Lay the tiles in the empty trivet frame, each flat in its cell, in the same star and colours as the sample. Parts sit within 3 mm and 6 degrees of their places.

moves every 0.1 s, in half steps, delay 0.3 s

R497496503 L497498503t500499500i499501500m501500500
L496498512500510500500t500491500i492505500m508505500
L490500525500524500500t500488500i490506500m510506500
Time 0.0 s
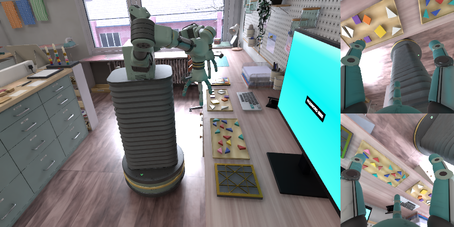C530 R533610480500600500496500600142t500418647i571541647m429541647e476525447 L556607561500600500504500400142t500582647i571459647m429459647e541552630

L486500543500538500500t500489500i490505500m510506500
L481502559500546500500t500492500i490505500m509505500
R497498500 L479502571500548500500t500494500i490505500m510505500
L478504575500550500500t500495500i491506500m510505500
R497498500 L477504576500550500500t500495500i491506500m509506500
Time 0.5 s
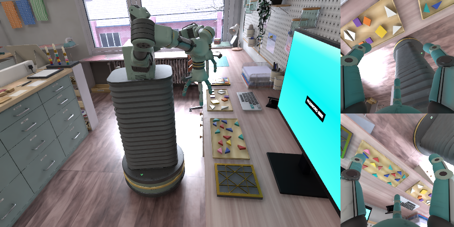C530 R533610480500600500496500600142t500418647i571541647m429541647e476525447 L555607565500600500492500400121t500569647i559466647m440466647e540551633

L477504576500550500500t500493500i490506500m509506500
L477504576500550500500t500492500i490506500m510506500
L477504576500552500500t500491500i490506500m510506500
L477504576500552500500t500492500i496502500m504502500
L475504575500550500500t500492500i496502500m504502500
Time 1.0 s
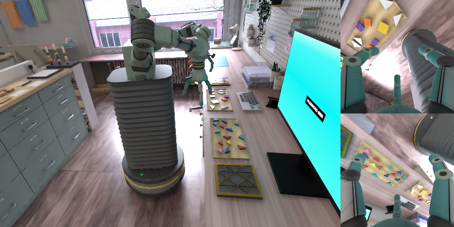C530 R533610480500600500496500600142t500418647i571541647m429541647e476525447 L551609579500600500460500408092t500559647i545474647m455474647e539550647

L475504575500550500500t500491500
L475504575502550501500t500497500i493504499m507504499
L477504576502550501500t500486497i479512494m521512494
L477504576500550500500t500496499i496502499m504502499
L479504571500550500500t500499500i506496501m494496501
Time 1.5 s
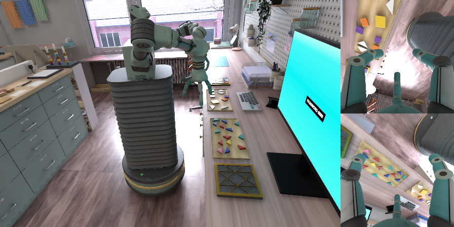C530 R533610480500600500496500600142t500418647i571541647m429541647e476525447 L547610593500600500432500427071t500545647i537479647m463479647e535549661

L482504560500550500500
L486502543500542500500
L491500527
Lm499500500
Li501500500
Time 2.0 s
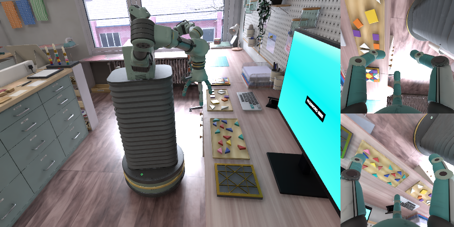C530 R533610480500600500496500600142t500418647i571541647m429541647e476525447 L544611606500600500411500454064t500541646i534480646m466480646e528548674

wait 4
L496496502
L495496503
hold
hold
hold
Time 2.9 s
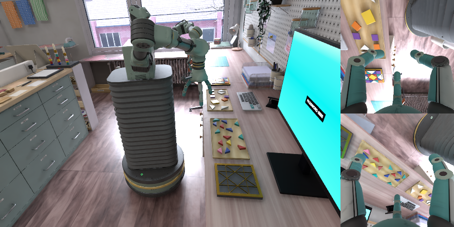C530 R533610480500600500496500600142t500418647i571541647m429541647e476525447 L543611609500600500408500461066t500541646i536479646m464479646e527548677

L500498500500498500500
L508506491500486500500
L519516479500470500500e522524476
L533534465500458500500
L547550451500450500500
L558570441500448500500
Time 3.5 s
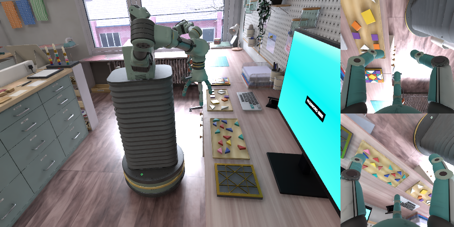C530 R533610480500600500496500600142t500418647i571541647m429541647e476525447 L543611609500600500408500460066t500541646i536479646m464479646e527548677

L564586436500448500500
L567596436500448500500
L567602436500448497500
L567604436500448497500
L566604437500450497500
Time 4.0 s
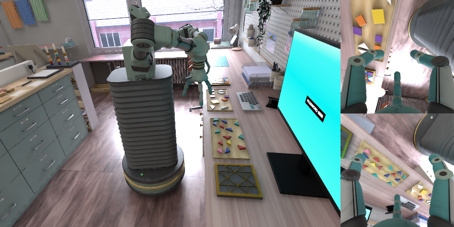C530 R533610480500600500496500600142t500418647i571541647m429541647e476525447 L552621599499600500425500434066t500541646i536479646m464479646e534557667

L566604440498450499500
L565604445498450499500
L554600456500448497500
L539594467500448497500
L522578482500448497500
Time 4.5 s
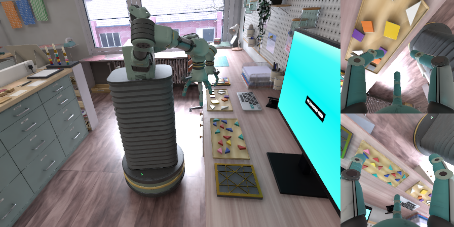C530 R533610480500600500496500600142t500418647i571541647m429541647e476525447 L564639588499600500449500414066t500541646i536479646m464479646e541572651

L510560490498450499500
L503536497498464499500
hold
hold
hold
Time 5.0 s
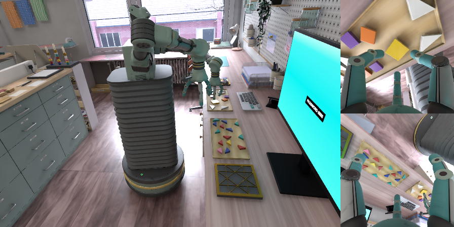C530 R533610480500600500496500600142t500418647i571541647m429541647e476525447 L574659580500600500484500401066t500541646i536479646m464479646e542585641

L499498502
hold
L499500502
L499508502
L497520503500498500500
L497526503
L497526503e496526492
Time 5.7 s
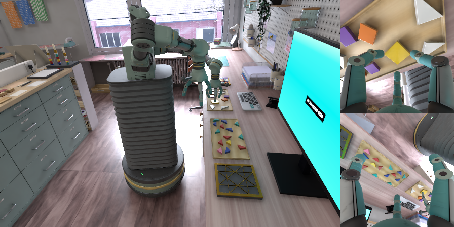C530 R533610480500600500496500600142t500418647i571541647m429541647e476525447 L574662580500600500493500400066t500541646i536479646m464479646e541587641

L499522502e498524490
L497520500e498522490
L497516500e499518489
L497510500
L499506502
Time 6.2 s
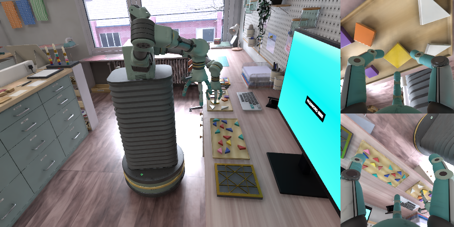C530 R533610480500600500496500600142t500418647i571541647m429541647e476525447 L574666580500600500494500400066t500541646i536479646m464479646e541591640

hold
hold
Lt500496500i497502500m503502500
Lt500495500i496502500m504502500
Lt500495500i496502500m504502500
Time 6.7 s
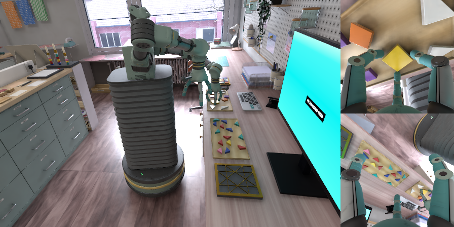C530 R533610480500600500496500600142t500418647i571541647m429541647e476525447 L574669580500600500494500400066t500541646i536479646m464479646e540593640

Lt500495500i496502500m504502500
Lt500495500i496502500m504502500
Lt500498500i497502500m503502500
Lt500495498i492504498m508505498
Lt500491497i488507496m512507496
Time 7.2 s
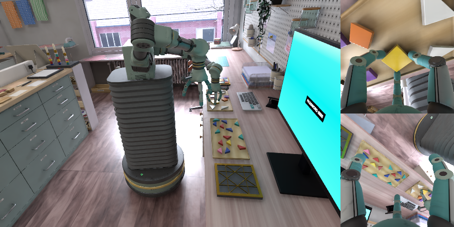C530 R533610480500600500496500600142t500418647i571541647m429541647e476525447 L574669580500600500494500400058t500535647i533481647m467481647e540593640

Li487508496m513508496
hold
Li488507497
Lm512507497
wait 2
L497484500
L497470500
L499448502
L499436502
L497436503
L496448502
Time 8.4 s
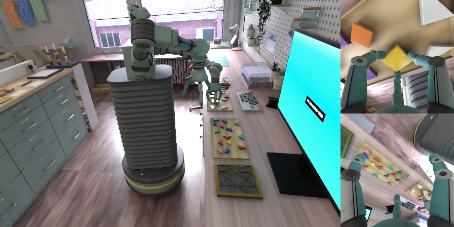C530 R533610480500600500496500600142t500418647i571541647m429541647e476525447 L574668580500600500494500400055t500534646i532482646m468482646e540592640

L497464503
Li487505496m512506496
hold
hold
hold
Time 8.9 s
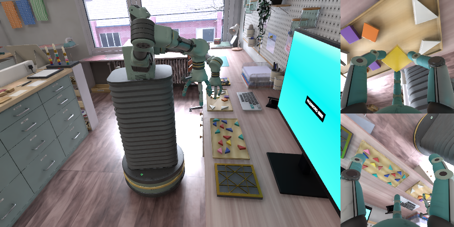C530 R533610480500600500496500600142t500418647i571541647m429541647e476525447 L574657580500600500494500400055t500534646i532482646m469482646e541586641

hold
B502496495
B506488487
B510478476
B514469467
B517461458
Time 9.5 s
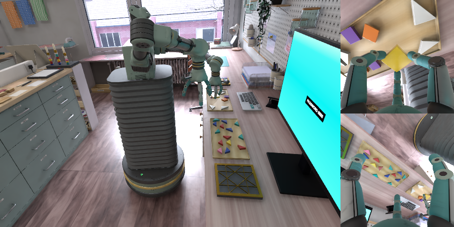C530 R532609479500600500496500600142t500418647i571541647m429541647e475525446 L574657578500600499493499400055t500534646i531482646m468482646e542585641

L498498493503500500500 B520454450
B522448443
B524443438
B525439433
L497496500 B526436430
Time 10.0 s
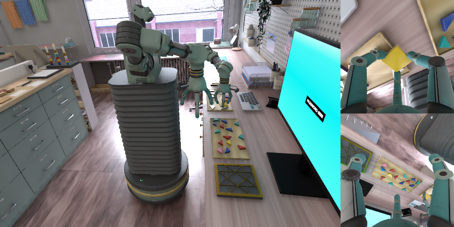C530 R526610448500600500511500599142t500418647i571541647m429541647e466525427 L582657540500600500479500402055t500534646i531482646m468482646e557585611

B526434428
B527434429
B526435430
B525438433
B524442437
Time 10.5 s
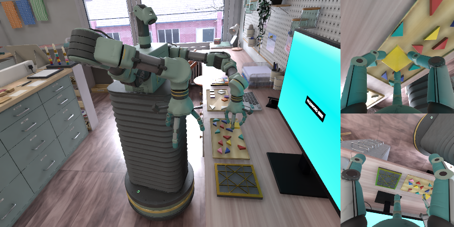C530 R505610398500600500535500594142t500418647i571541647m429541647e442525394 L582657474500600501456500410055t500534646i531482646m468482646e575585550

B522448443
B520454449
B517461457
B514469466
B510478475
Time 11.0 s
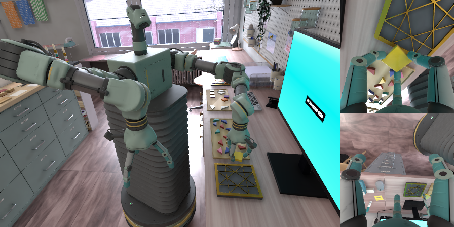C530 R474610358500600501555499583142t500418647i571541647m429541647e411525368 L567657415500600501436501423055t500534646i531482646m468482646e577585489

Li488506497m513505497 B506487485
hold
hold
hold
hold
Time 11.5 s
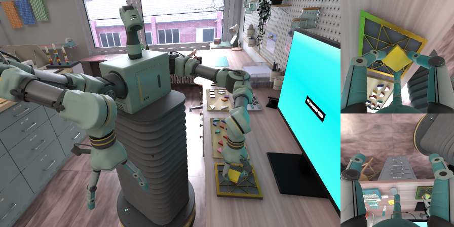C530 R459610344500600501563499577142t500418647i571541647m429541647e395525358 L556657391500600501429501429055t500534646i531482646m468482646e574585460

hold
hold
hold
hold
hold
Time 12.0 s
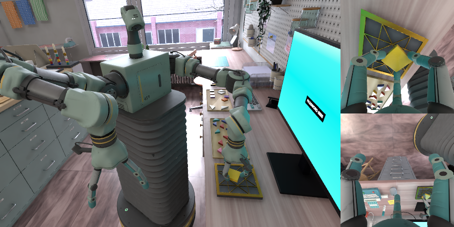C530 R459610345500600500563500578142t500418647i571541647m429541647e395525358 L557657392500600500429500429055t500534646i532482646m469481646e573585459

hold
hold
hold
L509498508500514500500
L521500512500526500500
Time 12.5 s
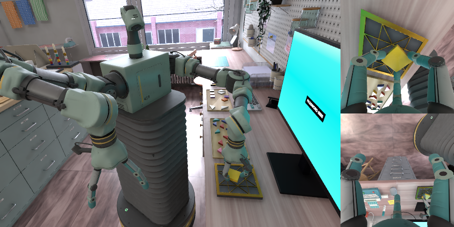C530 R459610345500600500563500578142t500418647i571541647m429541647e395525358 L557657392500600500429500429055t500534646i532482646m469481646e573585459

L531506522500538500500
L533514526500542500500
L527518527500544500500
L520520523500542500500i487505496m513507496
L510514516500532500500
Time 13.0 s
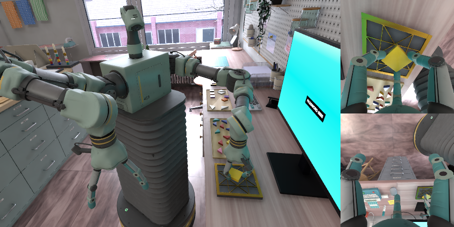C530 R459610345500600500563500578142t500418647i571541647m429541647e395525358 L560658393500600500421501439055t500534646i532482646m469481646e574584460

hold
hold
hold
hold
hold
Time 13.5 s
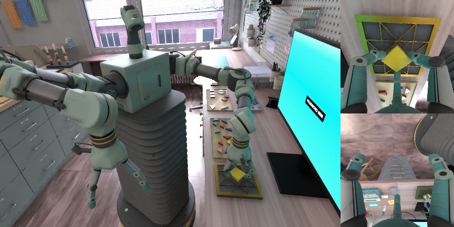C530 R459610345500600500563500578142t500418647i571541647m429541647e395525358 L563661396501600500409501458055t500534646i531482646m468482646e576585463

L499504504
L499512504
L499520504
L497522503499502502500
L497518503
L499512502t500494498i490504497m510505497
L500506503t500498499i497501499m503502499
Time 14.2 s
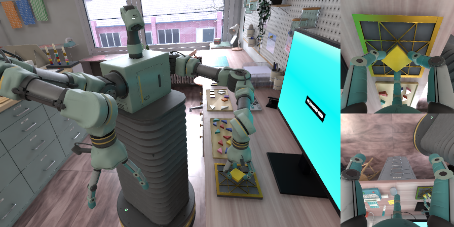C530 R459610345500600500563500578142t500418647i571541647m429541647e395525358 L563663397501600501409501459055t500534646i531482646m468482646e576586464

Lt500501500i501500500m499500500
Lt500502500i502499500m498499500
Lt500503500i502498500m497498500
Lt500504500i503498500m497498500
Lt500505500m496497500
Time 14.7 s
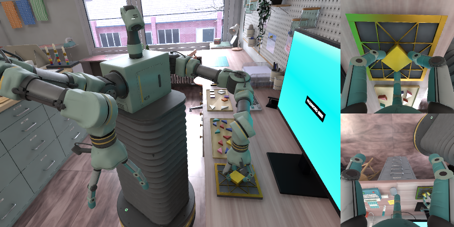C530 R459610345500600500563500578142t500418647i571541647m429541647e395525358 L563666397500600500409500460057t500535646i532481646m467481646e576588464

Lm496497500
hold
Lm500500501
Li502499500m501501500
hold
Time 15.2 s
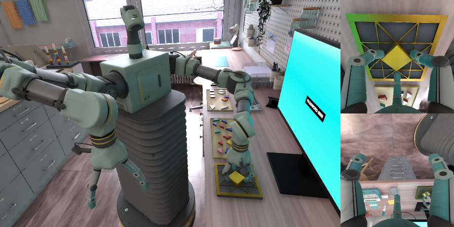C530 R459610345500600500563500578142t500418647i571541647m429541647e395525358 L563666397500600500409500460067t500541646i535479646m463479646e576588464

hold
L499482504500496500500t500492500i497502500m507504500
L501466511500490500500t500491500m509505500
L509454540500484500500t500496500i496502500m504502500
L517456575500480500500t500497500i496502500m504502500
L523466611500478500500i496502500
L527478635500476500500i496502500
L529488646500476500500i499501500m501501500e550496635
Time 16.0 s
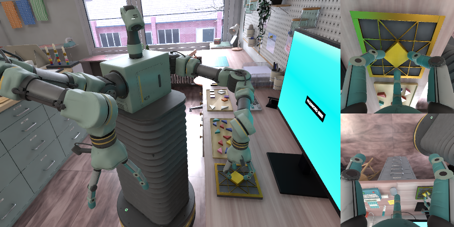C530 R459610345500600500563500578142t500418647i571541647m429541647e395525358 L563662398500600500410500456056t500534646i533481646m470482646e577586465

L528494651500474500500t500496499i495503499m506504498e540506638
L525496651500474500500t500499500i499501500m501501500e532502642
L525498651500474500500t500496500i494503499m505503499e523504644
L523498653500474500500t500502501i501500501m498498501
L522498654502474501500
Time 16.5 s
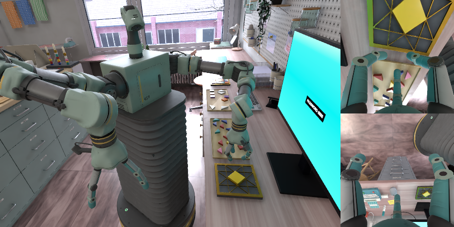C530 R460610345500600500563500578142t500418647i571541647m429541647e395525358 L568658422500600500418500443048t500532646i528483646m473484646e587583488

L519498654502474501500m497498501
L519498654502476501500
L518498653500476500500
L516498652500476500500
L513498652500474500500
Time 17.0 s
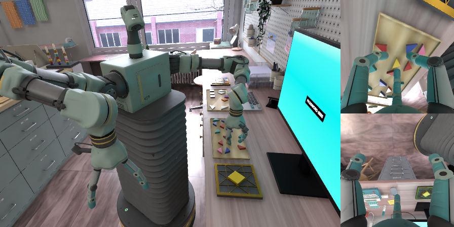C530 R459610345500600500563500578142t500418647i571541647m429541647e395525358 L573658451500600500429500429047t500532647i527484647m473484646e590583517

L512498654500474500500
L511496652503474500500
L509496654503476500500
L508496653500476500500
L507498654500476500500
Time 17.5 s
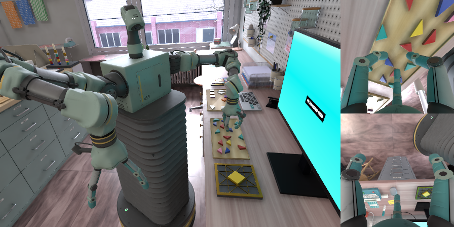C530 R460610345500600500563500578142t500418647i571541647m429541647e395525358 L576658480500600499442500419048t500532647i528484647m473484647e583581548

L505498653500474500500
L505498653500474500500
L503498652500474500500
L501498652500474500500e384476586
L498496652501474498500e383480578
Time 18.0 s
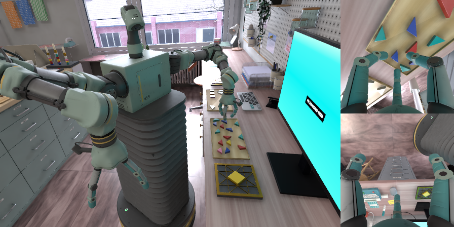C530 R460610345500600500563500578142t500418647i571541647m429541647e395525358 L578658509500600500456500410048t500532647i528484647m473484647e565576575

L497496654501474498500
L495496653500476500500
L494500654502476501500
L492498653502476501500e403480537
L492498653501474498500e413488528
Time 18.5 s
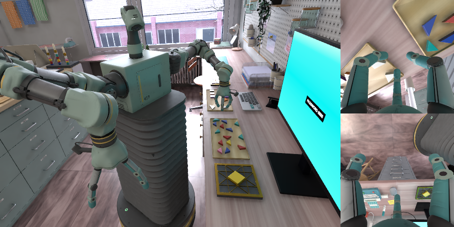C530 R460610345500600500563500578142t500418647i571541647m429541647e395525358 L579658539500600500472500404048t500532647i528484647m473484647e542571592

L489496653501474498500e420490523
L489498653500474500500e432492517
L488498652500474500500e440494514
L486498648500474500500e451496510
L486500638501474498500e461500507
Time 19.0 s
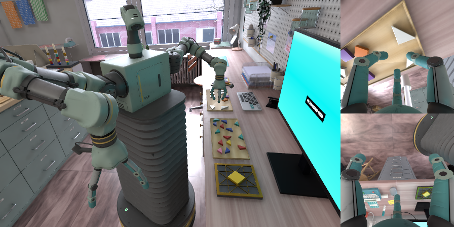C530 R460610345500600500563500578142t500418647i571541647m429541647e395525358 L578658568500600500489500401048t500532647i528484647m473484647e524568600

L486504622501476498500e472508506
L487510595501480498500
L491516565500484500500
L493514538
L496508517
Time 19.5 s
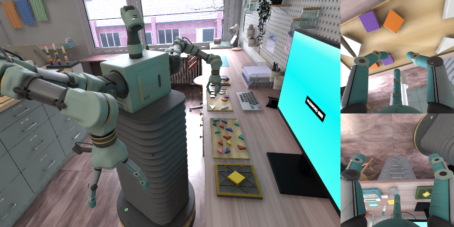C530 R460610345500600500563500578142t500418647i571541647m429541647e395526358 L576658596500600500506500400048t500532647i528484647m473484647e514567602

hold
L499498502501498498500
hold
hold
hold
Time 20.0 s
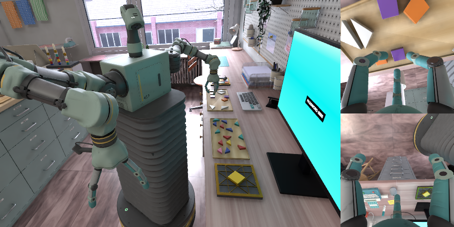C530 R460610345500600500563500578142t500418647i571541647m429541647e396525357 L575661604500600500513500401048t500532647i528484647m473484647e513569602

L501510498
L501522498
L501530498
L500528497
L500524500
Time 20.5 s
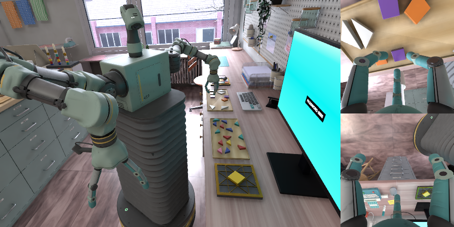C530 R460610345500600500563500578142t500418647i571541647m429541647e396525357 L575662604501600500514500401048t500532647i528484647m473484647e513569602

L497522500
L497516500500498500500
L498512499
L498506499
hold
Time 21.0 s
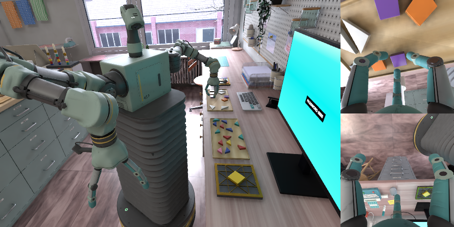C530 R460610345500600500563500578142t500418647i571541647m429541647e395525357 L576667604500600500514500401048t500532647i528484647m473484647e515572602

hold
Lt500496500i496502500m503502500
Lt500495500i495502500m504503500
Lt500495500i495502500m504503500
Lt500495500i495503500m504503500
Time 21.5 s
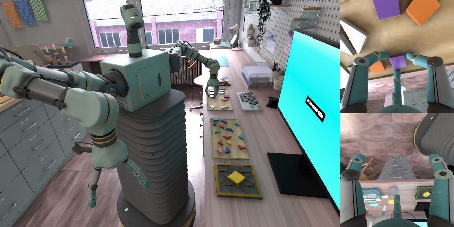C530 R460610345500600500563500578142t500418647i571541647m429541647e395525357 L576669604500600500515500401048t500532647i528484647m473484647e516573602

Lt500499500i499501500m501501500
Lt500496498i494504497m506503497
Lt500492497i489507495m511506495
Lt500490496i487508494m513507494
Lm512506495
hold
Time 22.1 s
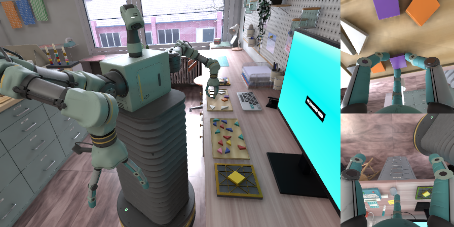C530 R460610345500600500563500578142t500418647i571541647m429541647e395525357 L576669604500600500515500401039t500528647i524486647m476487647e516573602

Lm511506496
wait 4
L497496497
hold
hold
hold
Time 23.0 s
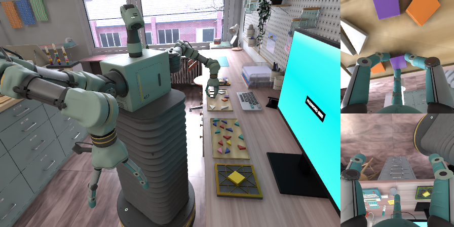C530 R460610345500600500563500578142t500418647i571541647m429541647e395525357 L576669604500600500515500401037t500527646i523487646m477487646e516573602

L497480500
L498462496e492486501
L501442470e489474501
L506434438e494472501
L509444399e504474498
L512462374e525482494
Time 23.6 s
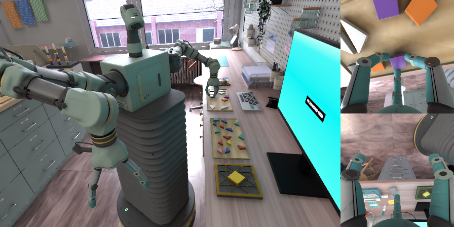C530 R460610345500600500563500578142t500418647i571541647m429541647e395525357 L575668604500600500515500401037t500527646i523487646m477487646e515572602

L511480355e540496491
L512490348e556504488
L509494345e564514485
L507496344e575516481
L506498343e585522474
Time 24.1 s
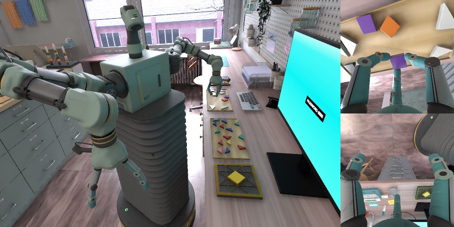C530 R460610345500600500563500578142t500418647i571541647m429541647e395525358 L577658588500600500514500401037t500526646i523487646m477487646e517568601

L503496343e597524465
L500498344
L499498345
L497498344
L495498344
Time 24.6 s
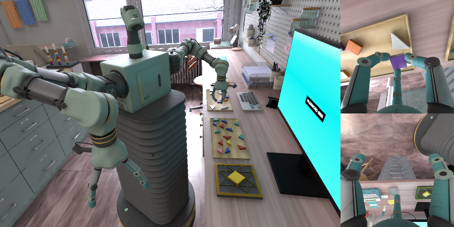C530 R460610345500600500563500578142t500418647i571541647m429541647e395525358 L580658556500600500514500401037t500526646i523487646m477487646e531571598

L492496344
L489496345
L486496345
L485498344
L482498344
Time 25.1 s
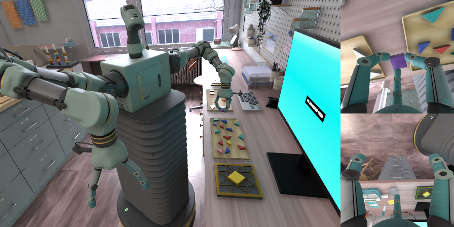C530 R460610345500600500563500578142t500418647i571541647m429541647e395525358 L580658528500600500514500401037t500526646i523487646m477487646e553574586

L480498343e603516350
L478498346
L475498346
L474496348
L472496347
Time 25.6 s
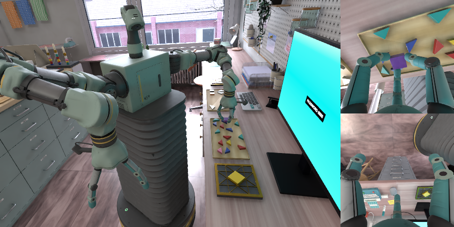C530 R460610345500600500563500578142t500418647i571541647m429541647e395525358 L577658495500600500514500401037t500526646i523487646m477487646e575578562

L469496347
L467498347
L464498347
L461498348
L460498349
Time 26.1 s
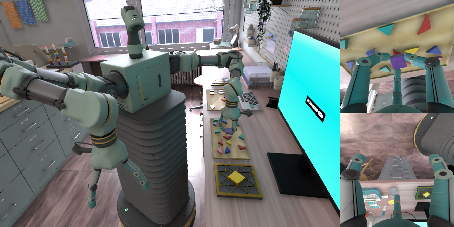C530 R460610345500600500563500578142t500418647i571541647m429541647e395525358 L572658465500600500515500401037t500526646i523487646m477487646e588581531

L458498351
L456498351
L454496353
L452496353
L452496353
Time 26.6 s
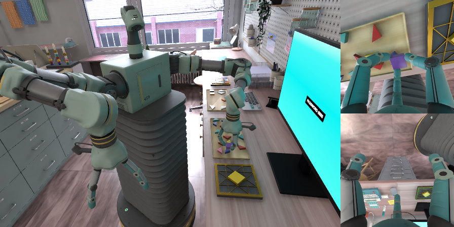C530 R459610345500600500563500578142t500418647i571541647m429541647e395525358 L566658439500600501515501401037t500526646i523487646m477487646e589584500

L449498353
L448498358
L449502369
L454506386
L464516414
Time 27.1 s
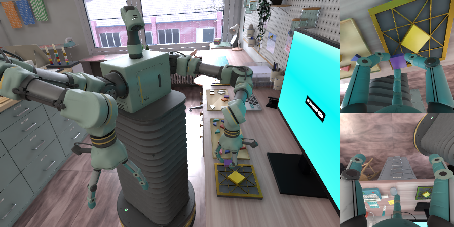C530 R459610345500600500563500578142t500418647i571541647m429541647e395525358 L557658407500600501515501401037t500526646i523487646m477487646e581585471

L475522441
L487518469
hold
hold
hold
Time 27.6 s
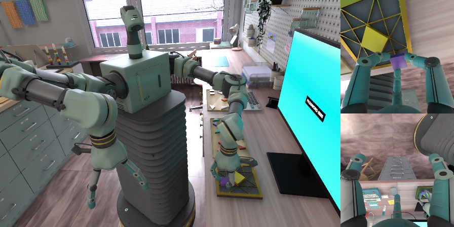C530 R459610344500600500563500578142t500418647i571541647m429541647e395525358 L548660385500600501515501401037t500526646i523487646m477487646e567587452

hold
hold
hold
hold
L501498506
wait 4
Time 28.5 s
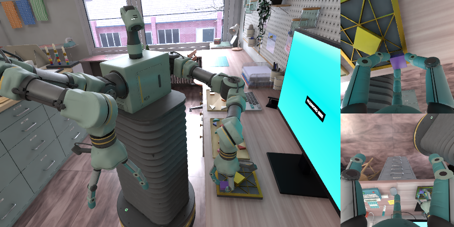C530 R459610345500600500563500578142t500418647i571541647m429541647e395525358 L548662383500600500514500401037t500526646i523487646m477487646e565589450

L500500503
L499506504500502500500
L499512504i488509494m511505496
L499518504
L500516503
L500514503t500493497i490506496m508504497
Lt500498499i497502499m503501499
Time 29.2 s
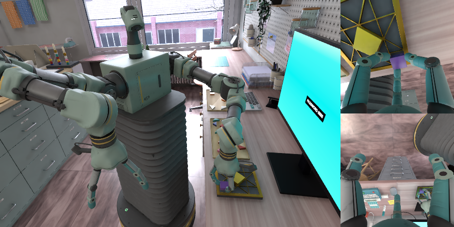C530 R459610345500600500563500578142t500418647i571541647m429541647e395525358 L548663384500600500514500401037t500527646i523487646m478487646e566589451

Lt500501500i501500500m499500500
Lt500502500i502499500m498499500
Lt500503500i503498500m497498500
hold
Lt500502500
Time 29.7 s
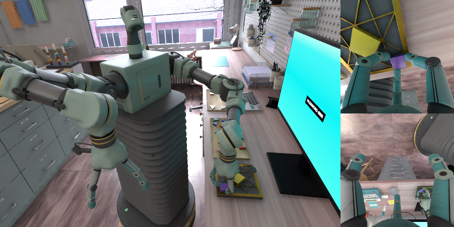C530 R459610345500600500563500578142t500418647i571541647m429541647e395525358 L548666384500600500514500401038t500528646i524487646m477487646e565591450

Li502499500m498499500
hold
Lt500501500
Lm499499500
Li501499501
Lm499499501
Lt500501501
Li502499501
L499496504t500499500m500500501
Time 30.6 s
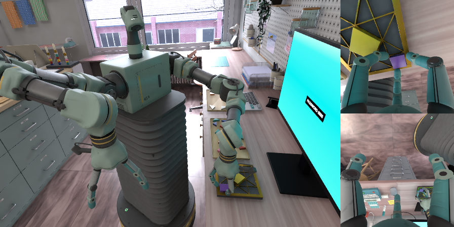C530 R459610345500600500563500578142t500418647i571541647m429541647e395525358 L548666384500600500514500401046t500531646i527485646m473485646e565591451

L501482506m501500500
L503466513m500499500
L515456543i500499500m499500500
L527456575t500501500i499500500m499500500
L539466611m499500500
L545478632
L548488644
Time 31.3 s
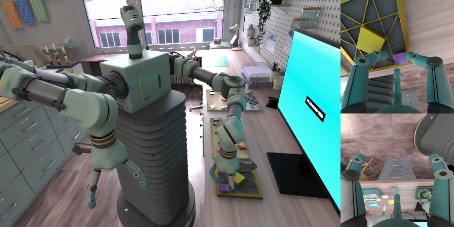C530 R459610344500600500563500578142t500418647i571541647m429541647e395525358 L549662387500600500514500401046t500531646i528484647m473484646e567589452

L547494649
L545498652
L545498652
L543498653
L541496654
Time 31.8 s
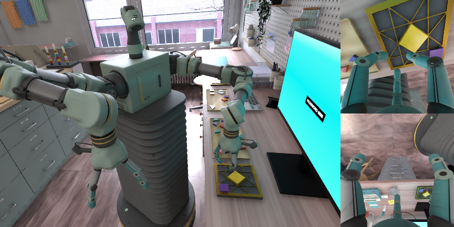C530 R460610345500600500563500578142t500418647i571541647m429541647e395525358 L558658412500600500514500401047t500532646i527484647m473484646e582585473

L538498654
L536498653
L535498654
L533496653
L532496654
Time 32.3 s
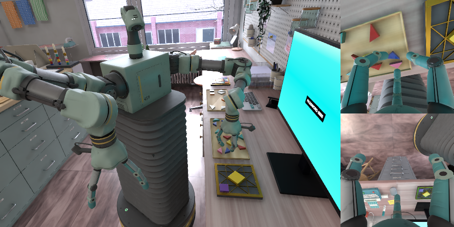C530 R459610345500600500563500578142t500418647i571541647m429541647e395526358 L565658438500600500514500401047t500532646i527484647m473484646e590583502

L529496655
L527498655
L524498655
L522498654
L521498656
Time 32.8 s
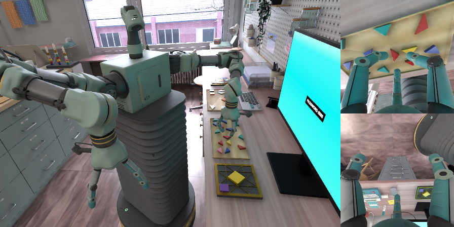C530 R459610345500600500563500578142t500418647i571541647m429541647e395526358 L573658470500600500514500401047t500532646i527484647m473484646e588580533

L518498656
L515498656
L514498655
L513498657
L511498655
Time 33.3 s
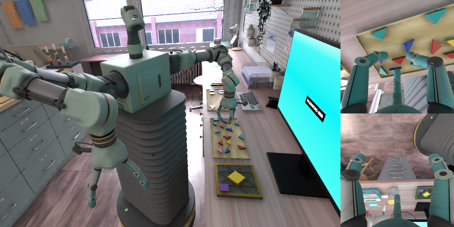C530 R460610345500600500563500578142t500418647i571541647m429541647e395526358 L577658500500600500514500401047t500532646i527484647m473484646e574578564

L510498657
L507496657e385482579
L504496657e386486568
L503496656
L500498656
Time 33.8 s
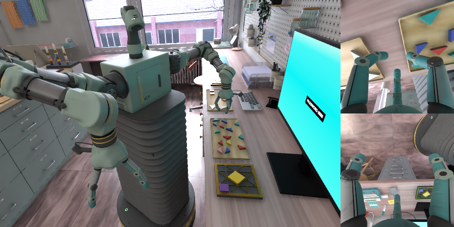C530 R460610345500600500563500578142t500418647i571541647m429541647e395526358 L580658530500600500514500401047t500532646i527484647m473484646e552574586

L497498657
L497498657e418484529
L495496656e426486522
L493496656e438490517
L490498656e446490513
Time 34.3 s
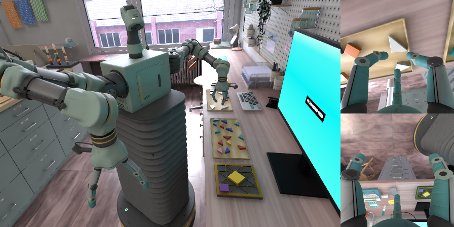C530 R460610345500600500563500578142t500418647i571541647m429541647e395525358 L581658560500600500514500401047t500532646i527484647m473484646e531571597

L488496658e457490509
L487498656e464494507
L485498652e478502505
L485500642e482508503
L485504627e493512502
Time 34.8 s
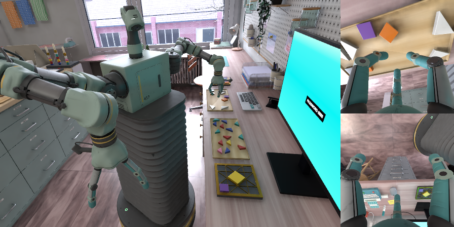C530 R460610345500600500563500578142t500418647i571541647m429541647e395525358 L580658590500600500514500401047t500532646i527484647m473484646e518568601

L488512598e500514500
L489516568e507518501
L494512539
hold
hold
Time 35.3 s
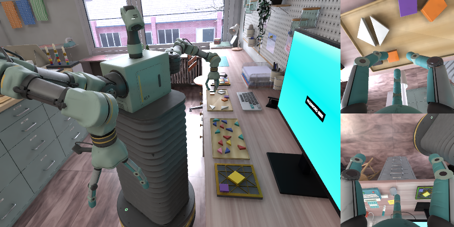C530 R460610345500600500563500578142t500418647i571541647m429541647e395525358 L577659614500600500514500401047t500532646i527484647m473484646e515570602

hold
L497498500
hold
hold
hold
L496498499
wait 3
L498510499
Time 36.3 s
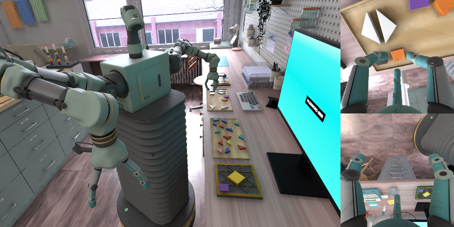C530 R460610345500600500563500578142t500418647i571541647m429541647e395525358 L577661618500600500514500401047t500532646i527484647m473484646e516571602

L501522498500502500500
L501528498
L501526498
L500524500
L498522499
L497518500
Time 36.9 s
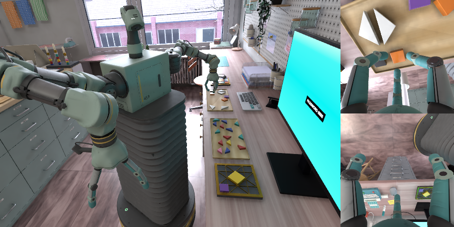C530 R460610345500600500563500578142t500418647i571541647m429541647e395525358 L577664618500600500513500401047t500532646i527484647m473484646e517573602

L497512500
hold
hold
hold
Lt500496500i496502500m503502500
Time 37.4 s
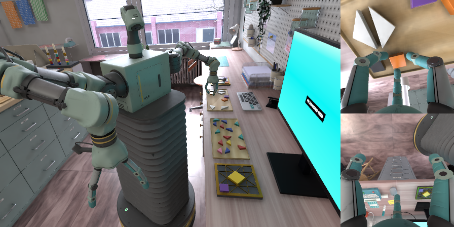C530 R460610345500600500563500578142t500418647i571541647m429541647e395525358 L577668618500600500513500401047t500532646i527484647m473484646e518575601

Li495503500m504502500
Lt500496500m504502500
Lt500496500i495503499m504502500
Lt500499500i497502499m502501500
Lt500496498i492504497m506504497
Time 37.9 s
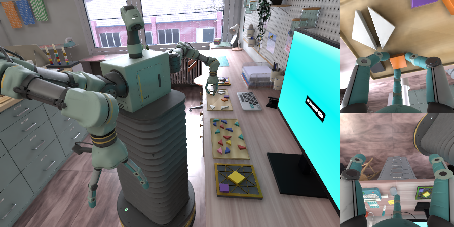C530 R460610345500600500563500578142t500418647i571541647m429541647e395525358 L577669617500600500513500401041t500529646i524486647m475486646e518575601

Lt500492497i488507495m511506495
Lt500490496i487508494m512507494
Lm512506496
Lt500491497
hold
hold
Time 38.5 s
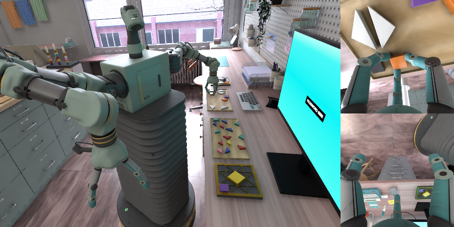C530 R460610345500600500563500578142t500418647i571541647m429541647e395525358 L577669618500600500513500401037t500527646i523487647m477487646e518575601

L499480502
L498460496
L498442470e482466503
L497436436e476462504
L499446399e482468503
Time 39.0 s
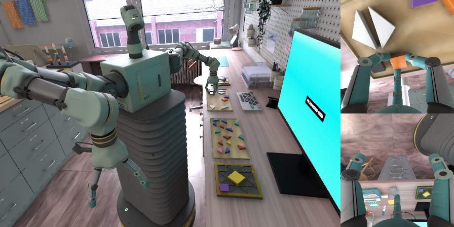C530 R460610345500600500563500578142t500418647i571541647m429541647e395525358 L577668618500600500513500401037t500527646i523487646m477487646e518575601

L499462371e492476501
L499478355
L499490345
L499494342
L499496342e543504491
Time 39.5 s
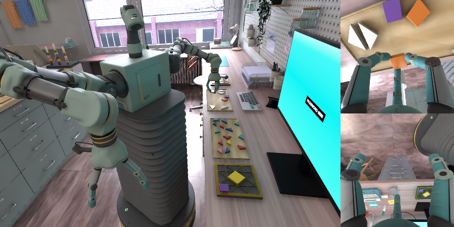C530 R460610345500600500563500578142t500418647i571541647m429541647e396525358 L577658602500600500513500401037t500527646i523487646m477487646e514569602

L497498344e554516487
L497498344e565522483
L497498344
L497496344
L497496344
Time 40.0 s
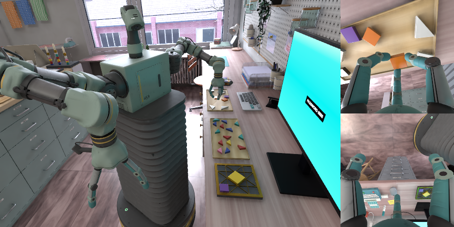C530 R460610345500600500563500578142t500418647i571541647m429541647e395525358 L578658572500600501513501401037t500527646i523487646m477487646e520568601

L497496344
L499498342
L497498344
L497498344
L497496344
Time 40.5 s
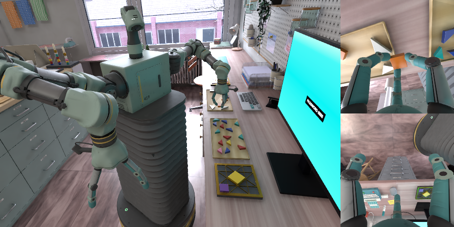C530 R460610345500600500563500578142t500418647i571541647m429541647e395526358 L578658542500600501513501401037t500527646i523487646m477487646e537571595

L496496343
L496496343e625516370
L496498343m512505495
L497496344
L497498344
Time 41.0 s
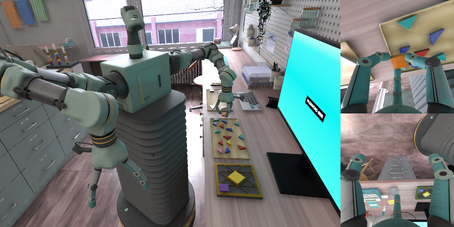C530 R460610345500600500563500578142t500418647i571541647m429541647e395526358 L578658512500600501513501401037t500527646i523487646m477487646e561576579

L497498344
L496498343
L495496344
L495496344
L495496344e531506337
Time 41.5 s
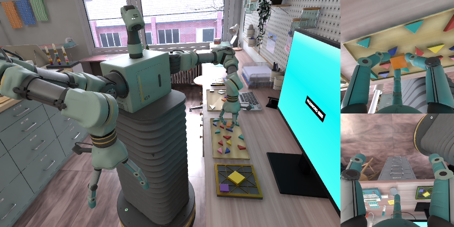C530 R460610345500600500563500578142t500418647i571541647m429541647e395525358 L578658481500600501513501401037t500527646i523487646m478487646e582579551

L495498344e520506339
L495498344
L497498344498498499500
L495496344
L495496344
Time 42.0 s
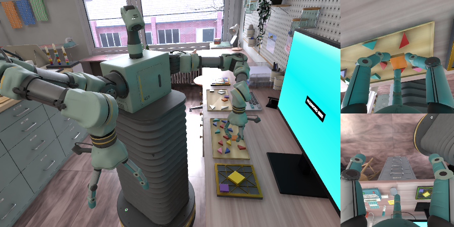C530 R460610345500600500563500578142t500418647i571541647m429541647e395525358 L577658454500600501513501401037t500527646i523487646m478487646e590581520

L495496344
L496498345
L496498345
L496498345
L497498348
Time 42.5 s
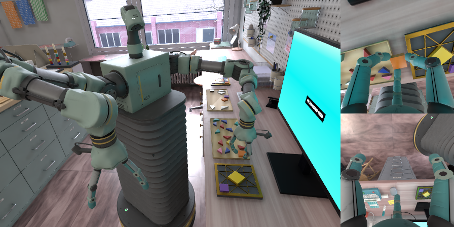C530 R459610345500600500563500578142t500418647i571541647m429541647e395525358 L577658423500600501514501401037t500527646i523487646m478487646e588582491

L496500358
L497506377
L497514408
L498522439
L499518469
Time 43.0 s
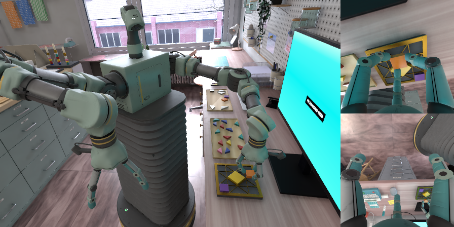C530 R459610345500600500563500578142t500418647i571541647m429541647e395525358 L576658393500600501513501401037t500527646i523487646m478487646e575584462

hold
hold
hold
hold
hold
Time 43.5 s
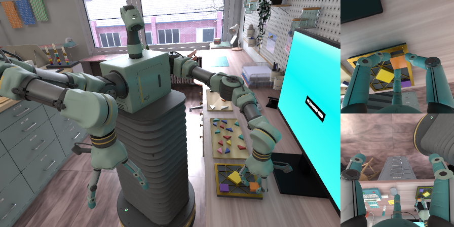C530 R459610345500600500563500578142t500418647i571541647m429541647e395525358 L576662380500600500514500401037t500527646i523487646m478487646e564587448

hold
hold
L501496506
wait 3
L498500506
L498504509
L498512509
L498518506
L496518505
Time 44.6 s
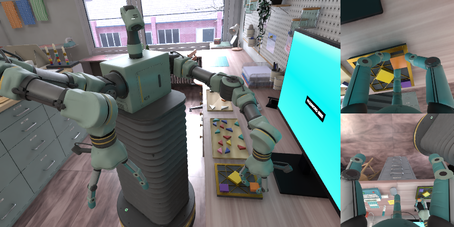C530 R459610345500600500563500578142t500418647i571541647m429541647e395525358 L576662380500600500514500401037t500527646i523487646m478487646e564587448

L497514503t500493498i491505497m508505497
Lt500498499i497502499m503502499
Lt500501500i501500500m499500500
Lt500502500i502499500m499499500
Lt500503500i503498500m498498500
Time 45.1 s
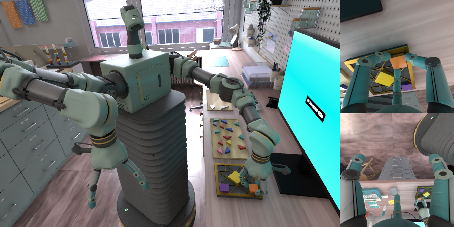C530 R459610345500600500563500578142t500418647i571541647m429541647e395525358 L576665381500600500514500401037t500527646i523487647m478487646e564589448

Lt500503500i503498500m498498500
Li503498500
Lt500500499
Lt500499500i503499501
hold
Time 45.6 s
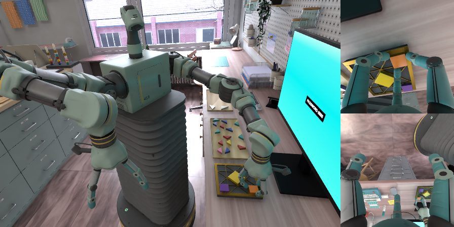C530 R459610345500600500563500578142t500418647i571541647m429541647e395525358 L576666381500600500514500401042t500530646i525486646m475486646e563589448

hold
L499480507500494500500
L500464516500488500500
L502454548500480500500t500501500i502499500m499499500
L505456586500472500500i500499500
L509468623499468502500t500501500m499499500
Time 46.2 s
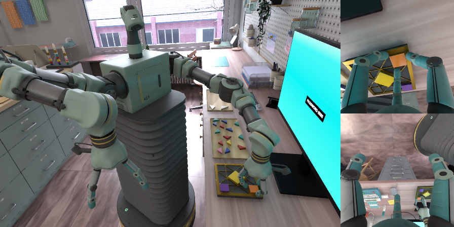C530 R459610345500600500563500578142t500418647i571541647m429541647e395525358 L576665381500600500514500401045t500530646i527485647m474485647e563589448

L510480644499466502500t500501500
L508490656499466502500m499500500
L507494660502466501500e566504648
L507496660502466501500
L509498661502464501500
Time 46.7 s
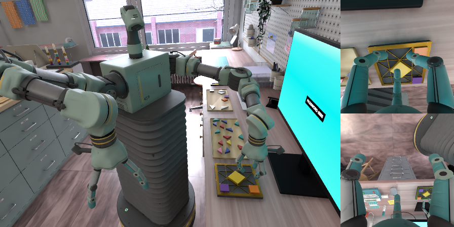C530 R459610345500600500563500578142t500418647i571541647m429541647e395525358 L578659399500600500533500406048t500532646i528484647m473484647e577584465

L510498660502464501500
L512498661500464500500
L512496661500466500500
L512496661502466501500
L510498660502466501500
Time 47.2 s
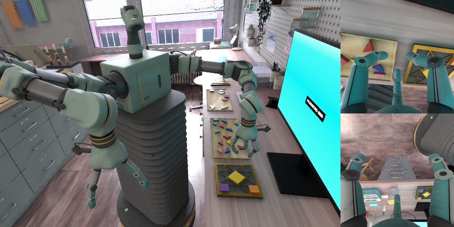C530 R459610345500600500563500578142t500418647i571541647m429541647e395525358 L580658429500600500554500416048t500532646i528484647m472484647e588585495

L510498660502466501500
L510498660500466500500
L513498659500466500500
L513498659500464500500
L513498659502464501500
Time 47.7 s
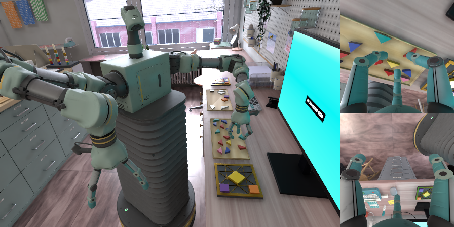C530 R459610345500600500563500578142t500418647i571541647m429541647e395525358 L582658457500600500570500429048t500532646i528484647m472484647e589584525

L513496659502464501500
L511498658500466500500
L511498658500466500500
L511498658500466500500
L513496659500466500500
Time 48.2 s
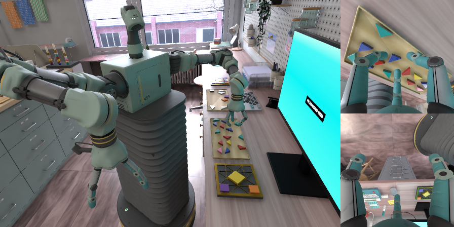C530 R460610345500600500563500578142t500418647i571541647m429541647e395525358 L585658490500600500586500449048t500532646i528484647m472484647e579581555

L513496659500464500500
L514496658501464498500
L514498658503464500500e409468575
L514498658503466500500e409472565
L514498658500466500500e415478555
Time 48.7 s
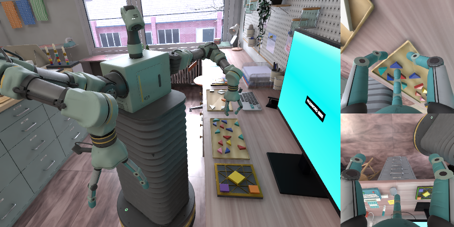C530 R460610345500600500563500578142t500418647i571541647m429541647e395525358 L588658521500600499596500470048t500532646i528484647m472484647e561575579

L514498658500466500500e422480545
L514496658500466500500e429480538
L513498659500464500500e436484531
L513498657501464498500e447492524
L511500645501464498500e457496519
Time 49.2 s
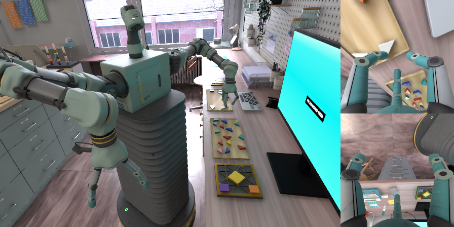C530 R460610345500600500563500578142t500418647i571541647m429541647e395525358 L591658551500600500600500493048t500532646i528484647m472484647e544570591

L511504630501466498500e473500511
L508510599500472500500e488506506
L505516571500478500500
L503512541500486500500
hold
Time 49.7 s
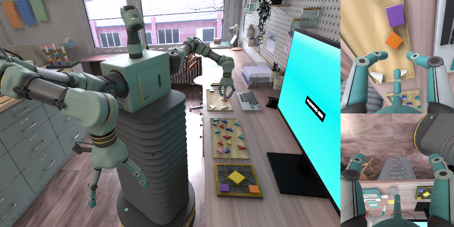C530 R460610345500600500563500578142t500418647i571541647m429541647e395525358 L594659579500600500599500517048t500532646i528484647m472484647e534568596

L499502507501496498500
hold
hold
hold
L500508497
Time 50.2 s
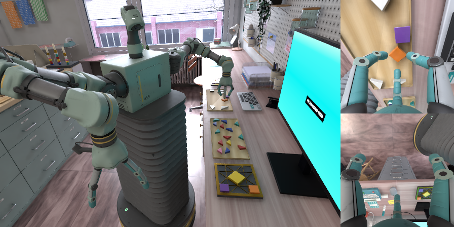C530 R460610345500600500563500578142t500418647i571541647m429541647e395525358 L594661586500600500597500525048t500532646i528484647m472484647e533569597

L500520497
L501526496
L500526497
L498522499
L497520500
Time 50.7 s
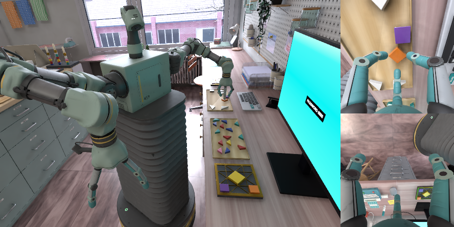C530 R460610345500600500563500578142t500418647i571541647m429541647e395525358 L595663586500600500597500525048t500532646i528484647m472484647e534569596

L497516500
L497512500
hold
hold
hold
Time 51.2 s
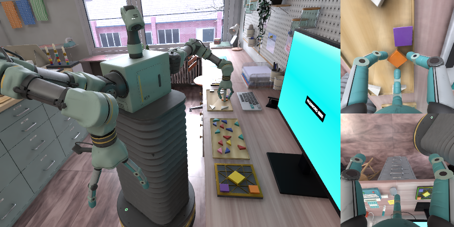C530 R460610345500600500563500578142t500418647i571541647m429541647e395525358 L595668585500600500597500525048t500532646i528484647m472484647e536571595

Lt500497501i496503500m504502500
Lt500496501i495503500
Lt500495500i495503500m505502500
Lt500494500i495503500m505502500
Lt500499500i498501500m501500500
Lt500496498i494503497m505503498
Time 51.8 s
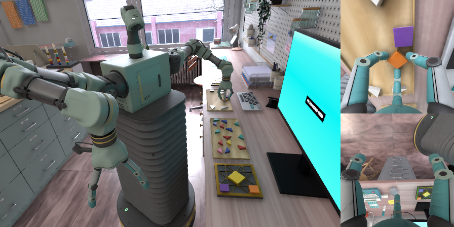C530 R460610345500600500563500578142t500418647i571541647m429541647e395525358 L595669585500600500597500525043t500530647i525486647m474485647e536571595

Lt500492497i489506495m510506496
Lt500489496i486508494m513508494
L498498499
Li488507495
hold
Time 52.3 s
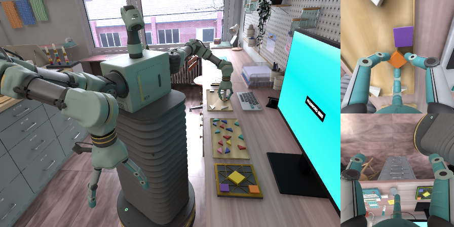C530 R460610345500600500563500578142t500418647i571541647m429541647e395525358 L595669585500600500597500525037t500527647i522487646m476486647e536571595

Li488506495
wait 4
L497496497
hold
hold
hold
L497480500500502500500
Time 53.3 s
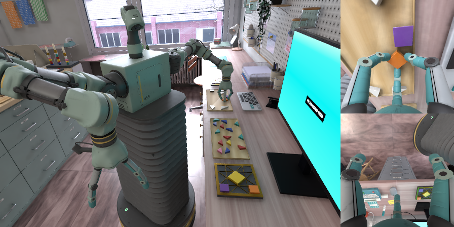C530 R460610345500600500563500578142t500418647i571541647m429541647e395525358 L595669585500600500597500525036t500526647i522487646m477487646e536571595

L498462496500504500500
L496444473500508500500
L490436443500512500500e485484506
L484446408500514500500e497486500
L479462380500514500500e512496494
L477478363500514500500e527500489
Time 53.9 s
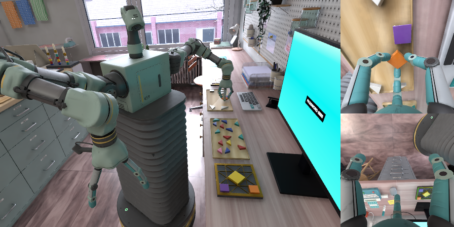C530 R460610345500600500563500578142t500418647i571541647m429541647e395525358 L594665584500600500597500523036t500526647i522487646m477487646e535570596

L473488355500514500500e541508481
L471494354500514500500e549512478
L470496352500514500500
L470498352500514500500
L468496351499514502500
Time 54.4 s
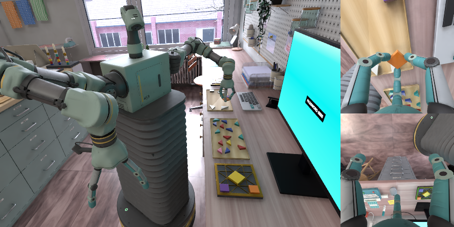C530 R460610345500600500563500578142t500418647i571541647m429541647e395525358 L591658563500600500599500514036t500526647i522487646m477487646e537568595

L467498353499514502500
L464498353499514502500
L464498353498514499500
L464498353498514499500
L464496353498514499500e599532403
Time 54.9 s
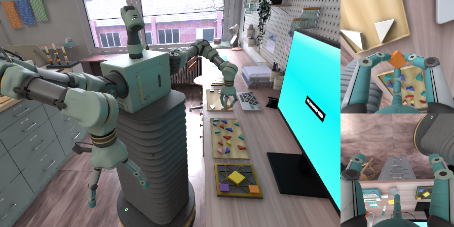C530 R460610345500600500563500578142t500418647i571541647m429541647e395526358 L586658534500600501600500505036t500526647i522487646m477487646e550572588

L463496355499514502500e598532389
L462496356500514500500e595528379
L460498355500514500500e591528365
L460498355500514500500
L459496354498514499500
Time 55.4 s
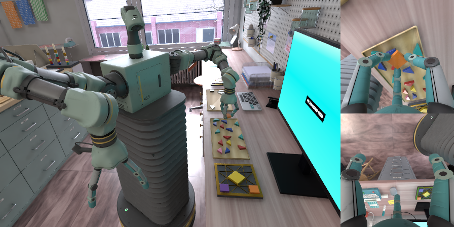C530 R460610345500600500563500578142t500418647i571541647m429541647e395525358 L579658506500600500600500496036t500526647i522487646m477487646e568578572

L457496355498514499500
L456496357498514499500
L455498358499514502500
L453498357499514502500
L453498357499514502500
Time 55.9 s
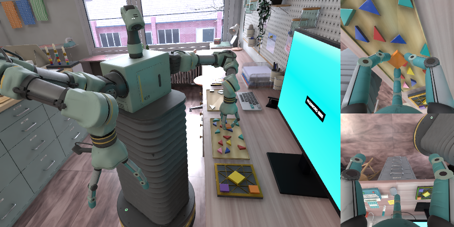C530 R460610345500600500563500578142t500418647i571541647m429541647e395525358 L572658477500600500599500486036t500526647i522487646m477487646e584583545

L451498357498514499500e506510333
L452498359498514499500
L449498359498514499500
L449496359500514500500
L448498363500514500500
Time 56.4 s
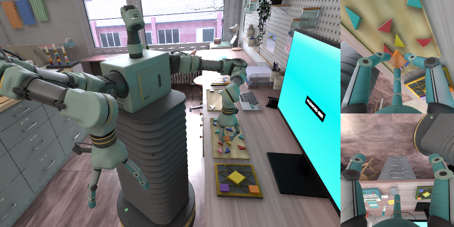C530 R460610345500600500563500578142t500418647i571541647m429541647e395525358 L564658450499600500597501477036t500526647i522487646m477487646e589588514

L452502374498514499500
L459508392497514500500
L468516418497512500500
L479522447
L487518472500506500500
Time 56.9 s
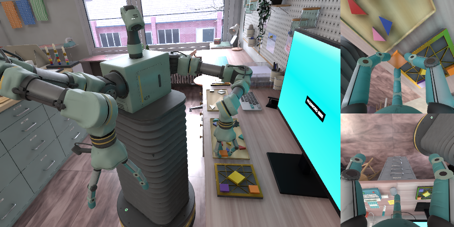C530 R459610345500600500563500578142t500418647i571541647m429541647e395525358 L554658422500600501595500468036t500526647i522487646m477487646e585589484

hold
hold
hold
hold
hold
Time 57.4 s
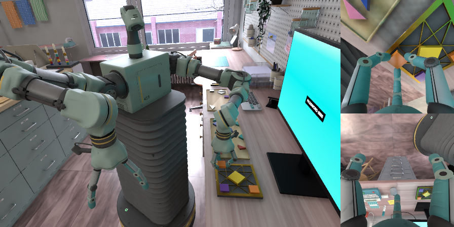C530 R459610345500600500563500578142t500418647i571541647m429541647e395525358 L550662411500600500593500462036t500526647i522487646m477487646e580591473

hold
L502498504
hold
Li489505495m513508494
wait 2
L499500504
L499504504
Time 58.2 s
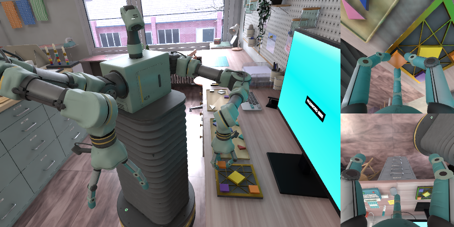C530 R459610345500600500563500578142t500418647i571541647m429541647e395525358 L550662411500600500593500462036t500526647i522487646m477487646e580591473

L499512504
L499518504
L500518503
L499514502t500492497i492504497m510506496
L499508502t500497499i497501499m503502499
Lt500501500i501500500m499500500
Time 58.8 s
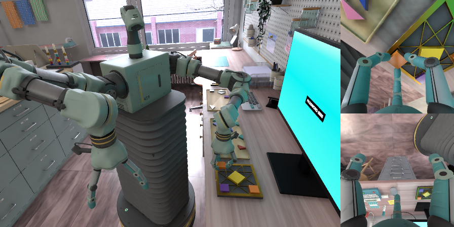C530 R459610345500600500563500578142t500418647i571541647m429541647e395525358 L550664411500600500593500462036t500526647i522487646m477487646e580592473

Lt500502500i502499500m498499500
Lt500503500i502498500m497498500
Lt500504500i503498500m496498500
hold
Lm497498500
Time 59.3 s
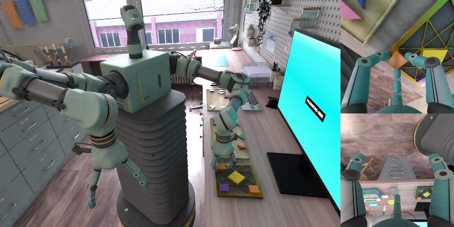C530 R459610345500600500563500578142t500418647i571541647m429541647e395525358 L550666411500600500593500462040t500528647i524487646m475486646e580594473

Li502499500
L500498503m498498501
Lm498499501
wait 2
L501482506
L504466514
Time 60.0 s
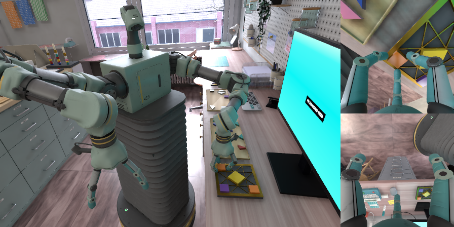C530 R459610345500600500563500578142t500418647i571541647m429541647e395525358 L550666411500600500593500462048t500532647i527484646m472484646e580594473

L515454543m501500500
L528456579500502500500
L539468614
L547480636
L550490645
L552496649
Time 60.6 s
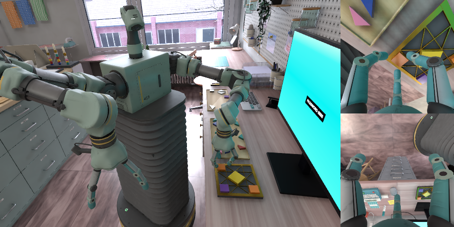C530 R459610344500600500563500578142t500418647i571541647m429541647e395525358 L552661416500600500592500462049t500532647i527484646m471483647e583590478

L550498651500502500500
L549498653
L548498654
L546498653
L546498653
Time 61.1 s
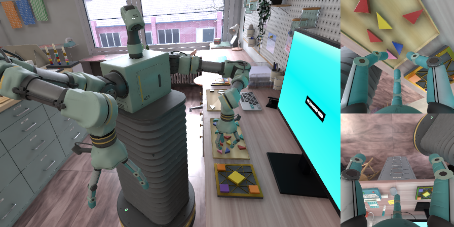C530 R459610345500600500563500578142t500418647i571541647m429541647e395525358 L561658442500600500592500461048t500532647i527484646m472484647e590587506

L545498652
L543498653500502500500
L542498652
L541498654
L541498654
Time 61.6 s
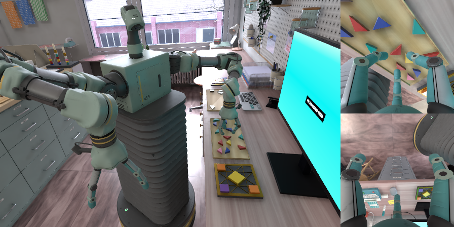C530 R459610345500600500563500578142t500418647i571541647m429541647e395525358 L571658472500600500592500460048t500532647i527484646m472484647e586583538

L539498655
L539496655
L538496654501502498500
L538496654
Re504500498 L535498654e405480580
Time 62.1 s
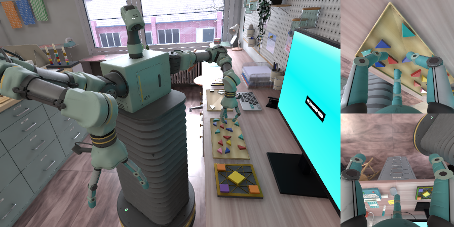C530 R460610345500600500563500578142t500418647i571541647m429541647e395525358 L579658501500600499591500460048t500532647i527484646m472484647e571578568

L534498656502502501500e408484570
L534498656
L532498654
L532498654
L531496656501502498500
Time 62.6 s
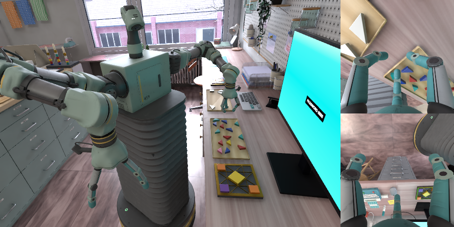C530 R460610345500600500563500578142t500418647i571541647m429541647e395525358 L586658527500600500591500459048t500532647i527484646m472484647e552573586

L528496656e447492527
L528496656
L527498655
L525498654500502500500
L523500644
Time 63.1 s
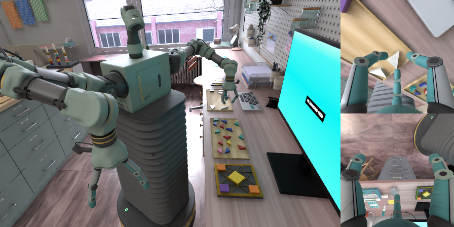C530 R460610345500600500563500578142t500418647i571541647m429541647e395525358 L593658560499600500591501458048t500532647i527484646m472484647e539570594

L521504627e503510500
L516510598e508512496
L510516570501502498500
L506512541
hold
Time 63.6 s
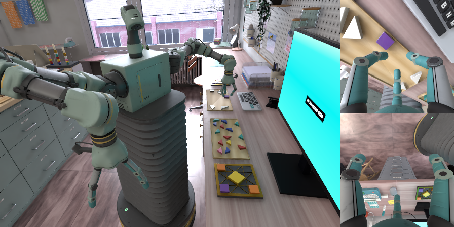C530 R460610345500600500563500578142t500418647i571541647m429541647e395525358 L599659589499600500590501457048t500532647i527484646m472484647e536570596

L499500507
hold
hold
hold
hold
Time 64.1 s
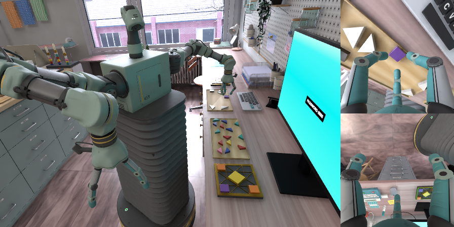C530 R460610345500600500563500578142t500418647i571541647m429541647e395525358 L600661598500600500590500456048t500532647i527484646m472484647e537572595

L496498499
hold
hold
L497496497
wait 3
L497508500
L499520502
L500528500
L500528500
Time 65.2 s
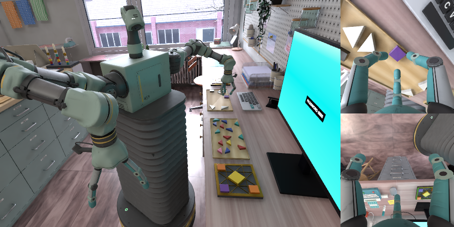C530 R460610345500600500563500578142t500418647i571541647m429541647e395525358 L600661597500600500590500456048t500532647i527484646m472484647e537572595

L500522500
L498514499t500497500i498501501m503502500
L493506497t500496499i496502499m505503499
L485500496t500498500i498501500m502501500
L481498495
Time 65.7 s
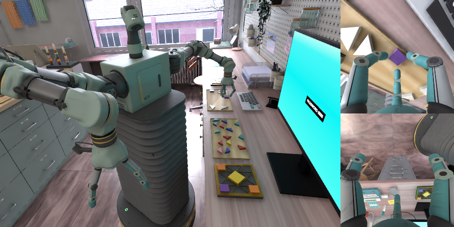C530 R460610345500600500563500578142t500418647i571541647m429541647e395525358 L600666598500600500590501456048t500532647i527484646m472484647e539573594

L478496495
L477498494
L478498492
hold
L490496497
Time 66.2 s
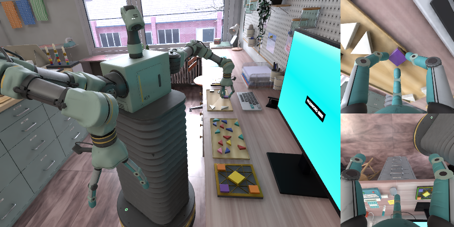C530 R460610345500600500563500578142t500418647i571541647m429541647e395525358 L598667597500600500590500456043t500530647i525485646m475485647e537573595

hold
hold
hold
hold
L502500501498502499500
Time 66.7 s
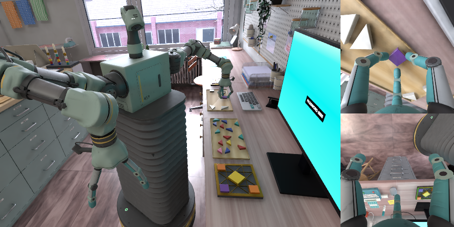C530 R460610345500600500563500578142t500418647i571541647m429541647e395525358 L596667596500600500590500456043t500530647i525485646m474485647e535572596

L503504503498506499500
L503506503
L502506501500504500500
hold
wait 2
L497498500t500495500i497502500m504502500
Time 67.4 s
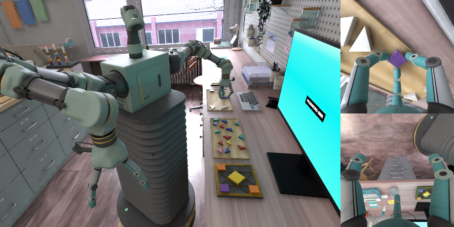C530 R460610345500600500563500578142t500418647i571541647m429541647e395525358 L596668596500600500589500454043t500530647i525485646m474485647e536573595

Li496502500
Lt500494500i496502500m504503500
Lt500497499i497502499m503502499
Lt500494497i492505496m508505496
Lt500490495i488507494m513508494
Li488507495
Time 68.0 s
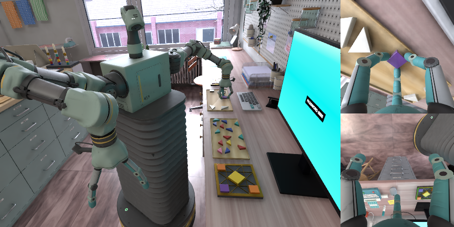C530 R460610345500600500563500578142t500418647i571541647m429541647e395525358 L596669596500600500589500454039t500526647i524486647m476486647e536573595

hold
hold
L500478500
L498460496e484494507
L495442471
L492436437500498500500
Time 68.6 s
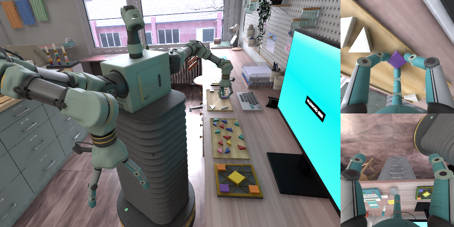C530 R460610345500600500563500578142t500418647i571541647m429541647e395525358 L596669596500600500589500454036t500526646i523487646m477487646e536573595

L490446397
L487462369500496500500
L486480352e519498492
L486490345e535506485
L485494344500498500500e543512481
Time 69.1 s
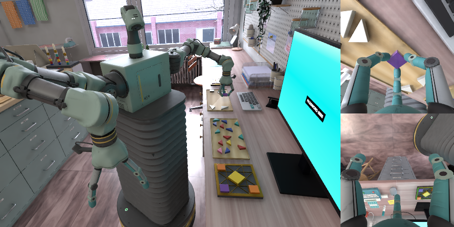C530 R460610345500600500563500578142t500418647i571541647m429541647e395525358 L596660589500600500589500455036t500526646i523487646m477487646e533570597

L485496344
L485496344500496500500
L485496344t500491497i488505496
L485498344
L485498344498498499500
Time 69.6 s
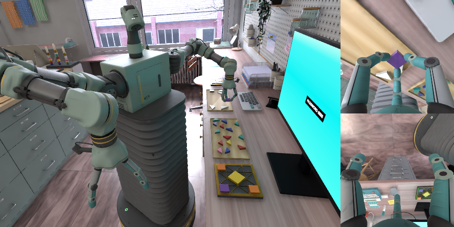C530 R460610345500600500563500578142t500418647i571541647m429541647e395525358 L594658563500600500590500456036t500526646i523487646m477487646e539570594

L483498343498496499500
L482496344
L482496344
L482496344499498502500
L482498344499498502500e597522386
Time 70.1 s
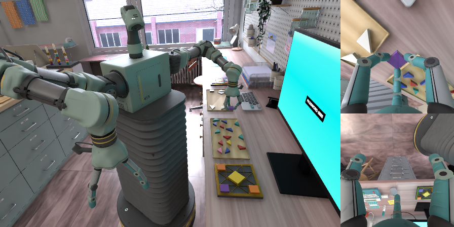C530 R460610345500600500563500578142t500418647i571541647m429541647e395525358 L591658530500600500591500458037t500526646i523487646m477487646e555574584

L483498343
L485496344500496500500
L483496345
L482496344
L480496343498498499500
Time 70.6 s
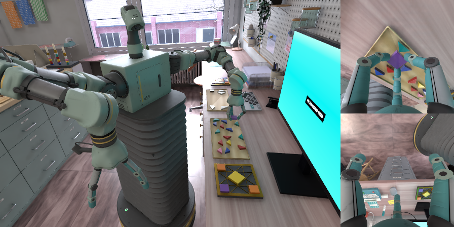C530 R460610345500600500563500578142t500418647i571541647m429541647e395525358 L588658499500600500591500459037t500526646i523487646m477487646e573578565

L480498343498498499500
L482496344498496499500
L482496344i488506495m513507494e527512342
L481496346e517506339
L481496346498498499500e506510340
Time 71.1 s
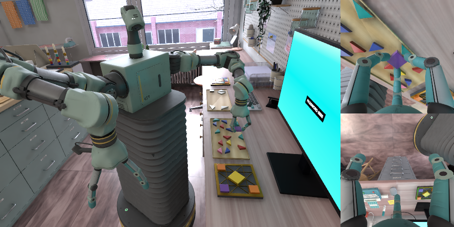C530 R460610345500600500563500578142t500418647i571541647m429541647e395525358 L585658469500600500592500461037t500526646i523487646m477487646e587582537

L481498346e494512341
L481498346498496499500e485512344
L481500348
L481502358
L482506375
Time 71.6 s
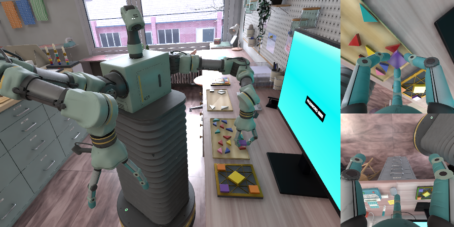C530 R460610345500600500563500578142t500418647i571541647m429541647e395525358 L582658439500600500593500463036t500526646i523487646m477487646e590585507

L486514406498498499500
L492522437
L496518466
hold
L500502497
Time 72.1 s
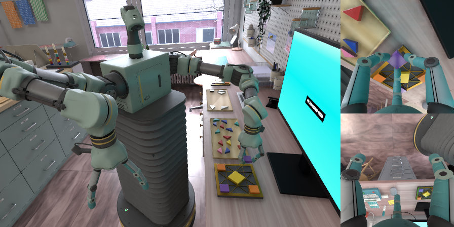C530 R459610344500600500563500578142t500418647i571541647m429541647e395525358 L579659412500600500593500464036t500526646i523487646m477487646e585586481

hold
hold
hold
hold
hold
L501498506
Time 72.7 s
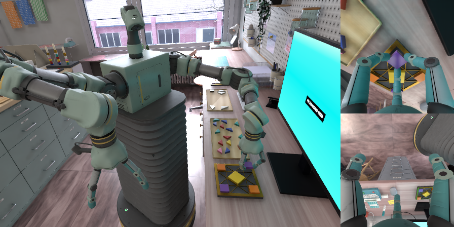C530 R459610345500600500563500578142t500418647i571541647m429541647e395525358 L578662408501600500594499465036t500526646i523487646m477487646e582588477

hold
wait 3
L500500503502500501500
L500502503
L499510502
L497518503
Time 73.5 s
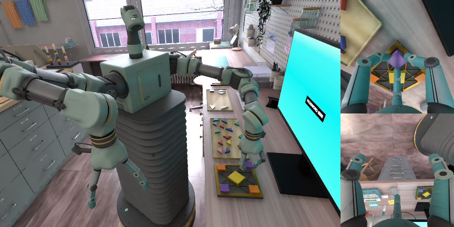C530 R459610345500600500563500578142t500418647i571541647m429541647e395525358 L578662408501600500594499465036t500526646i523487646m477487646e583588477

L497518503
L500516503t500493498i490504496m510505496
Lt500498499i497501499m503502499
Lt500501500i501500500m499500500
Lt500502500i502499500m498499500
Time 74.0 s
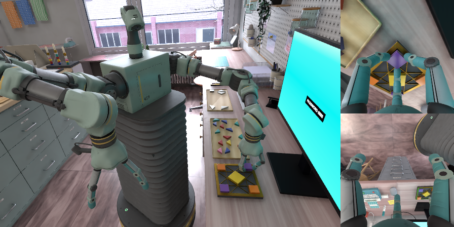C530 R459610345500600500563500578142t500418647i571541647m429541647e395525358 L578665408500600501594500465037t500526646i523487646m477487646e582590477

Lt500503500i503498500m497498500
Lt500503500i503498500m497498500
Lt500503500i502499500
Lm498499500
Lm498499500
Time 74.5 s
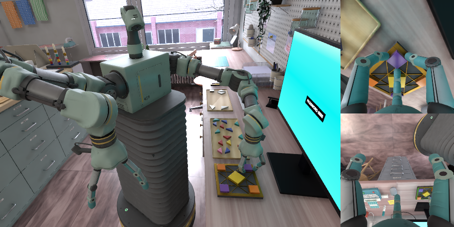C530 R459610345500600500563500578142t500418647i571541647m429541647e395525358 L578666408500600500594500465042t500528646i525485646m475485646e582591477

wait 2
L499480504500502500500t500496500i496502500m503502500
L500464513500504500500
L508454545499508502500
L514458581499510502500t500501500i501500500
L518470618499512502500t500497499i496502499m504502499
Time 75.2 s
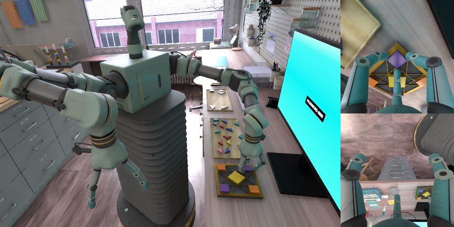C530 R459610345500600500563500578142t500418647i571541647m429541647e395525358 L578665408500600501593500464043t500529646i525485646m473484646e582590476

L521480640500514500500t500499500i499500500m502501500
L519490652500514500500t500498499i497502499
L517494655500514500500t500495498i493504497m506504498
L514496655500514500500t500499500i499501500m501500500
L511498655500514500500t500497500i497502499m504502499
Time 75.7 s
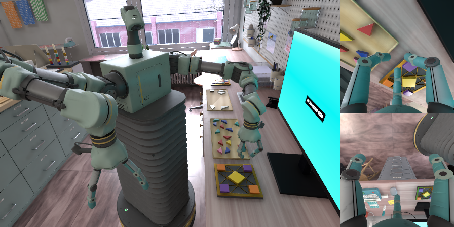C530 R459610345500600500563500578142t500418647i571541647m429541647e395525358 L581659425500600500591500458036t500526646i522487646m477487646e588585491

L507498657502514501500t500503502i505497502m497498502
L504498657502514501500t500503501
L501498658502514501500
L497498657500514500500
L493498656500514500500
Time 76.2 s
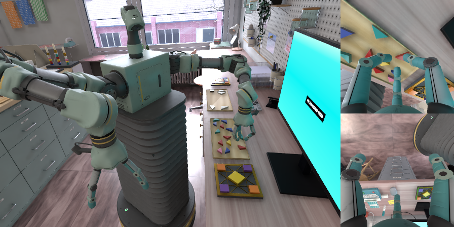C530 R459610345500600500563500578142t500418647i571541647m429541647e395526358 L584658455500600500586500449032t500524646i520488645m479487646e590583520

L488498658500514500500
L484498657500514500500
L483496655500514500500
L478498655502514501500
L475498655502514501500
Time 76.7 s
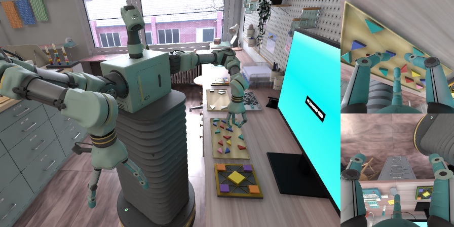C530 R460610345500600500563500578142t500418647i571541647m429541647e395525358 L584658485500600500581500441037t500526646i523487646m477486647e582580550

L471498654502514501500
L468498651500514500500
L465496652500514500500
L461498651500514500500e366474593
L458496651500514500500e361474580
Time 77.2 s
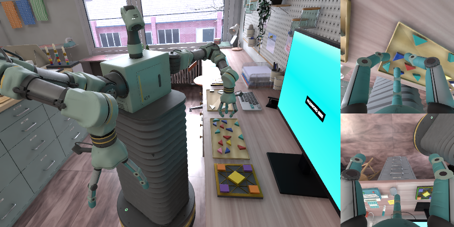C530 R460610345500600500563500578142t500418647i571541647m429541647e395525358 L579658515500600500575500434037t500526646i523487646m477486647e564576576

L456498647500512500500e362472569
L458500635501512498500e375470553
L460504619501514498500e395470538
L467512592500512500500
L476518565500510500500
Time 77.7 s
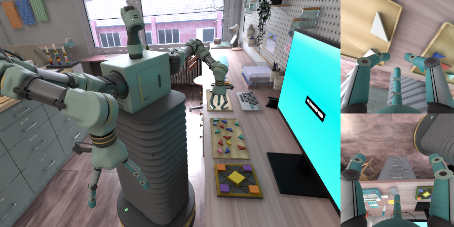C530 R460610345500600500563500578142t500418647i571541647m429541647e395526358 L572658544500600500569500428037t500526646i523487646m477486647e538571595

L484514539
hold
hold
L497500503
hold
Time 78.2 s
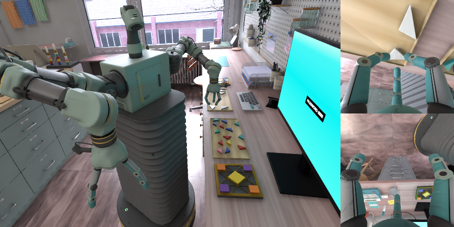C530 R460610345500600500563500578142t500418647i571541647m429541647e395525358 L567661559500600500564500423037t500526646i523487646m477486647e523567600

hold
hold
hold
L498498499
L498498496
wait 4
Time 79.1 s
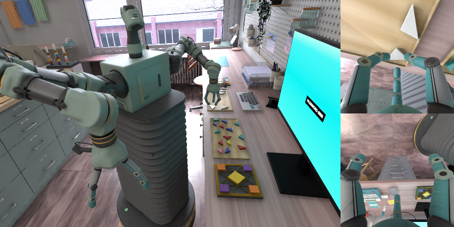C530 R460610345500600500563500578142t500418647i571541647m429541647e395525358 L567661559500600500564500423037t500526646i523487646m477486647e522567600

L500508503
L502520504500502500500
L502526504
L500526503
L500522503
L499520502
L497516500
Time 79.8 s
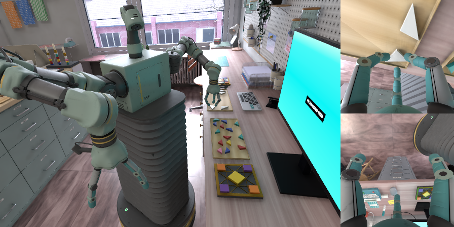C530 R460610345500600500563500578142t500418647i571541647m429541647e395525358 L567664559500600500563500422037t500526646i523487646m477486647e524567600

L497514500
hold
hold
hold
Lt500496500i497502500m504503500
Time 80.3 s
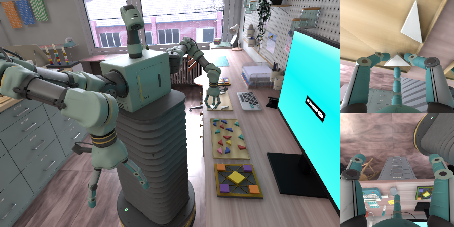C530 R460610345500600500563500578142t500418647i571541647m429541647e395525358 L567668559500600500563500422037t500526646i523487646m477486647e526569599

Li496502500m505503500
Lt500495500i496502500m505503500
Lt500495500i496502500m505503499
Lt500495500i496502500m505503499
Lt500499500i500501500m501501500
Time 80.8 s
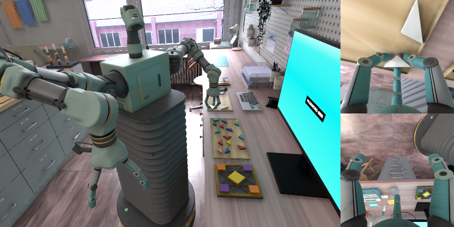C530 R460610345500600500563500578142t500418647i571541647m429541647e395525358 L567669559500600500563500422033t500524646i522487646m479488647e526569599

Lt500496498i495503498m506504497
Lt500493496i491506495m511507494
Lt500490496i487507494m514508493
Lt500490496i488506494m513508494
hold
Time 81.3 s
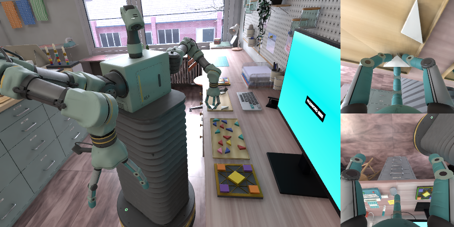C530 R460610345500600500563500578142t500418647i571541647m429541647e395525358 L567669559500600500563500422025t500521647i518489647m482490647e526569599

Lt500491496
hold
hold
L499480502
L501462496500502500500e487494503
L507444475
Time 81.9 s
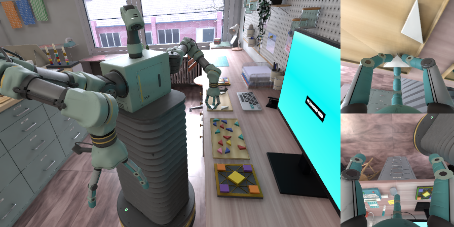C530 R460610345500600500563500578142t500418647i571541647m429541647e395525358 L567669559500600500563500422024t500520646i518490646m483490647e526569599

L517438444500504500500
L527446409500506500500
L534462381500506500500
L537478365500506500500
L536490357500506500500
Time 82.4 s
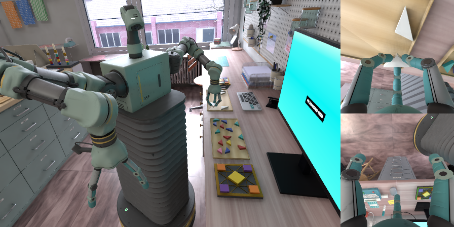C530 R459610345500600500563500578142t500418647i571541647m429541647e395525358 L569661555500600500562500422024t500520646i518490646m483490647e526568599

L531494353500506500500
L527496352500506500500
L524496350
L518498350498506499500
L514498349498506499500
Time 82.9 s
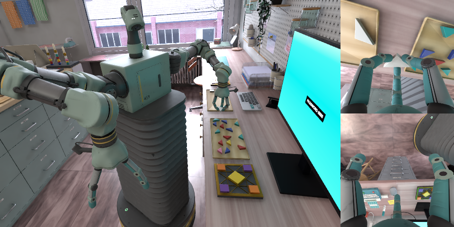C530 R460610345500600500563500578142t500418647i571541647m429541647e395525358 L576658529500600500559500419024t500520646i518490646m483490647e547572590

L506498349498506499500e608524369
L502496348498506499500
L497496348500506500500
L491496349500506500500
L485496349500506500500
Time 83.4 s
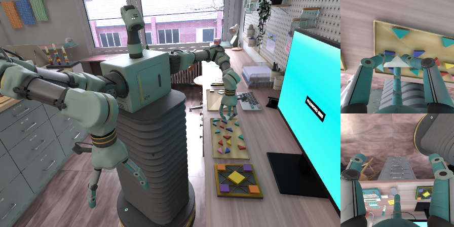C530 R460610345500600500563500578142t500418647i571541647m429541647e395525358 L579658500500600500556500417024t500520646i518490646m483490647e570578569

L480498350
L474498351498506499500
L468498351
L464498353498506499500i489505495m512509493
L459496354500506500500
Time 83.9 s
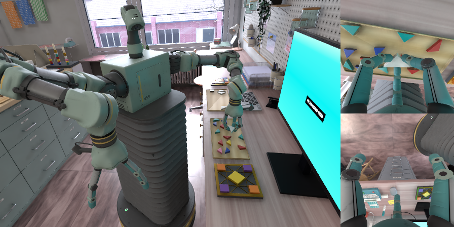C530 R460610345500600500563500578142t500418647i571541647m429541647e395525358 L578658470500600500553501415024t500520646i518490646m483490647e585582541

L455496356500506500500
L448496358500506500500
L444498360498506499500
L438498363
L436498363497506500500
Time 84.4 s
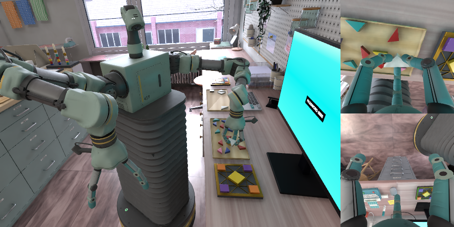C530 R460610345500600500563500578142t500418647i571541647m429541647e395525358 L571658442500600501549501413024t500520646i517490646m483490646e590585511

L430498367
L429498371497506500500
L432502384498506499500
L438508399498506499500
L452516425
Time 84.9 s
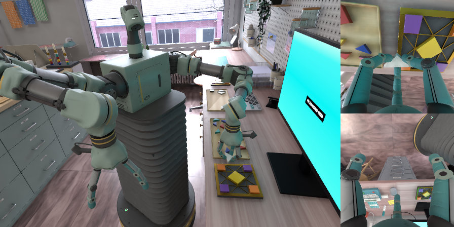C530 R459610345500600500563500578142t500418647i571541647m429541647e395525358 L559658415500600500546500411024t500520646i517490646m483490646e585587482

L466522450500504500500
L481518472
hold
hold
hold
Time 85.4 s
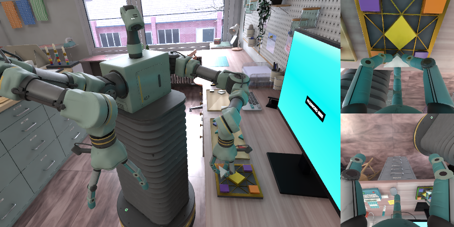C530 R459610345500600500563500578142t500418647i571541647m429541647e395525358 L549661398500600500543500410024t500520646i517490646m483490646e575589463

hold
hold
hold
L499496504
L501496506
L501496506m513507494
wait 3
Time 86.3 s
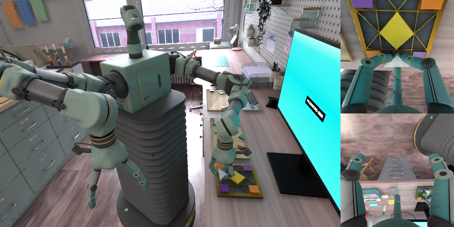C530 R459610345500600500563500578142t500418647i571541647m429541647e395525358 L548662397500600500543500410024t500520646i517490646m483490646e574590461

L500500503
L497504503
L497512503
L497518503
L500518503
L500514503t500493497i491503496m510506495
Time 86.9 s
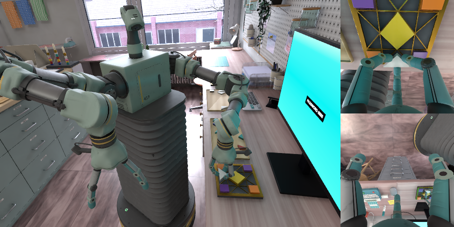C530 R459610345500600500563500578142t500418647i571541647m429541647e395525358 L548662397500600500543500410024t500520646i517490646m483490647e574590461

L500508503t500498499i497501499m503502499
Lt500501500i501500500m499500500
Lt500502500i502499500m498499500
Lt500503500i503498500m497498500
Lt500503500i503498500m497498500
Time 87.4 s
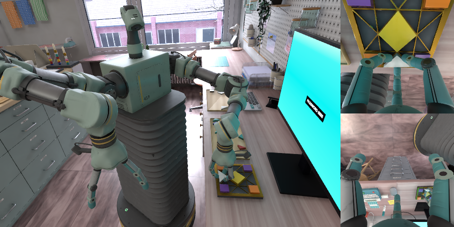C530 R459610345500600500563500578142t500418647i571541647m429541647e395525358 L548665397500600500543500410025t500520646i518489646m482489647e573593461

Li502499500
Lm497499500
Lm498499500
Lm498499500
Lm499499500
Li499500500
Lm500500501
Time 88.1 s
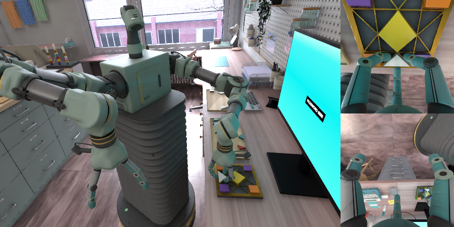C530 R459610345500600500563500578142t500418647i571541647m429541647e395525358 L548666397500600500543500410034t500525646i522487646m478487646e573593461

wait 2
L501482506t500501500i501500500
L503466513
L516456541m499499500
L528456574t500501500
L541468608500498500500i501499500
L549480630
L554490641
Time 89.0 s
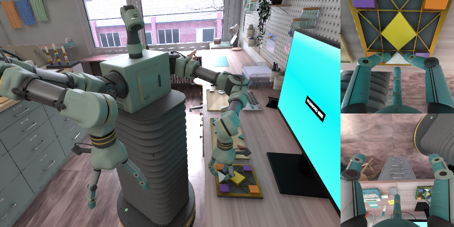C530 R459610345500600500563500578142t500418647i571541647m429541647e395525358 L549662398500600500543500410035t500525646i522487646m478487647e575590463

L553494645500498500500
L548496647
L547496649
L546498650
L546498650502498501500
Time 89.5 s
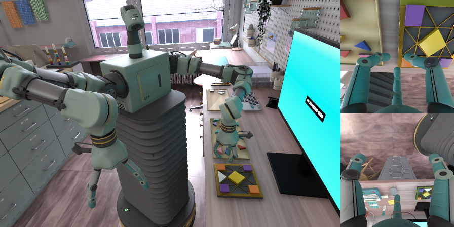C530 R460610345500600500563500578142t500418647i571541647m429541647e395525358 L558658421500600500543500410037t500526646i523487646m477486647e586587485

L543498650
L540498651
L538498651500498500500
L538498651
L535498651500498500500
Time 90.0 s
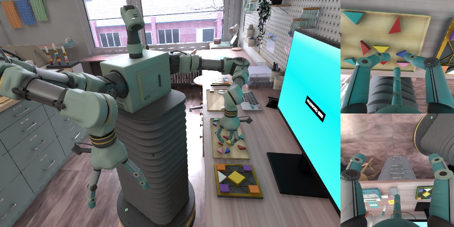C530 R459610345500600500563500578142t500418647i571541647m429541647e395525358 L567658450500600500544500410037t500526646i523487646m477486647e590585515

L533498653
L531498653
L528498653500498500500
L526498652
L525498654
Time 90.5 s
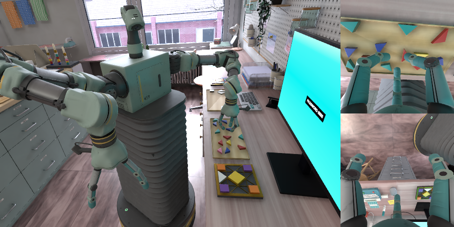C530 R460610345500600500563500578142t500418647i571541647m429541647e395525358 L575658478500600500545500411037t500526646i523487646m477486647e584581546

L523498653
L521498653502498501500
L519498654
Re504502498 L518498653e394482584
L517498655501498498500
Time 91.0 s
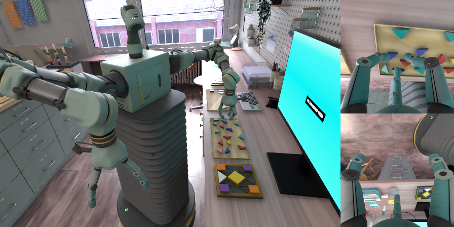C530 R460610345500600500563500578142t500418647i571541647m429541647e395525358 L580658508500600499546499411037t500526646i523487646m477486647e567577573

L515498651
L511500640
L508504624500498500500
L505512596
L502516568
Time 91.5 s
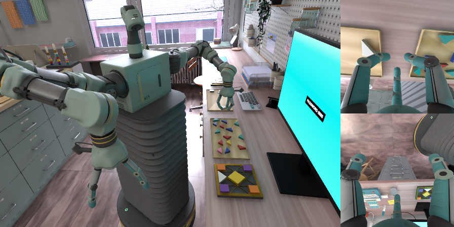C530 R460610345500600500563500578142t500418647i571541647m429541647e395526358 L584658537500600500547500412037t500526646i523487646m477486647e546573590

L501514540
hold
hold
hold
hold
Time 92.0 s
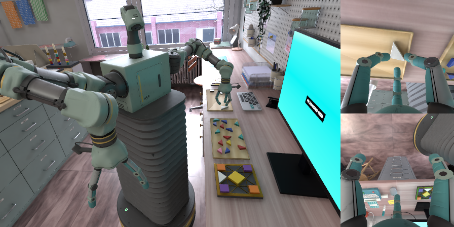C530 R460610345500600500563500578142t500418647i571541647m429541647e395526358 L585661555499600500548500412037t500526646i523487646m477486647e537570595

hold
hold
L498498499
L497498497
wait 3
L500508500e503508500
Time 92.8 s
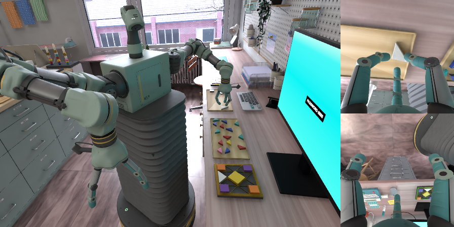C530 R460610345500600500563500578142t500418647i571541647m429541647e395526358 L586661556499600500548500412037t500526646i523487646m477486647e537570595

L500520500e506510499
L500526500
L500524500
L500522500
L499520502
L499516502
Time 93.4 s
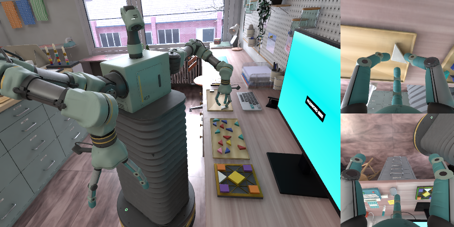C530 R460610345500600500563500578142t500418647i571541647m429541647e395526358 L586664556499600500548500412037t500526646i523487646m477486647e538571595

L497512500
hold
hold
L499500502
Lt500496500i497502500m505503499
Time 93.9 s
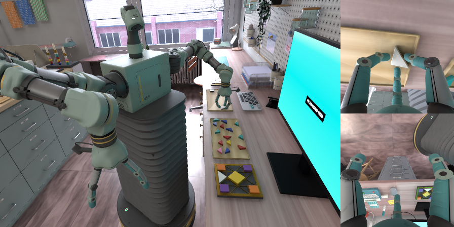C530 R460610345500600500563500578142t500418647i571541647m429541647e395526358 L586668556499600500548500412037t500526646i523487646m477486647e539572594

Lt500495500
Lt500495500i496502500m505503499
Lt500495500i496502500m504503500
Lt500499500i496502500m499500500
Lt500499500i500501500m500501500
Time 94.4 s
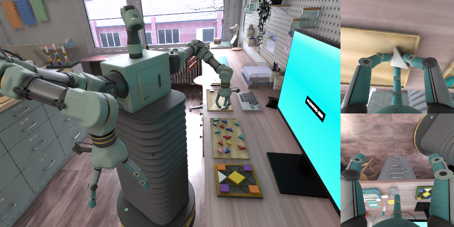C530 R460610345500600500563500578142t500418647i571541647m429541647e395526358 L586669556499600500548500412031t500523647i521488646m480488647e540572594

Lt500495498i496503498m506504497
Lt500492497i492505496m510506496
hold
Lt500493497
hold
hold
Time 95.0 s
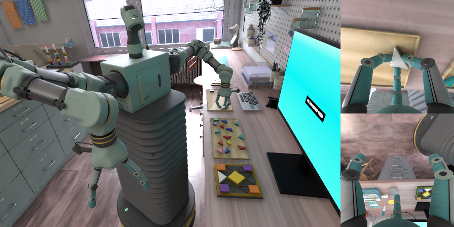C530 R460610345500600500563500578142t500418647i571541647m429541647e395526358 L586669556499600500548500412025t500520647i518489646m483489646e540572594

L498480499501496498500
L497462495501492498500
L495444471501486498500
L493436438500482500500
L492446398500480500500
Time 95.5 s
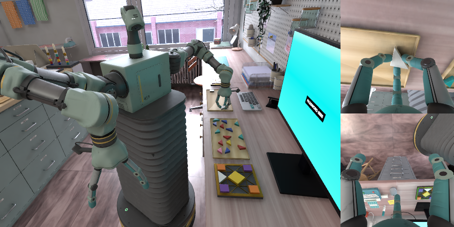C530 R460610345500600500563500578142t500418647i571541647m429541647e395526358 L586668556500600500549500413025t500520647i518489646m483489646e540572594

L490464372500478500500
L489480358500476500500
L488490349500476500500
L488494346500476500500
L488496346498476499500
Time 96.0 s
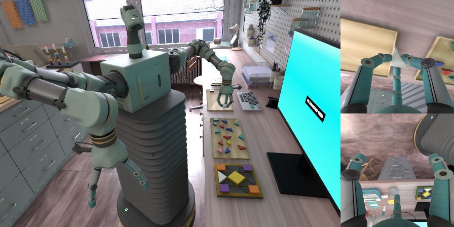C530 R459610345500600500563500578142t500418647i571541647m429541647e395526358 L585659544500600500558500418024t500520647i518489646m483489646e543572592

L488498346498476499500
L488498346498476499500e610516383
L488498346499476502500
L491496346500474500500
L491496346500474500500m507506496
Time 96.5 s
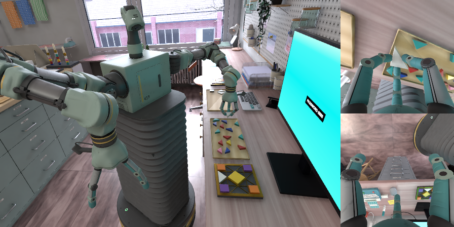C530 R460610345500600500563500578142t500418647i571541647m429541647e395526358 L583658511500600500571500430024t500520647i518489646m483489646e563576577

L489496345498476499500
L489496345498476499500
L489496345498476499500
L491498346498476499500
L491498346498476499500
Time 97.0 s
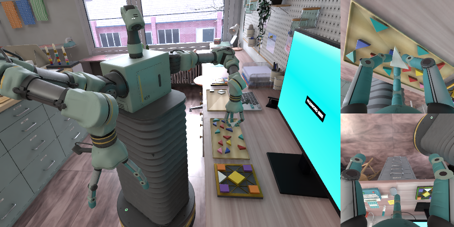C530 R460610345500600500563500578142t500418647i571541647m429541647e395525358 L581658481500600500582500442024t500520647i518489646m483490646e581579552

L491498346499476502500e520516344
L491496346499476502500e510514344
L491496346500476500500e500512344
L492496347498476499500e491512346
L492496347498476499500
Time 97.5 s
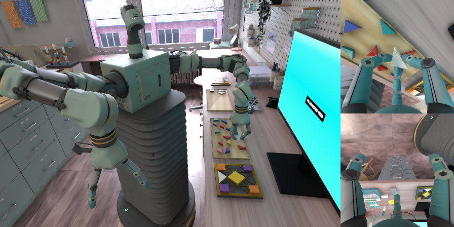C530 R460610345500600500563500578142t500418647i571541647m429541647e395525358 L580658454500600500589500455024t500520647i518489646m483490646e590583522

L492496347498476499500
L492498347498476499500
L492498350498476499500
L494502361498476499500t500492497i492505496m508507496
L494508380498476499500t500491496i490506495m510508495
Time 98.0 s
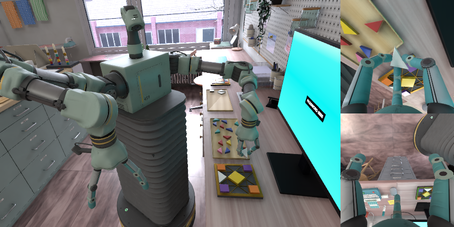C530 R459610345500600500563500578142t500418647i571541647m429541647e395526358 L579658421500600500596500471024t500520647i518489646m483490646e588585493

L496516409498480499500t500490496i489507495m511508495
L498522439498484499500
L498518468m511508494
L500510487497494500500t500493497i494504497m507506496
L500502497
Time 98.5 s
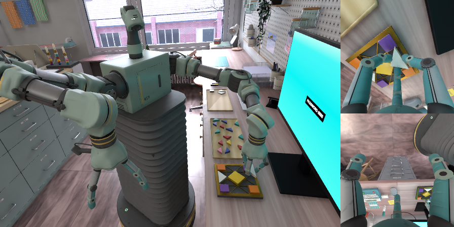C530 R459610344500600500563500578142t500418647i571541647m429541647e395526358 L578660397500600501599500486024t500520647i517490646m483490646e578587468

hold
Li494505497
hold
hold
L500498503501500498500
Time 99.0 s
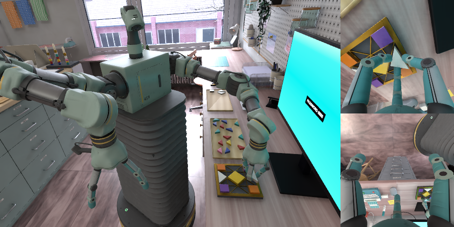C530 R459610345500600500563500578142t500418647i571541647m429541647e395526358 L578662394500600500599500490024t500520647i517489646m482490646e575589463

L499498504
L499500504501502498500
L499506504500504500500
L499514504
L499518504
L499516504
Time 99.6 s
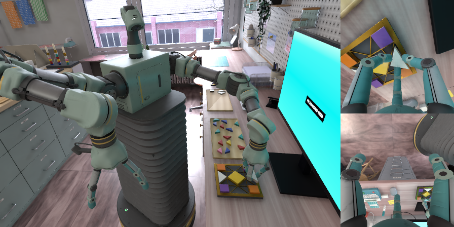C530 R459610345500600500563500578142t500418647i571541647m429541647e395526358 L578662394500600500599500490024t500520647i517490646m482490646e575589463

L499510504t500496499i497502499m504503499
L499504502t500501500i499500500m501500500
Lt500501500i501499500m499499500
Lt500503500i502499500m498499500
Lt500503500i503499500m497499500
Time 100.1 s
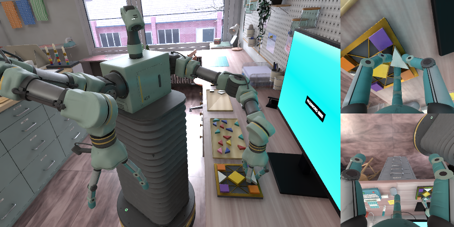C530 R459610345500600500563500578142t500418647i571541647m429541647e395526358 L578665394500600500599500488025t500521647i518490646m482490646e575591463

Lt500503500
hold
Lt500502500
L499498504t500502500
hold
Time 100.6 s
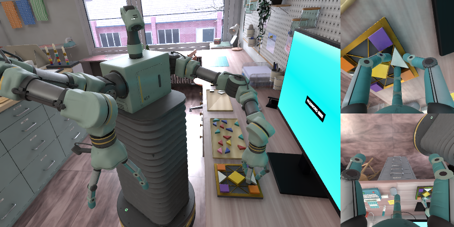C530 R459610345500600500563500578142t500418647i571541647m429541647e395526358 L578666394500600500599500488032t500524647i521488646m479488647e575591463

Lm500499500
Lm499499500
Li501499500
hold
hold
hold
hold
L501496506
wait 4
L501482506500498500500i501500500m499499500
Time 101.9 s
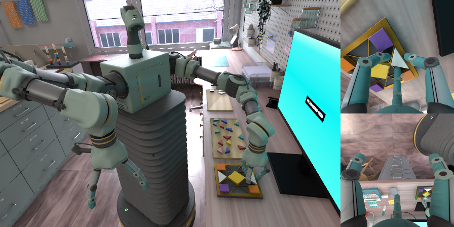C530 R459610345500600500563500578142t500418647i571541647m429541647e395526358 L578666394500600500599500488035t500526647i522487647m478487647e575591463

L500466513
L505456542500494500500
L508456579500492500500
L511468614500492500500
L513478637500492500500
L513488649500492500500
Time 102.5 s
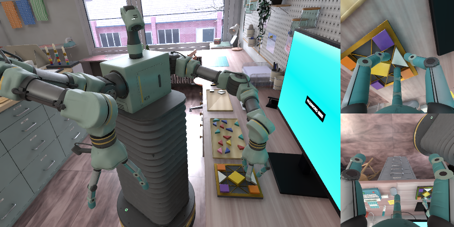C530 R459610345500600500563500578142t500418647i571541647m429541647e395526358 L578662396500600500599500489037t500526647i523487647m477486647e577589465

L514494655502490501500
L513498657502490501500
L513498657502490501500
L512498654500490500500
L512498654500490500500
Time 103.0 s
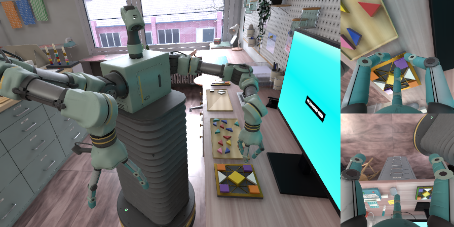C530 R460610345500600500563500578142t500418647i571541647m429541647e395526358 L581658420501600500600499495037t500526647i523487647m477486647e587586489

L512498654500490500500
L514498655502492501500
L513498657502492501500
L511498655502492501500
L511498655500490500500
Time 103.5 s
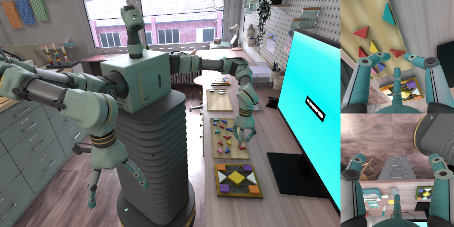C530 R459610345500600500563500578142t500418647i571541647m429541647e395526358 L584658449501600500600499501037t500526647i523487647m477486647e590585518

L512496654500490500500
L512496654500490500500
L511498652502492501500
L511498652500492500500
L511498652500490500500
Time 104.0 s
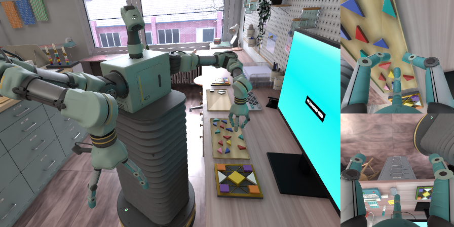C530 R460610345500600500563500578142t500418647i571541647m429541647e395526358 L586658479501600500600499507037t500526647i523487647m477486647e583583548

L511496655500490500500
L509496654500490500500
L512496654500490500500
L511498652500490500500
L511498652500492500500
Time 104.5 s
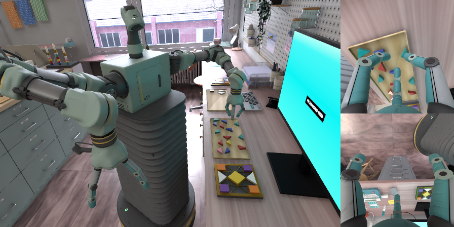C530 R460610345500600500563500578142t500418647i571541647m429541647e395526358 L589658508500600500599500514037t500526647i523487647m477486647e568578572

L509498654502492501500e415474560
L509496654503492500500e420480551
L509496654501490498500
L509498654501490498500
L509498654500490500500
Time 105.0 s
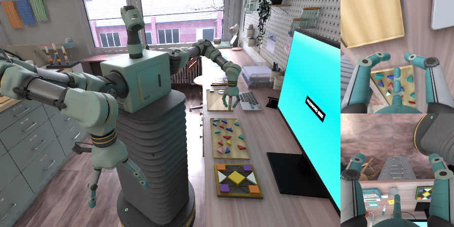C530 R460610345500600500563500578142t500418647i571541647m429541647e395526358 L591658538500600500598500519037t500526647i523487647m477486647e550571588

L509498654500490500500
L509496654500490500500e461492517
L509496654501490498500e469498513
L509496651501492498500e477502510
L508496653501492498500e488506506
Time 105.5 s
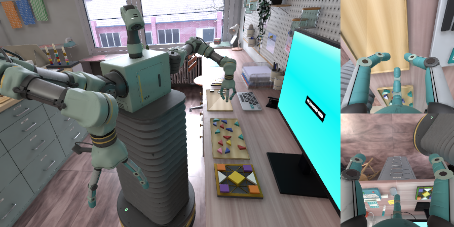C530 R460610345500600500563500578142t500418647i571541647m429541647e395525358 L594658567500600500597500526037t500526647i523487647m477486647e537567595

L508496653500492500500e500510500
L508498653500490500500e512514494
L508498650500490500500e529522490
L508500640501490498500e537528486
L507502622501492498500e546532481
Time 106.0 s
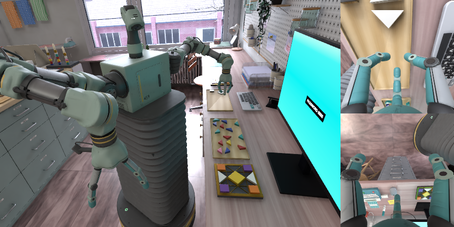C530 R460610345500600500563500578142t500418647i571541647m429541647e395525358 L596658597500600500595500531037t500526647i523487647m477486647e533568597

Re500504500 L506510595503492500500e546534478
L503514567
L501510540
hold
hold
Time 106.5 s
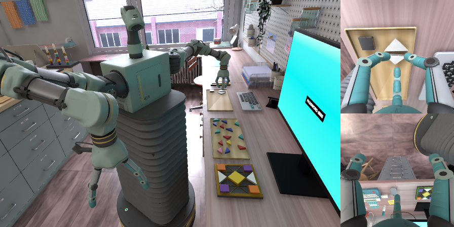C530 R460610345500600500563500578142t500418647i571541647m429541647e395526358 L597659622500600499593501537037t500526647i523487647m477486647e540573594

hold
hold
hold
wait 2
L497496497
hold
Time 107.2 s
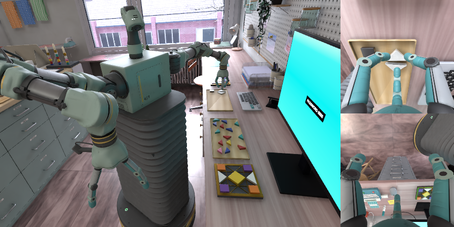C530 R460610345500600500563500578142t500418647i571541647m429541647e395526358 L598661627500600500592500539037t500526647i523487647m477486647e543576592

hold
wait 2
L497504503t500505500i504497500m496498500
L497510507
L496516512t500504500
L494518513i502499500
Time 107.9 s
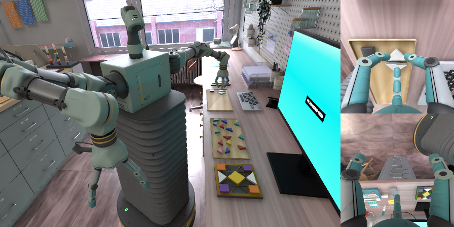C530 R460610345500600500563500578142t500418647i571541647m429541647e395526358 L598661627500600500592500539037t500526647i523487647m477486647e543576592

L495520509
L498520506
L499516502
hold
L497504497
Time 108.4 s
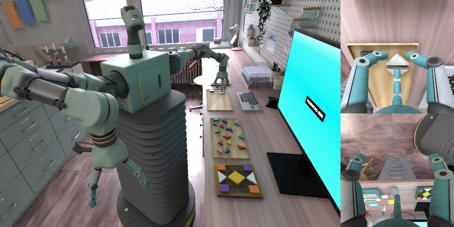C530 R460610345500600500563500578142t500418647i571541647m429541647e395526358 L597665629500600500592500539046t500531647i527484647m473484647e545578591

L497500495
L494498488
L494498485
L494498479498498499500
L495496481
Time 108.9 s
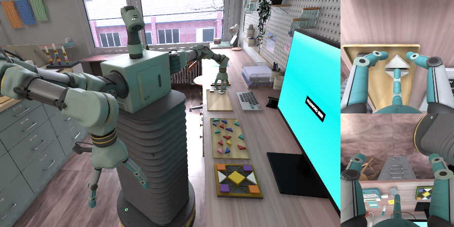C530 R460610345500600500563500578142t500418647i571541647m429541647e395526358 L597667629500600500592500539047t500531647i527484647m473484647e546580590

L496496486
L496496492501500498500t500496500i496502500m504502500
L498496499t500497499i496502499m504502499
L499496504t500494498i492505497m508505497
L502494507t500490497i488507495m512507495
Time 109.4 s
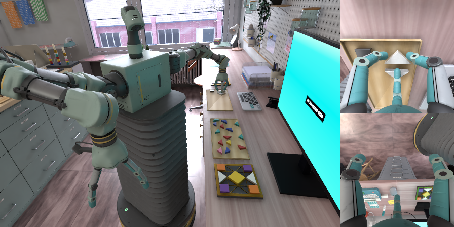C530 R460610345500600500563500578142t500418647i571541647m429541647e395526358 L597667626500600500592500539046t500531647i527484647m473485647e543578592

L501494508t500500501i500501500m501500500
Lt500498500i498501500m502501500
L499496504t500504502i506497503m494496503
hold
hold
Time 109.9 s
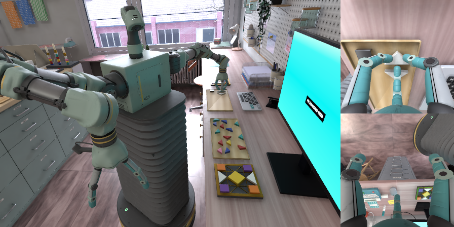C530 R460610345500600500563500578142t500418647i571541647m429541647e395526358 L597667626500600500592500539028t500524645i519489644m482489644e544578592

hold
L497502500m499500500
L497506500
L497508500
L498506499
L498504499
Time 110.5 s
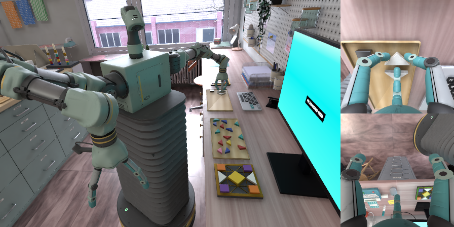C530 R460610345500600500563500578142t500418647i571541647m429541647e395526358 L597667627500600500592500539036t500526647i523487646m478487646e544578591

hold
hold
Lt500496500i497502500m503502500
Lt500495500i496502500m504502500
Lt500495500i496502500m504502500
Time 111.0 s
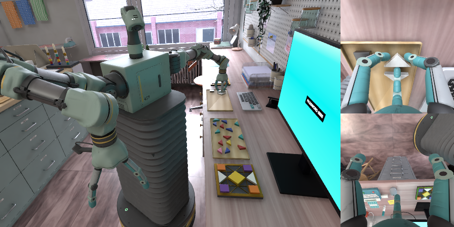C530 R460610345500600500563500578142t500418647i571541647m429541647e395526358 L597669627500600500592500539037t500526647i523487646m477487646e545579591

Lt500495500i496502500m504502500
Lt500495500i496502500m504502500
Lt500500499i498501500m499500500
Lt500496498i496503498m505503498
Lt500492496i491505495m510506495
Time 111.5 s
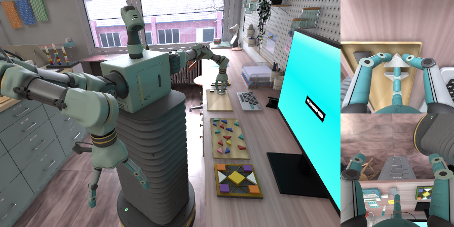C530 R460610345500600500563500578142t500418647i571541647m429541647e395526358 L597669627500600500592500539027t500520647i519489647m481489647e545579591

hold
Lm509506496
Li493504497
hold
hold
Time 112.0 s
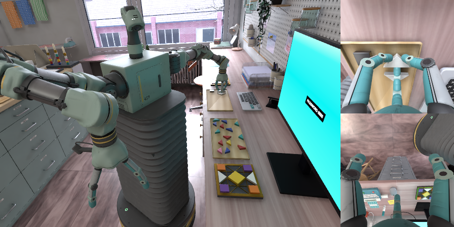C530 R460610345500600500563500578142t500418647i571541647m429541647e395526358 L597669627500600500592500539024t500519646i517490646m482489646e545579591

L497478500
L495462496
L491446472499500502500e458468523
Re501498498 L487438446e442454530
L485444411500500500500
L480458381
L478474359
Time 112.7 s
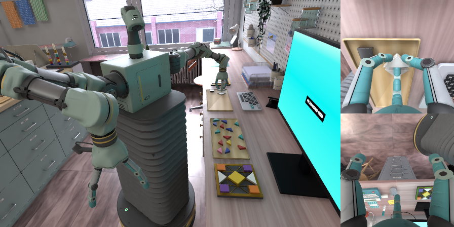C530 R460610345500600500563500578142t500418647i571541647m429541647e395526358 L597664625500600500592500539024t500519646i518490646m482489646e542576592

L475486349e460472514
L473492345i492504496m509506495
L475494343498498499500
L473496342
L472496344
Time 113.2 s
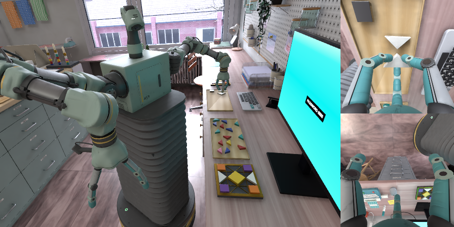C530 R460610345500600500563500578142t500418647i571541647m429541647e395526358 L593658602500600501592500539024t500519646i518490646m482489646e531567597

L472496344i491504497e526502490
L473496345m510506495e537512486
L473498345i491504496e549520481
L475498346t500492497m510507495
L473498345
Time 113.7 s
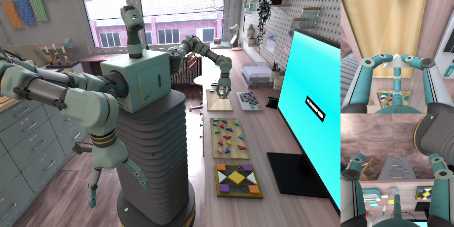C530 R460610345500600500563500578142t500418647i571541647m429541647e395526358 L589658575500600501592499540024t500519646i517490646m482489646e531565597

L473496345i490504496m511507495
L475496343i490505496
L476496345
L475498346
L475498346t500491496i490505495m512507494
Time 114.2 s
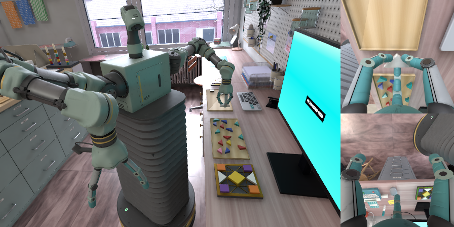C530 R460610345500600500563500578142t500418647i571541647m429541647e395526358 L584658542500600500592500540024t500519646i517490646m482489646e542569592

L475498346i489505495
L475496346i489506495m513508494
L475496346498498499500e602538377
L475496346e598530363
L476496345e591528352
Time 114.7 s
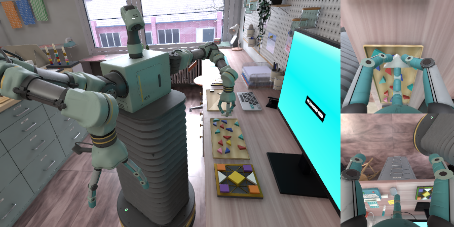C530 R460610345500600500563500578142t500418647i571541647m429541647e395526358 L580658512500600500592500540024t500519646i517490646m482489646e562576578

L476498345e581524345
L475498346e569522338
L475498346e558518336
L475496346
L478496346
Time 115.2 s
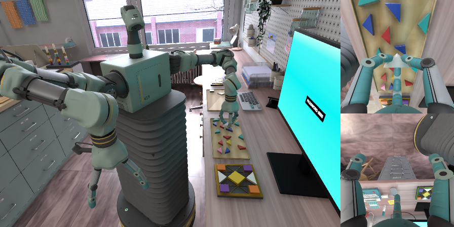C530 R460610345500600500563500578142t500418647i571541647m429541647e395526358 L575658482500600500591500541024t500519646i517490646m482489646e581582553

L478496346
L478498346
L475498346499498502500
L475498346
L477496347
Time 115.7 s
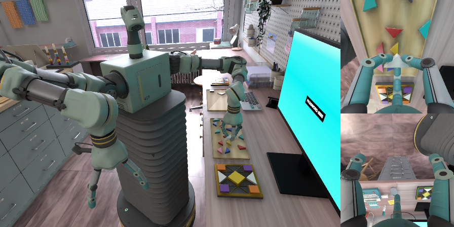C530 R460610345500600500563500578142t500418647i571541647m429541647e395526358 L571658452500600500591500541024t500519646i517490646m482489646e589586521

L477498347
L478496346498500499500
L478496346
L478496349
L480498350
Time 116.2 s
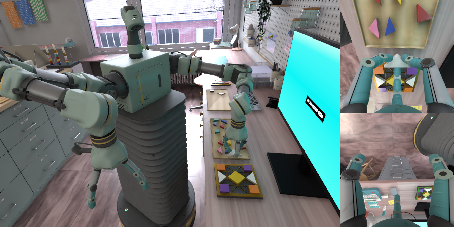C530 R459610345500600500563500578142t500418647i571541647m429541647e395526358 L567658422499600500591500541024t500519646i517490646m482489646e587588491

L479502360498498499500
L482506372
L487512402
L490520433
L493518464
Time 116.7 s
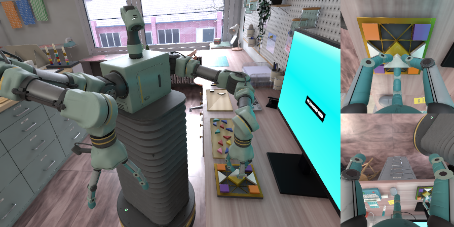C530 R459610345500600500563500578142t500418647i571541647m429541647e395526358 L563658392500600501591500542024t500519646i517490646m482489646e576588464

L497512485
hold
hold
hold
hold
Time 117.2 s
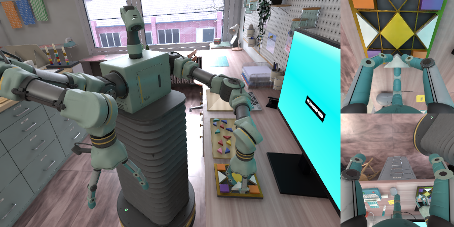C530 R459610345500600500563500578142t500418647i571541647m429541647e395526358 L562662381500600500591500542024t500519646i517490646m482489646e565590451

hold
hold
L501498506
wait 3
L499500504500502500500
L498504506
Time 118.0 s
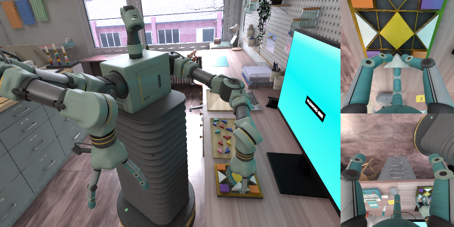C530 R459610345500600500563500578142t500418647i571541647m429541647e395526358 L562662381500600500591500542024t500519646i517490646m482489646e565591451

L498512506
L499516504500502500500
L499516504
L499512502t499494498i491504496m510506496
Lt500498499i497501499m503502499
L499502502t500501500i501500500m499500500
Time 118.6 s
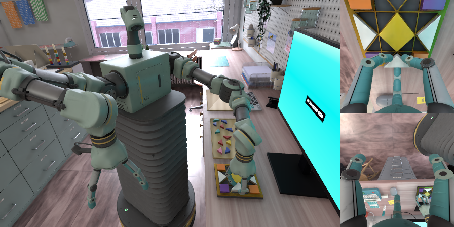C530 R459610345500600500563500578142t500418647i571541647m429541647e395526358 L562664381500600500591500541024t500519646i517490646m482489646e565592451

Lt500502500i502499500m498499500
Lt500503500i503498500m497498500
Lt500504500i503498500m496498500
Lt500505500i504498500m495497500
L499498504i503498500m495497500
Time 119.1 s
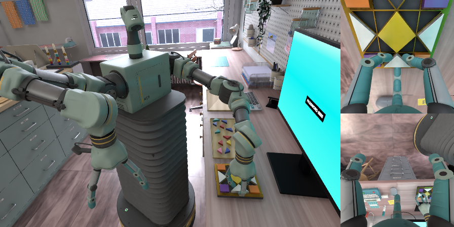C530 R459610345500600500563500578142t500418647i571541647m429541647e395526358 L562666381500600500591500541028t500521647i519489646m480489646e565593451

hold
Lm497498500
Lm498499501
hold
Lt500501500
hold
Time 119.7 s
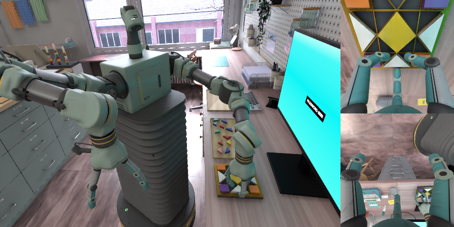C530 R459610345500600500563500578142t500418647i571541647m429541647e395526358 L562666381500600500591500541039t500527647i523487646m475485646e565593451

hold
L501482506500502500500m500500501
L500466513500506500500
L505456542500512500500m501500500
L510456577500516500500m502501499
L515466615500518500500
L516478639500518500500
L518488650500518500500
L518494653502520501500
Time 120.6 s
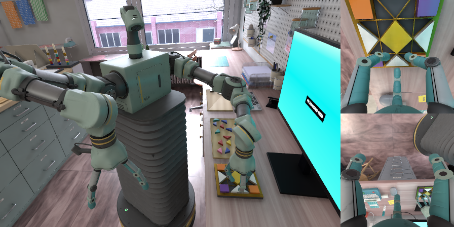C530 R459610344500600500563500578142t500418647i571541647m429541647e395526358 L562661386500600500593500536040t500527647i523487646m475485647e569589455

L517496655502520501500
L517498655502520501500
L518498656502520501500
L518498656502520501500
L518498656502520501500
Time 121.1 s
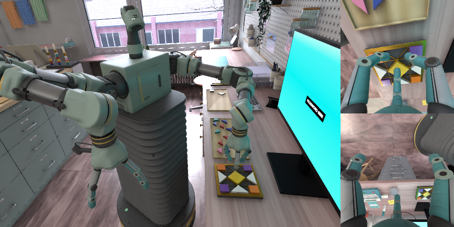C530 R459610345500600500563500578142t500418647i571541647m429541647e394526358 L566658413501600500597499524039t500527647i523487646m476486646e584587480

L519498654500520500500
L519496654500520500500
L519496654500520500500
L519498654502520501500
L519498654502520501500
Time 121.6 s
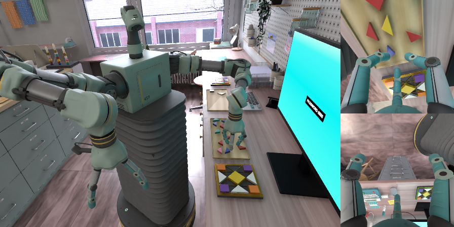C530 R459610345500600500563500578142t500418647i571541647m429541647e394526358 L570658442500600500599500511039t500527647i523487646m476486646e590585508

L519498654502518501500
L518498653500518500500
L518498653500520500500
L518498653500520500500
L519498654500520500500
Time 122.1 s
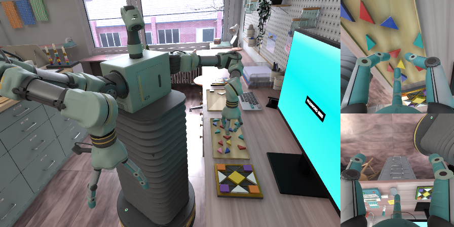C530 R459610345500600500563500578142t500418647i571541647m429541647e395526358 L573658469500600500600500499039t500527647i523487646m476486646e586582539

L519496652500520500500
L521498653500520500500
L521498653503520500500
L519498654503520500500
Re504498498 L518498653501520498500e391484587
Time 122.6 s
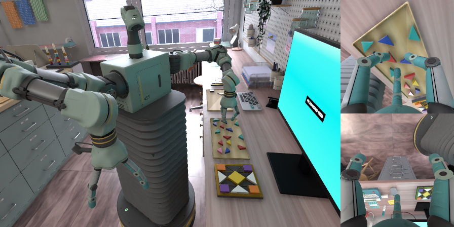C530 R460610345500600500563500578142t500418647i571541647m429541647e395526358 L578658501500600499599500485039t500527647i523487646m476486646e571578568

L521496653500520500500e392486577
L521498653500520500500e398488566
L521498653500520500500e405488551
L521498653500520500500
L521498653500520500500
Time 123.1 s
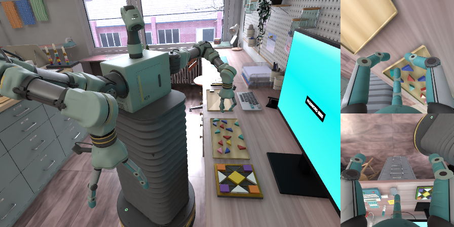C530 R460610345500600500563500578142t500418647i571541647m429541647e395526358 L582658530500600500596500472039t500527647i523487646m476486646e550574588

L521496653501520498500
L521496653501520498500e451486519
L521496653501520498500e460488514
L521496653500520500500e471494510
L521498653500520500500e479498506
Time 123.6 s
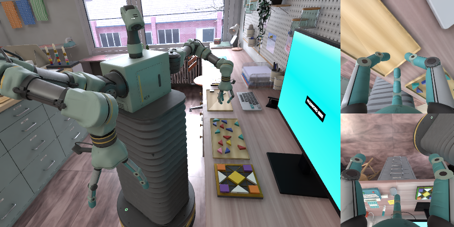C530 R460610345500600500563500578142t500418647i571541647m429541647e395526358 L587658560500600500592500460039t500527647i523487646m476486646e534571596

L521496653501520498500
L520498650501520498500
L519500639501520498500
L516504621501520498500
L513510593501518498500
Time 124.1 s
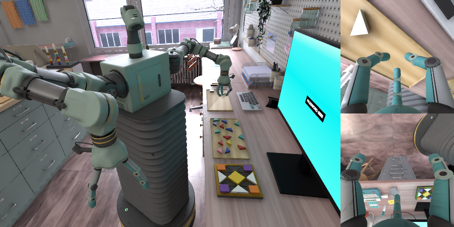C530 R460610345500600500563500578142t500418647i571541647m429541647e395526358 L591658589500600499586500449039t500527647i523487646m476486646e528570598

L509514566501514498500
L505512538
hold
hold
L497498503500502500500
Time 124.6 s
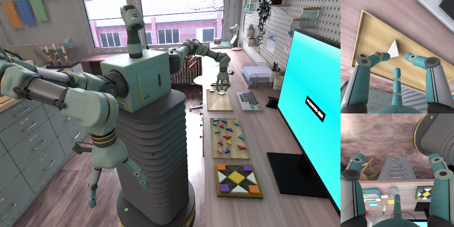C530 R460610345500600500563500578142t500418647i571541647m429541647e395526357 L595660611500600499579500438039t500527647i523487646m476486646e532571597

L497498500
hold
hold
L497510497e502510501
Re499504502 L497520495500502500500e503516500
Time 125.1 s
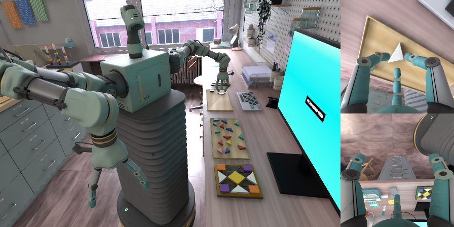C530 R460610345500600500563500578142t500418647i571541647m429541647e395526357 L595661614500600500577500437039t500527647i523487646m476486646e534572597

L497528495
L497524497
L497522500
L497520500
L500516500
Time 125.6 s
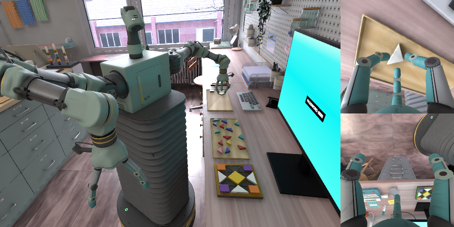C530 R460610345500600500563500578142t500418647i571541647m429541647e395526358 L595664613500600500577500436039t500527647i523487646m476486646e534574596

L498512499
hold
L497502500
hold
Lt500496500i497502500m503502500
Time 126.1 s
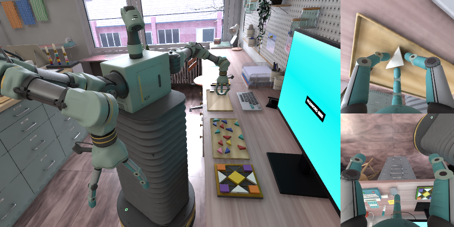C530 R460610345500600500563500578142t500418647i571541647m429541647e395526358 L595668613500600500577500436039t500527647i523487646m476486646e535576596

Lt500495500i496502500m504502500
Lt500495500i496502500m504502500
Lt500495500i496502500m504502500
Lt500495500i496502500m504502500
Lt500495500i496502500m504502500
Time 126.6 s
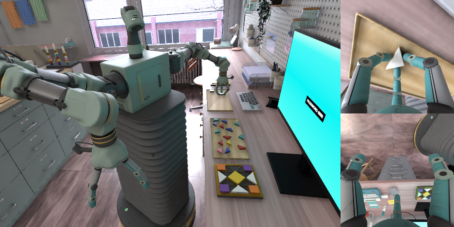C530 R460610345500600500563500578142t500418647i571541647m429541647e395526358 L595669613500600500577500436033t500524647i521488646m478487646e536576596

Lt500498499i498502499m502502499
Lt500495497i493505496m507505496
Lt500491496i488507494m512507494
Lt500490496i488507494
hold
hold
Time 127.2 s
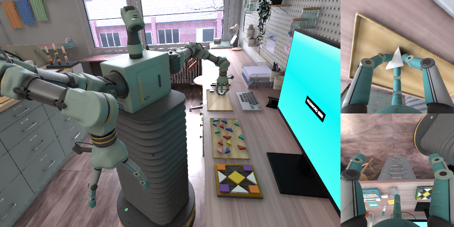C530 R460610345500600500563500578142t500418647i571541647m429541647e395526358 L595669613500600500577500436025t500520647i518490647m481489646e536576596

hold
hold
L497496497
hold
L497496497
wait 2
L497480500
L497462495
L491444472
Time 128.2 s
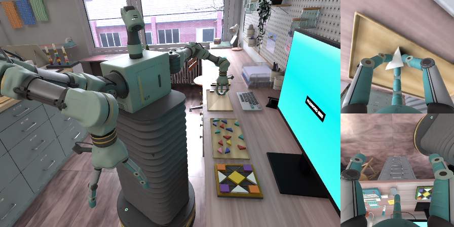C530 R460610345500600500563500578142t500418647i571541647m429541647e395526358 L595669613500600500577500436024t500519646i518490646m482490646e535576596

L490436443
L482444408e463466514
L479460380501498498500e468472511
L475476362e475484508
L474488353e493492502
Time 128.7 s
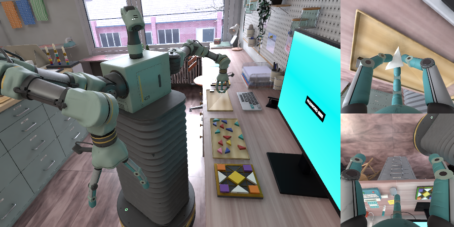C530 R460610345500600500563500578142t500418647i571541647m429541647e395526358 L594661608500600500577500436024t500519646i518490646m482490646e532572597

L474494351e507500498
L474496351e522500492
L474498348499498502500e532506489
L472496349e540508486
L474496351e552512480
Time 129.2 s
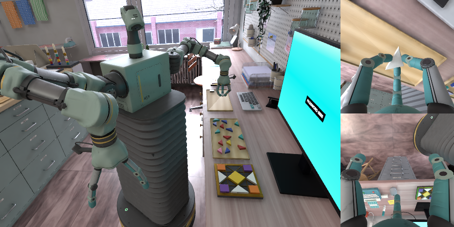C530 R460610345500600500563500578142t500418647i571541647m429541647e395526358 L590658582500600501577500437024t500519646i518490646m482490646e528568598

L474498351e561514475
L474498351e573518467
L474498351500498500500
L474498351
L474496351
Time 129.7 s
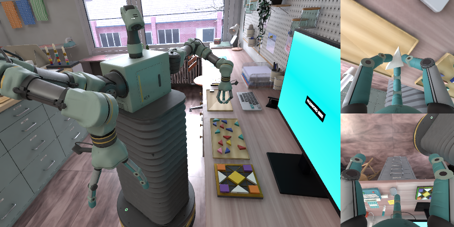C530 R460610345500600500563500578142t500418647i571541647m429541647e395526357 L585658552500600500578500437024t500519646i518490646m482490646e536570596

L474496351m512505495
L476496352
L477498350497498500500
L477498350
L474498351e605520376
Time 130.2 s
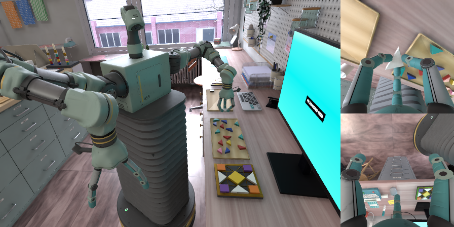C530 R460610345500600500563500578142t500418647i571541647m429541647e395526358 L581658523500600501578501438024t500519646i518490646m482489646e553574585

L475498349e600520360
L477496350e591522352
L477496350e580522346
L476496352500498500500
L476498352
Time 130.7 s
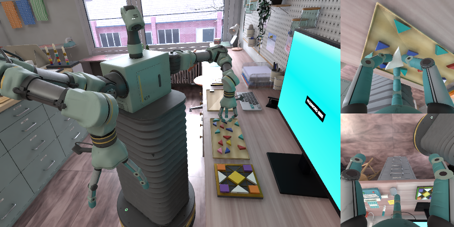C530 R460610345500600500563500578142t500418647i571541647m429541647e395526358 L577658497499600500579500438024t500519646i518490646m482489646e574578564

L476498352
L477498350498498499500
L477498350
L477498350
L477498350
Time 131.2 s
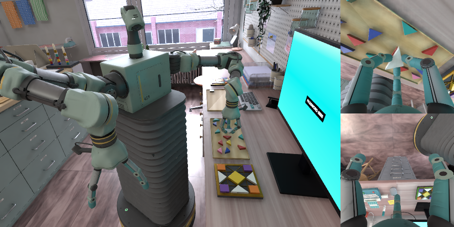C530 R460610345500600500563500578142t500418647i571541647m429541647e395526358 L572658466499600500579501439024t500519646i518490646m482489646e587582535

L478498352
L478496352
L479498354498498499500
L479502367
L483508384
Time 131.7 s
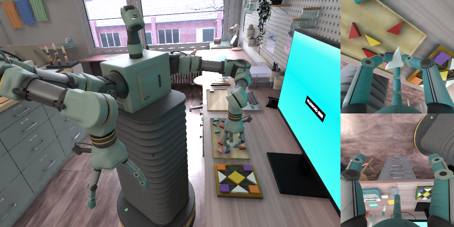C530 R459610345500600500563500578142t500418647i571541647m429541647e395526358 L568658436500600500580500440024t500519646i518490646m482489646e590586505

L487516415
L491520441
L494518469
hold
hold
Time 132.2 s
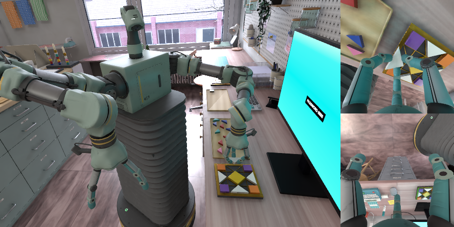C530 R459610344500600500563500578142t500418647i571541647m429541647e394526358 L565660413500600500580500440024t500519646i518490646m482489646e584588481

hold
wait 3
L502498504i487506494m511506495
hold
hold
hold
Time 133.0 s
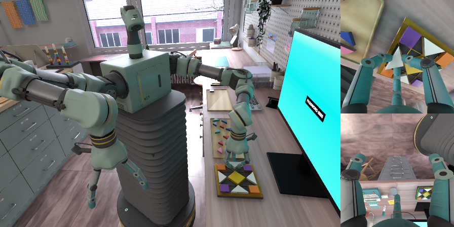C530 R459610345500600500563500578142t500418647i571541647m429541647e394526358 L565662410500600500580500440024t500519646i518490646m482489646e582589477

hold
L501498506502498501500
L501502506502496501500
L501510506
L499516504
L500518503
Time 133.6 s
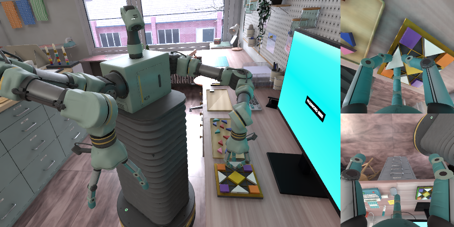C530 R459610345500600500563500578142t500418647i571541647m429541647e394526358 L565662410500600500580500441024t500519646i517489646m482489646e582590477

L499514502t500494497i491506495m508504496
Lt500498499i497502499m503501499
Lt500501500i501500500m499500500
Lt500502500i502499500m498499500
L500498503t500503500i503498500m497498500
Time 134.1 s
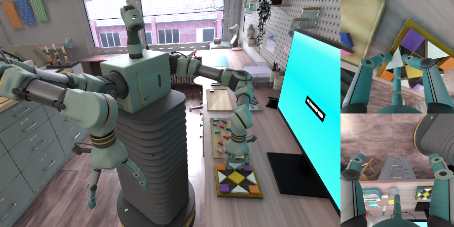C530 R459610345500600500563500578142t500418647i571541647m429541647e394526358 L565665410500600501581501442024t500519646i518489646m482489646e582591477

Lt500504500i503498500m497498500
Lt500503500m498499500
Lm500500499
Li502499500m501500500
hold
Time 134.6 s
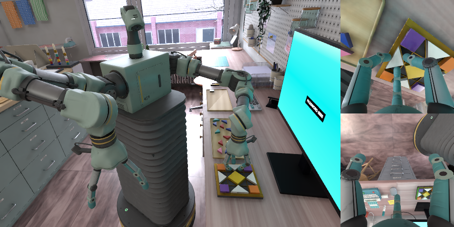C530 R459610345500600500563500578142t500418647i571541647m429541647e394526358 L565666410500600501581500442033t500524647i521488646m478487646e582592477

Li501499500
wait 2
L500488503
L500476503
L499462502t500501500i499500500m499500500
L499454502i500501500
L499454502t500501500
L499460504t500501500m499500500
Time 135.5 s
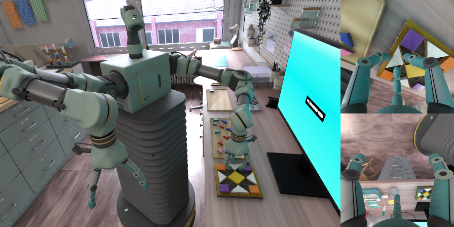C530 R459610345500600500563500578142t500418647i571541647m429541647e395526358 L565664410500600501581501442034t500524646i522486646m479487646e582591477

hold
L500484503
hold
hold
hold
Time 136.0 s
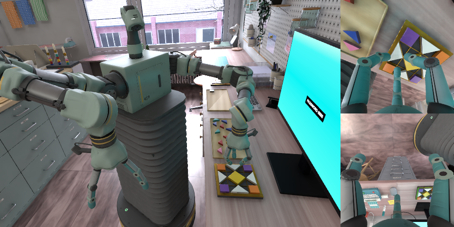C530 R459610345500600500563500578142t500418647i571541647m429541647e394526358 L565657411500600501581500442036t500526647i522487646m478487646e583586477

hold
Lt500508503i507496503m493496503
Lt500525505i523487505m477487505
Lt500542503i538478503m462478503
Lt500541498i539477497m461477497
Lt500530495i527484495m473484495
hold
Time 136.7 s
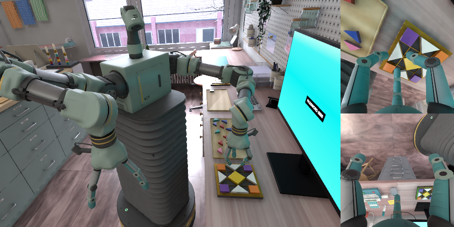C530 R459610345500600500563500578142t500418647i571541647m429541647e394526358 L565657410500600501581501442056t500537650i531482650m469482650e583586477

hold
Lt500502499
hold
B500499500
B499490502
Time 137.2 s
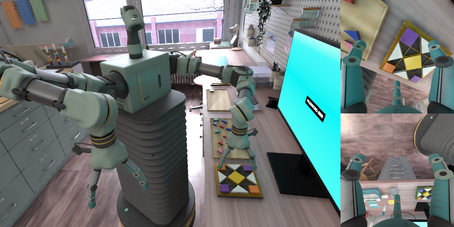C530 R459610345500600500563500578142t500418647i571541647m429541647e394526358 L565657410500600501581501442142t500581647i570459647m430459647e583586477

B497476505
B494462508
B493455508
B494454508
B495462507
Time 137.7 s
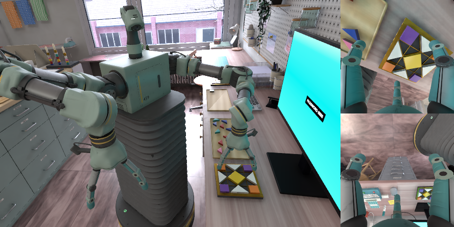C530 R459609343499600500563501578142t500418647i571541647m429541647e392526354 L564657409499600500582501442142t500582646i571459647m429459647e580586475

B497476505
hold
hold
hold
hold
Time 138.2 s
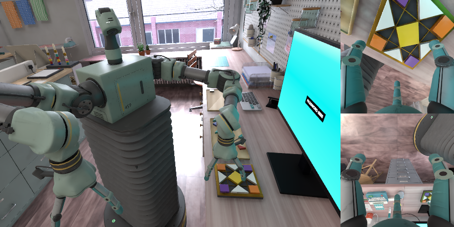C530 R444611326501600501561499579142t500418647i571541647m429541647e381526339 L548656396500600501583500444142t500582646i571459647m429459647e565586465

hold
hold
hold
hold
hold
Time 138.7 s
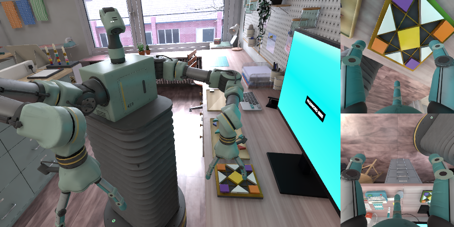C530 R446610328500600500561500580142t500418647i571541647m429541647e381526339 L550657397500600500583501444142t500582646i571459647m429459647e565586465

L505498517t500493500i495503499m505503499
L507498529t500487500i490506499m510506499
R497498500 L512498543500502500500t500488500i491506500
L516500554t500491500i490506500m509506500
L519500559500504500500t500494500i490506500m510506500
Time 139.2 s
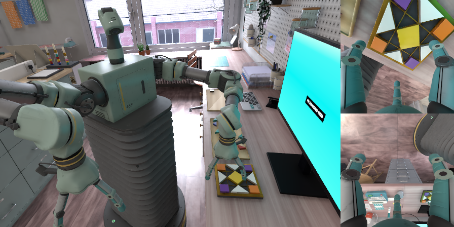C530 R446610328500600500561500580142t500418647i571541647m429541647e381526339 L550657397500600501583501444142t500580647i569460647m431460647e565586465

L521502560t500496500i490505500m511506500
L519502559500504500500t500495500i490506500m510506500
L519502559t500494500i490506500m510506500
L518502558500504500500t500492500i490506500m511506500
L518502561t500492500i490506498m510506498
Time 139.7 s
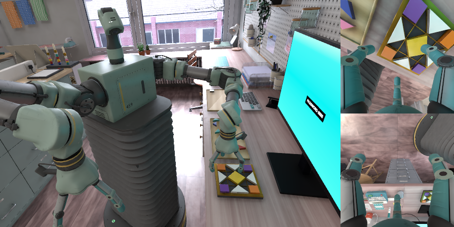C530 R446610328500600500561500580142t500418647i571541647m429541647e381526339 L553657406500600501582500443108t500564647i553470647m448470647e568586474

L518502561t500491500i490506493m510506493
L518502561500504500500t500491500i490506489m510506489
L518502561t500492500i489506489m511506489
L518502561t500489493i490505493m510506493
L518502561500502500500t500488489i490505496m509505496
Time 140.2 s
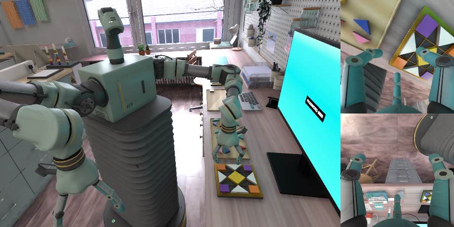C530 R446610328500600500561500580142t500418647i571541647m429541647e381526339 L556658417500600500581500441075t500553647i537479644m464479644e570585485

L516502559500504500500t500488488i492505499m506503499
L516504559t500489492i495503499m505503499
L516504559t500491496i496502500m504502500
L516504559500502500500t500493499i498501500m503502500
L516502559500504500500t500495500
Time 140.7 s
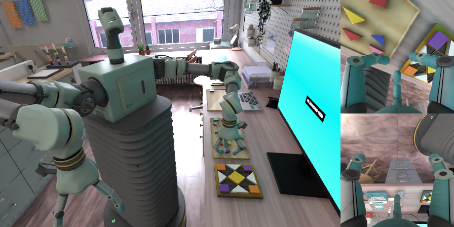C530 R446610328500600500561500580142t500418647i571541647m429541647e381526339 L560659427500600500580500440043t500536638i522487633m478487633e571585496

L516502559t500496500
L516502559t500497499i499501499m501501499
L516502559500502500500t500496498i496503497m504502497
L516502559500502500500t500499499i499501499m501501499
L516502559500504500500t500498499i497502499m503502499
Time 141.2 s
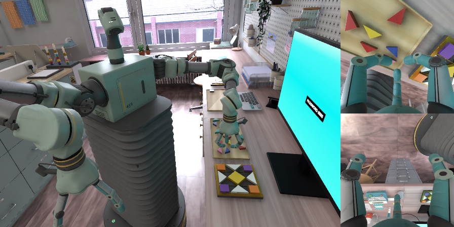C530 R446610328500600500561500580142t500418647i571541647m429541647e381526339 L563660440500600500578500438027t500523633i518490633m482490633e570584507

L515502558t500500501i502499502m498499502
L516502559500504500500
L515502561t500500501
L515504561500504500500
L514504560
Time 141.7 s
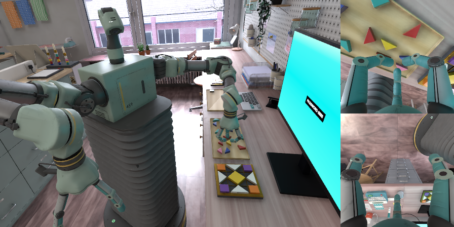C530 R446610328500600500561500580142t500418647i571541647m429541647e381526339 L566660450500600500577500437020t500520631i515492631m485492631e568583518

L514506560
L513508557500502500500
L513512551500502500500
L510516542
L506514528500502500500
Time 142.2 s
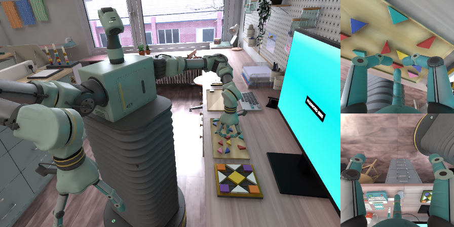C530 R446610328500600500561500580142t500418647i571541647m429541647e381526339 L569661461500600500576500435024t500520632i517490633m483490633e565582529

hold
hold
hold
L499498502
hold
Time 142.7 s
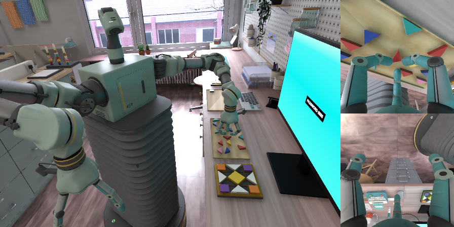C530 R446610328500600500561500580142t500418647i571541647m429541647e381526339 L572664469500600500575500434024t500520632i517490633m483490633e563583535

hold
hold
L497498500
hold
hold
L498498499
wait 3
L497510500
L496522502
L496532502
L497536500
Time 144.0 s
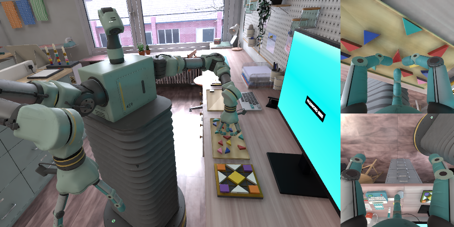C530 R446610328500600500561500580142t500418647i571541647m429541647e381526339 L572665469500600500575500434024t500520632i517490633m483490633e563583535

L499528502
L499520502
hold
hold
hold
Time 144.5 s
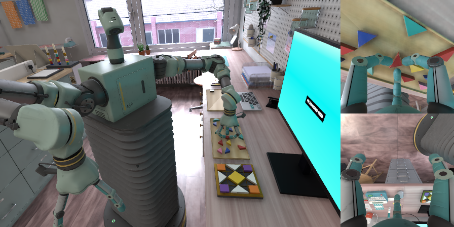C530 R446610328500600500561500580142t500418647i571541647m429541647e381526339 L571670469500600500575500434024t500520632i517490633m483490633e563585534

Lt500495500i496502500m504502500
Li495502500
Lt500495500i495503500m505502500
Lt500501500i499501499m501500499
Lt500500499i498501498m502501498
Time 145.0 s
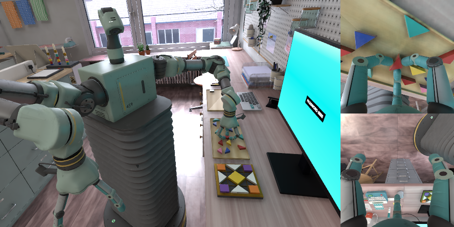C530 R446610328500600500561500580142t500418647i571541647m429541647e381526339 L571672469500600500575500434022t500519632i517491633m483491633e563586534

hold
hold
L499482502
L500466497500498500500
L499446479500494500500m501501500
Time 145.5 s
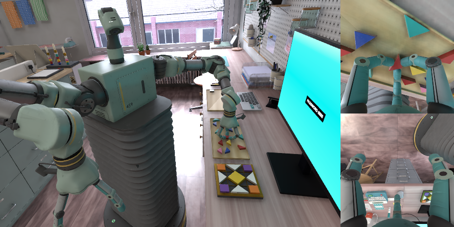C530 R446610328500600500561500580142t500418647i571541647m429541647e381526339 L571672469500600500575500434017t500517632i514492633m486492632e563586534

L496438453500486500500
L493446420500478500500e530484431
L491460390500470500500
L492476370500464500500
L491488362500462500500
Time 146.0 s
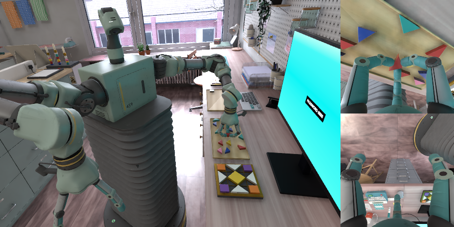C530 R446610328500600500561500580142t500418647i571541647m429541647e381526339 L571664466500600500578500437017t500517632i514492633m485492633e563584533

L491494359500460500500
L491496359500460500500
L492496357498460499500
L493498358498460499500
L495498357498462499500
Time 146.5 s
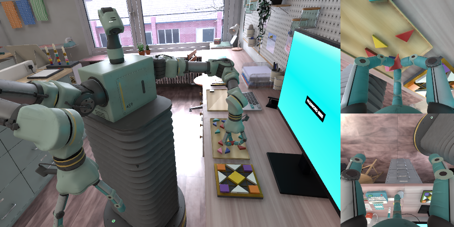C530 R446610328500600500561500580142t500418647i571541647m429541647e381526339 L570661441499600501590501457017t500517632i514492633m485492633e570585511

L496498358500462500500
L498498359500460500500
L497500364498460499500
L497504377500460497500
L499508393498462499500
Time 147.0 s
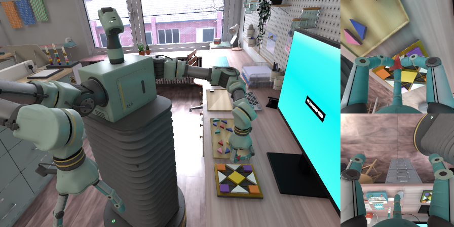C530 R446610328500600500561500580142t500418647i571541647m429541647e381526339 L569661416500600501598501479017t500517632i514492633m485492633e570588485

L500516420498466499500i499501499m502500498
L500522449498474499500
L499518473498482499500
L499510489
hold
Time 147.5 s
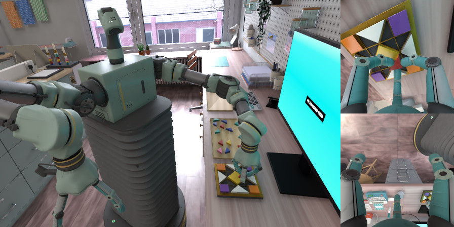C530 R446610328500600500561500580142t500418647i571541647m429541647e381526339 L569663391499600501600500507017t500517632i514492633m485492632e563591461

hold
hold
L499500502
L497504503
L499508504
L499512504m501501500
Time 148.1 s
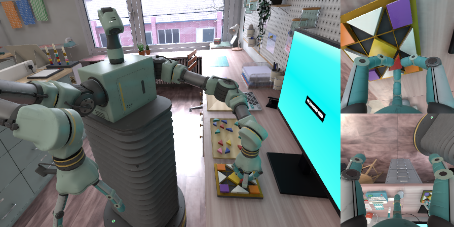C530 R446610328500600500561500580142t500418647i571541647m429541647e381526339 L569665388500600500599500513017t500517632i514492633m486492632e561593457

Li499500500m501500500
Lt500501500i501500500m499500500
Lt500503500i502499500m498499500
hold
Li502499500
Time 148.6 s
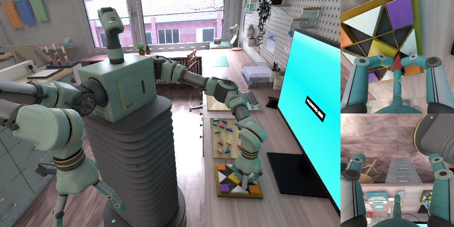C530 R446610328500600500561500580142t500418647i571541647m429541647e381526339 L569667388500600500599500513017t500517632i515492633m485492632e560594457

Lm499499500
Li501499500
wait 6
L501482508500502500500
L502470517500504500500
L504464547500510500500
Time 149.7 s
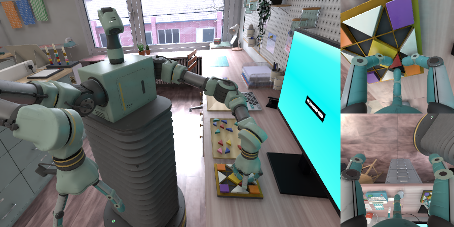C530 R446610328500600500561500580142t500418647i571541647m429541647e381526339 L569667388500600500599500513023t500520632i517490633m483490632e560595457

L506470579500512500500
L511478611500516500500
L511488632500516500500
L513492644500518500500
L512496648502516501500
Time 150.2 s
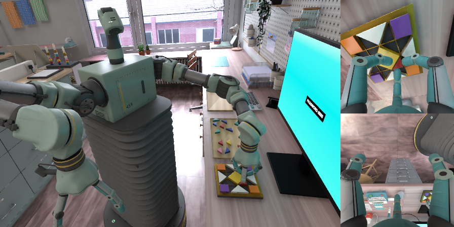C530 R446610328500600500561500580142t500418647i571541647m429541647e381526339 L570663395500600500600500508023t500520632i517490633m483490632e563592463

L512496648502516501500
L510498650502516501500
L510498650502518501500
L510498650499518502500
L510498650499518502500
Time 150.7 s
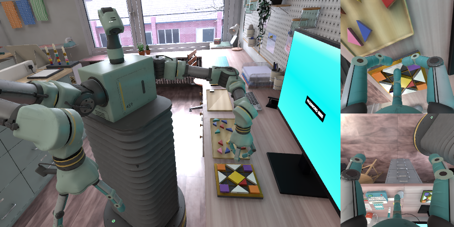C530 R446610328500600500561500580142t500418647i571541647m429541647e381526339 L572662422500600500600500497023t500520632i517490633m483490632e570589488

L510498650500516500500
L509496648502516501500
L509496648502516501500
L507496647500518500500
L507498647500518500500
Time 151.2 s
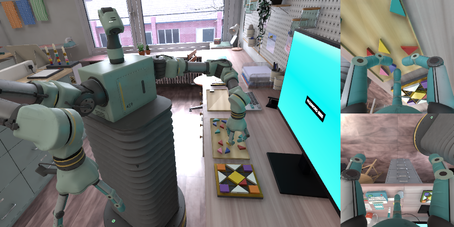C530 R446610328500600500561500580142t500418647i571541647m429541647e381526339 L575662451500600500599500486023t500520632i517490633m483490632e569587516

L507498647500518500500
L506498649502516501500
L506498646500516500500
L504498645500516500500
L504500632500516500500
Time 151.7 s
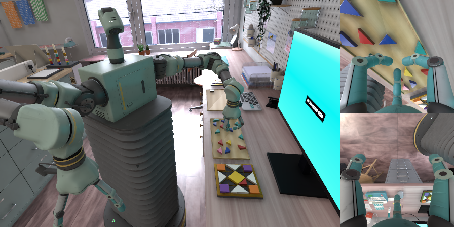C530 R446610328500600500561500580142t500418647i571541647m429541647e381526339 L577662479500600500597500474023t500520632i517490633m483490632e559582541

L504504616500516500500
L502510589500514500500
L501516562500512500500
L500512536
L501508518
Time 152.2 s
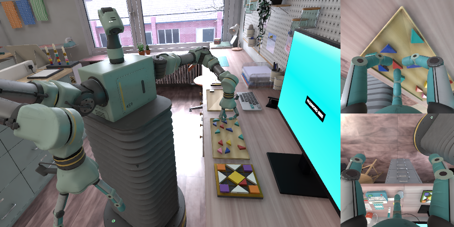C530 R446610328500600500561500580142t500418647i571541647m429541647e381526339 L578662504500600500593500464023t500520632i517490633m483490632e546578560

hold
hold
hold
hold
hold
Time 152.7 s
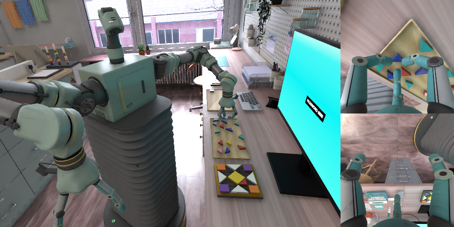C530 R446610328500600500561500580142t500418647i571541647m429541647e381526339 L578665511500600500592500460023t500520632i517490633m483490632e542576564

hold
L497498497
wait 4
L498508499501502498500
L497522500
L497532500
L497536500
L497528500
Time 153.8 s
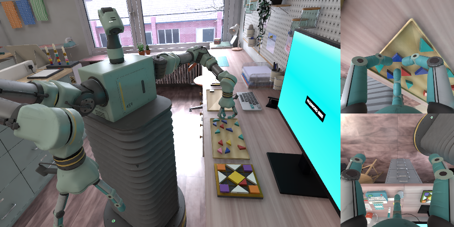C530 R446610328500600500561500580142t500418647i571541647m429541647e381526339 L578665510500600500592500460023t500520632i517490633m483490632e542577563

L499520502
hold
hold
hold
Lt500496501i496502500m503502501
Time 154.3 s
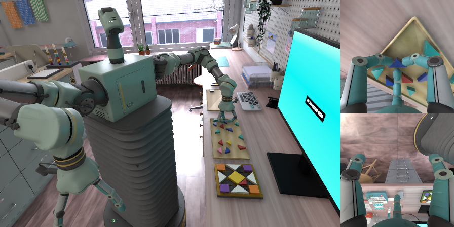C530 R446610328500600500561500580142t500418647i571541647m429541647e381526339 L578671510500600501591500459023t500520632i517490633m483490632e544578562

Lt500495501i495502500m504502501
Lt500495500i495502500m504502500
Lt500500499i495503500m501500500
Lt500499498i498501498m503502498
hold
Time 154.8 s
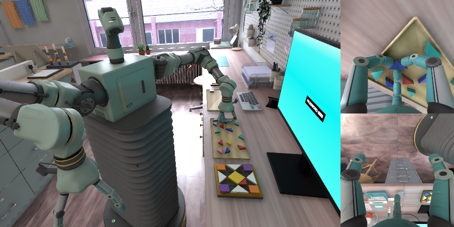C530 R446610328500600500561500580142t500418647i571541647m429541647e381526339 L578672510500600501591500460018t500517633i515492633m485491633e544578562

Lt500499499
Lt500499500
hold
hold
L498480499
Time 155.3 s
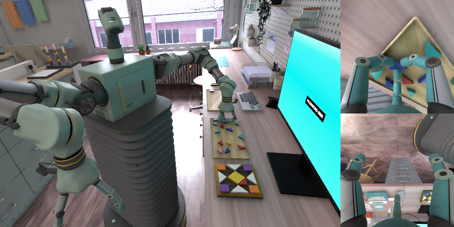C530 R446610328500600500561500580142t500418647i571541647m429541647e381526339 L578672510500600501591500460016t500516632i514492632m485492633e544578562

L498462496
L492444475
L485436449500498500500
L473446412
L468460384
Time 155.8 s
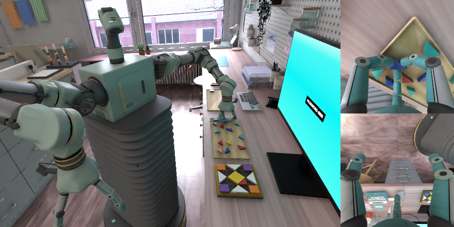C530 R446610328500600500561500580142t500418647i571541647m429541647e381526339 L578670510500600501591500460017t500517633i514492632m485492633e544578562

L461478366e568518422
L461488358e576518402
L459494356500498500500e576522389
L460496355e574522380
L459498356e566528376
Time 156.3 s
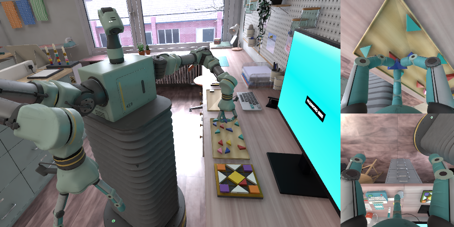C530 R446610328500600500561500580142t500418647i571541647m429541647e381526339 L574661494500600500592500460017t500517633i514492632m485492633e549579556

L460498355e561526367
L460498355
L463498355499498502500
L463498355
L463498355
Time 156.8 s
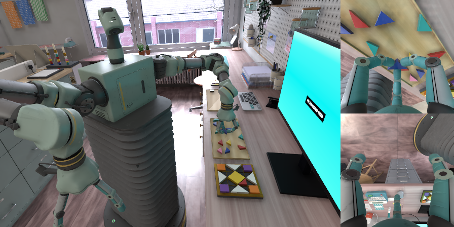C530 R446610328500600500561500580142t500418647i571541647m429541647e381526339 L566661466500600501592500461017t500517633i514492632m485492633e563583534

L463498355498498499500
L463498355
L463498355
L465498359i499501500
L469502370
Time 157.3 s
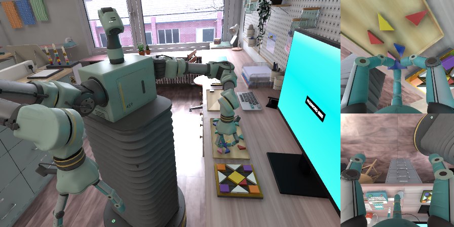C530 R446610328500600500561500580142t500418647i571541647m429541647e381526339 L560661438499600501592501462017t500517633i514492632m485492633e570588506

L474508386500498500500
L478516416
L484522443
L491518470
hold
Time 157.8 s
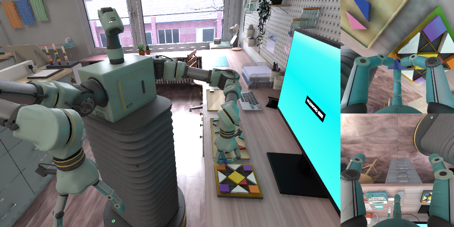C530 R446610328500600500561500580142t500418647i571541647m429541647e381526339 L553661411500600501593500463017t500517633i514493633m486492633e568591479

L500504497
hold
hold
hold
hold
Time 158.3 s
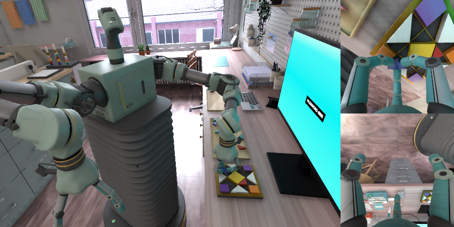C530 R446610328500600500561500580142t500418647i571541647m429541647e381526339 L552665404500600501593500463017t500517633i514493633m486492633e566593471

hold
L499496504
L501496506
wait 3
L499502502
L497506503498498499500
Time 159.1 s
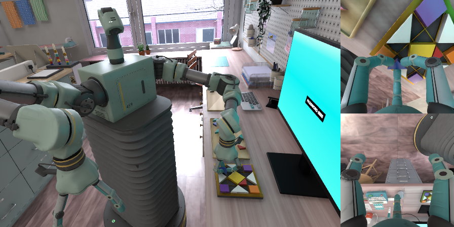C530 R446610328500600500561500580142t500418647i571541647m429541647e381526339 L552665404500600501593500463017t500517633i514493633m486492633e566593471

L496510502
L497512503t500499500i498500499m501502499
L499510502t500499500i499500500m501501500
Lt500501500i501500500m499499500
Lt500502500i502499500m498499500
Lt500504500i503498500m497498500
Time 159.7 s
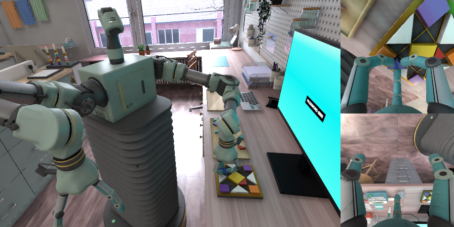C530 R446610328500600500561500580142t500418647i571541647m429541647e381526339 L551666404500600500593500464017t500517633i514493633m486492633e566594471

hold
Lt500501500i502499500
Lm498499500
hold
hold
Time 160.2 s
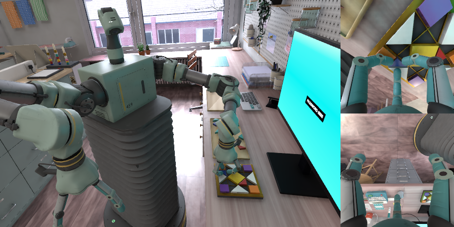C530 R446610328500600500561500580142t500418647i571541647m429541647e381526339 L551667404500600500593500464023t500521633i517491633m483490633e566595471

L501484506500512500500
L508470512500524500500
L526464534500534500500
L548468559500538500500i500499500m501500500
L567478585500538500500
L579486602500538500500
L585492612500540503500
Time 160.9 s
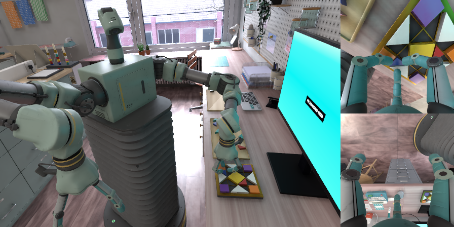C530 R446610328500600500561500580142t500418647i571541647m429541647e381526339 L552665404501600500591500458025t500520633i518491633m482490633e567592473

L585496615502540501500
L584498616500540500500
L579498615500540500500
L573500607500540500500
L561506596500540500500
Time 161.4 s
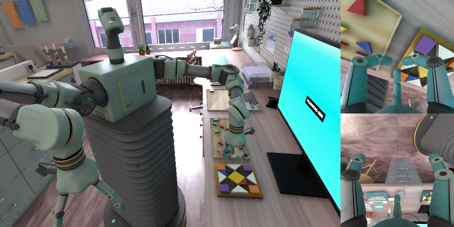C530 R446610328500600500561500580142t500418647i571541647m429541647e381526339 L567662423500600500575500434024t500520633i517490633m483490633e571586491

L546512573500540500500
L533516552500538500500
L517514529500528500500
L509508515
hold
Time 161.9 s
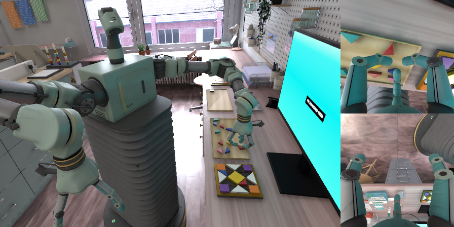C530 R446610328500600500561500580142t500418647i571541647m429541647e381526339 L581663442500600500555500416024t500520633i517490633m483490633e570583509

hold
hold
hold
L497508503500510500500
L499520504500518500500
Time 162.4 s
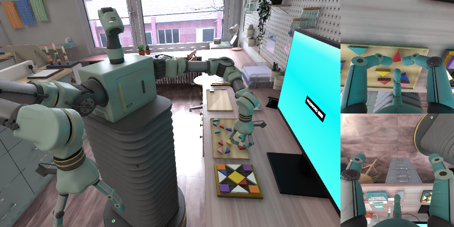C530 R446610328500600500561500580142t500418647i571541647m429541647e381526339 L583665446500600500544500410024t500520633i517490633m483490633e570583512

L499532504500518500500
L499536502
L499530502
L499520502
hold
hold
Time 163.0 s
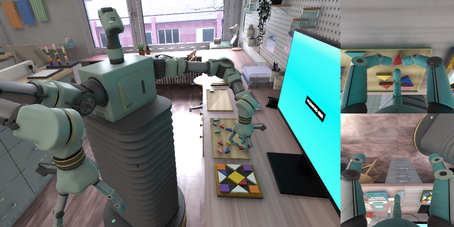C530 R446610328500600500561500580142t500418647i571541647m429541647e381526339 L583669446500600500537500407024t500520633i517490633m483490633e570585511

hold
Lt500495500i496502500m504502500
Li495503500m504503500
Lt500495500m504503500
Lt500500499i499501499m501501499
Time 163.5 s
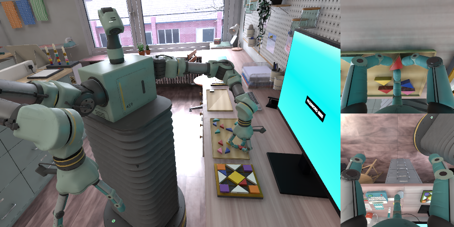C530 R446610328500600500561500580142t500418647i571541647m429541647e381526339 L583672446500600500536500407024t500520633i517490633m483490633e570587511

Lt500499498i498501498m502501498
hold
Lt500499499
hold
hold
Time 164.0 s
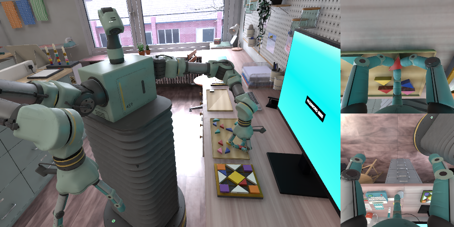C530 R446610328500600500561500580142t500418647i571541647m429541647e381526339 L583672446500600500536500407017t500516632i514492633m486492633e570587511

L499480502500502500500
L497462497500504500500
L488444477500506500500
L472438452500510500500
L456448418500510500500
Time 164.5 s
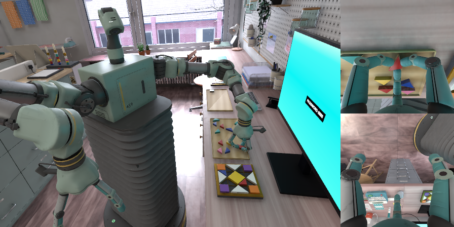C530 R446610328500600500561500580142t500418647i571541647m429541647e381526339 L583671446500600500536500407017t500516632i514492633m486492632e570587511

L442464394500512500500
L434480378500510500500
L432490371500512500500
L432494368500510500500
L432496368500512500500
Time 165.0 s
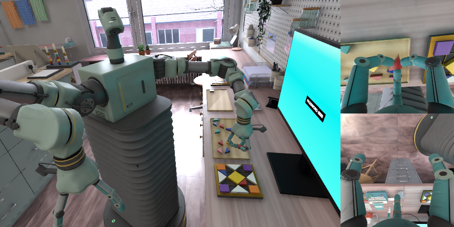C530 R446610328500600500561500580142t500418647i571541647m429541647e381526339 L577662434500600500530500405017t500516632i514492633m486492632e571582503

L435498368500510500500
L436500369498512499500
L443504380498510499500
L449508395498510499500
L463516421497510500500
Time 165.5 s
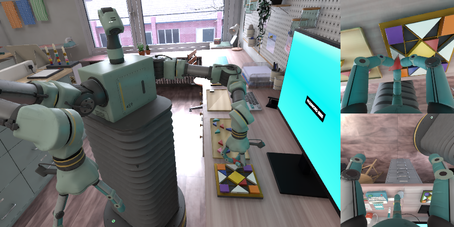C530 R446610328500600500561500580142t500418647i571541647m429541647e381526339 L564661408500600501523501403017t500516632i514492633m486492632e570584478

L475520449
L486518473
hold
L497502497500502500500
hold
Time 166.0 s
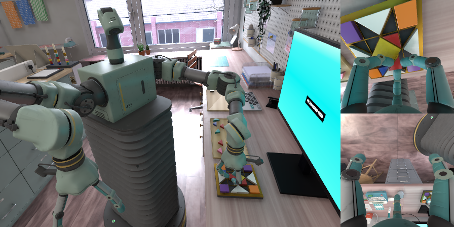C530 R446610328500600500561500580142t500418647i571541647m429541647e381526339 L556664390500600500517500401017t500516632i514492633m486492632e563586459

L499498502
hold
L500498503
L499500504
L499504504500502500500
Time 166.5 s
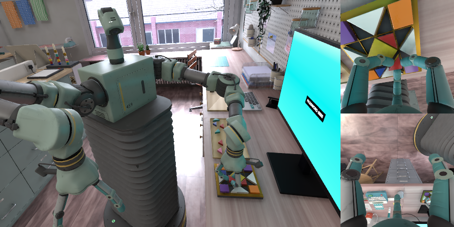C530 R446610328500600500561500580142t500418647i571541647m429541647e381526339 L556665389500600500516500401017t500516632i514492633m486492632e562587457

L499510504
L500512503i499501499
L500510503t500499500m501500500
Lt500501500i501500500m499500500
Lt500502500i502499500m498499500
Lt500503500i502498500m498499500
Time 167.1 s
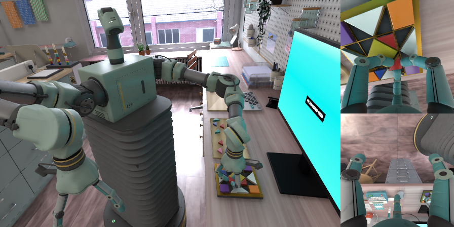C530 R446610328500600500561500580142t500418647i571541647m429541647e381526339 L556667389500600500515500401017t500516632i515492633m486492632e562588457

Lm498499500
Li501499500m499499500
hold
hold
hold
L499482507500502500500
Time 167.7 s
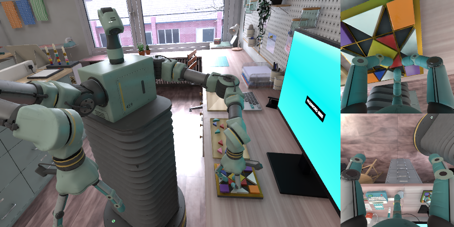C530 R446610328500600500561500580142t500418647i571541647m429541647e381526339 L556667389500600500515500401023t500519633i517490632m483490633e562589457

L501468518500504500500
L500462551500506500500
L501468588500508500500
L503480623500510500500
L505488643500510500500
L505494653500510500500
L504496657500510500500
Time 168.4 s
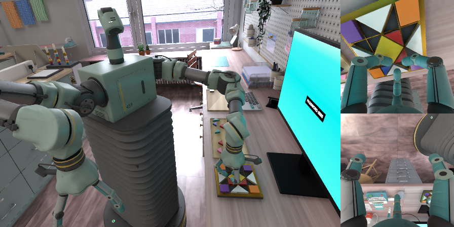C530 R446610328500600500561500580142t500418647i571541647m429541647e381526339 L556663395500600500513500401023t500519633i517490632m483490633e565585462

L506496659500512500500
L507496657500512500500
L508498658502512501500
L508498658502510501500
L508498658502510501500
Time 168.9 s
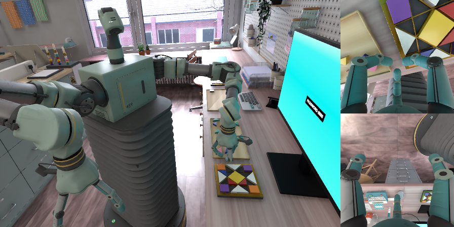C530 R446610328500600500561500580142t500418647i571541647m429541647e381526339 L557662423501600500506500400023t500519633i517490632m483490633e571582489

L510498657500510500500
L510498657500512500500
L511498655500512500500
L511500642502512501500
L509504626502510501500
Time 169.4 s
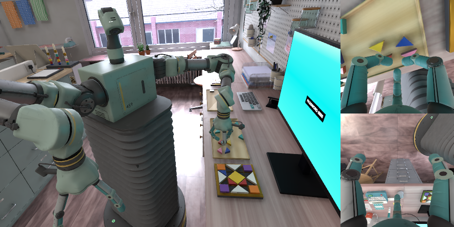C530 R446610328500600500561500580142t500418647i571541647m429541647e381526339 L559662453501600500498500400023t500519633i517490632m483490633e569580519

L507512596502508501500
L503518569500508500500
L503516541
L501508521
hold
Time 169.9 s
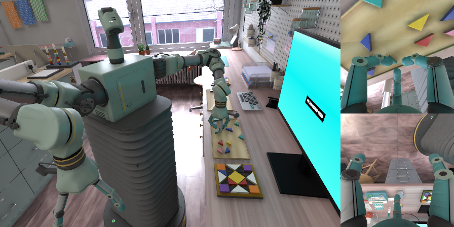C530 R446610328500600500561500580142t500418647i571541647m429541647e381526339 L562663480500600500491500400023t500519633i517490632m483490633e558578545

hold
hold
hold
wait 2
L498498499
hold
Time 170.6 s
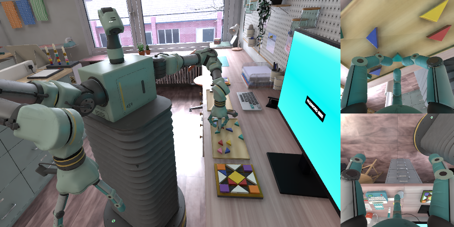C530 R446610328500600500561500580142t500418647i571541647m429541647e381526339 L562665485500600500489500401023t500519633i517490632m483490633e555578549

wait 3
L497510500500498500500
L497522500
L497532500
L499534502
L499528502
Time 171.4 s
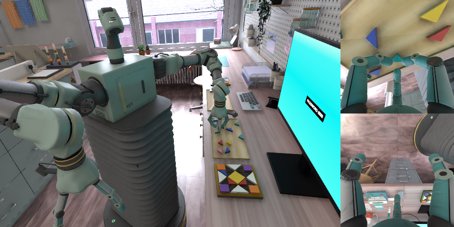C530 R446610328500600500561500580142t500418647i571541647m429541647e381526339 L562665484500600500489500401023t500519633i517490632m483490633e555578549

L499520502
hold
hold
hold
Lt500495500i497502500m504502500
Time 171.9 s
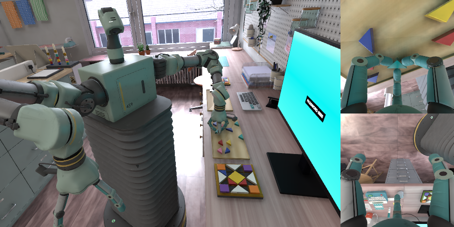C530 R446610328500600500561500580142t500418647i571541647m429541647e381526339 L562671484500600500489500401023t500519633i517490632m483490633e556580547

Li496503500
Lt500495500i496503500m504503500
Lt500500499i499500499m501501499
Lt500500499i498501498m502501498
hold
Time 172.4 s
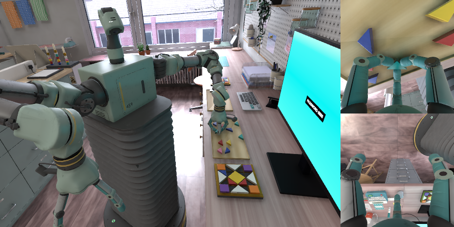C530 R446610328500600500561500580142t500418647i571541647m429541647e381526339 L562672484500600500489500401017t500516633i515492633m485491633e556581547

Li499501499
Lm501501499
hold
hold
L499482502500502500500
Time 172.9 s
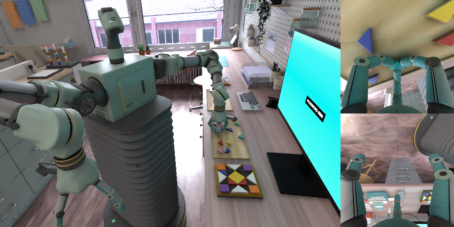C530 R446610328500600500561500580142t500418647i571541647m429541647e381526339 L562672484500600500489500401017t500516633i515492632m486492632e556581547

L498464496e502482501
L496446476500506500500
L493438448500508500500
L491446413500510500500
L488462385500510500500
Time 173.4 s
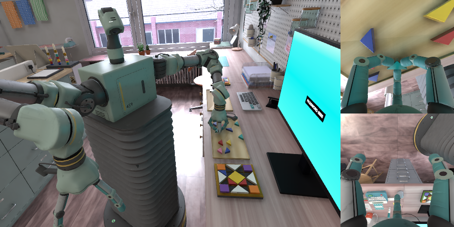C530 R446610328500600500561500580142t500418647i571541647m429541647e381526339 L562669484500600500489500401017t500516633i515492632m485492632e556580547

L484478367500510500500
L483490358500510500500
L483494355500510500500
L481496354500510500500
L480496356500510500500e529508346
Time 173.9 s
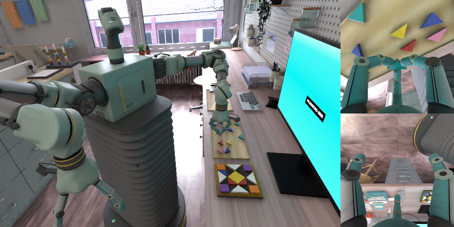C530 R446610328500600500561500580142t500418647i571541647m429541647e381526339 L560661466500600500482500402017t500516633i515492632m485492632e564578534

L480498356500510500500e519506346
L480498356498510499500e510502351
L480498356497510500500e500504354
L479498357497510500500e490508356
L477498356498510499500e482510360
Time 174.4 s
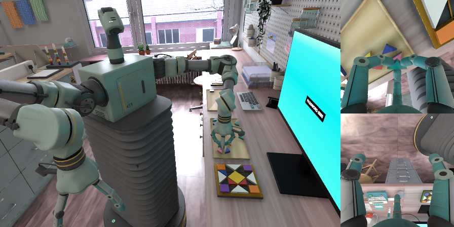C530 R446610328500600500561500580142t500418647i571541647m429541647e381526339 L557661438500600501476501403017t500516633i515492632m485492632e571579505

L476498357500510500500
L476498360500510500500
L479502373500510500500
L481508390498510499500
L486516419497508500500
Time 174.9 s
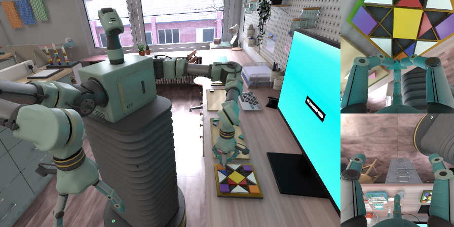C530 R446610328500600500561500580142t500418647i571541647m429541647e381526339 L553661409500600501469501405017t500516633i515492632m485492632e570580477

L490520446497506500500
L494518472
hold
hold
hold
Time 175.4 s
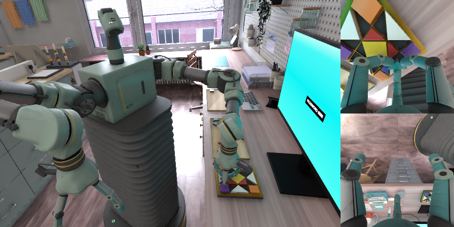C530 R446610328500600500561500580142t500418647i571541647m429541647e381526339 L550664391500600501464500407017t500516633i515492632m485492632e563583458

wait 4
L502496504
hold
hold
hold
L499500502
L499504502
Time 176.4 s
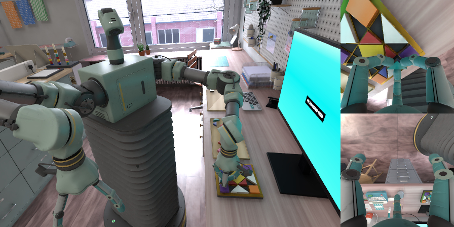C530 R446610328500600500561500580142t500418647i571541647m429541647e381526339 L550665390500600500464500407017t500516633i515492632m485492632e562584456

L499510502
L499512502t500499499i499500500m501500500
hold
Lt500501500i501500500m499500500
L499500504t500503501i502499500m498499500
L499500504t500503500i503499499m497499499
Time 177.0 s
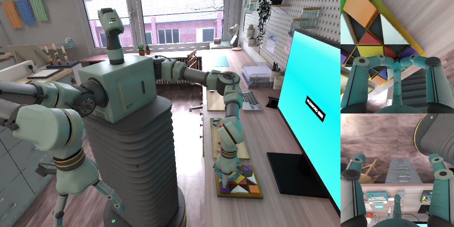C530 R446610328500600500561500580142t500418647i571541647m429541647e381526339 L550667390500600500464500407017t500516632i515492633m485492633e562585456

Lt500503500i502499500m498499500
Li501499500
hold
hold
hold
L501482506500502500500
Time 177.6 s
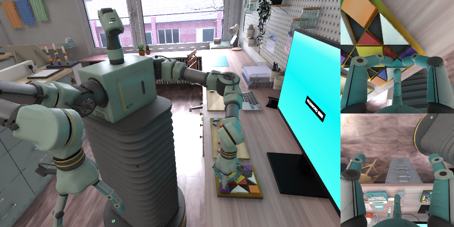C530 R446610328500600500561500580142t500418647i571541647m429541647e381526339 L550667390500600500464500407024t500520632i517490632m483490632e562586456

L503470515500504500500
L513464544498508499500
L525468577500510500500
L536478611500512500500
L542486629500514500500
L545492642500514500500
L544496643500514500500
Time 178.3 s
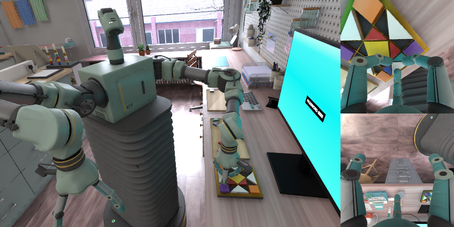C530 R446610328500600500561500580142t500418647i571541647m429541647e381526339 L552663395500600500461500408024t500520633i517490632m483490633e564582461

L543498645500514500500
L543498645502514501500
L544496646500514500500
L543498648502514501500
L541498646500514500500
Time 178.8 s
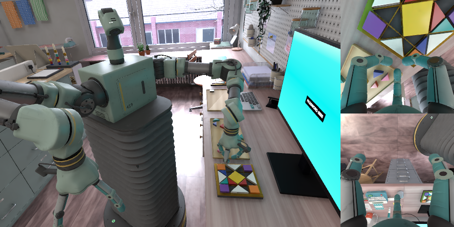C530 R446610328500600500561500580142t500418647i571541647m429541647e381526339 L560662420500600500453500412024t500520633i517490632m483490633e571579486

L541498646500514500500
L540498645500514500500
L539498647502514501500
L540498645502514501500
L537498643500514500500
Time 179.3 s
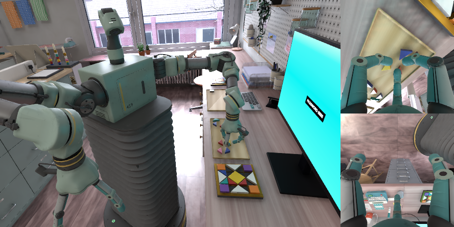C530 R446610328500600500561500580142t500418647i571541647m429541647e381526339 L569662448500600499445500417024t500520633i517490632m483490633e570576513

L533502632500514500500
L530506616501514498500
L522512590501512498500
L515516564501510498500
L508514538
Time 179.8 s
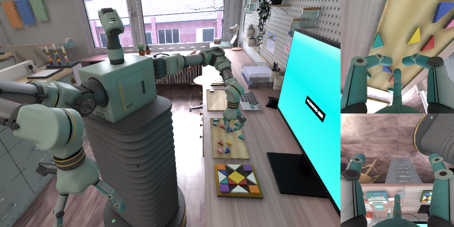C530 R446610328500600500561500580142t500418647i571541647m429541647e381526339 L577662475500600499437499422024t500520633i517490632m483490633e561575539

hold
hold
hold
hold
hold
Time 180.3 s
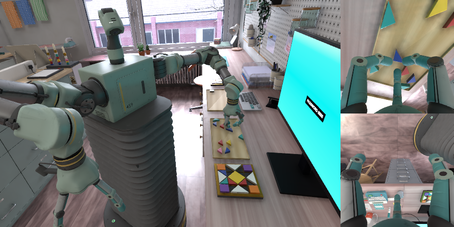C530 R446610328500600500561500580142t500418647i571541647m429541647e381526339 L580665488500600500432500426024t500520633i517490632m483490633e556575547

hold
L498498499
L497498497
hold
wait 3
L497508500500498500500
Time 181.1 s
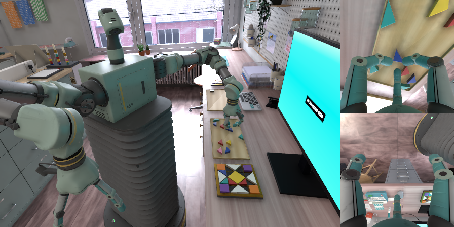C530 R446610328500600500561500580142t500418647i571541647m429541647e381526339 L580665488501600500432500426024t500520633i517490632m483490633e556575547

L498520499
L498530499
L500534500
L499528502
L499520502
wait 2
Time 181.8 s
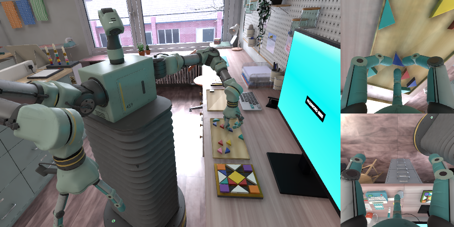C530 R446610328500600500561500580142t500418647i571541647m429541647e381526339 L580668488500600500433500426024t500520633i517490632m483490633e557577546

hold
Lt500495500i497502500m504502500
Li496502500
Lt500495500i496502500m505502500
Lt500501500i498501500m501500500
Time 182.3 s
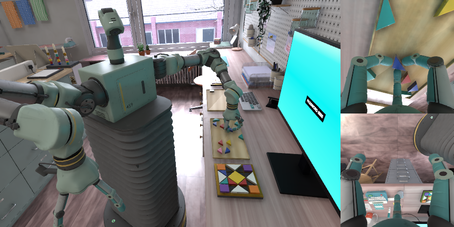C530 R446610328500600500561500580142t500418647i571541647m429541647e381526339 L580672488500600500433500426024t500520633i517490632m483490633e558578545

Lt500500499i498501499m502501499
Lm502501498
hold
Li499501499m501501499
hold
hold
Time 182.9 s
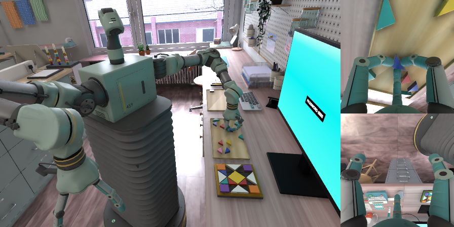C530 R446610328500600500561500580142t500418647i571541647m429541647e381526339 L580672488500600500433500426017t500517632i515492633m486492633e558578545

L497482500500492500500e503488497
L497464497500484500500
L492446475500472500500
L485438449500462500500
L475446416500456500500
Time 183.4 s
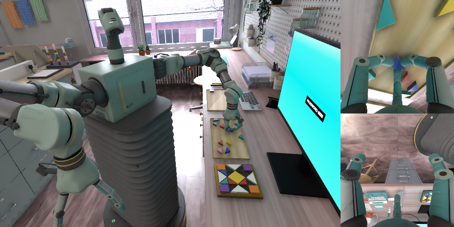C530 R446610328500600500561500580142t500418647i571541647m429541647e381526339 L580671488500600500434500425017t500517632i515492633m486492632e558578545

L469460388500454500500
L463478370500452500500
L460488362500452500500
L459494359500452500500
L461496358500452500500
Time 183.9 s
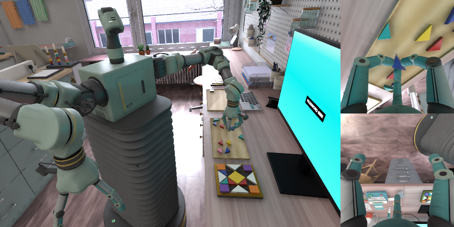C530 R446610328500600500561500580142t500418647i571541647m429541647e381526339 L577662475500600500455500411017t500517632i515492633m486492632e561574539

L461498358497452500500
L462498359497452500500e525516358
L462498359497452500500e516516362
L464496360500452500500e508520360
L465496359498452499500e499522358
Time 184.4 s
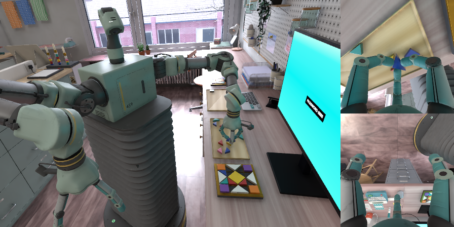C530 R446610328500600500561500580142t500418647i571541647m429541647e381526339 L569661447500600500486500401017t500517632i515492633m486492632e570577516

L465498359498452499500
L465500359498452499500
L465498359498452499500
L465498359500452500500
L467498363500452500500
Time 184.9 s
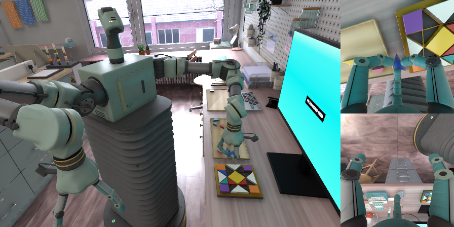C530 R446610328500600500561500580142t500418647i571541647m429541647e381526339 L563661420500600500518500402017t500517632i515492633m486492632e571580489

L471502374500452500500
L474508392498454499500
L480516420498458499500
L486522447498468499500
L493516471497478500500
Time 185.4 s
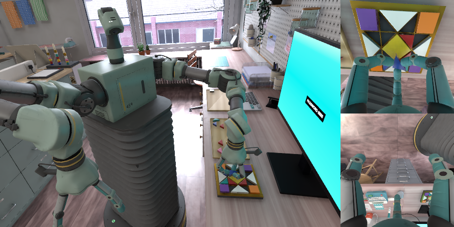C530 R446610328500600500561500580142t500418647i571541647m429541647e381526339 L557661393500600501548501412017t500517632i515492633m486492632e565584463

hold
hold
hold
hold
hold
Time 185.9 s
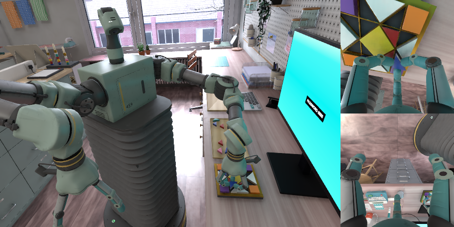C530 R446610328500600500561500580142t500418647i571541647m429541647e381526339 L555665384500600500563500422017t500517632i515492633m486492632e559589453

hold
L499498504
L501498506
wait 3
L500500503501498498500
L500504503501494498500
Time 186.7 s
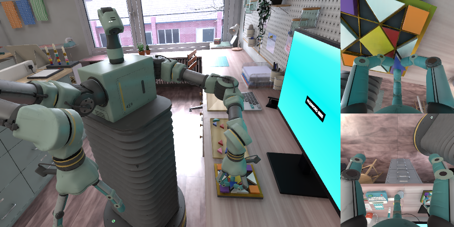C530 R446610328500600500561500580142t500418647i571541647m429541647e381526339 L555665384500600500563500422017t500517632i515492633m486492632e559589453

L497508503
L497512503
L497510503i499500500m500501500
Lt500501500i501500500m499500500
Lt500503500i502499500m498499500
Li502499500m498498500
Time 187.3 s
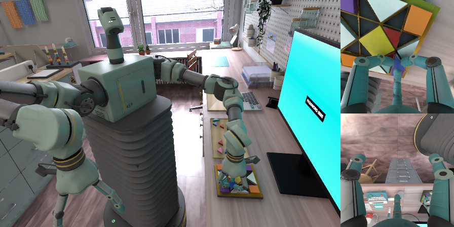C530 R446610328500600500561500580142t500418647i571541647m429541647e381526339 L555667384500600500565500424017t500517632i515492633m486492633e559589452

Li502499500
Li501499500
hold
hold
L499482507500496500500
L502470517500492500500
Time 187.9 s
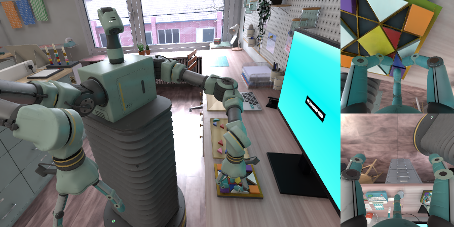C530 R446610328500600500561500580142t500418647i571541647m429541647e381526339 L555667384500600500565500424023t500520632i517491633m483490633e559590452

L505464548500486500500
L509468582500480500500
L512478615499476502500
L515486638499476502500
L514492648500474500500
L515496651500476500500
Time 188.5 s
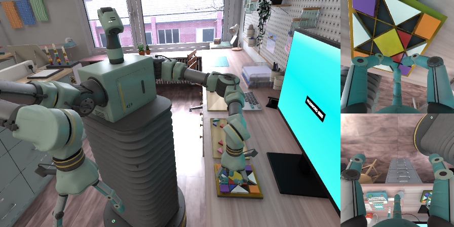C530 R446610328500600500561500580142t500418647i571541647m429541647e381526339 L555663391500600501571500429023t500520632i517490633m483490633e562588457

L516496652500474500500
L516498652500474500500
L518498653500474500500
L518498653502476501500
L518498653502476501500
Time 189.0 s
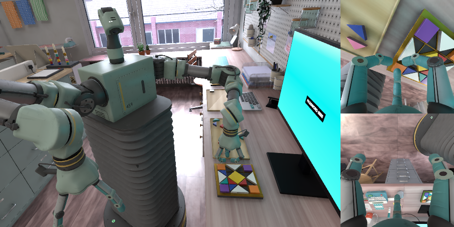C530 R446610328500600500561500580142t500418647i571541647m429541647e381526339 L559662419500600500581499442023t500520632i517490633m483490633e570587484

L519498652502476501500
L519498652500474500500
L520498650500474500500
L520496650500474500500
L520498650500474500500
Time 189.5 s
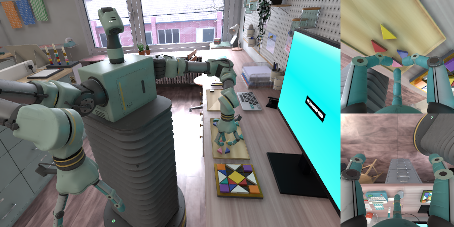C530 R446610328500600500561500580142t500418647i571541647m429541647e381526339 L563662448500600500590500456023t500520632i517490633m483490633e569586513

L520498650500474500500
L520498647500476500500
L519500636502476501500
L516504621502476501500
L513512593501478498500
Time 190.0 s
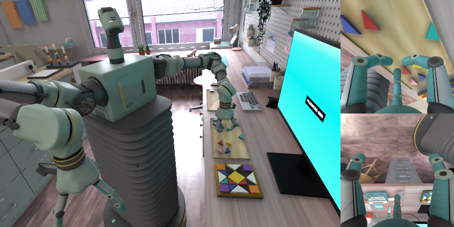C530 R446610328500600500561500580142t500418647i571541647m429541647e381526339 L567662477500600499596500473023t500520632i517490633m483490633e559582541

L509516566501482498500
L504514537
L502508517500494500500
hold
hold
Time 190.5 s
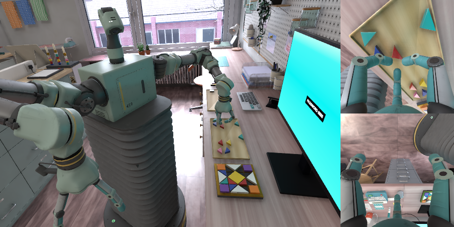C530 R446610328500600500561500580142t500418647i571541647m429541647e381526339 L570664496500600500599500487023t500520632i517490633m483490633e548579558

L499498502
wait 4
L498498499
hold
hold
L498510499500502500500
L498522499
L498532499
L497534500500502500500
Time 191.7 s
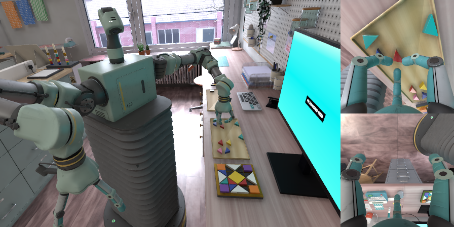C530 R446610328500600500561500580142t500418647i571541647m429541647e381526339 L570665498500600500599500489023t500520632i517490633m483490633e547579558

L497528500
L499520502
hold
hold
hold
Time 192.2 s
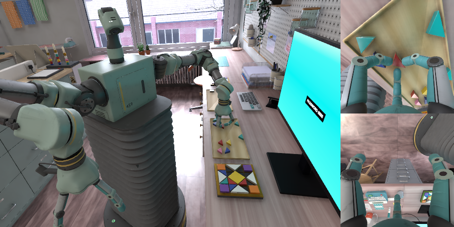C530 R446610328500600500561500580142t500418647i571541647m429541647e381526339 L570670497500600500599500487023t500520632i517490633m483490633e548580557

Lt500496500i496502500m504502500
Lt500495500i495502500m505503500
Lt500495500i495502500
Lt500501500i499501499m501501499
Lt500500499i498501498m502501498
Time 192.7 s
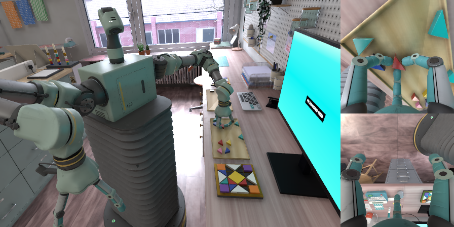C530 R446610328500600500561500580142t500418647i571541647m429541647e381526339 L570672498500600500599500487021t500519632i516491633m484491633e549581556

hold
hold
L497480500500516500500i499501499
L497464497500532500500
L498446483500546500500
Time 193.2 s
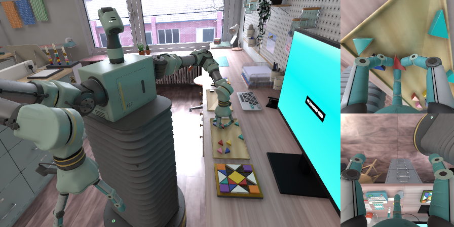C530 R446610328500600500561500580142t500418647i571541647m429541647e381526339 L570672498500600500599500487017t500517632i514492633m486492633e549581556

L498442465500552500500
L497450443500554500500
L497462428500554500500
L496476419500554500500e547506438
L498484413500556500500e551504431
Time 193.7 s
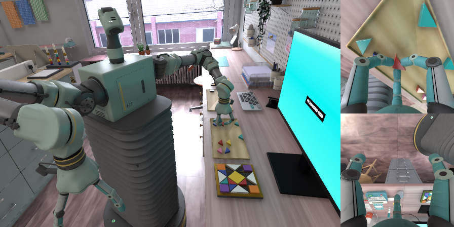C530 R446610328500600500561500580142t500418647i571541647m429541647e381526339 L570666496500600500595500468017t500517632i514492633m486492633e548580557

L496492412500556500500
L496494412500554500500
L496498412500554500500
L496498412500554500500
L498498411498554499500
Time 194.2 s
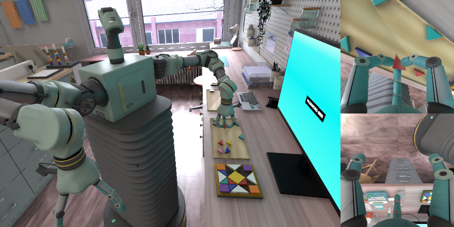C530 R446610328500600500561500580142t500418647i571541647m429541647e381526339 L570661480500600500577500436017t500517632i514492633m486492633e557580546

L498498411498554499500
L498496411498554499500
L499496412500554500500
L499496412500554500500
L499498412500556500500
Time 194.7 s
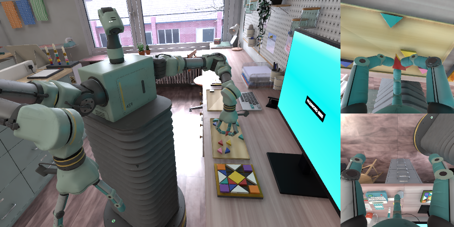C530 R446610328500600500561500580142t500418647i571541647m429541647e381526339 L569661463500600500549500413017t500517632i514492633m486492633e565582531

L499498412500556500500
L499498412498556499500
L499496412498554499500
L499498412498554499500m501501499
L499498412500554500500
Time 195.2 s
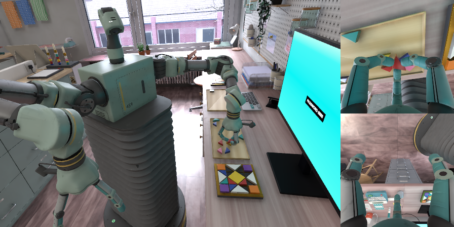C530 R446610328500600500561500580142t500418647i571541647m429541647e381526339 L569661446500600500515500401017t500517632i514492633m486492633e570582513

L501498413500554500500
L502496412500554500500
L501496413500554500500
L501498413498554499500
L501500413498554499500
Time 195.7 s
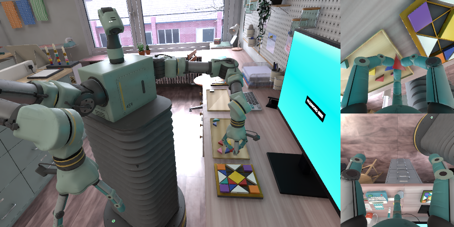C530 R446610328500600500561500580142t500418647i571541647m429541647e381526339 L570661429500600500478500402017t500517632i514492633m486492633e572581496

L502504414498554499500
L502508417500556500500
L503514433500556500500
L502520450500552500500
L500518472498538499500
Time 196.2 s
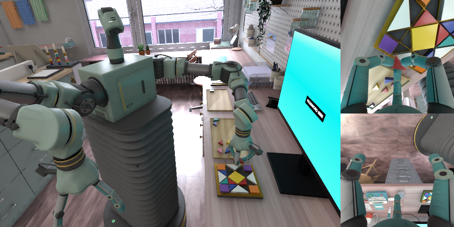C530 R446610328500600500561500580142t500418647i571541647m429541647e381526339 L570661411500600500445500416017t500517632i514492632m486492633e570580479

hold
hold
hold
hold
hold
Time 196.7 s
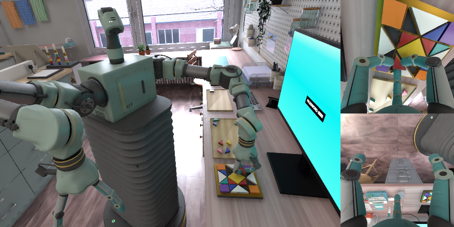C530 R446610328500600500561500580142t500418647i571541647m429541647e381526339 L570665402500600500423501437017t500517632i514492632m486492633e567582468

L500500503500502503500
L501504506
L501508506
L499512504i499500500m501501500
Lm500501500
Lt500501500i501500500m499500500
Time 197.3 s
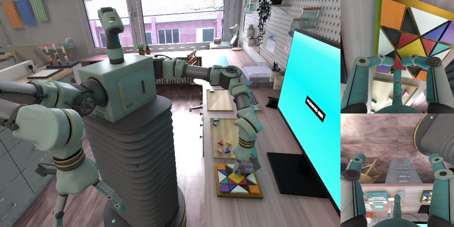C530 R446610328500600500561500580142t500418647i571541647m429541647e381526339 L571665401500600500421500438017t500517632i514492632m486492633e567582468

Lt500503500i502499500m498499500
Lt500503500i503499500m498498500
Lm497498500
Li502499500
hold
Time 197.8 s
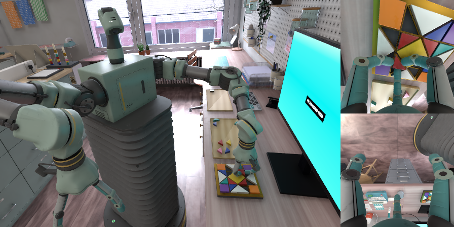C530 R446610328500600500561500580142t500418647i571541647m429541647e381526339 L570667402499600500421500438020t500519632i516491633m484492633e567583468

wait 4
L499498504
hold
hold
hold
L499484507
L499470517500498500500
L497464549500494500500
L495468583500492500500
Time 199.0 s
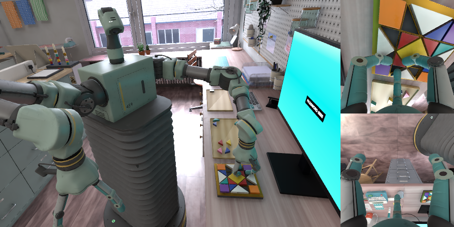C530 R446610328500600500561500580142t500418647i571541647m429541647e381526339 L570667402499600500421500438025t500520632i518490633m482490633e567583468

L493478617500490500500
L492486637500490500500
L488494649500490500500
L488496652500490500500
L487498654500490500500
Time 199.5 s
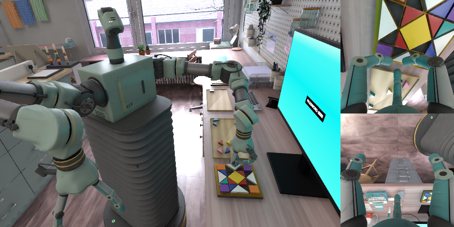C530 R446610328500600500561500580142t500418647i571541647m429541647e381526339 L570662414500600500424500435025t500520632i518490633m482490633e570579478

L485496652500490500500
L485498652500490500500
L485498652502488501500
L484498651502488501500
L482498653502490501500
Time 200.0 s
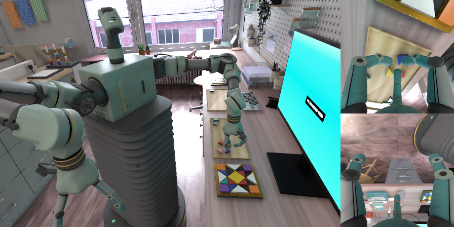C530 R446610328500600500561500580142t500418647i571541647m429541647e381526339 L568662443500600500428500430025t500520632i518490633m482490633e571577506

L482498653500490500500
L481498651500490500500
L481498651500490500500
L482498647502490501500
L480502636502490501500
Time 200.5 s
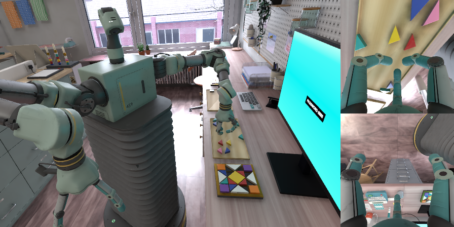C530 R446610328500600500561500580142t500418647i571541647m429541647e381526339 L565662469500600500433500426025t500520632i518490633m482490633e563576535

L483506620502490501500
L486512591500490500500
L491516565
L494514539
hold
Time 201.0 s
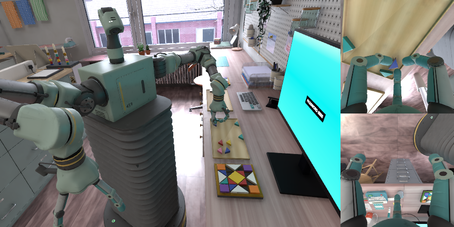C530 R446610328500600500561500580142t500418647i571541647m429541647e381526339 L562662499500600500439500421025t500520632i518490633m482490633e546576560

hold
hold
hold
hold
hold
L498498499
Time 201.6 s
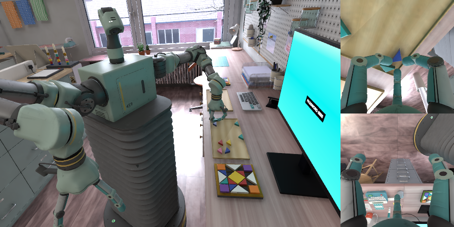C530 R446610328500600500561500580142t500418647i571541647m429541647e381526339 L561665505500600500441500420025t500520632i518490633m482490633e540576565

L497498497
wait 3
L498510499500498500500
L498522499500496500500
L498532499
L497534500
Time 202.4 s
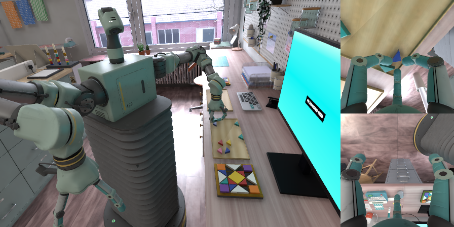C530 R446610328500600500561500580142t500418647i571541647m429541647e381526339 L561665505500600500441500420025t500520632i518490633m482490633e540576565

L499528502
L499520502
hold
hold
hold
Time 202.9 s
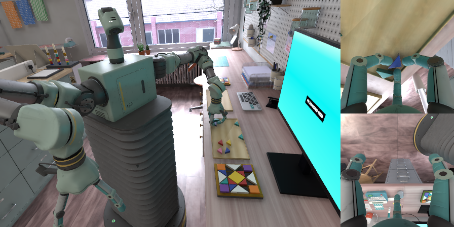C530 R446610328500600500561500580142t500418647i571541647m429541647e381526339 L561671505500600500442500418025t500520632i518490633m482490633e542577563

Lt500495501i496502500m504502500
Li495502500m505502500
Lt500495500i495502500m505503500
Lt500495499i495502499m505503499
Lt500499498i498501498m502501498
hold
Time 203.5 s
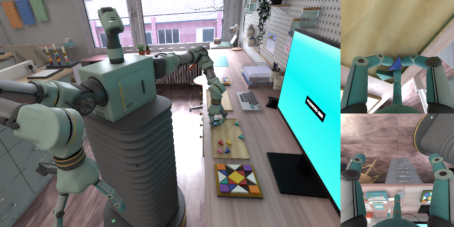C530 R446610328500600500561500580142t500418647i571541647m429541647e381526339 L561672504500600500442500418019t500517633i515492633m485491633e543577563

hold
hold
hold
L499482502
L500464497
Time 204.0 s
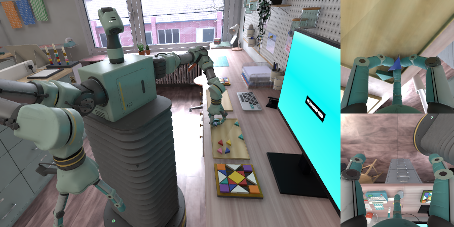C530 R446610328500600500561500580142t500418647i571541647m429541647e381526339 L561672504500600500442500418017t500516632i514492633m485492633e543577563

L502446476500496500500
L506438448500490500500
L511446414500484500500
L515460386500478500500e583492410
L517478367501474498500
L519488359501472498500
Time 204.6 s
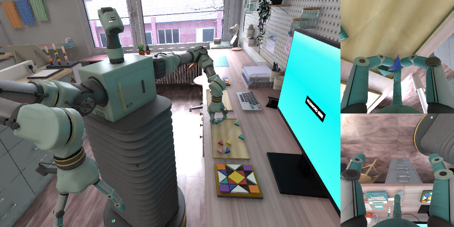C530 R446610328500600500561500580142t500418647i571541647m429541647e381526339 L561666502500600500443500418017t500516632i514492632m485492633e543577563

L519494356500472500500
L517496355500472500500
L514498355500472500500
L514498355498472499500
L516498353498472499500
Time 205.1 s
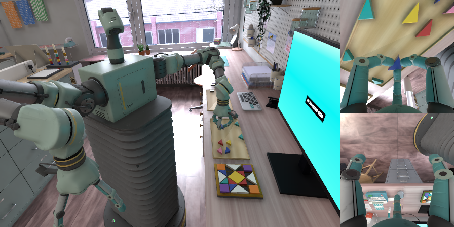C530 R446610328500600500561500580142t500418647i571541647m429541647e381526339 L565661478500600500458500409017t500516632i514492632m485492633e559576542

L514498355498472499500
L514496355498472499500
L514496355498472499500
L514498355500472500500
L514498355500472500500t500500501i498502499
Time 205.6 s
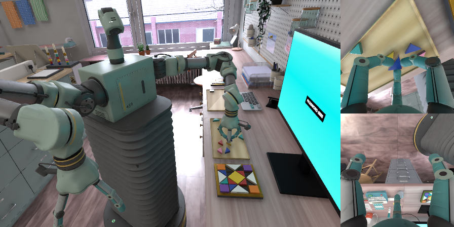C530 R446610328500600500561500580142t500418647i571541647m429541647e381526339 L569661449500600501475501403017t500516632i514492632m485492633e570578515

L513498354498472499500
L511496355498472499500
L510498357498472499500
L511498359498472499500t500499499i498501499m502501499
L510504372498472499500
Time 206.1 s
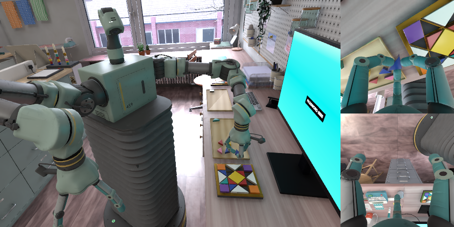C530 R446610328500600500561500580142t500418647i571541647m429541647e381526339 L572661421500600501494501400017t500517633i515493633m485492633e571581488

L509508389498472499500
L507516418498476499500
L504520444498480499500
L503518471
hold
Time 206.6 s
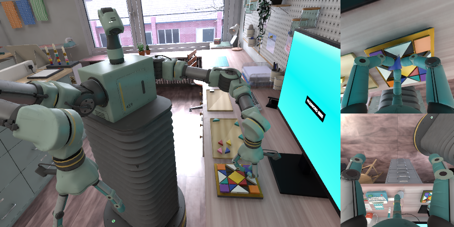C530 R446610328500600500561500580142t500418647i571541647m429541647e381526339 L574662395500600501513501401017t500517633i515493633m486492632e565584462

hold
L499498502
hold
hold
hold
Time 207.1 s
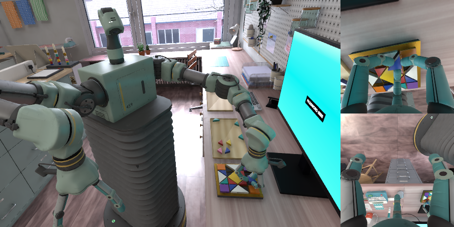C530 R446610328500600500561500580142t500418647i571541647m429541647e381526339 L575665387500600500521500402017t500517633i515493633m486492632e560587454

hold
L501496506
hold
hold
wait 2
L497500503500498500500
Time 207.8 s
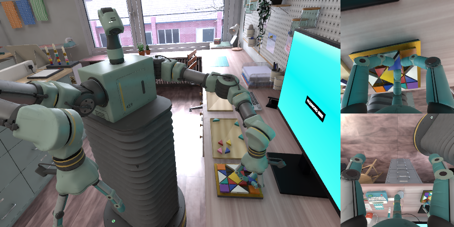C530 R446610328500600500561500580142t500418647i571541647m429541647e381526339 L575665387500600500521500402017t500517633i515493633m486492632e560587454

L497504503500496500500
L496510505
L497514503500496500500i498500499m501501499
Li499500500m501500500
Lt500501500i501500500m499499500
Lt500503500i502499500m498499500
Lt500503500i503499500m498499500
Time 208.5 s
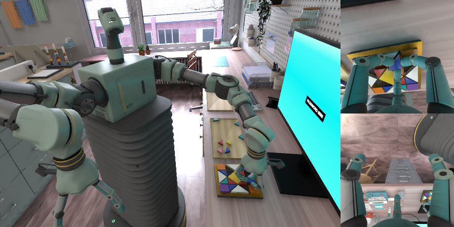C530 R446610328500600500561500580142t500418647i571541647m429541647e381526339 L575667387500600501523501403017t500517633i515492633m485492632e560588454

hold
Li501499500m499499500
hold
Li500499500
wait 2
L498482509
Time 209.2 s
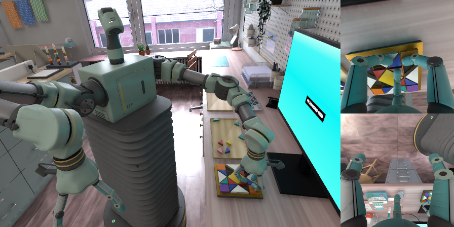C530 R446610328500600500561500580142t500418647i571541647m429541647e381526339 L575667387500600501524501403023t500520633i517490633m483490633e560589454

L498470519499504502500
L497464552500506500500
L495470586500508500500
L495478621500508500500
L493486643499508502500
L491494652499510502500
L488496655500510500500
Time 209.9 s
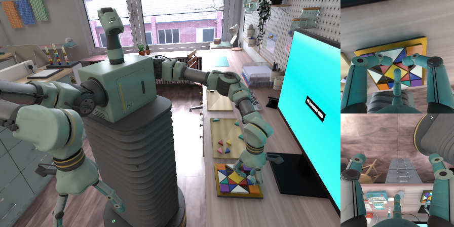C530 R446610328500600500561500580142t500418647i571541647m429541647e381526339 L574663393500600501521500402024t500520633i517490633m483490633e564585460

L488498655500510500500
L487496656502510501500
L488498658502510501500
L488498655502510501500
L487498656500510500500
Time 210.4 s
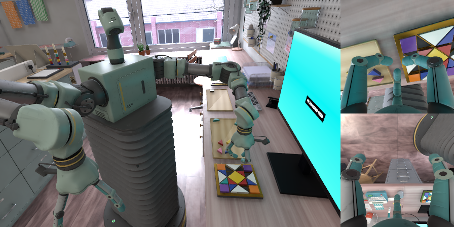C530 R446610328500600500561500580142t500418647i571541647m429541647e381526339 L573662421501600500515500401024t500520633i517490633m483490633e571582488

L487498656499510502500
L487498656500510500500
L485498655502510501500
L484498654502510501500
L485498652502510501500
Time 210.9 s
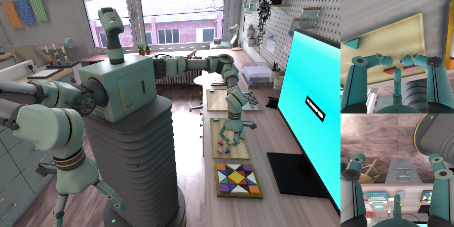C530 R446610328500600500561500580142t500418647i571541647m429541647e381526339 L571662447501600500509500400024t500520633i517490633m483490633e569580517

L484498654502508501500
L484498654500508500500
L484498654500510500500
L484498651500510500500
L484500641500510500500
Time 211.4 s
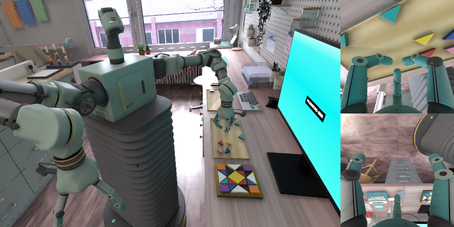C530 R446610328500600500561500580142t500418647i571541647m429541647e381526339 L569662480500600500502500400024t500520633i517490633m483490633e558578545

L485504624500510500500
L487512595
L492516568502506501500
L494514539
hold
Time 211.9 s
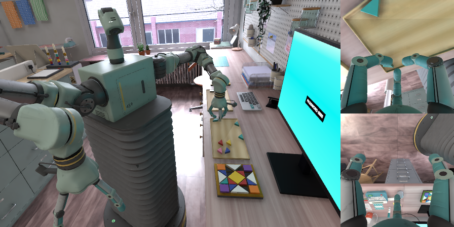C530 R446610328500600500561500580142t500418647i571541647m429541647e381526339 L566662508500600500495500400024t500520633i517490633m483490633e538576567

hold
hold
L499498502
hold
hold
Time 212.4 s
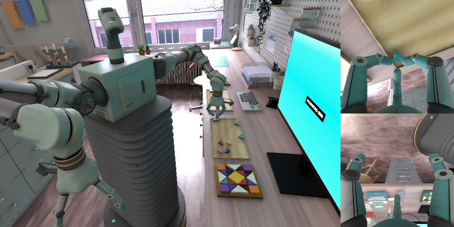C530 R446610328500600500561500580142t500418647i571541647m429541647e381526339 L565665517499600500493500400024t500520633i517490633m483490633e533575571

hold
L498498499
L500498497
hold
L498498499
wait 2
L497508500
L497520500
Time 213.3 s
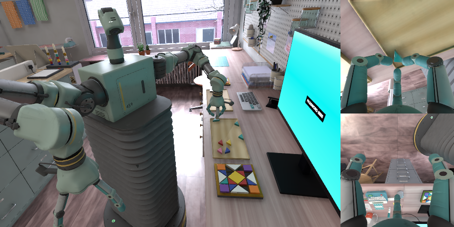C530 R446610328500600500561500580142t500418647i571541647m429541647e381526339 L565665516499600500493500400024t500520633i517490633m483490633e533575571

L497532500
L497534500
L497528500
L499518502
L499510502
hold
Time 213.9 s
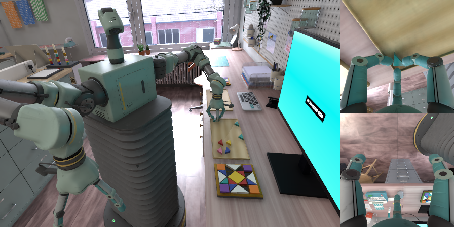C530 R446610328500600500561500580142t500418647i571541647m429541647e381526339 L565670516499600500493500400024t500520633i517490633m483490633e535576570

hold
Lt500495500i496502500m504502500
Li495502500
Lt500495500i495502500m505502500
Lt500500499i499501499m501501499
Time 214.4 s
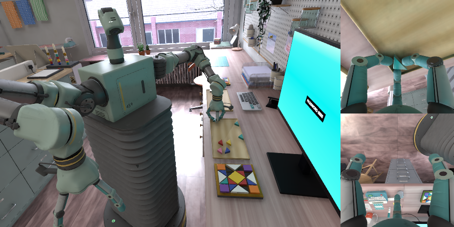C530 R446610328500600500561500580142t500418647i571541647m429541647e381526339 L565672517499600500493500400023t500520633i517490633m483490633e536576569

Lt500500499i498501498m502501498
hold
Lt500499499
Li499501499m501501499
hold
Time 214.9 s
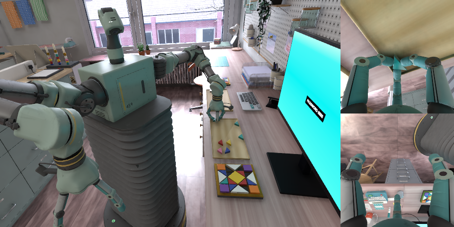C530 R446610328500600500561500580142t500418647i571541647m429541647e381526339 L565672516499600500493500400018t500517633i515492633m485491633e536576569

hold
L497480500498504499500
L498462496498510499500
L499444473498516499500
L498438442500520500500
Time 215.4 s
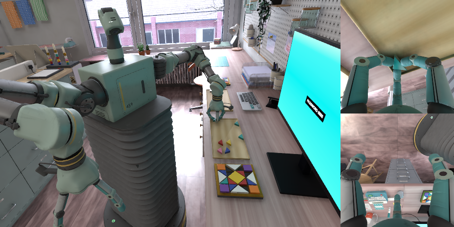C530 R446610328500600500561500580142t500418647i571541647m429541647e381526339 L565672516499600500493500400017t500517633i515492633m486492632e536576569

L500448405500524500500
L500464376500526500500
L499480361500526500500e602508402
L498490352500526500500e607506383
L500494351501528498500
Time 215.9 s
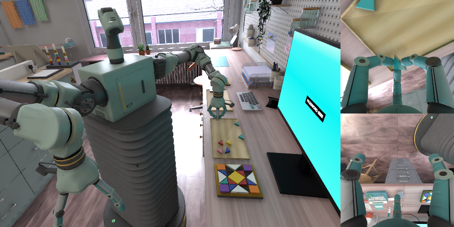C530 R446610328500600500561500580142t500418647i571541647m429541647e381526339 L565663507500600500481500402017t500517633i515492633m486492632e537576568

L500496351501528498500
R496498502 L500496351500528500500
L500496351498526499500
L501496349497526500500
L501496349498526499500
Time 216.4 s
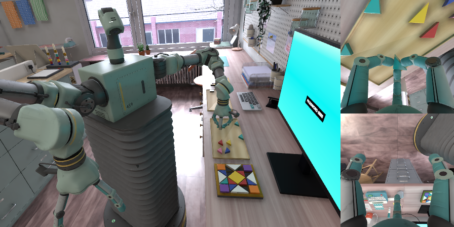C530 R446610328500600500561500580142t500418647i571541647m429541647e381526339 L565661479500600500464500407017t500517633i515492633m486492632e556577547

L501498349500526500500
L501498349500528500500
L502498350500528500500
L502496350497528500500
L504496352498526499500
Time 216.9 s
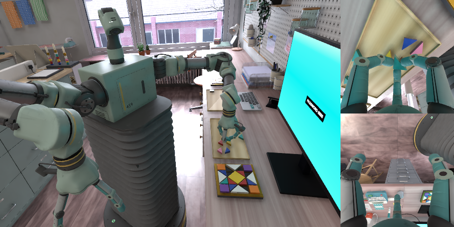C530 R446610328500600500561500580142t500418647i571541647m429541647e381526339 L566661453500600500450500414017t500517633i515492633m486492632e569578519

L502496350498526499500
L504496352498526499500
L505498350498526499500
L504498352498526499500
L504500354500528500500
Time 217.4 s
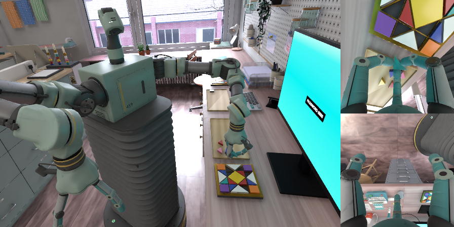C530 R446610328500600500561500580142t500418647i571541647m429541647e381526339 L567661421500600500434500425017t500517633i515492633m486492632e571579490

L505502366498528499500
L504506383497526500500
L503514413497522500500
L502520443498518499500
L501518470498512499500
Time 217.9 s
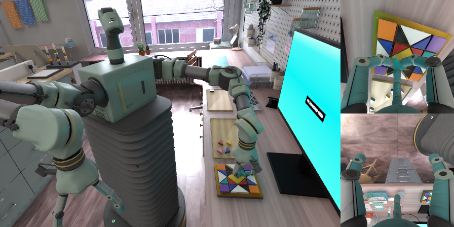C530 R446610328500600500561500580142t500418647i571541647m429541647e381526339 L568662392500600501421500438017t500517633i515492633m486492632e565581462

hold
hold
hold
hold
hold
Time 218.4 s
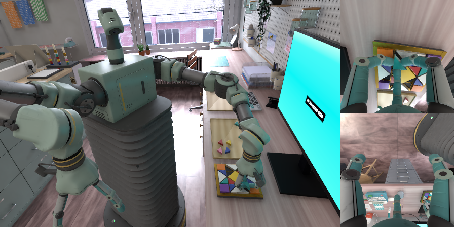C530 R446610328500600500561500580142t500418647i571541647m429541647e381526339 L569665383500600500416500446017t500517633i515492633m486492632e558584449

hold
L499496504
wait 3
L499502504
L501506506
L501510506
L501510506m500501500
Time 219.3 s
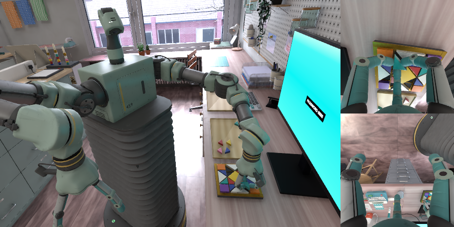C530 R446610328500600500561500580142t500418647i571541647m429541647e381526339 L569665383500600500415500447017t500517633i515492633m486492632e558584449

L499508504i500501500
Lt500501500i501500500m499500500
Lt500503500i502499500m498499500
Lt500503500i502498500m498498500
Li502498500
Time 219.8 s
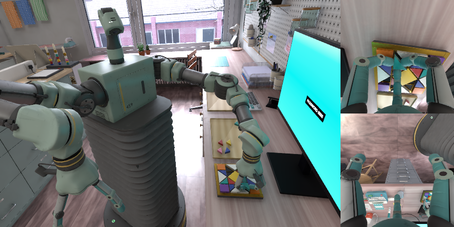C530 R446610328500600500561500580142t500418647i571541647m429541647e381526339 L569667383500600500415500447018t500517633i515492633m485492633e558585450

Lm499499500
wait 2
L501482506500498500500
L503470515500496500500
L512464543500492500500
L520468578500490500500
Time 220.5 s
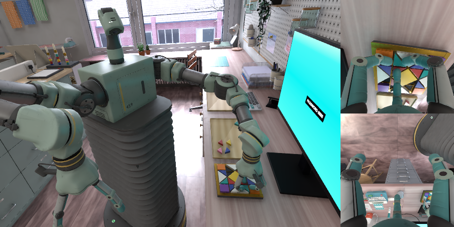C530 R446610328500600500561500580142t500418647i571541647m429541647e381526339 L569667383500600500415500447024t500520633i517490633m483490633e558586450

L530478609500486500500
L534486630500486500500
L536492640500486500500
L535494644502486501500
L535496644502486501500
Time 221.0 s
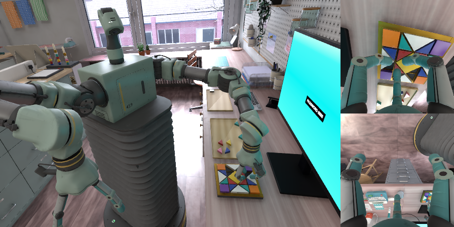C530 R446610328500600500561500580142t500418647i571541647m429541647e381526339 L571663392500600500418500443024t500520633i517490633m483490633e564581459

L533498644502484501500
L534498646500484500500
L534498646500484500500
L533498647500486500500
L531498646500486500500
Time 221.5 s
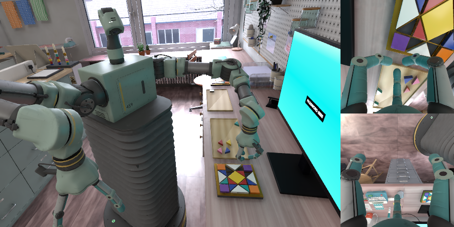C530 R446610328500600500561500580142t500418647i571541647m429541647e380526339 L579662421500600500425500434024t500520633i517490633m483490633e571579484

L530498645500486500500
L528498641500486500500
L525502631500486500500
L521506614502486501500
L517512588502488501500
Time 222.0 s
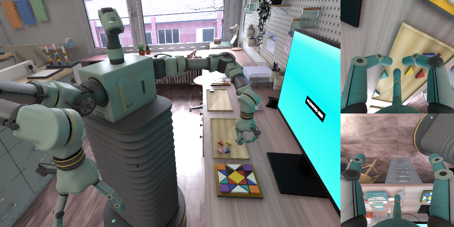C530 R446610328500600500561500580142t500418647i571541647m429541647e381526339 L586662449501600500432500427024t500520633i517490633m483490633e571577511

L509516562502490501500
L507514536
L501508518500496500500
hold
hold
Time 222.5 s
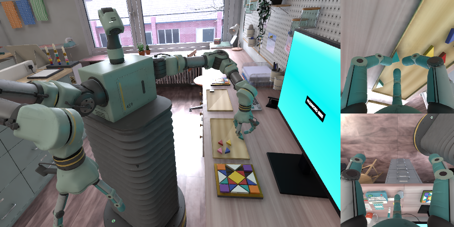C530 R446610328500600500561500580142t500418647i571541647m429541647e381526339 L589664468500600500438500422024t500520633i517490633m483490633e566577528

hold
hold
hold
L500498500
L500498497
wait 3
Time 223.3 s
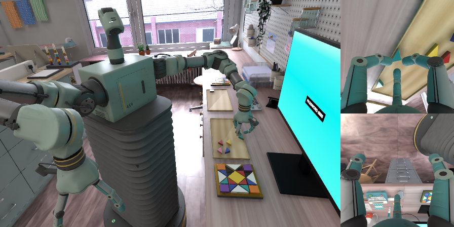C530 R446610328500600500561500580142t500418647i571541647m429541647e381526339 L590665469500600500439500421024t500520633i517490633m483490633e566578529

hold
L499508502
L497520503500502500500
L497528503
L499530502
L499522502
L499514502t500499500i499501500m501501500
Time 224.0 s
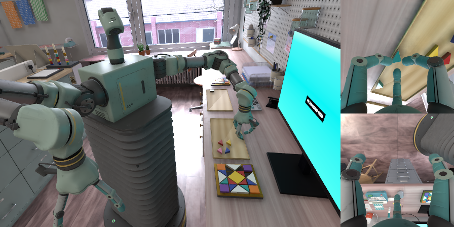C530 R446610328500600500561500580142t500418647i571541647m429541647e381526339 L590666469500600500439500421024t500520633i517490633m483490633e566578528

L492506501t500498499i498501499m502501499
L487500500t500499500i499500500m500501500
L482498501t500499499i498501499m502501499
L479498501t500499500i500501500m500500501
L479498501
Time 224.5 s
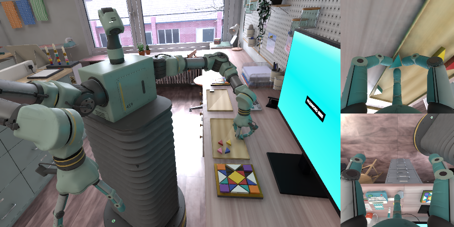C530 R446610328500600500561500580142t500418647i571541647m429541647e381526339 L590671469500600500438500421022t500519632i517490633m484490632e566580528

L479498501
L484498500
Li500499500m500500499
hold
hold
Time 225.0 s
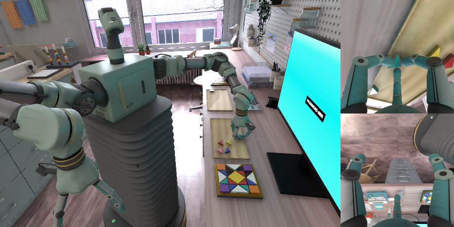C530 R446610328500600500561500580142t500418647i571541647m429541647e381526339 L586671469500600500438500421020t500518632i516491632m484491633e566581529

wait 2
L502498501498508499500
L503500500498516499500
L503502500
L503504500500510500500
hold
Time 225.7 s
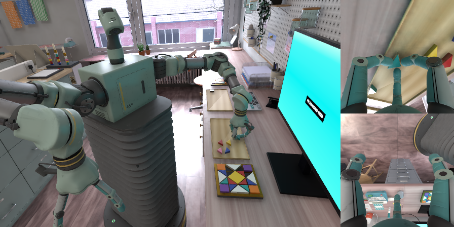C530 R446610328500600500561500580142t500418647i571541647m429541647e381526339 L585671469500600500438500422021t500518632i516491632m484491632e566581529

hold
hold
Lt500496500i497502500m503502500
Li496502500m504502500
Lt500496500i496502500
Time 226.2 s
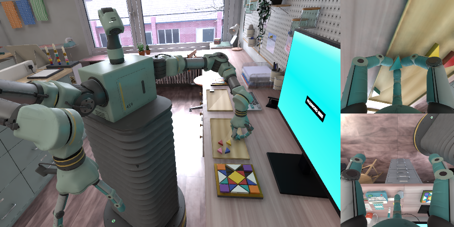C530 R446610328500600500561500580142t500418647i571541647m429541647e381526339 L586672468500600500433500426021t500518632i516491632m484491632e566581528

Lt500500499i499501499m501501499
hold
hold
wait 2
L497480500500494500500
L495462496500486500500
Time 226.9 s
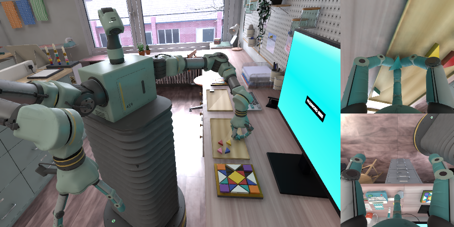C530 R446610328500600500561500580142t500418647i571541647m429541647e381526339 L586672468500600500433500426017t500516632i515492632m485492632e566581528

L487442474500474500500
L477436446500464500500
L462446410500458500500t500499500
L449462385500454500500e528494405
L439480369500454500500
L435488360500454500500
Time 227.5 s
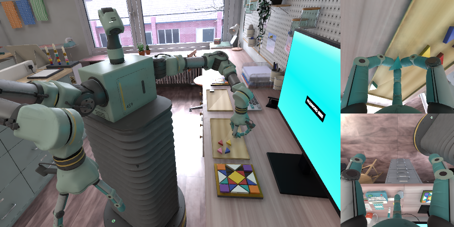C530 R446610328500600500561500580142t500418647i571541647m429541647e381526339 L584665466500600500441500419017t500516632i515492632m485492632e566579528

L432496361500454500500
L432498361500454500500
L431498362498454499500
L430498364498454499500
L434502375498454499500
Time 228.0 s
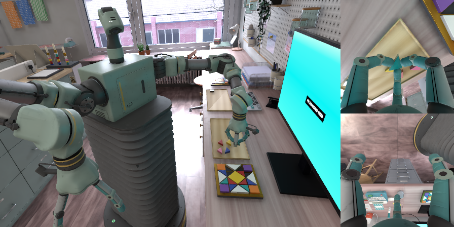C530 R446610328500600500561500580142t500418647i571541647m429541647e381526339 L574661441500600500468500405017t500516632i515492632m485492632e571579508

L440508390498454499500
L456516418498460499500
L467522445499468502500
L483518471499480502500
hold
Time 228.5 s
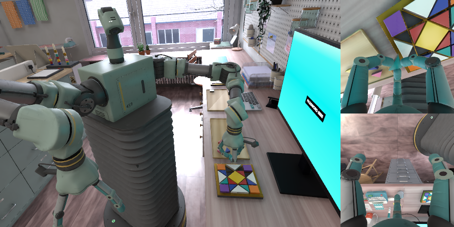C530 R446610328500600500561500580142t500418647i571541647m429541647e381526339 L562661416500600500498500400017t500516632i515492632m485492632e570584483

L497504497498496499500
L499500502498498499500
hold
hold
L500500503
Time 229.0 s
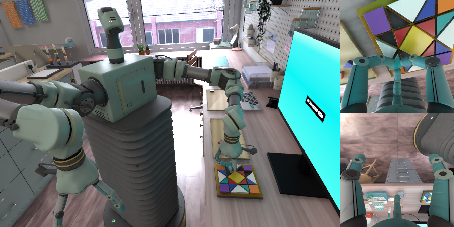C530 R446610328500600500561500580142t500418647i571541647m429541647e381526339 L557665408500600500512500401017t500516632i515492632m485492632e568588476

L502502501
L502508501
L500512503
L499512502i499500500
L499506502500498500500t500501500i501500500m499500500
Lt500503500i502499500m498499500
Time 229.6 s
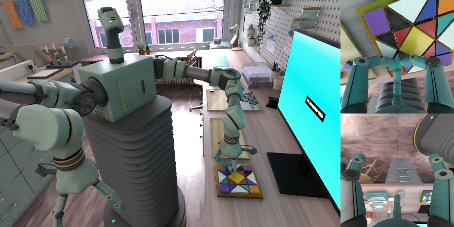C530 R446610328500600500561500580142t500418647i571541647m429541647e381526339 L558665408500600500513500401017t500516632i515492632m485492632e568588476

Lt500503500i503498500m497498500
L499498504500500500500t500503500i502499500
Li501499500
hold
L500498503
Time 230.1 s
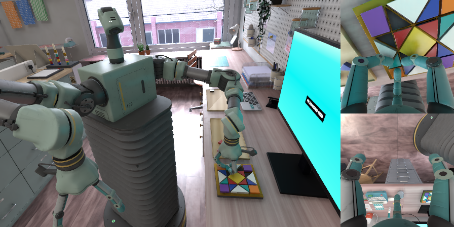C530 R446610328500600500561500580142t500418647i571541647m429541647e381526339 L558667408500600500513500401021t500519632i516491632m484491632e568589475

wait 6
L502482507500486500500
L505470517500472500500
L516464544500460500500
L528470574500456500500
L541480605500454500500
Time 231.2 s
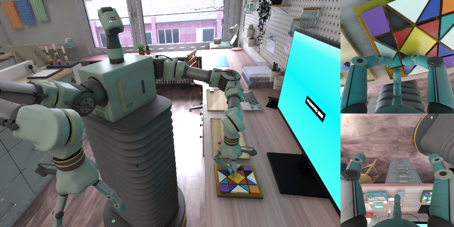C530 R446610328500600500561500580142t500418647i571541647m429541647e381526339 L558667408500600500514500401024t500520632i517490633m482490632e568589475

L550488623500452500500
L553492635500452500500
L553496638500452500500
L552498640500454500500
L552498640500454500500
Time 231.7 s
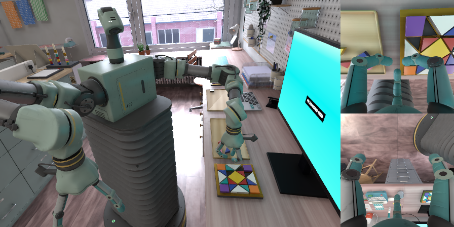C530 R446610328500600500561500580142t500418647i571541647m429541647e381526339 L563662422500600500541500409024t500520632i517490633m482490632e571587490

L552498640500454500500
L552498640500452500500
L551498641500452500500
L549498640500452500500
L549496640500454500500
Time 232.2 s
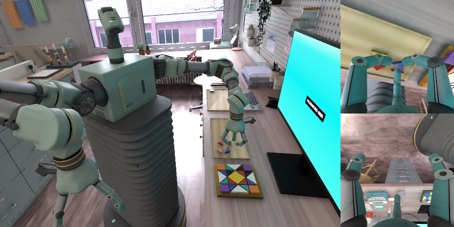C530 R446610328500600500561500580142t500418647i571541647m429541647e381526339 L574662448500600500568500426024t500520632i517490633m482490632e569586516

L548498641500454500500
L546498640502454501500
L546498637500452500500
L542502626501452498500
L536504611501452498500
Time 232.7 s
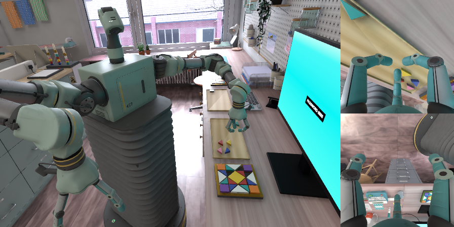C530 R446610328500600500561500580142t500418647i571541647m429541647e381526339 L583662472500600499586500448024t500520632i517490633m482490632e561583539

L526510585501454498500
L519514559500456500500
L511514534500468500500
hold
hold
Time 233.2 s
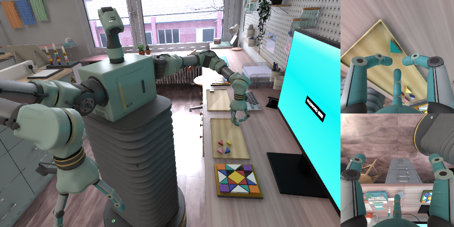C530 R446610328500600500561500580142t500418647i571541647m429541647e381526339 L592663498500600500598500481024t500520632i517490633m482490632e552581552

hold
hold
hold
hold
L497498500
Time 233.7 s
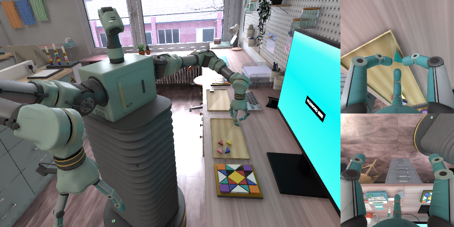C530 R446610328500600500561500580142t500418647i571541647m429541647e381526339 L593665502500600500600500495024t500520632i517490633m482490632e551581553

L496498499
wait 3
L499508502500498500500
L500518500
L498528499
L498528499
L498522499
L496514502t500499500
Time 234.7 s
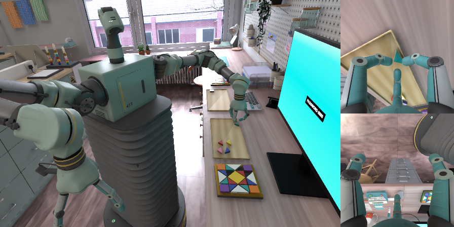C530 R446610328500600500561500580142t500418647i571541647m429541647e381526339 L593666502500600500600500495024t500520632i517490633m482490632e551581553

L490506502t500498499i498501499m502501499
L483500505t500498500i499501500m502501500
L478498505i498501499m502501499
L475498506t500499500
L481498505i500500501m500500501
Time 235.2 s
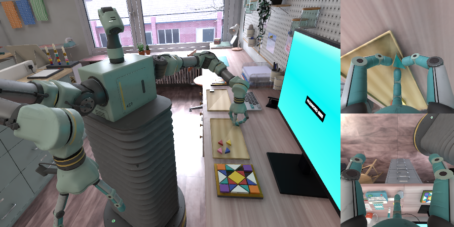C530 R446610328500600500561500580142t500418647i571541647m429541647e381526339 L593671502500600500600500495023t500519632i517490632m483490632e552583552

Li500500501
Lt500500501
hold
hold
L500498500500496500500
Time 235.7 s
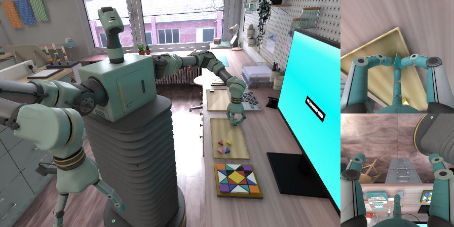C530 R446610328500600500561500580142t500418647i571541647m429541647e381526339 L589671503500600500600500495021t500518632i516491633m484491633e551582554

L501500498500492500500t500501500
L501504498
L500504500
L500504500
hold
Lt500499500
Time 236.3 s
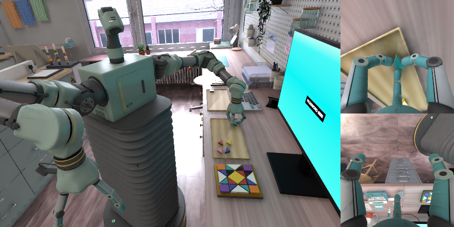C530 R446610328500600500561500580142t500418647i571541647m429541647e381526339 L589671503500600500600500499021t500519633i516491633m484491633e551582554

Lt500495500i496502500m504502500
Lt500495500i496503500m505502500
Lt500498500i496503500m502501500
Lt500499498i498501498m502502498
hold
hold
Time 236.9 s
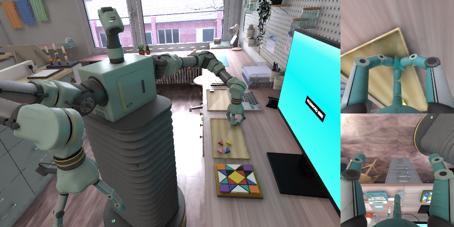C530 R446610328500600500561500580142t500418647i571541647m429541647e381526339 L590672503500600500600500499016t500516633i514492633m486491634e551583553

Lt500499499
hold
L497496500
hold
hold
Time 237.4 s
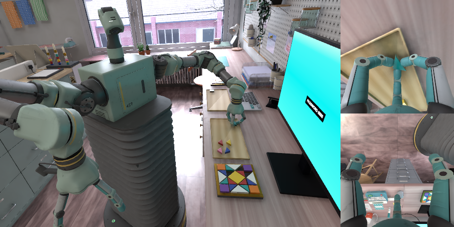C530 R446610328500600500561500580142t500418647i571541647m429541647e381526339 L590672503500600500600500499017t500517632i514492632m486492633e551583553

L499480502500504500500
L498462496500510500500
L495442471500520500500
L488436439500526500500
L482446401500532500500e539498449
L478464374500534500500e552508426
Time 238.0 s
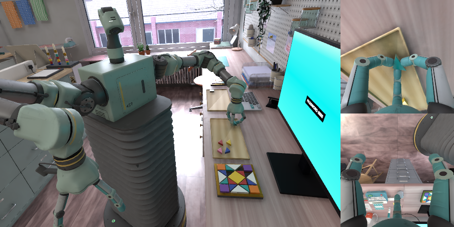C530 R446610328500600500561500580142t500418647i571541647m429541647e381526339 L590670503500600500600500497017t500517632i514492632m485492633e551582554

L476480357500534500500e561512405
L474490351500534500500
L474494348500534500500
L474496348500534500500
L477496347500534500500
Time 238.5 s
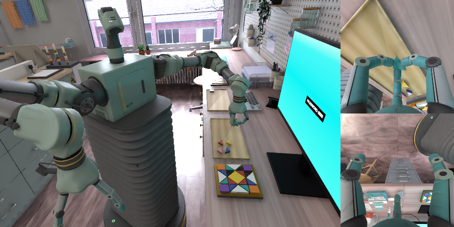C530 R446610328500600500561500580142t500418647i571541647m429541647e381526339 L587661485500600500597500478017t500517632i514492632m485492633e557582545

L477496347500534500500
L477496347498534499500
L477498347498534499500i499501500
L477498347498534499500
L479498347498534499500
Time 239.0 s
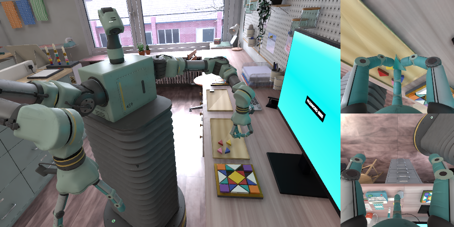C530 R446610328500600500561500580142t500418647i571541647m429541647e381526339 L583661455499600500590501456017t500517632i514492632m485492633e567585522

L479498347498534499500
L482498350498534499500
L484502361500534500500
L485506378500534500500
L487516407500530500500
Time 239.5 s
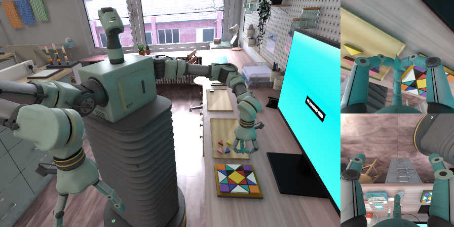C530 R446610328500600500561500580142t500418647i571541647m429541647e381526339 L579661426500600500578500437017t500517632i514492633m486492633e571587494

L491522438498524499500
L495518468
L497510487498508499500
hold
hold
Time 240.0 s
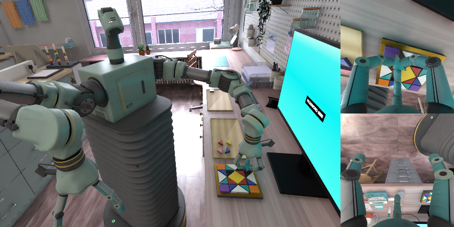C530 R446610328500600500561500580142t500418647i571541647m429541647e381526339 L576663403500600501563501422017t500517632i514492633m486492633e567588471

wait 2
L500498503
L500500503500498500500
L499504504500496500500
L499508504500494500500
L499510504t500499500i498502498
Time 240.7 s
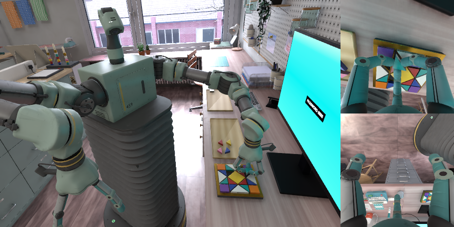C530 R446610328500600500561500580142t500418647i571541647m429541647e381526339 L576665401500600500560500420017t500517632i514492633m486492633e566589469

L499510504i499501499m501501499
Lt500500499i500499500m501500500
Lt500501499i501499500m499499500
Lt500503500i503498500m497498500
Lt500504500i503498500m496498500
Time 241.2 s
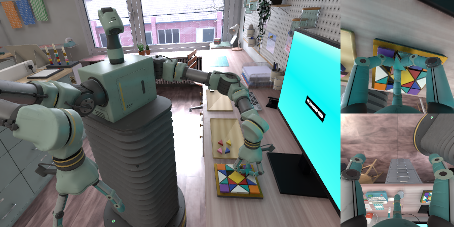C530 R446610328500600500561500580142t500418647i571541647m429541647e381526339 L576667401500600500562500422017t500517633i514493632m486492633e566591469

Lt500502500
hold
hold
hold
hold
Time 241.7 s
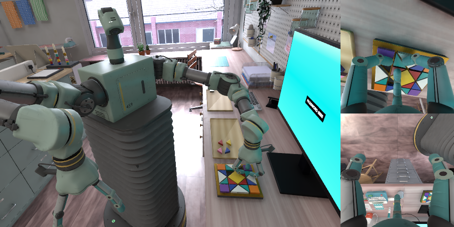C530 R446610328500600500561500580142t500418647i571541647m429541647e381526339 L576667401500600500562500422025t500521632i517490633m482490633e566591469

hold
hold
L500498503
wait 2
L498482509500494500500
L495468519500488500500
L484462551500478500500i501500500
L472468585500470500500
L461480618499464502500
L456488637499460502500
L455494649499460502500
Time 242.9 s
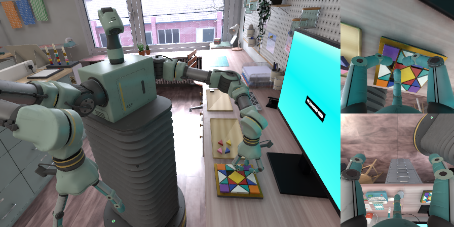C530 R446610328500600500561500580142t500418647i571541647m429541647e381526339 L575663405500600500567500426025t500521632i518490633m482490633e567589472

L455496651500460500500
L457498653500460500500
L458500651502460501500
L463502642502460501500
L467504627502462501500
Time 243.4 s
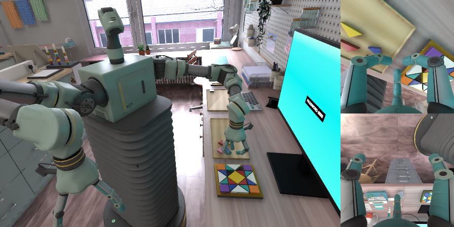C530 R446610328500600500561500580142t500418647i571541647m429541647e381526339 L567662431500600500584499446026t500521632i518490633m482490633e571589498

L475510598500466500500
L483516569500474500500
L490514538500484500500
L494510521
hold
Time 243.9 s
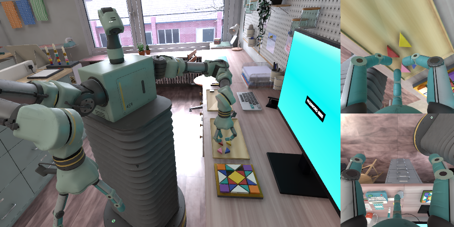C530 R446610328500600500561500580142t500418647i571541647m429541647e381526339 L561663456500600500595500469026t500521632i518490633m482490633e566589523

hold
L499498502
hold
hold
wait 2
L498498499
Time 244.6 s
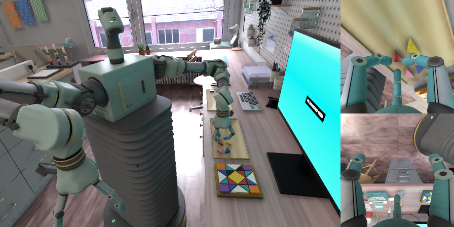C530 R446610328500600500561500580142t500418647i571541647m429541647e381526339 L560665459500600500596500473026t500521632i518490633m482490633e565590528

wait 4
L500508503500498500500
L500520503500496500500
L500528503
L500526503
L499520502
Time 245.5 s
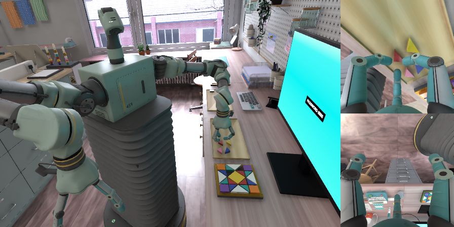C530 R446610328500600500561500580142t500418647i571541647m429541647e381526339 L560665459500600500596500473026t500521632i518490633m482490633e565590527

Li499500499m501500499
L493506499t500499500i497501499m503501499
L487502497t500498500i498501500m502501500
L483500496i498501499m502501499
L481498495i500500501m501500500
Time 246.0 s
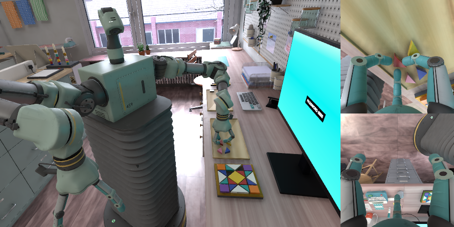C530 R446610328500600500561500580142t500418647i571541647m429541647e381526339 L560670459500600500597500475025t500521632i518490633m482490633e564593527

L484498497i498501499m502501499
Li500500501m500500501
L494498501
hold
hold
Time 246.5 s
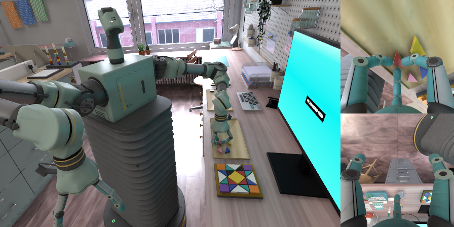C530 R446610328500600500561500580142t500418647i571541647m429541647e381526339 L557670458500600500597500475021t500519632i516491632m484491632e564594526

L505500504500510500500
L508502506500520500500
L509504508500520500500
L505506507
L502504504
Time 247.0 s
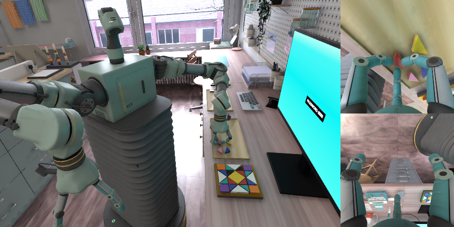C530 R446610328500600500561500580142t500418647i571541647m429541647e381526339 L557670458500600500597500474021t500519632i516491633m484491633e564594526

hold
hold
Lt500496501i496502500m504503500
Li495503500
Lt500495500i495503499m505503499
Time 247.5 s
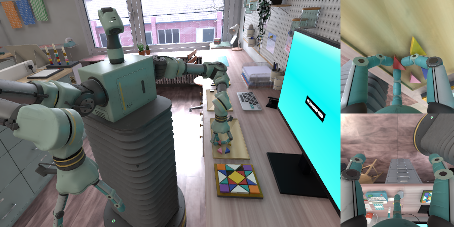C530 R446610328500600500561500580142t500418647i571541647m429541647e381526339 L558672459500600500594500466021t500519632i516491633m484491633e564593526

Lt500499499i498501498m502501498
Lt500500498
hold
hold
hold
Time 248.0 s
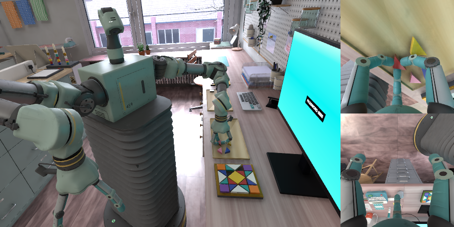C530 R446610328500600500561500580142t500418647i571541647m429541647e381526339 L558672459500600500594500466016t500516634i514492634m486492634e564593526

L499480502500506500500
L498460496500512500500
L497442469500522500500
L495438437500528500500e526470436
L493448397500534500500e533478395
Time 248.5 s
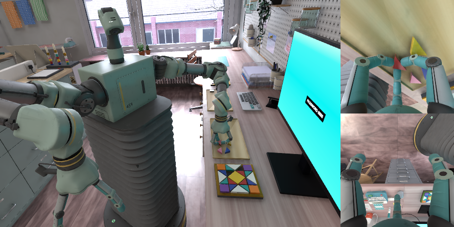C530 R446610328500600500561500580142t500418647i571541647m429541647e381526339 L558671459500600500594500466017t500517632i514492633m486492633e564593526

L493464371500536500500e531488366
L493480353500536500500e525496348
L493490346500538500500
L495496344500538500500
L498498347498538499500
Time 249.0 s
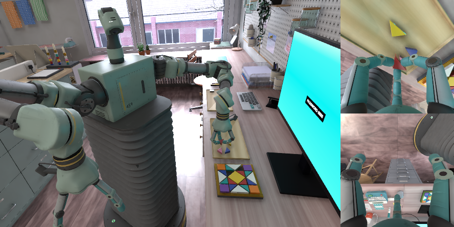C530 R446610328500600500561500580142t500418647i571541647m429541647e381526339 L557662446500600500586500449017t500517632i514492633m486492633e569589514

L499502358498536499500
L501506375498536499500
L501514406498532499500
L500522436497526500500
L499518466
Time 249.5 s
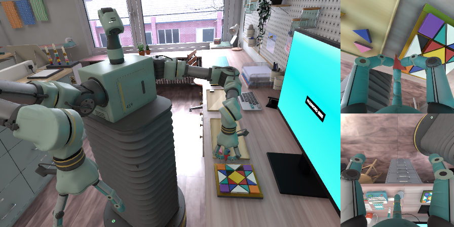C530 R446610328500600500561500580142t500418647i571541647m429541647e381526339 L557661417500600501571501429017t500517632i514492633m486492633e570589484

hold
hold
hold
hold
L500502503
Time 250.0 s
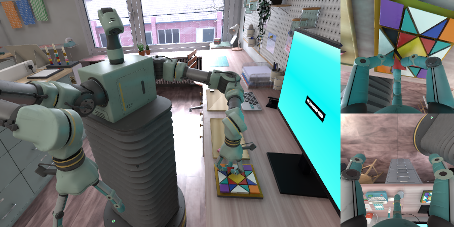C530 R446610328500600500561500580142t500418647i571541647m429541647e381526339 L557665403500600500559500419017t500517632i514492633m486492633e567590471

L499506504501498498500
L499510504
L497512503i499501499m501501499
L499510502500498500500i500501500m500501500
Lt500501500i501500500m499500500
Lt500503500i502499500m498499500
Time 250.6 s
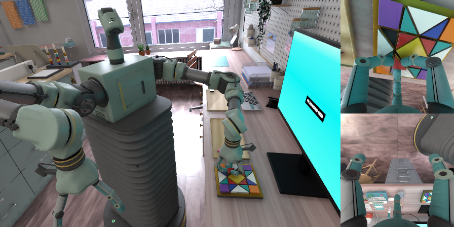C530 R446610328500600500561500580142t500418647i571541647m429541647e381526339 L557666403500600500559500419017t500517632i514492633m486492633e567591471

Lt500504500i503498500m497498500
hold
Lt500501500
hold
Lt500499500
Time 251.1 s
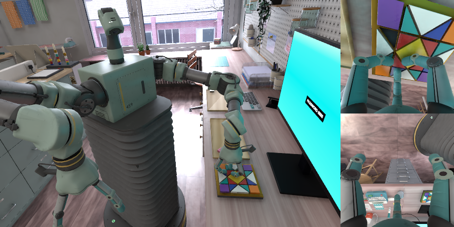C530 R446610328500600500561500580142t500418647i571541647m429541647e381526339 L557667403500600500560500420021t500520632i516491633m484491633e566592471

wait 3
L499498504i500499500
hold
hold
L499498504
Lm500499500
hold
hold
L501484506500514500500
L503472513500526500500
L511464537500538500500i501500500
L518468566500542500500
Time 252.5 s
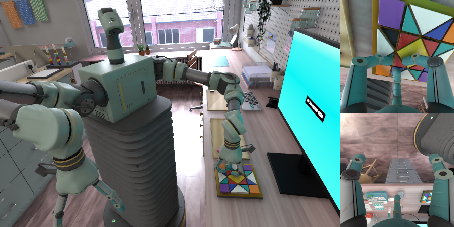C530 R446610328500600500561500580142t500418647i571541647m429541647e381526339 L557667403500600500560500420024t500520632i517490633m483490633e566592471

L525478600500544500500
L527486619499546502500
L528492631499546502500
L525496631500546500500
L521500620500546500500
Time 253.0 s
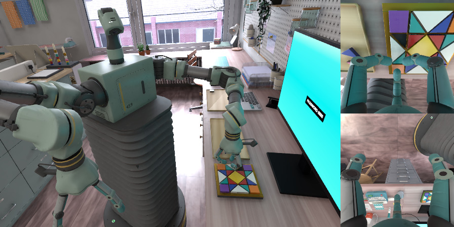C530 R446610328500600500561500580142t500418647i571541647m429541647e381526339 L560662413500600500538500408025t500520632i518490633m483489633e569587479

L516506605500546500500
L512512581500544500500
L508516558500542500500
L504514534500532500500
hold
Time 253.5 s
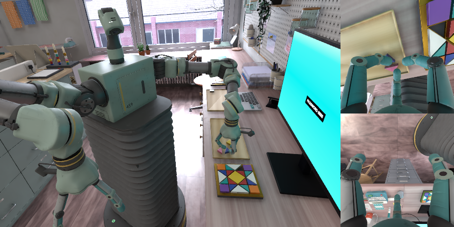C530 R446610328500600500561500580142t500418647i571541647m429541647e381526339 L564662434500600500511500401025t500520632i518490633m483489633e571583501

hold
hold
hold
hold
L500508500500490500500
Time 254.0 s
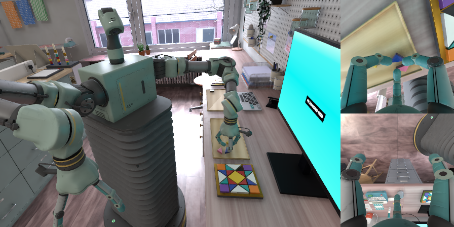C530 R446610328500600500561500580142t500418647i571541647m429541647e381526339 L565665442500600500491500400025t500520632i518490633m483489633e571582508

L500520500500482500500
L500526500500482500500
L499526502
L499518502
L500512503i499500500m500501500
L507506503t500499500i498501499m502502499
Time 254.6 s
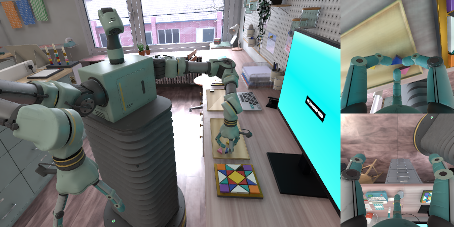C530 R446610328500600500561500580142t500418647i571541647m429541647e381526339 L565668441500600500498500400025t500520632i518490633m483489633e570584508

L516502503t500498500i498501500m501501500
L522500502i498501499m502501499
L522498502t500501500i500501500m500500501
L516498503t500500501
hold
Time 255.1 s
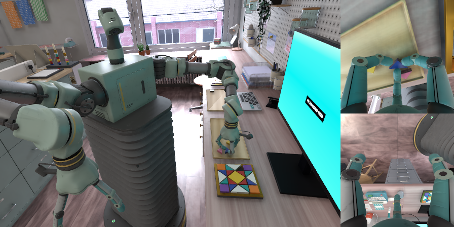C530 R446610328500600500561500580142t500418647i571541647m429541647e381526339 L566670442500600500500500400022t500519632i517490632m484491632e570586507

Lt500499500
L502496501
Lm500500499
hold
L499498502
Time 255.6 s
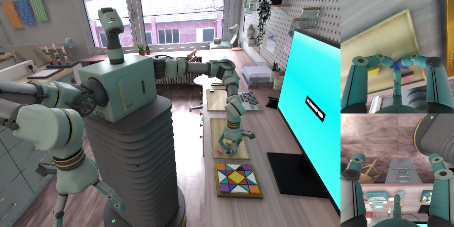C530 R446610328500600500561500580142t500418647i571541647m429541647e381526339 L569670442500600500500500400021t500519633i516491632m484491633e570586508

Li500499500
L497500500500504500500
L494500498500514500500
L491502498500522500500
L490502497500528500500
L490504497500524500500
L493504497500516500500
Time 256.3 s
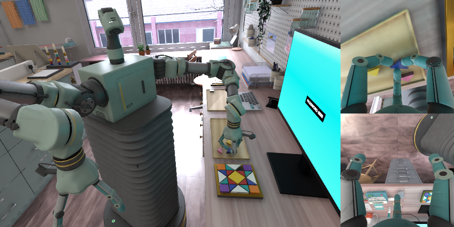C530 R446610328500600500561500580142t500418647i571541647m429541647e381526339 L569670442500600500499500400021t500518633i516491632m484491632e570586507

L496504499
L497502500500504500500
hold
hold
Lt500495500i496502500m504502500
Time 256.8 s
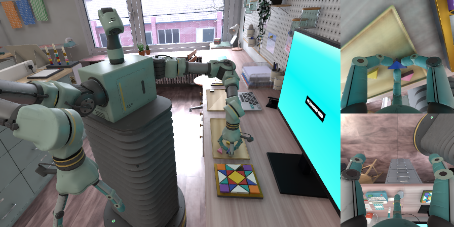C530 R446610328500600500561500580142t500418647i571541647m429541647e381526339 L568671441500600500484500401021t500518633i516490632m484491632e571586506

hold
Lt500495500i496502500m504502500
Lt500500499i499501499m501501499
hold
hold
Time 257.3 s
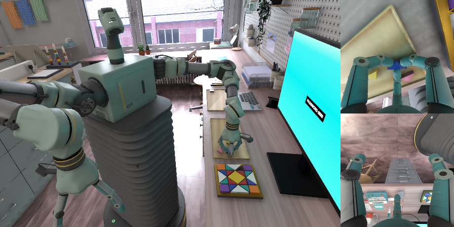C530 R446610328500600500561500580142t500418647i571541647m429541647e381526339 L567672441500600500483500401017t500515633i515491633m485491633e571586506

hold
hold
L500484503
L500468500
L501448483500504500500
L500440459500508500500
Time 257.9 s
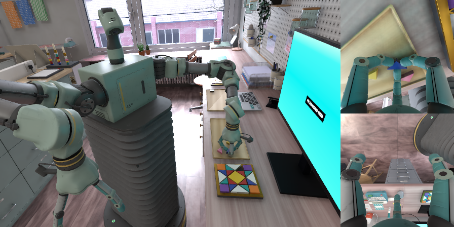C530 R446610328500600500561500580142t500418647i571541647m429541647e381526339 L567672441500600500483500401017t500516633i515492633m485492632e571586506

L503444426500514500500
L505460399500518500500
L509476381500522500500
L510490377500522500500
L510498385500524500500
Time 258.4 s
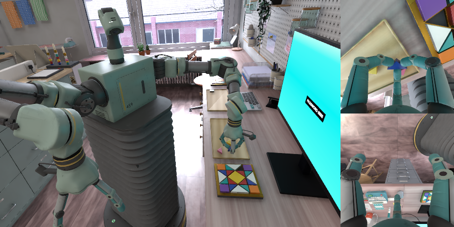C530 R446610328500600500561500580142t500418647i571541647m429541647e381526339 L568664436500600500480500402017t500516633i515492633m485492632e571581502

L512506402498524499500
L509514428498520499500
L508522452498516499500
hold
hold
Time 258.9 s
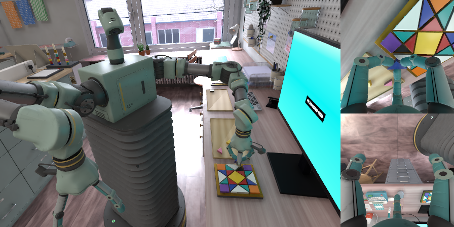C530 R446610328500600500561500580142t500418647i571541647m429541647e381526339 L570662412500600501464500407017t500516633i515492633m485492632e570581480

hold
L499500502
hold
hold
L499500502
L500504500
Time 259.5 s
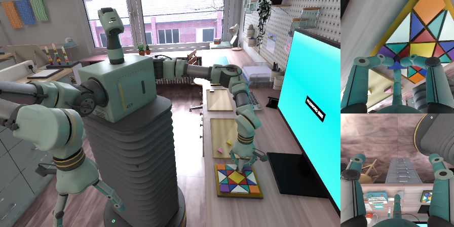C530 R446610328500600500561500580142t500418647i571541647m429541647e381526339 L571665407500600500459500409017t500516633i515492633m485492632e569583474

L500510500
L499512502
L499510502m501500500
Lt500501500i501500500m499500500
Lt500503500i502499500m498499500
Lt500503500i503498500m497499500
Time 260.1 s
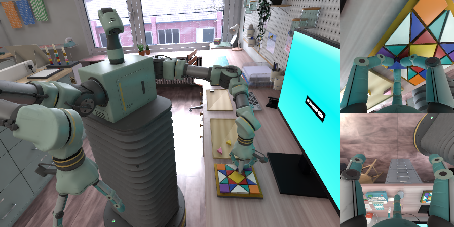C530 R446610328500600500561500580142t500418647i571541647m429541647e381526339 L571667407500600500459500409017t500516633i515492633m485492632e568584473

Li502499500m498499500
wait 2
L500482503t500504500i503498500m497498500
L499464502t500512501i510494500m490494500
L497436500500498500500t500515505i517490509m483490509
L491412495t500517512i515491512m485491512
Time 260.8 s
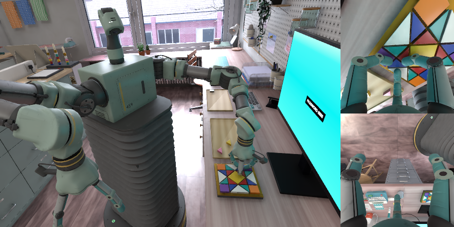C530 R446610328500600500561500580142t500418647i571541647m429541647e381526339 L571667407500600500459500409023t500519632i517490633m483491633e568584473

L479396481i511493510m489493510
L467388468
L459396459
L459408459
L465428467t500502500
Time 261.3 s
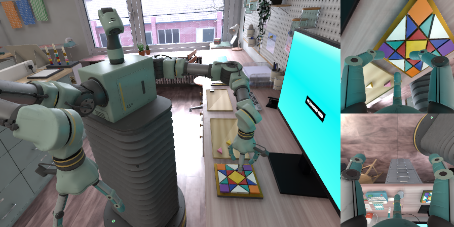C530 R446610328500600500561500580142t500418647i571541647m429541647e381526339 L570656406500600500460500408065t500540643i536479644m464480644e569577473

L473446476
L483466486
hold
hold
hold
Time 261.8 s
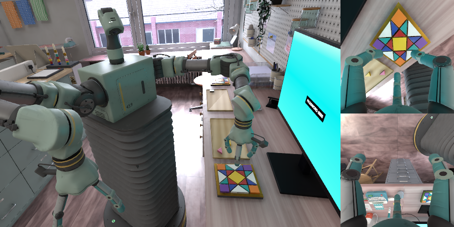C530 R446610328500600500561500580142t500418647i571541647m429541647e381526339 L563640398500600500460500408070t500542645i538478645m462478645e567567467

hold
hold
hold
hold
hold
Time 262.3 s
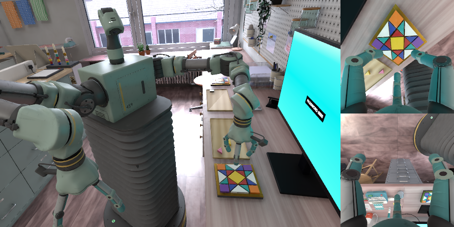C530 R446610328500600500561500580142t500418647i571541647m429541647e381526339 L562638397500600500460500408070t500543645i538478645m462478645e567566466

hold
hold
hold
hold
hold
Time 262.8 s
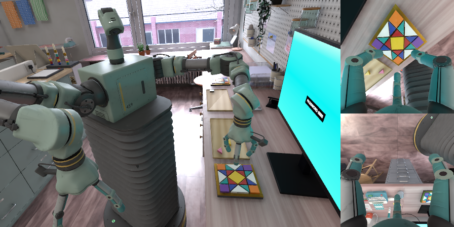C530 R446610328500600500561500580142t500418647i571541647m429541647e381526339 L562638397500600500460500408070t500543645i538478645m462478645e567566466

done
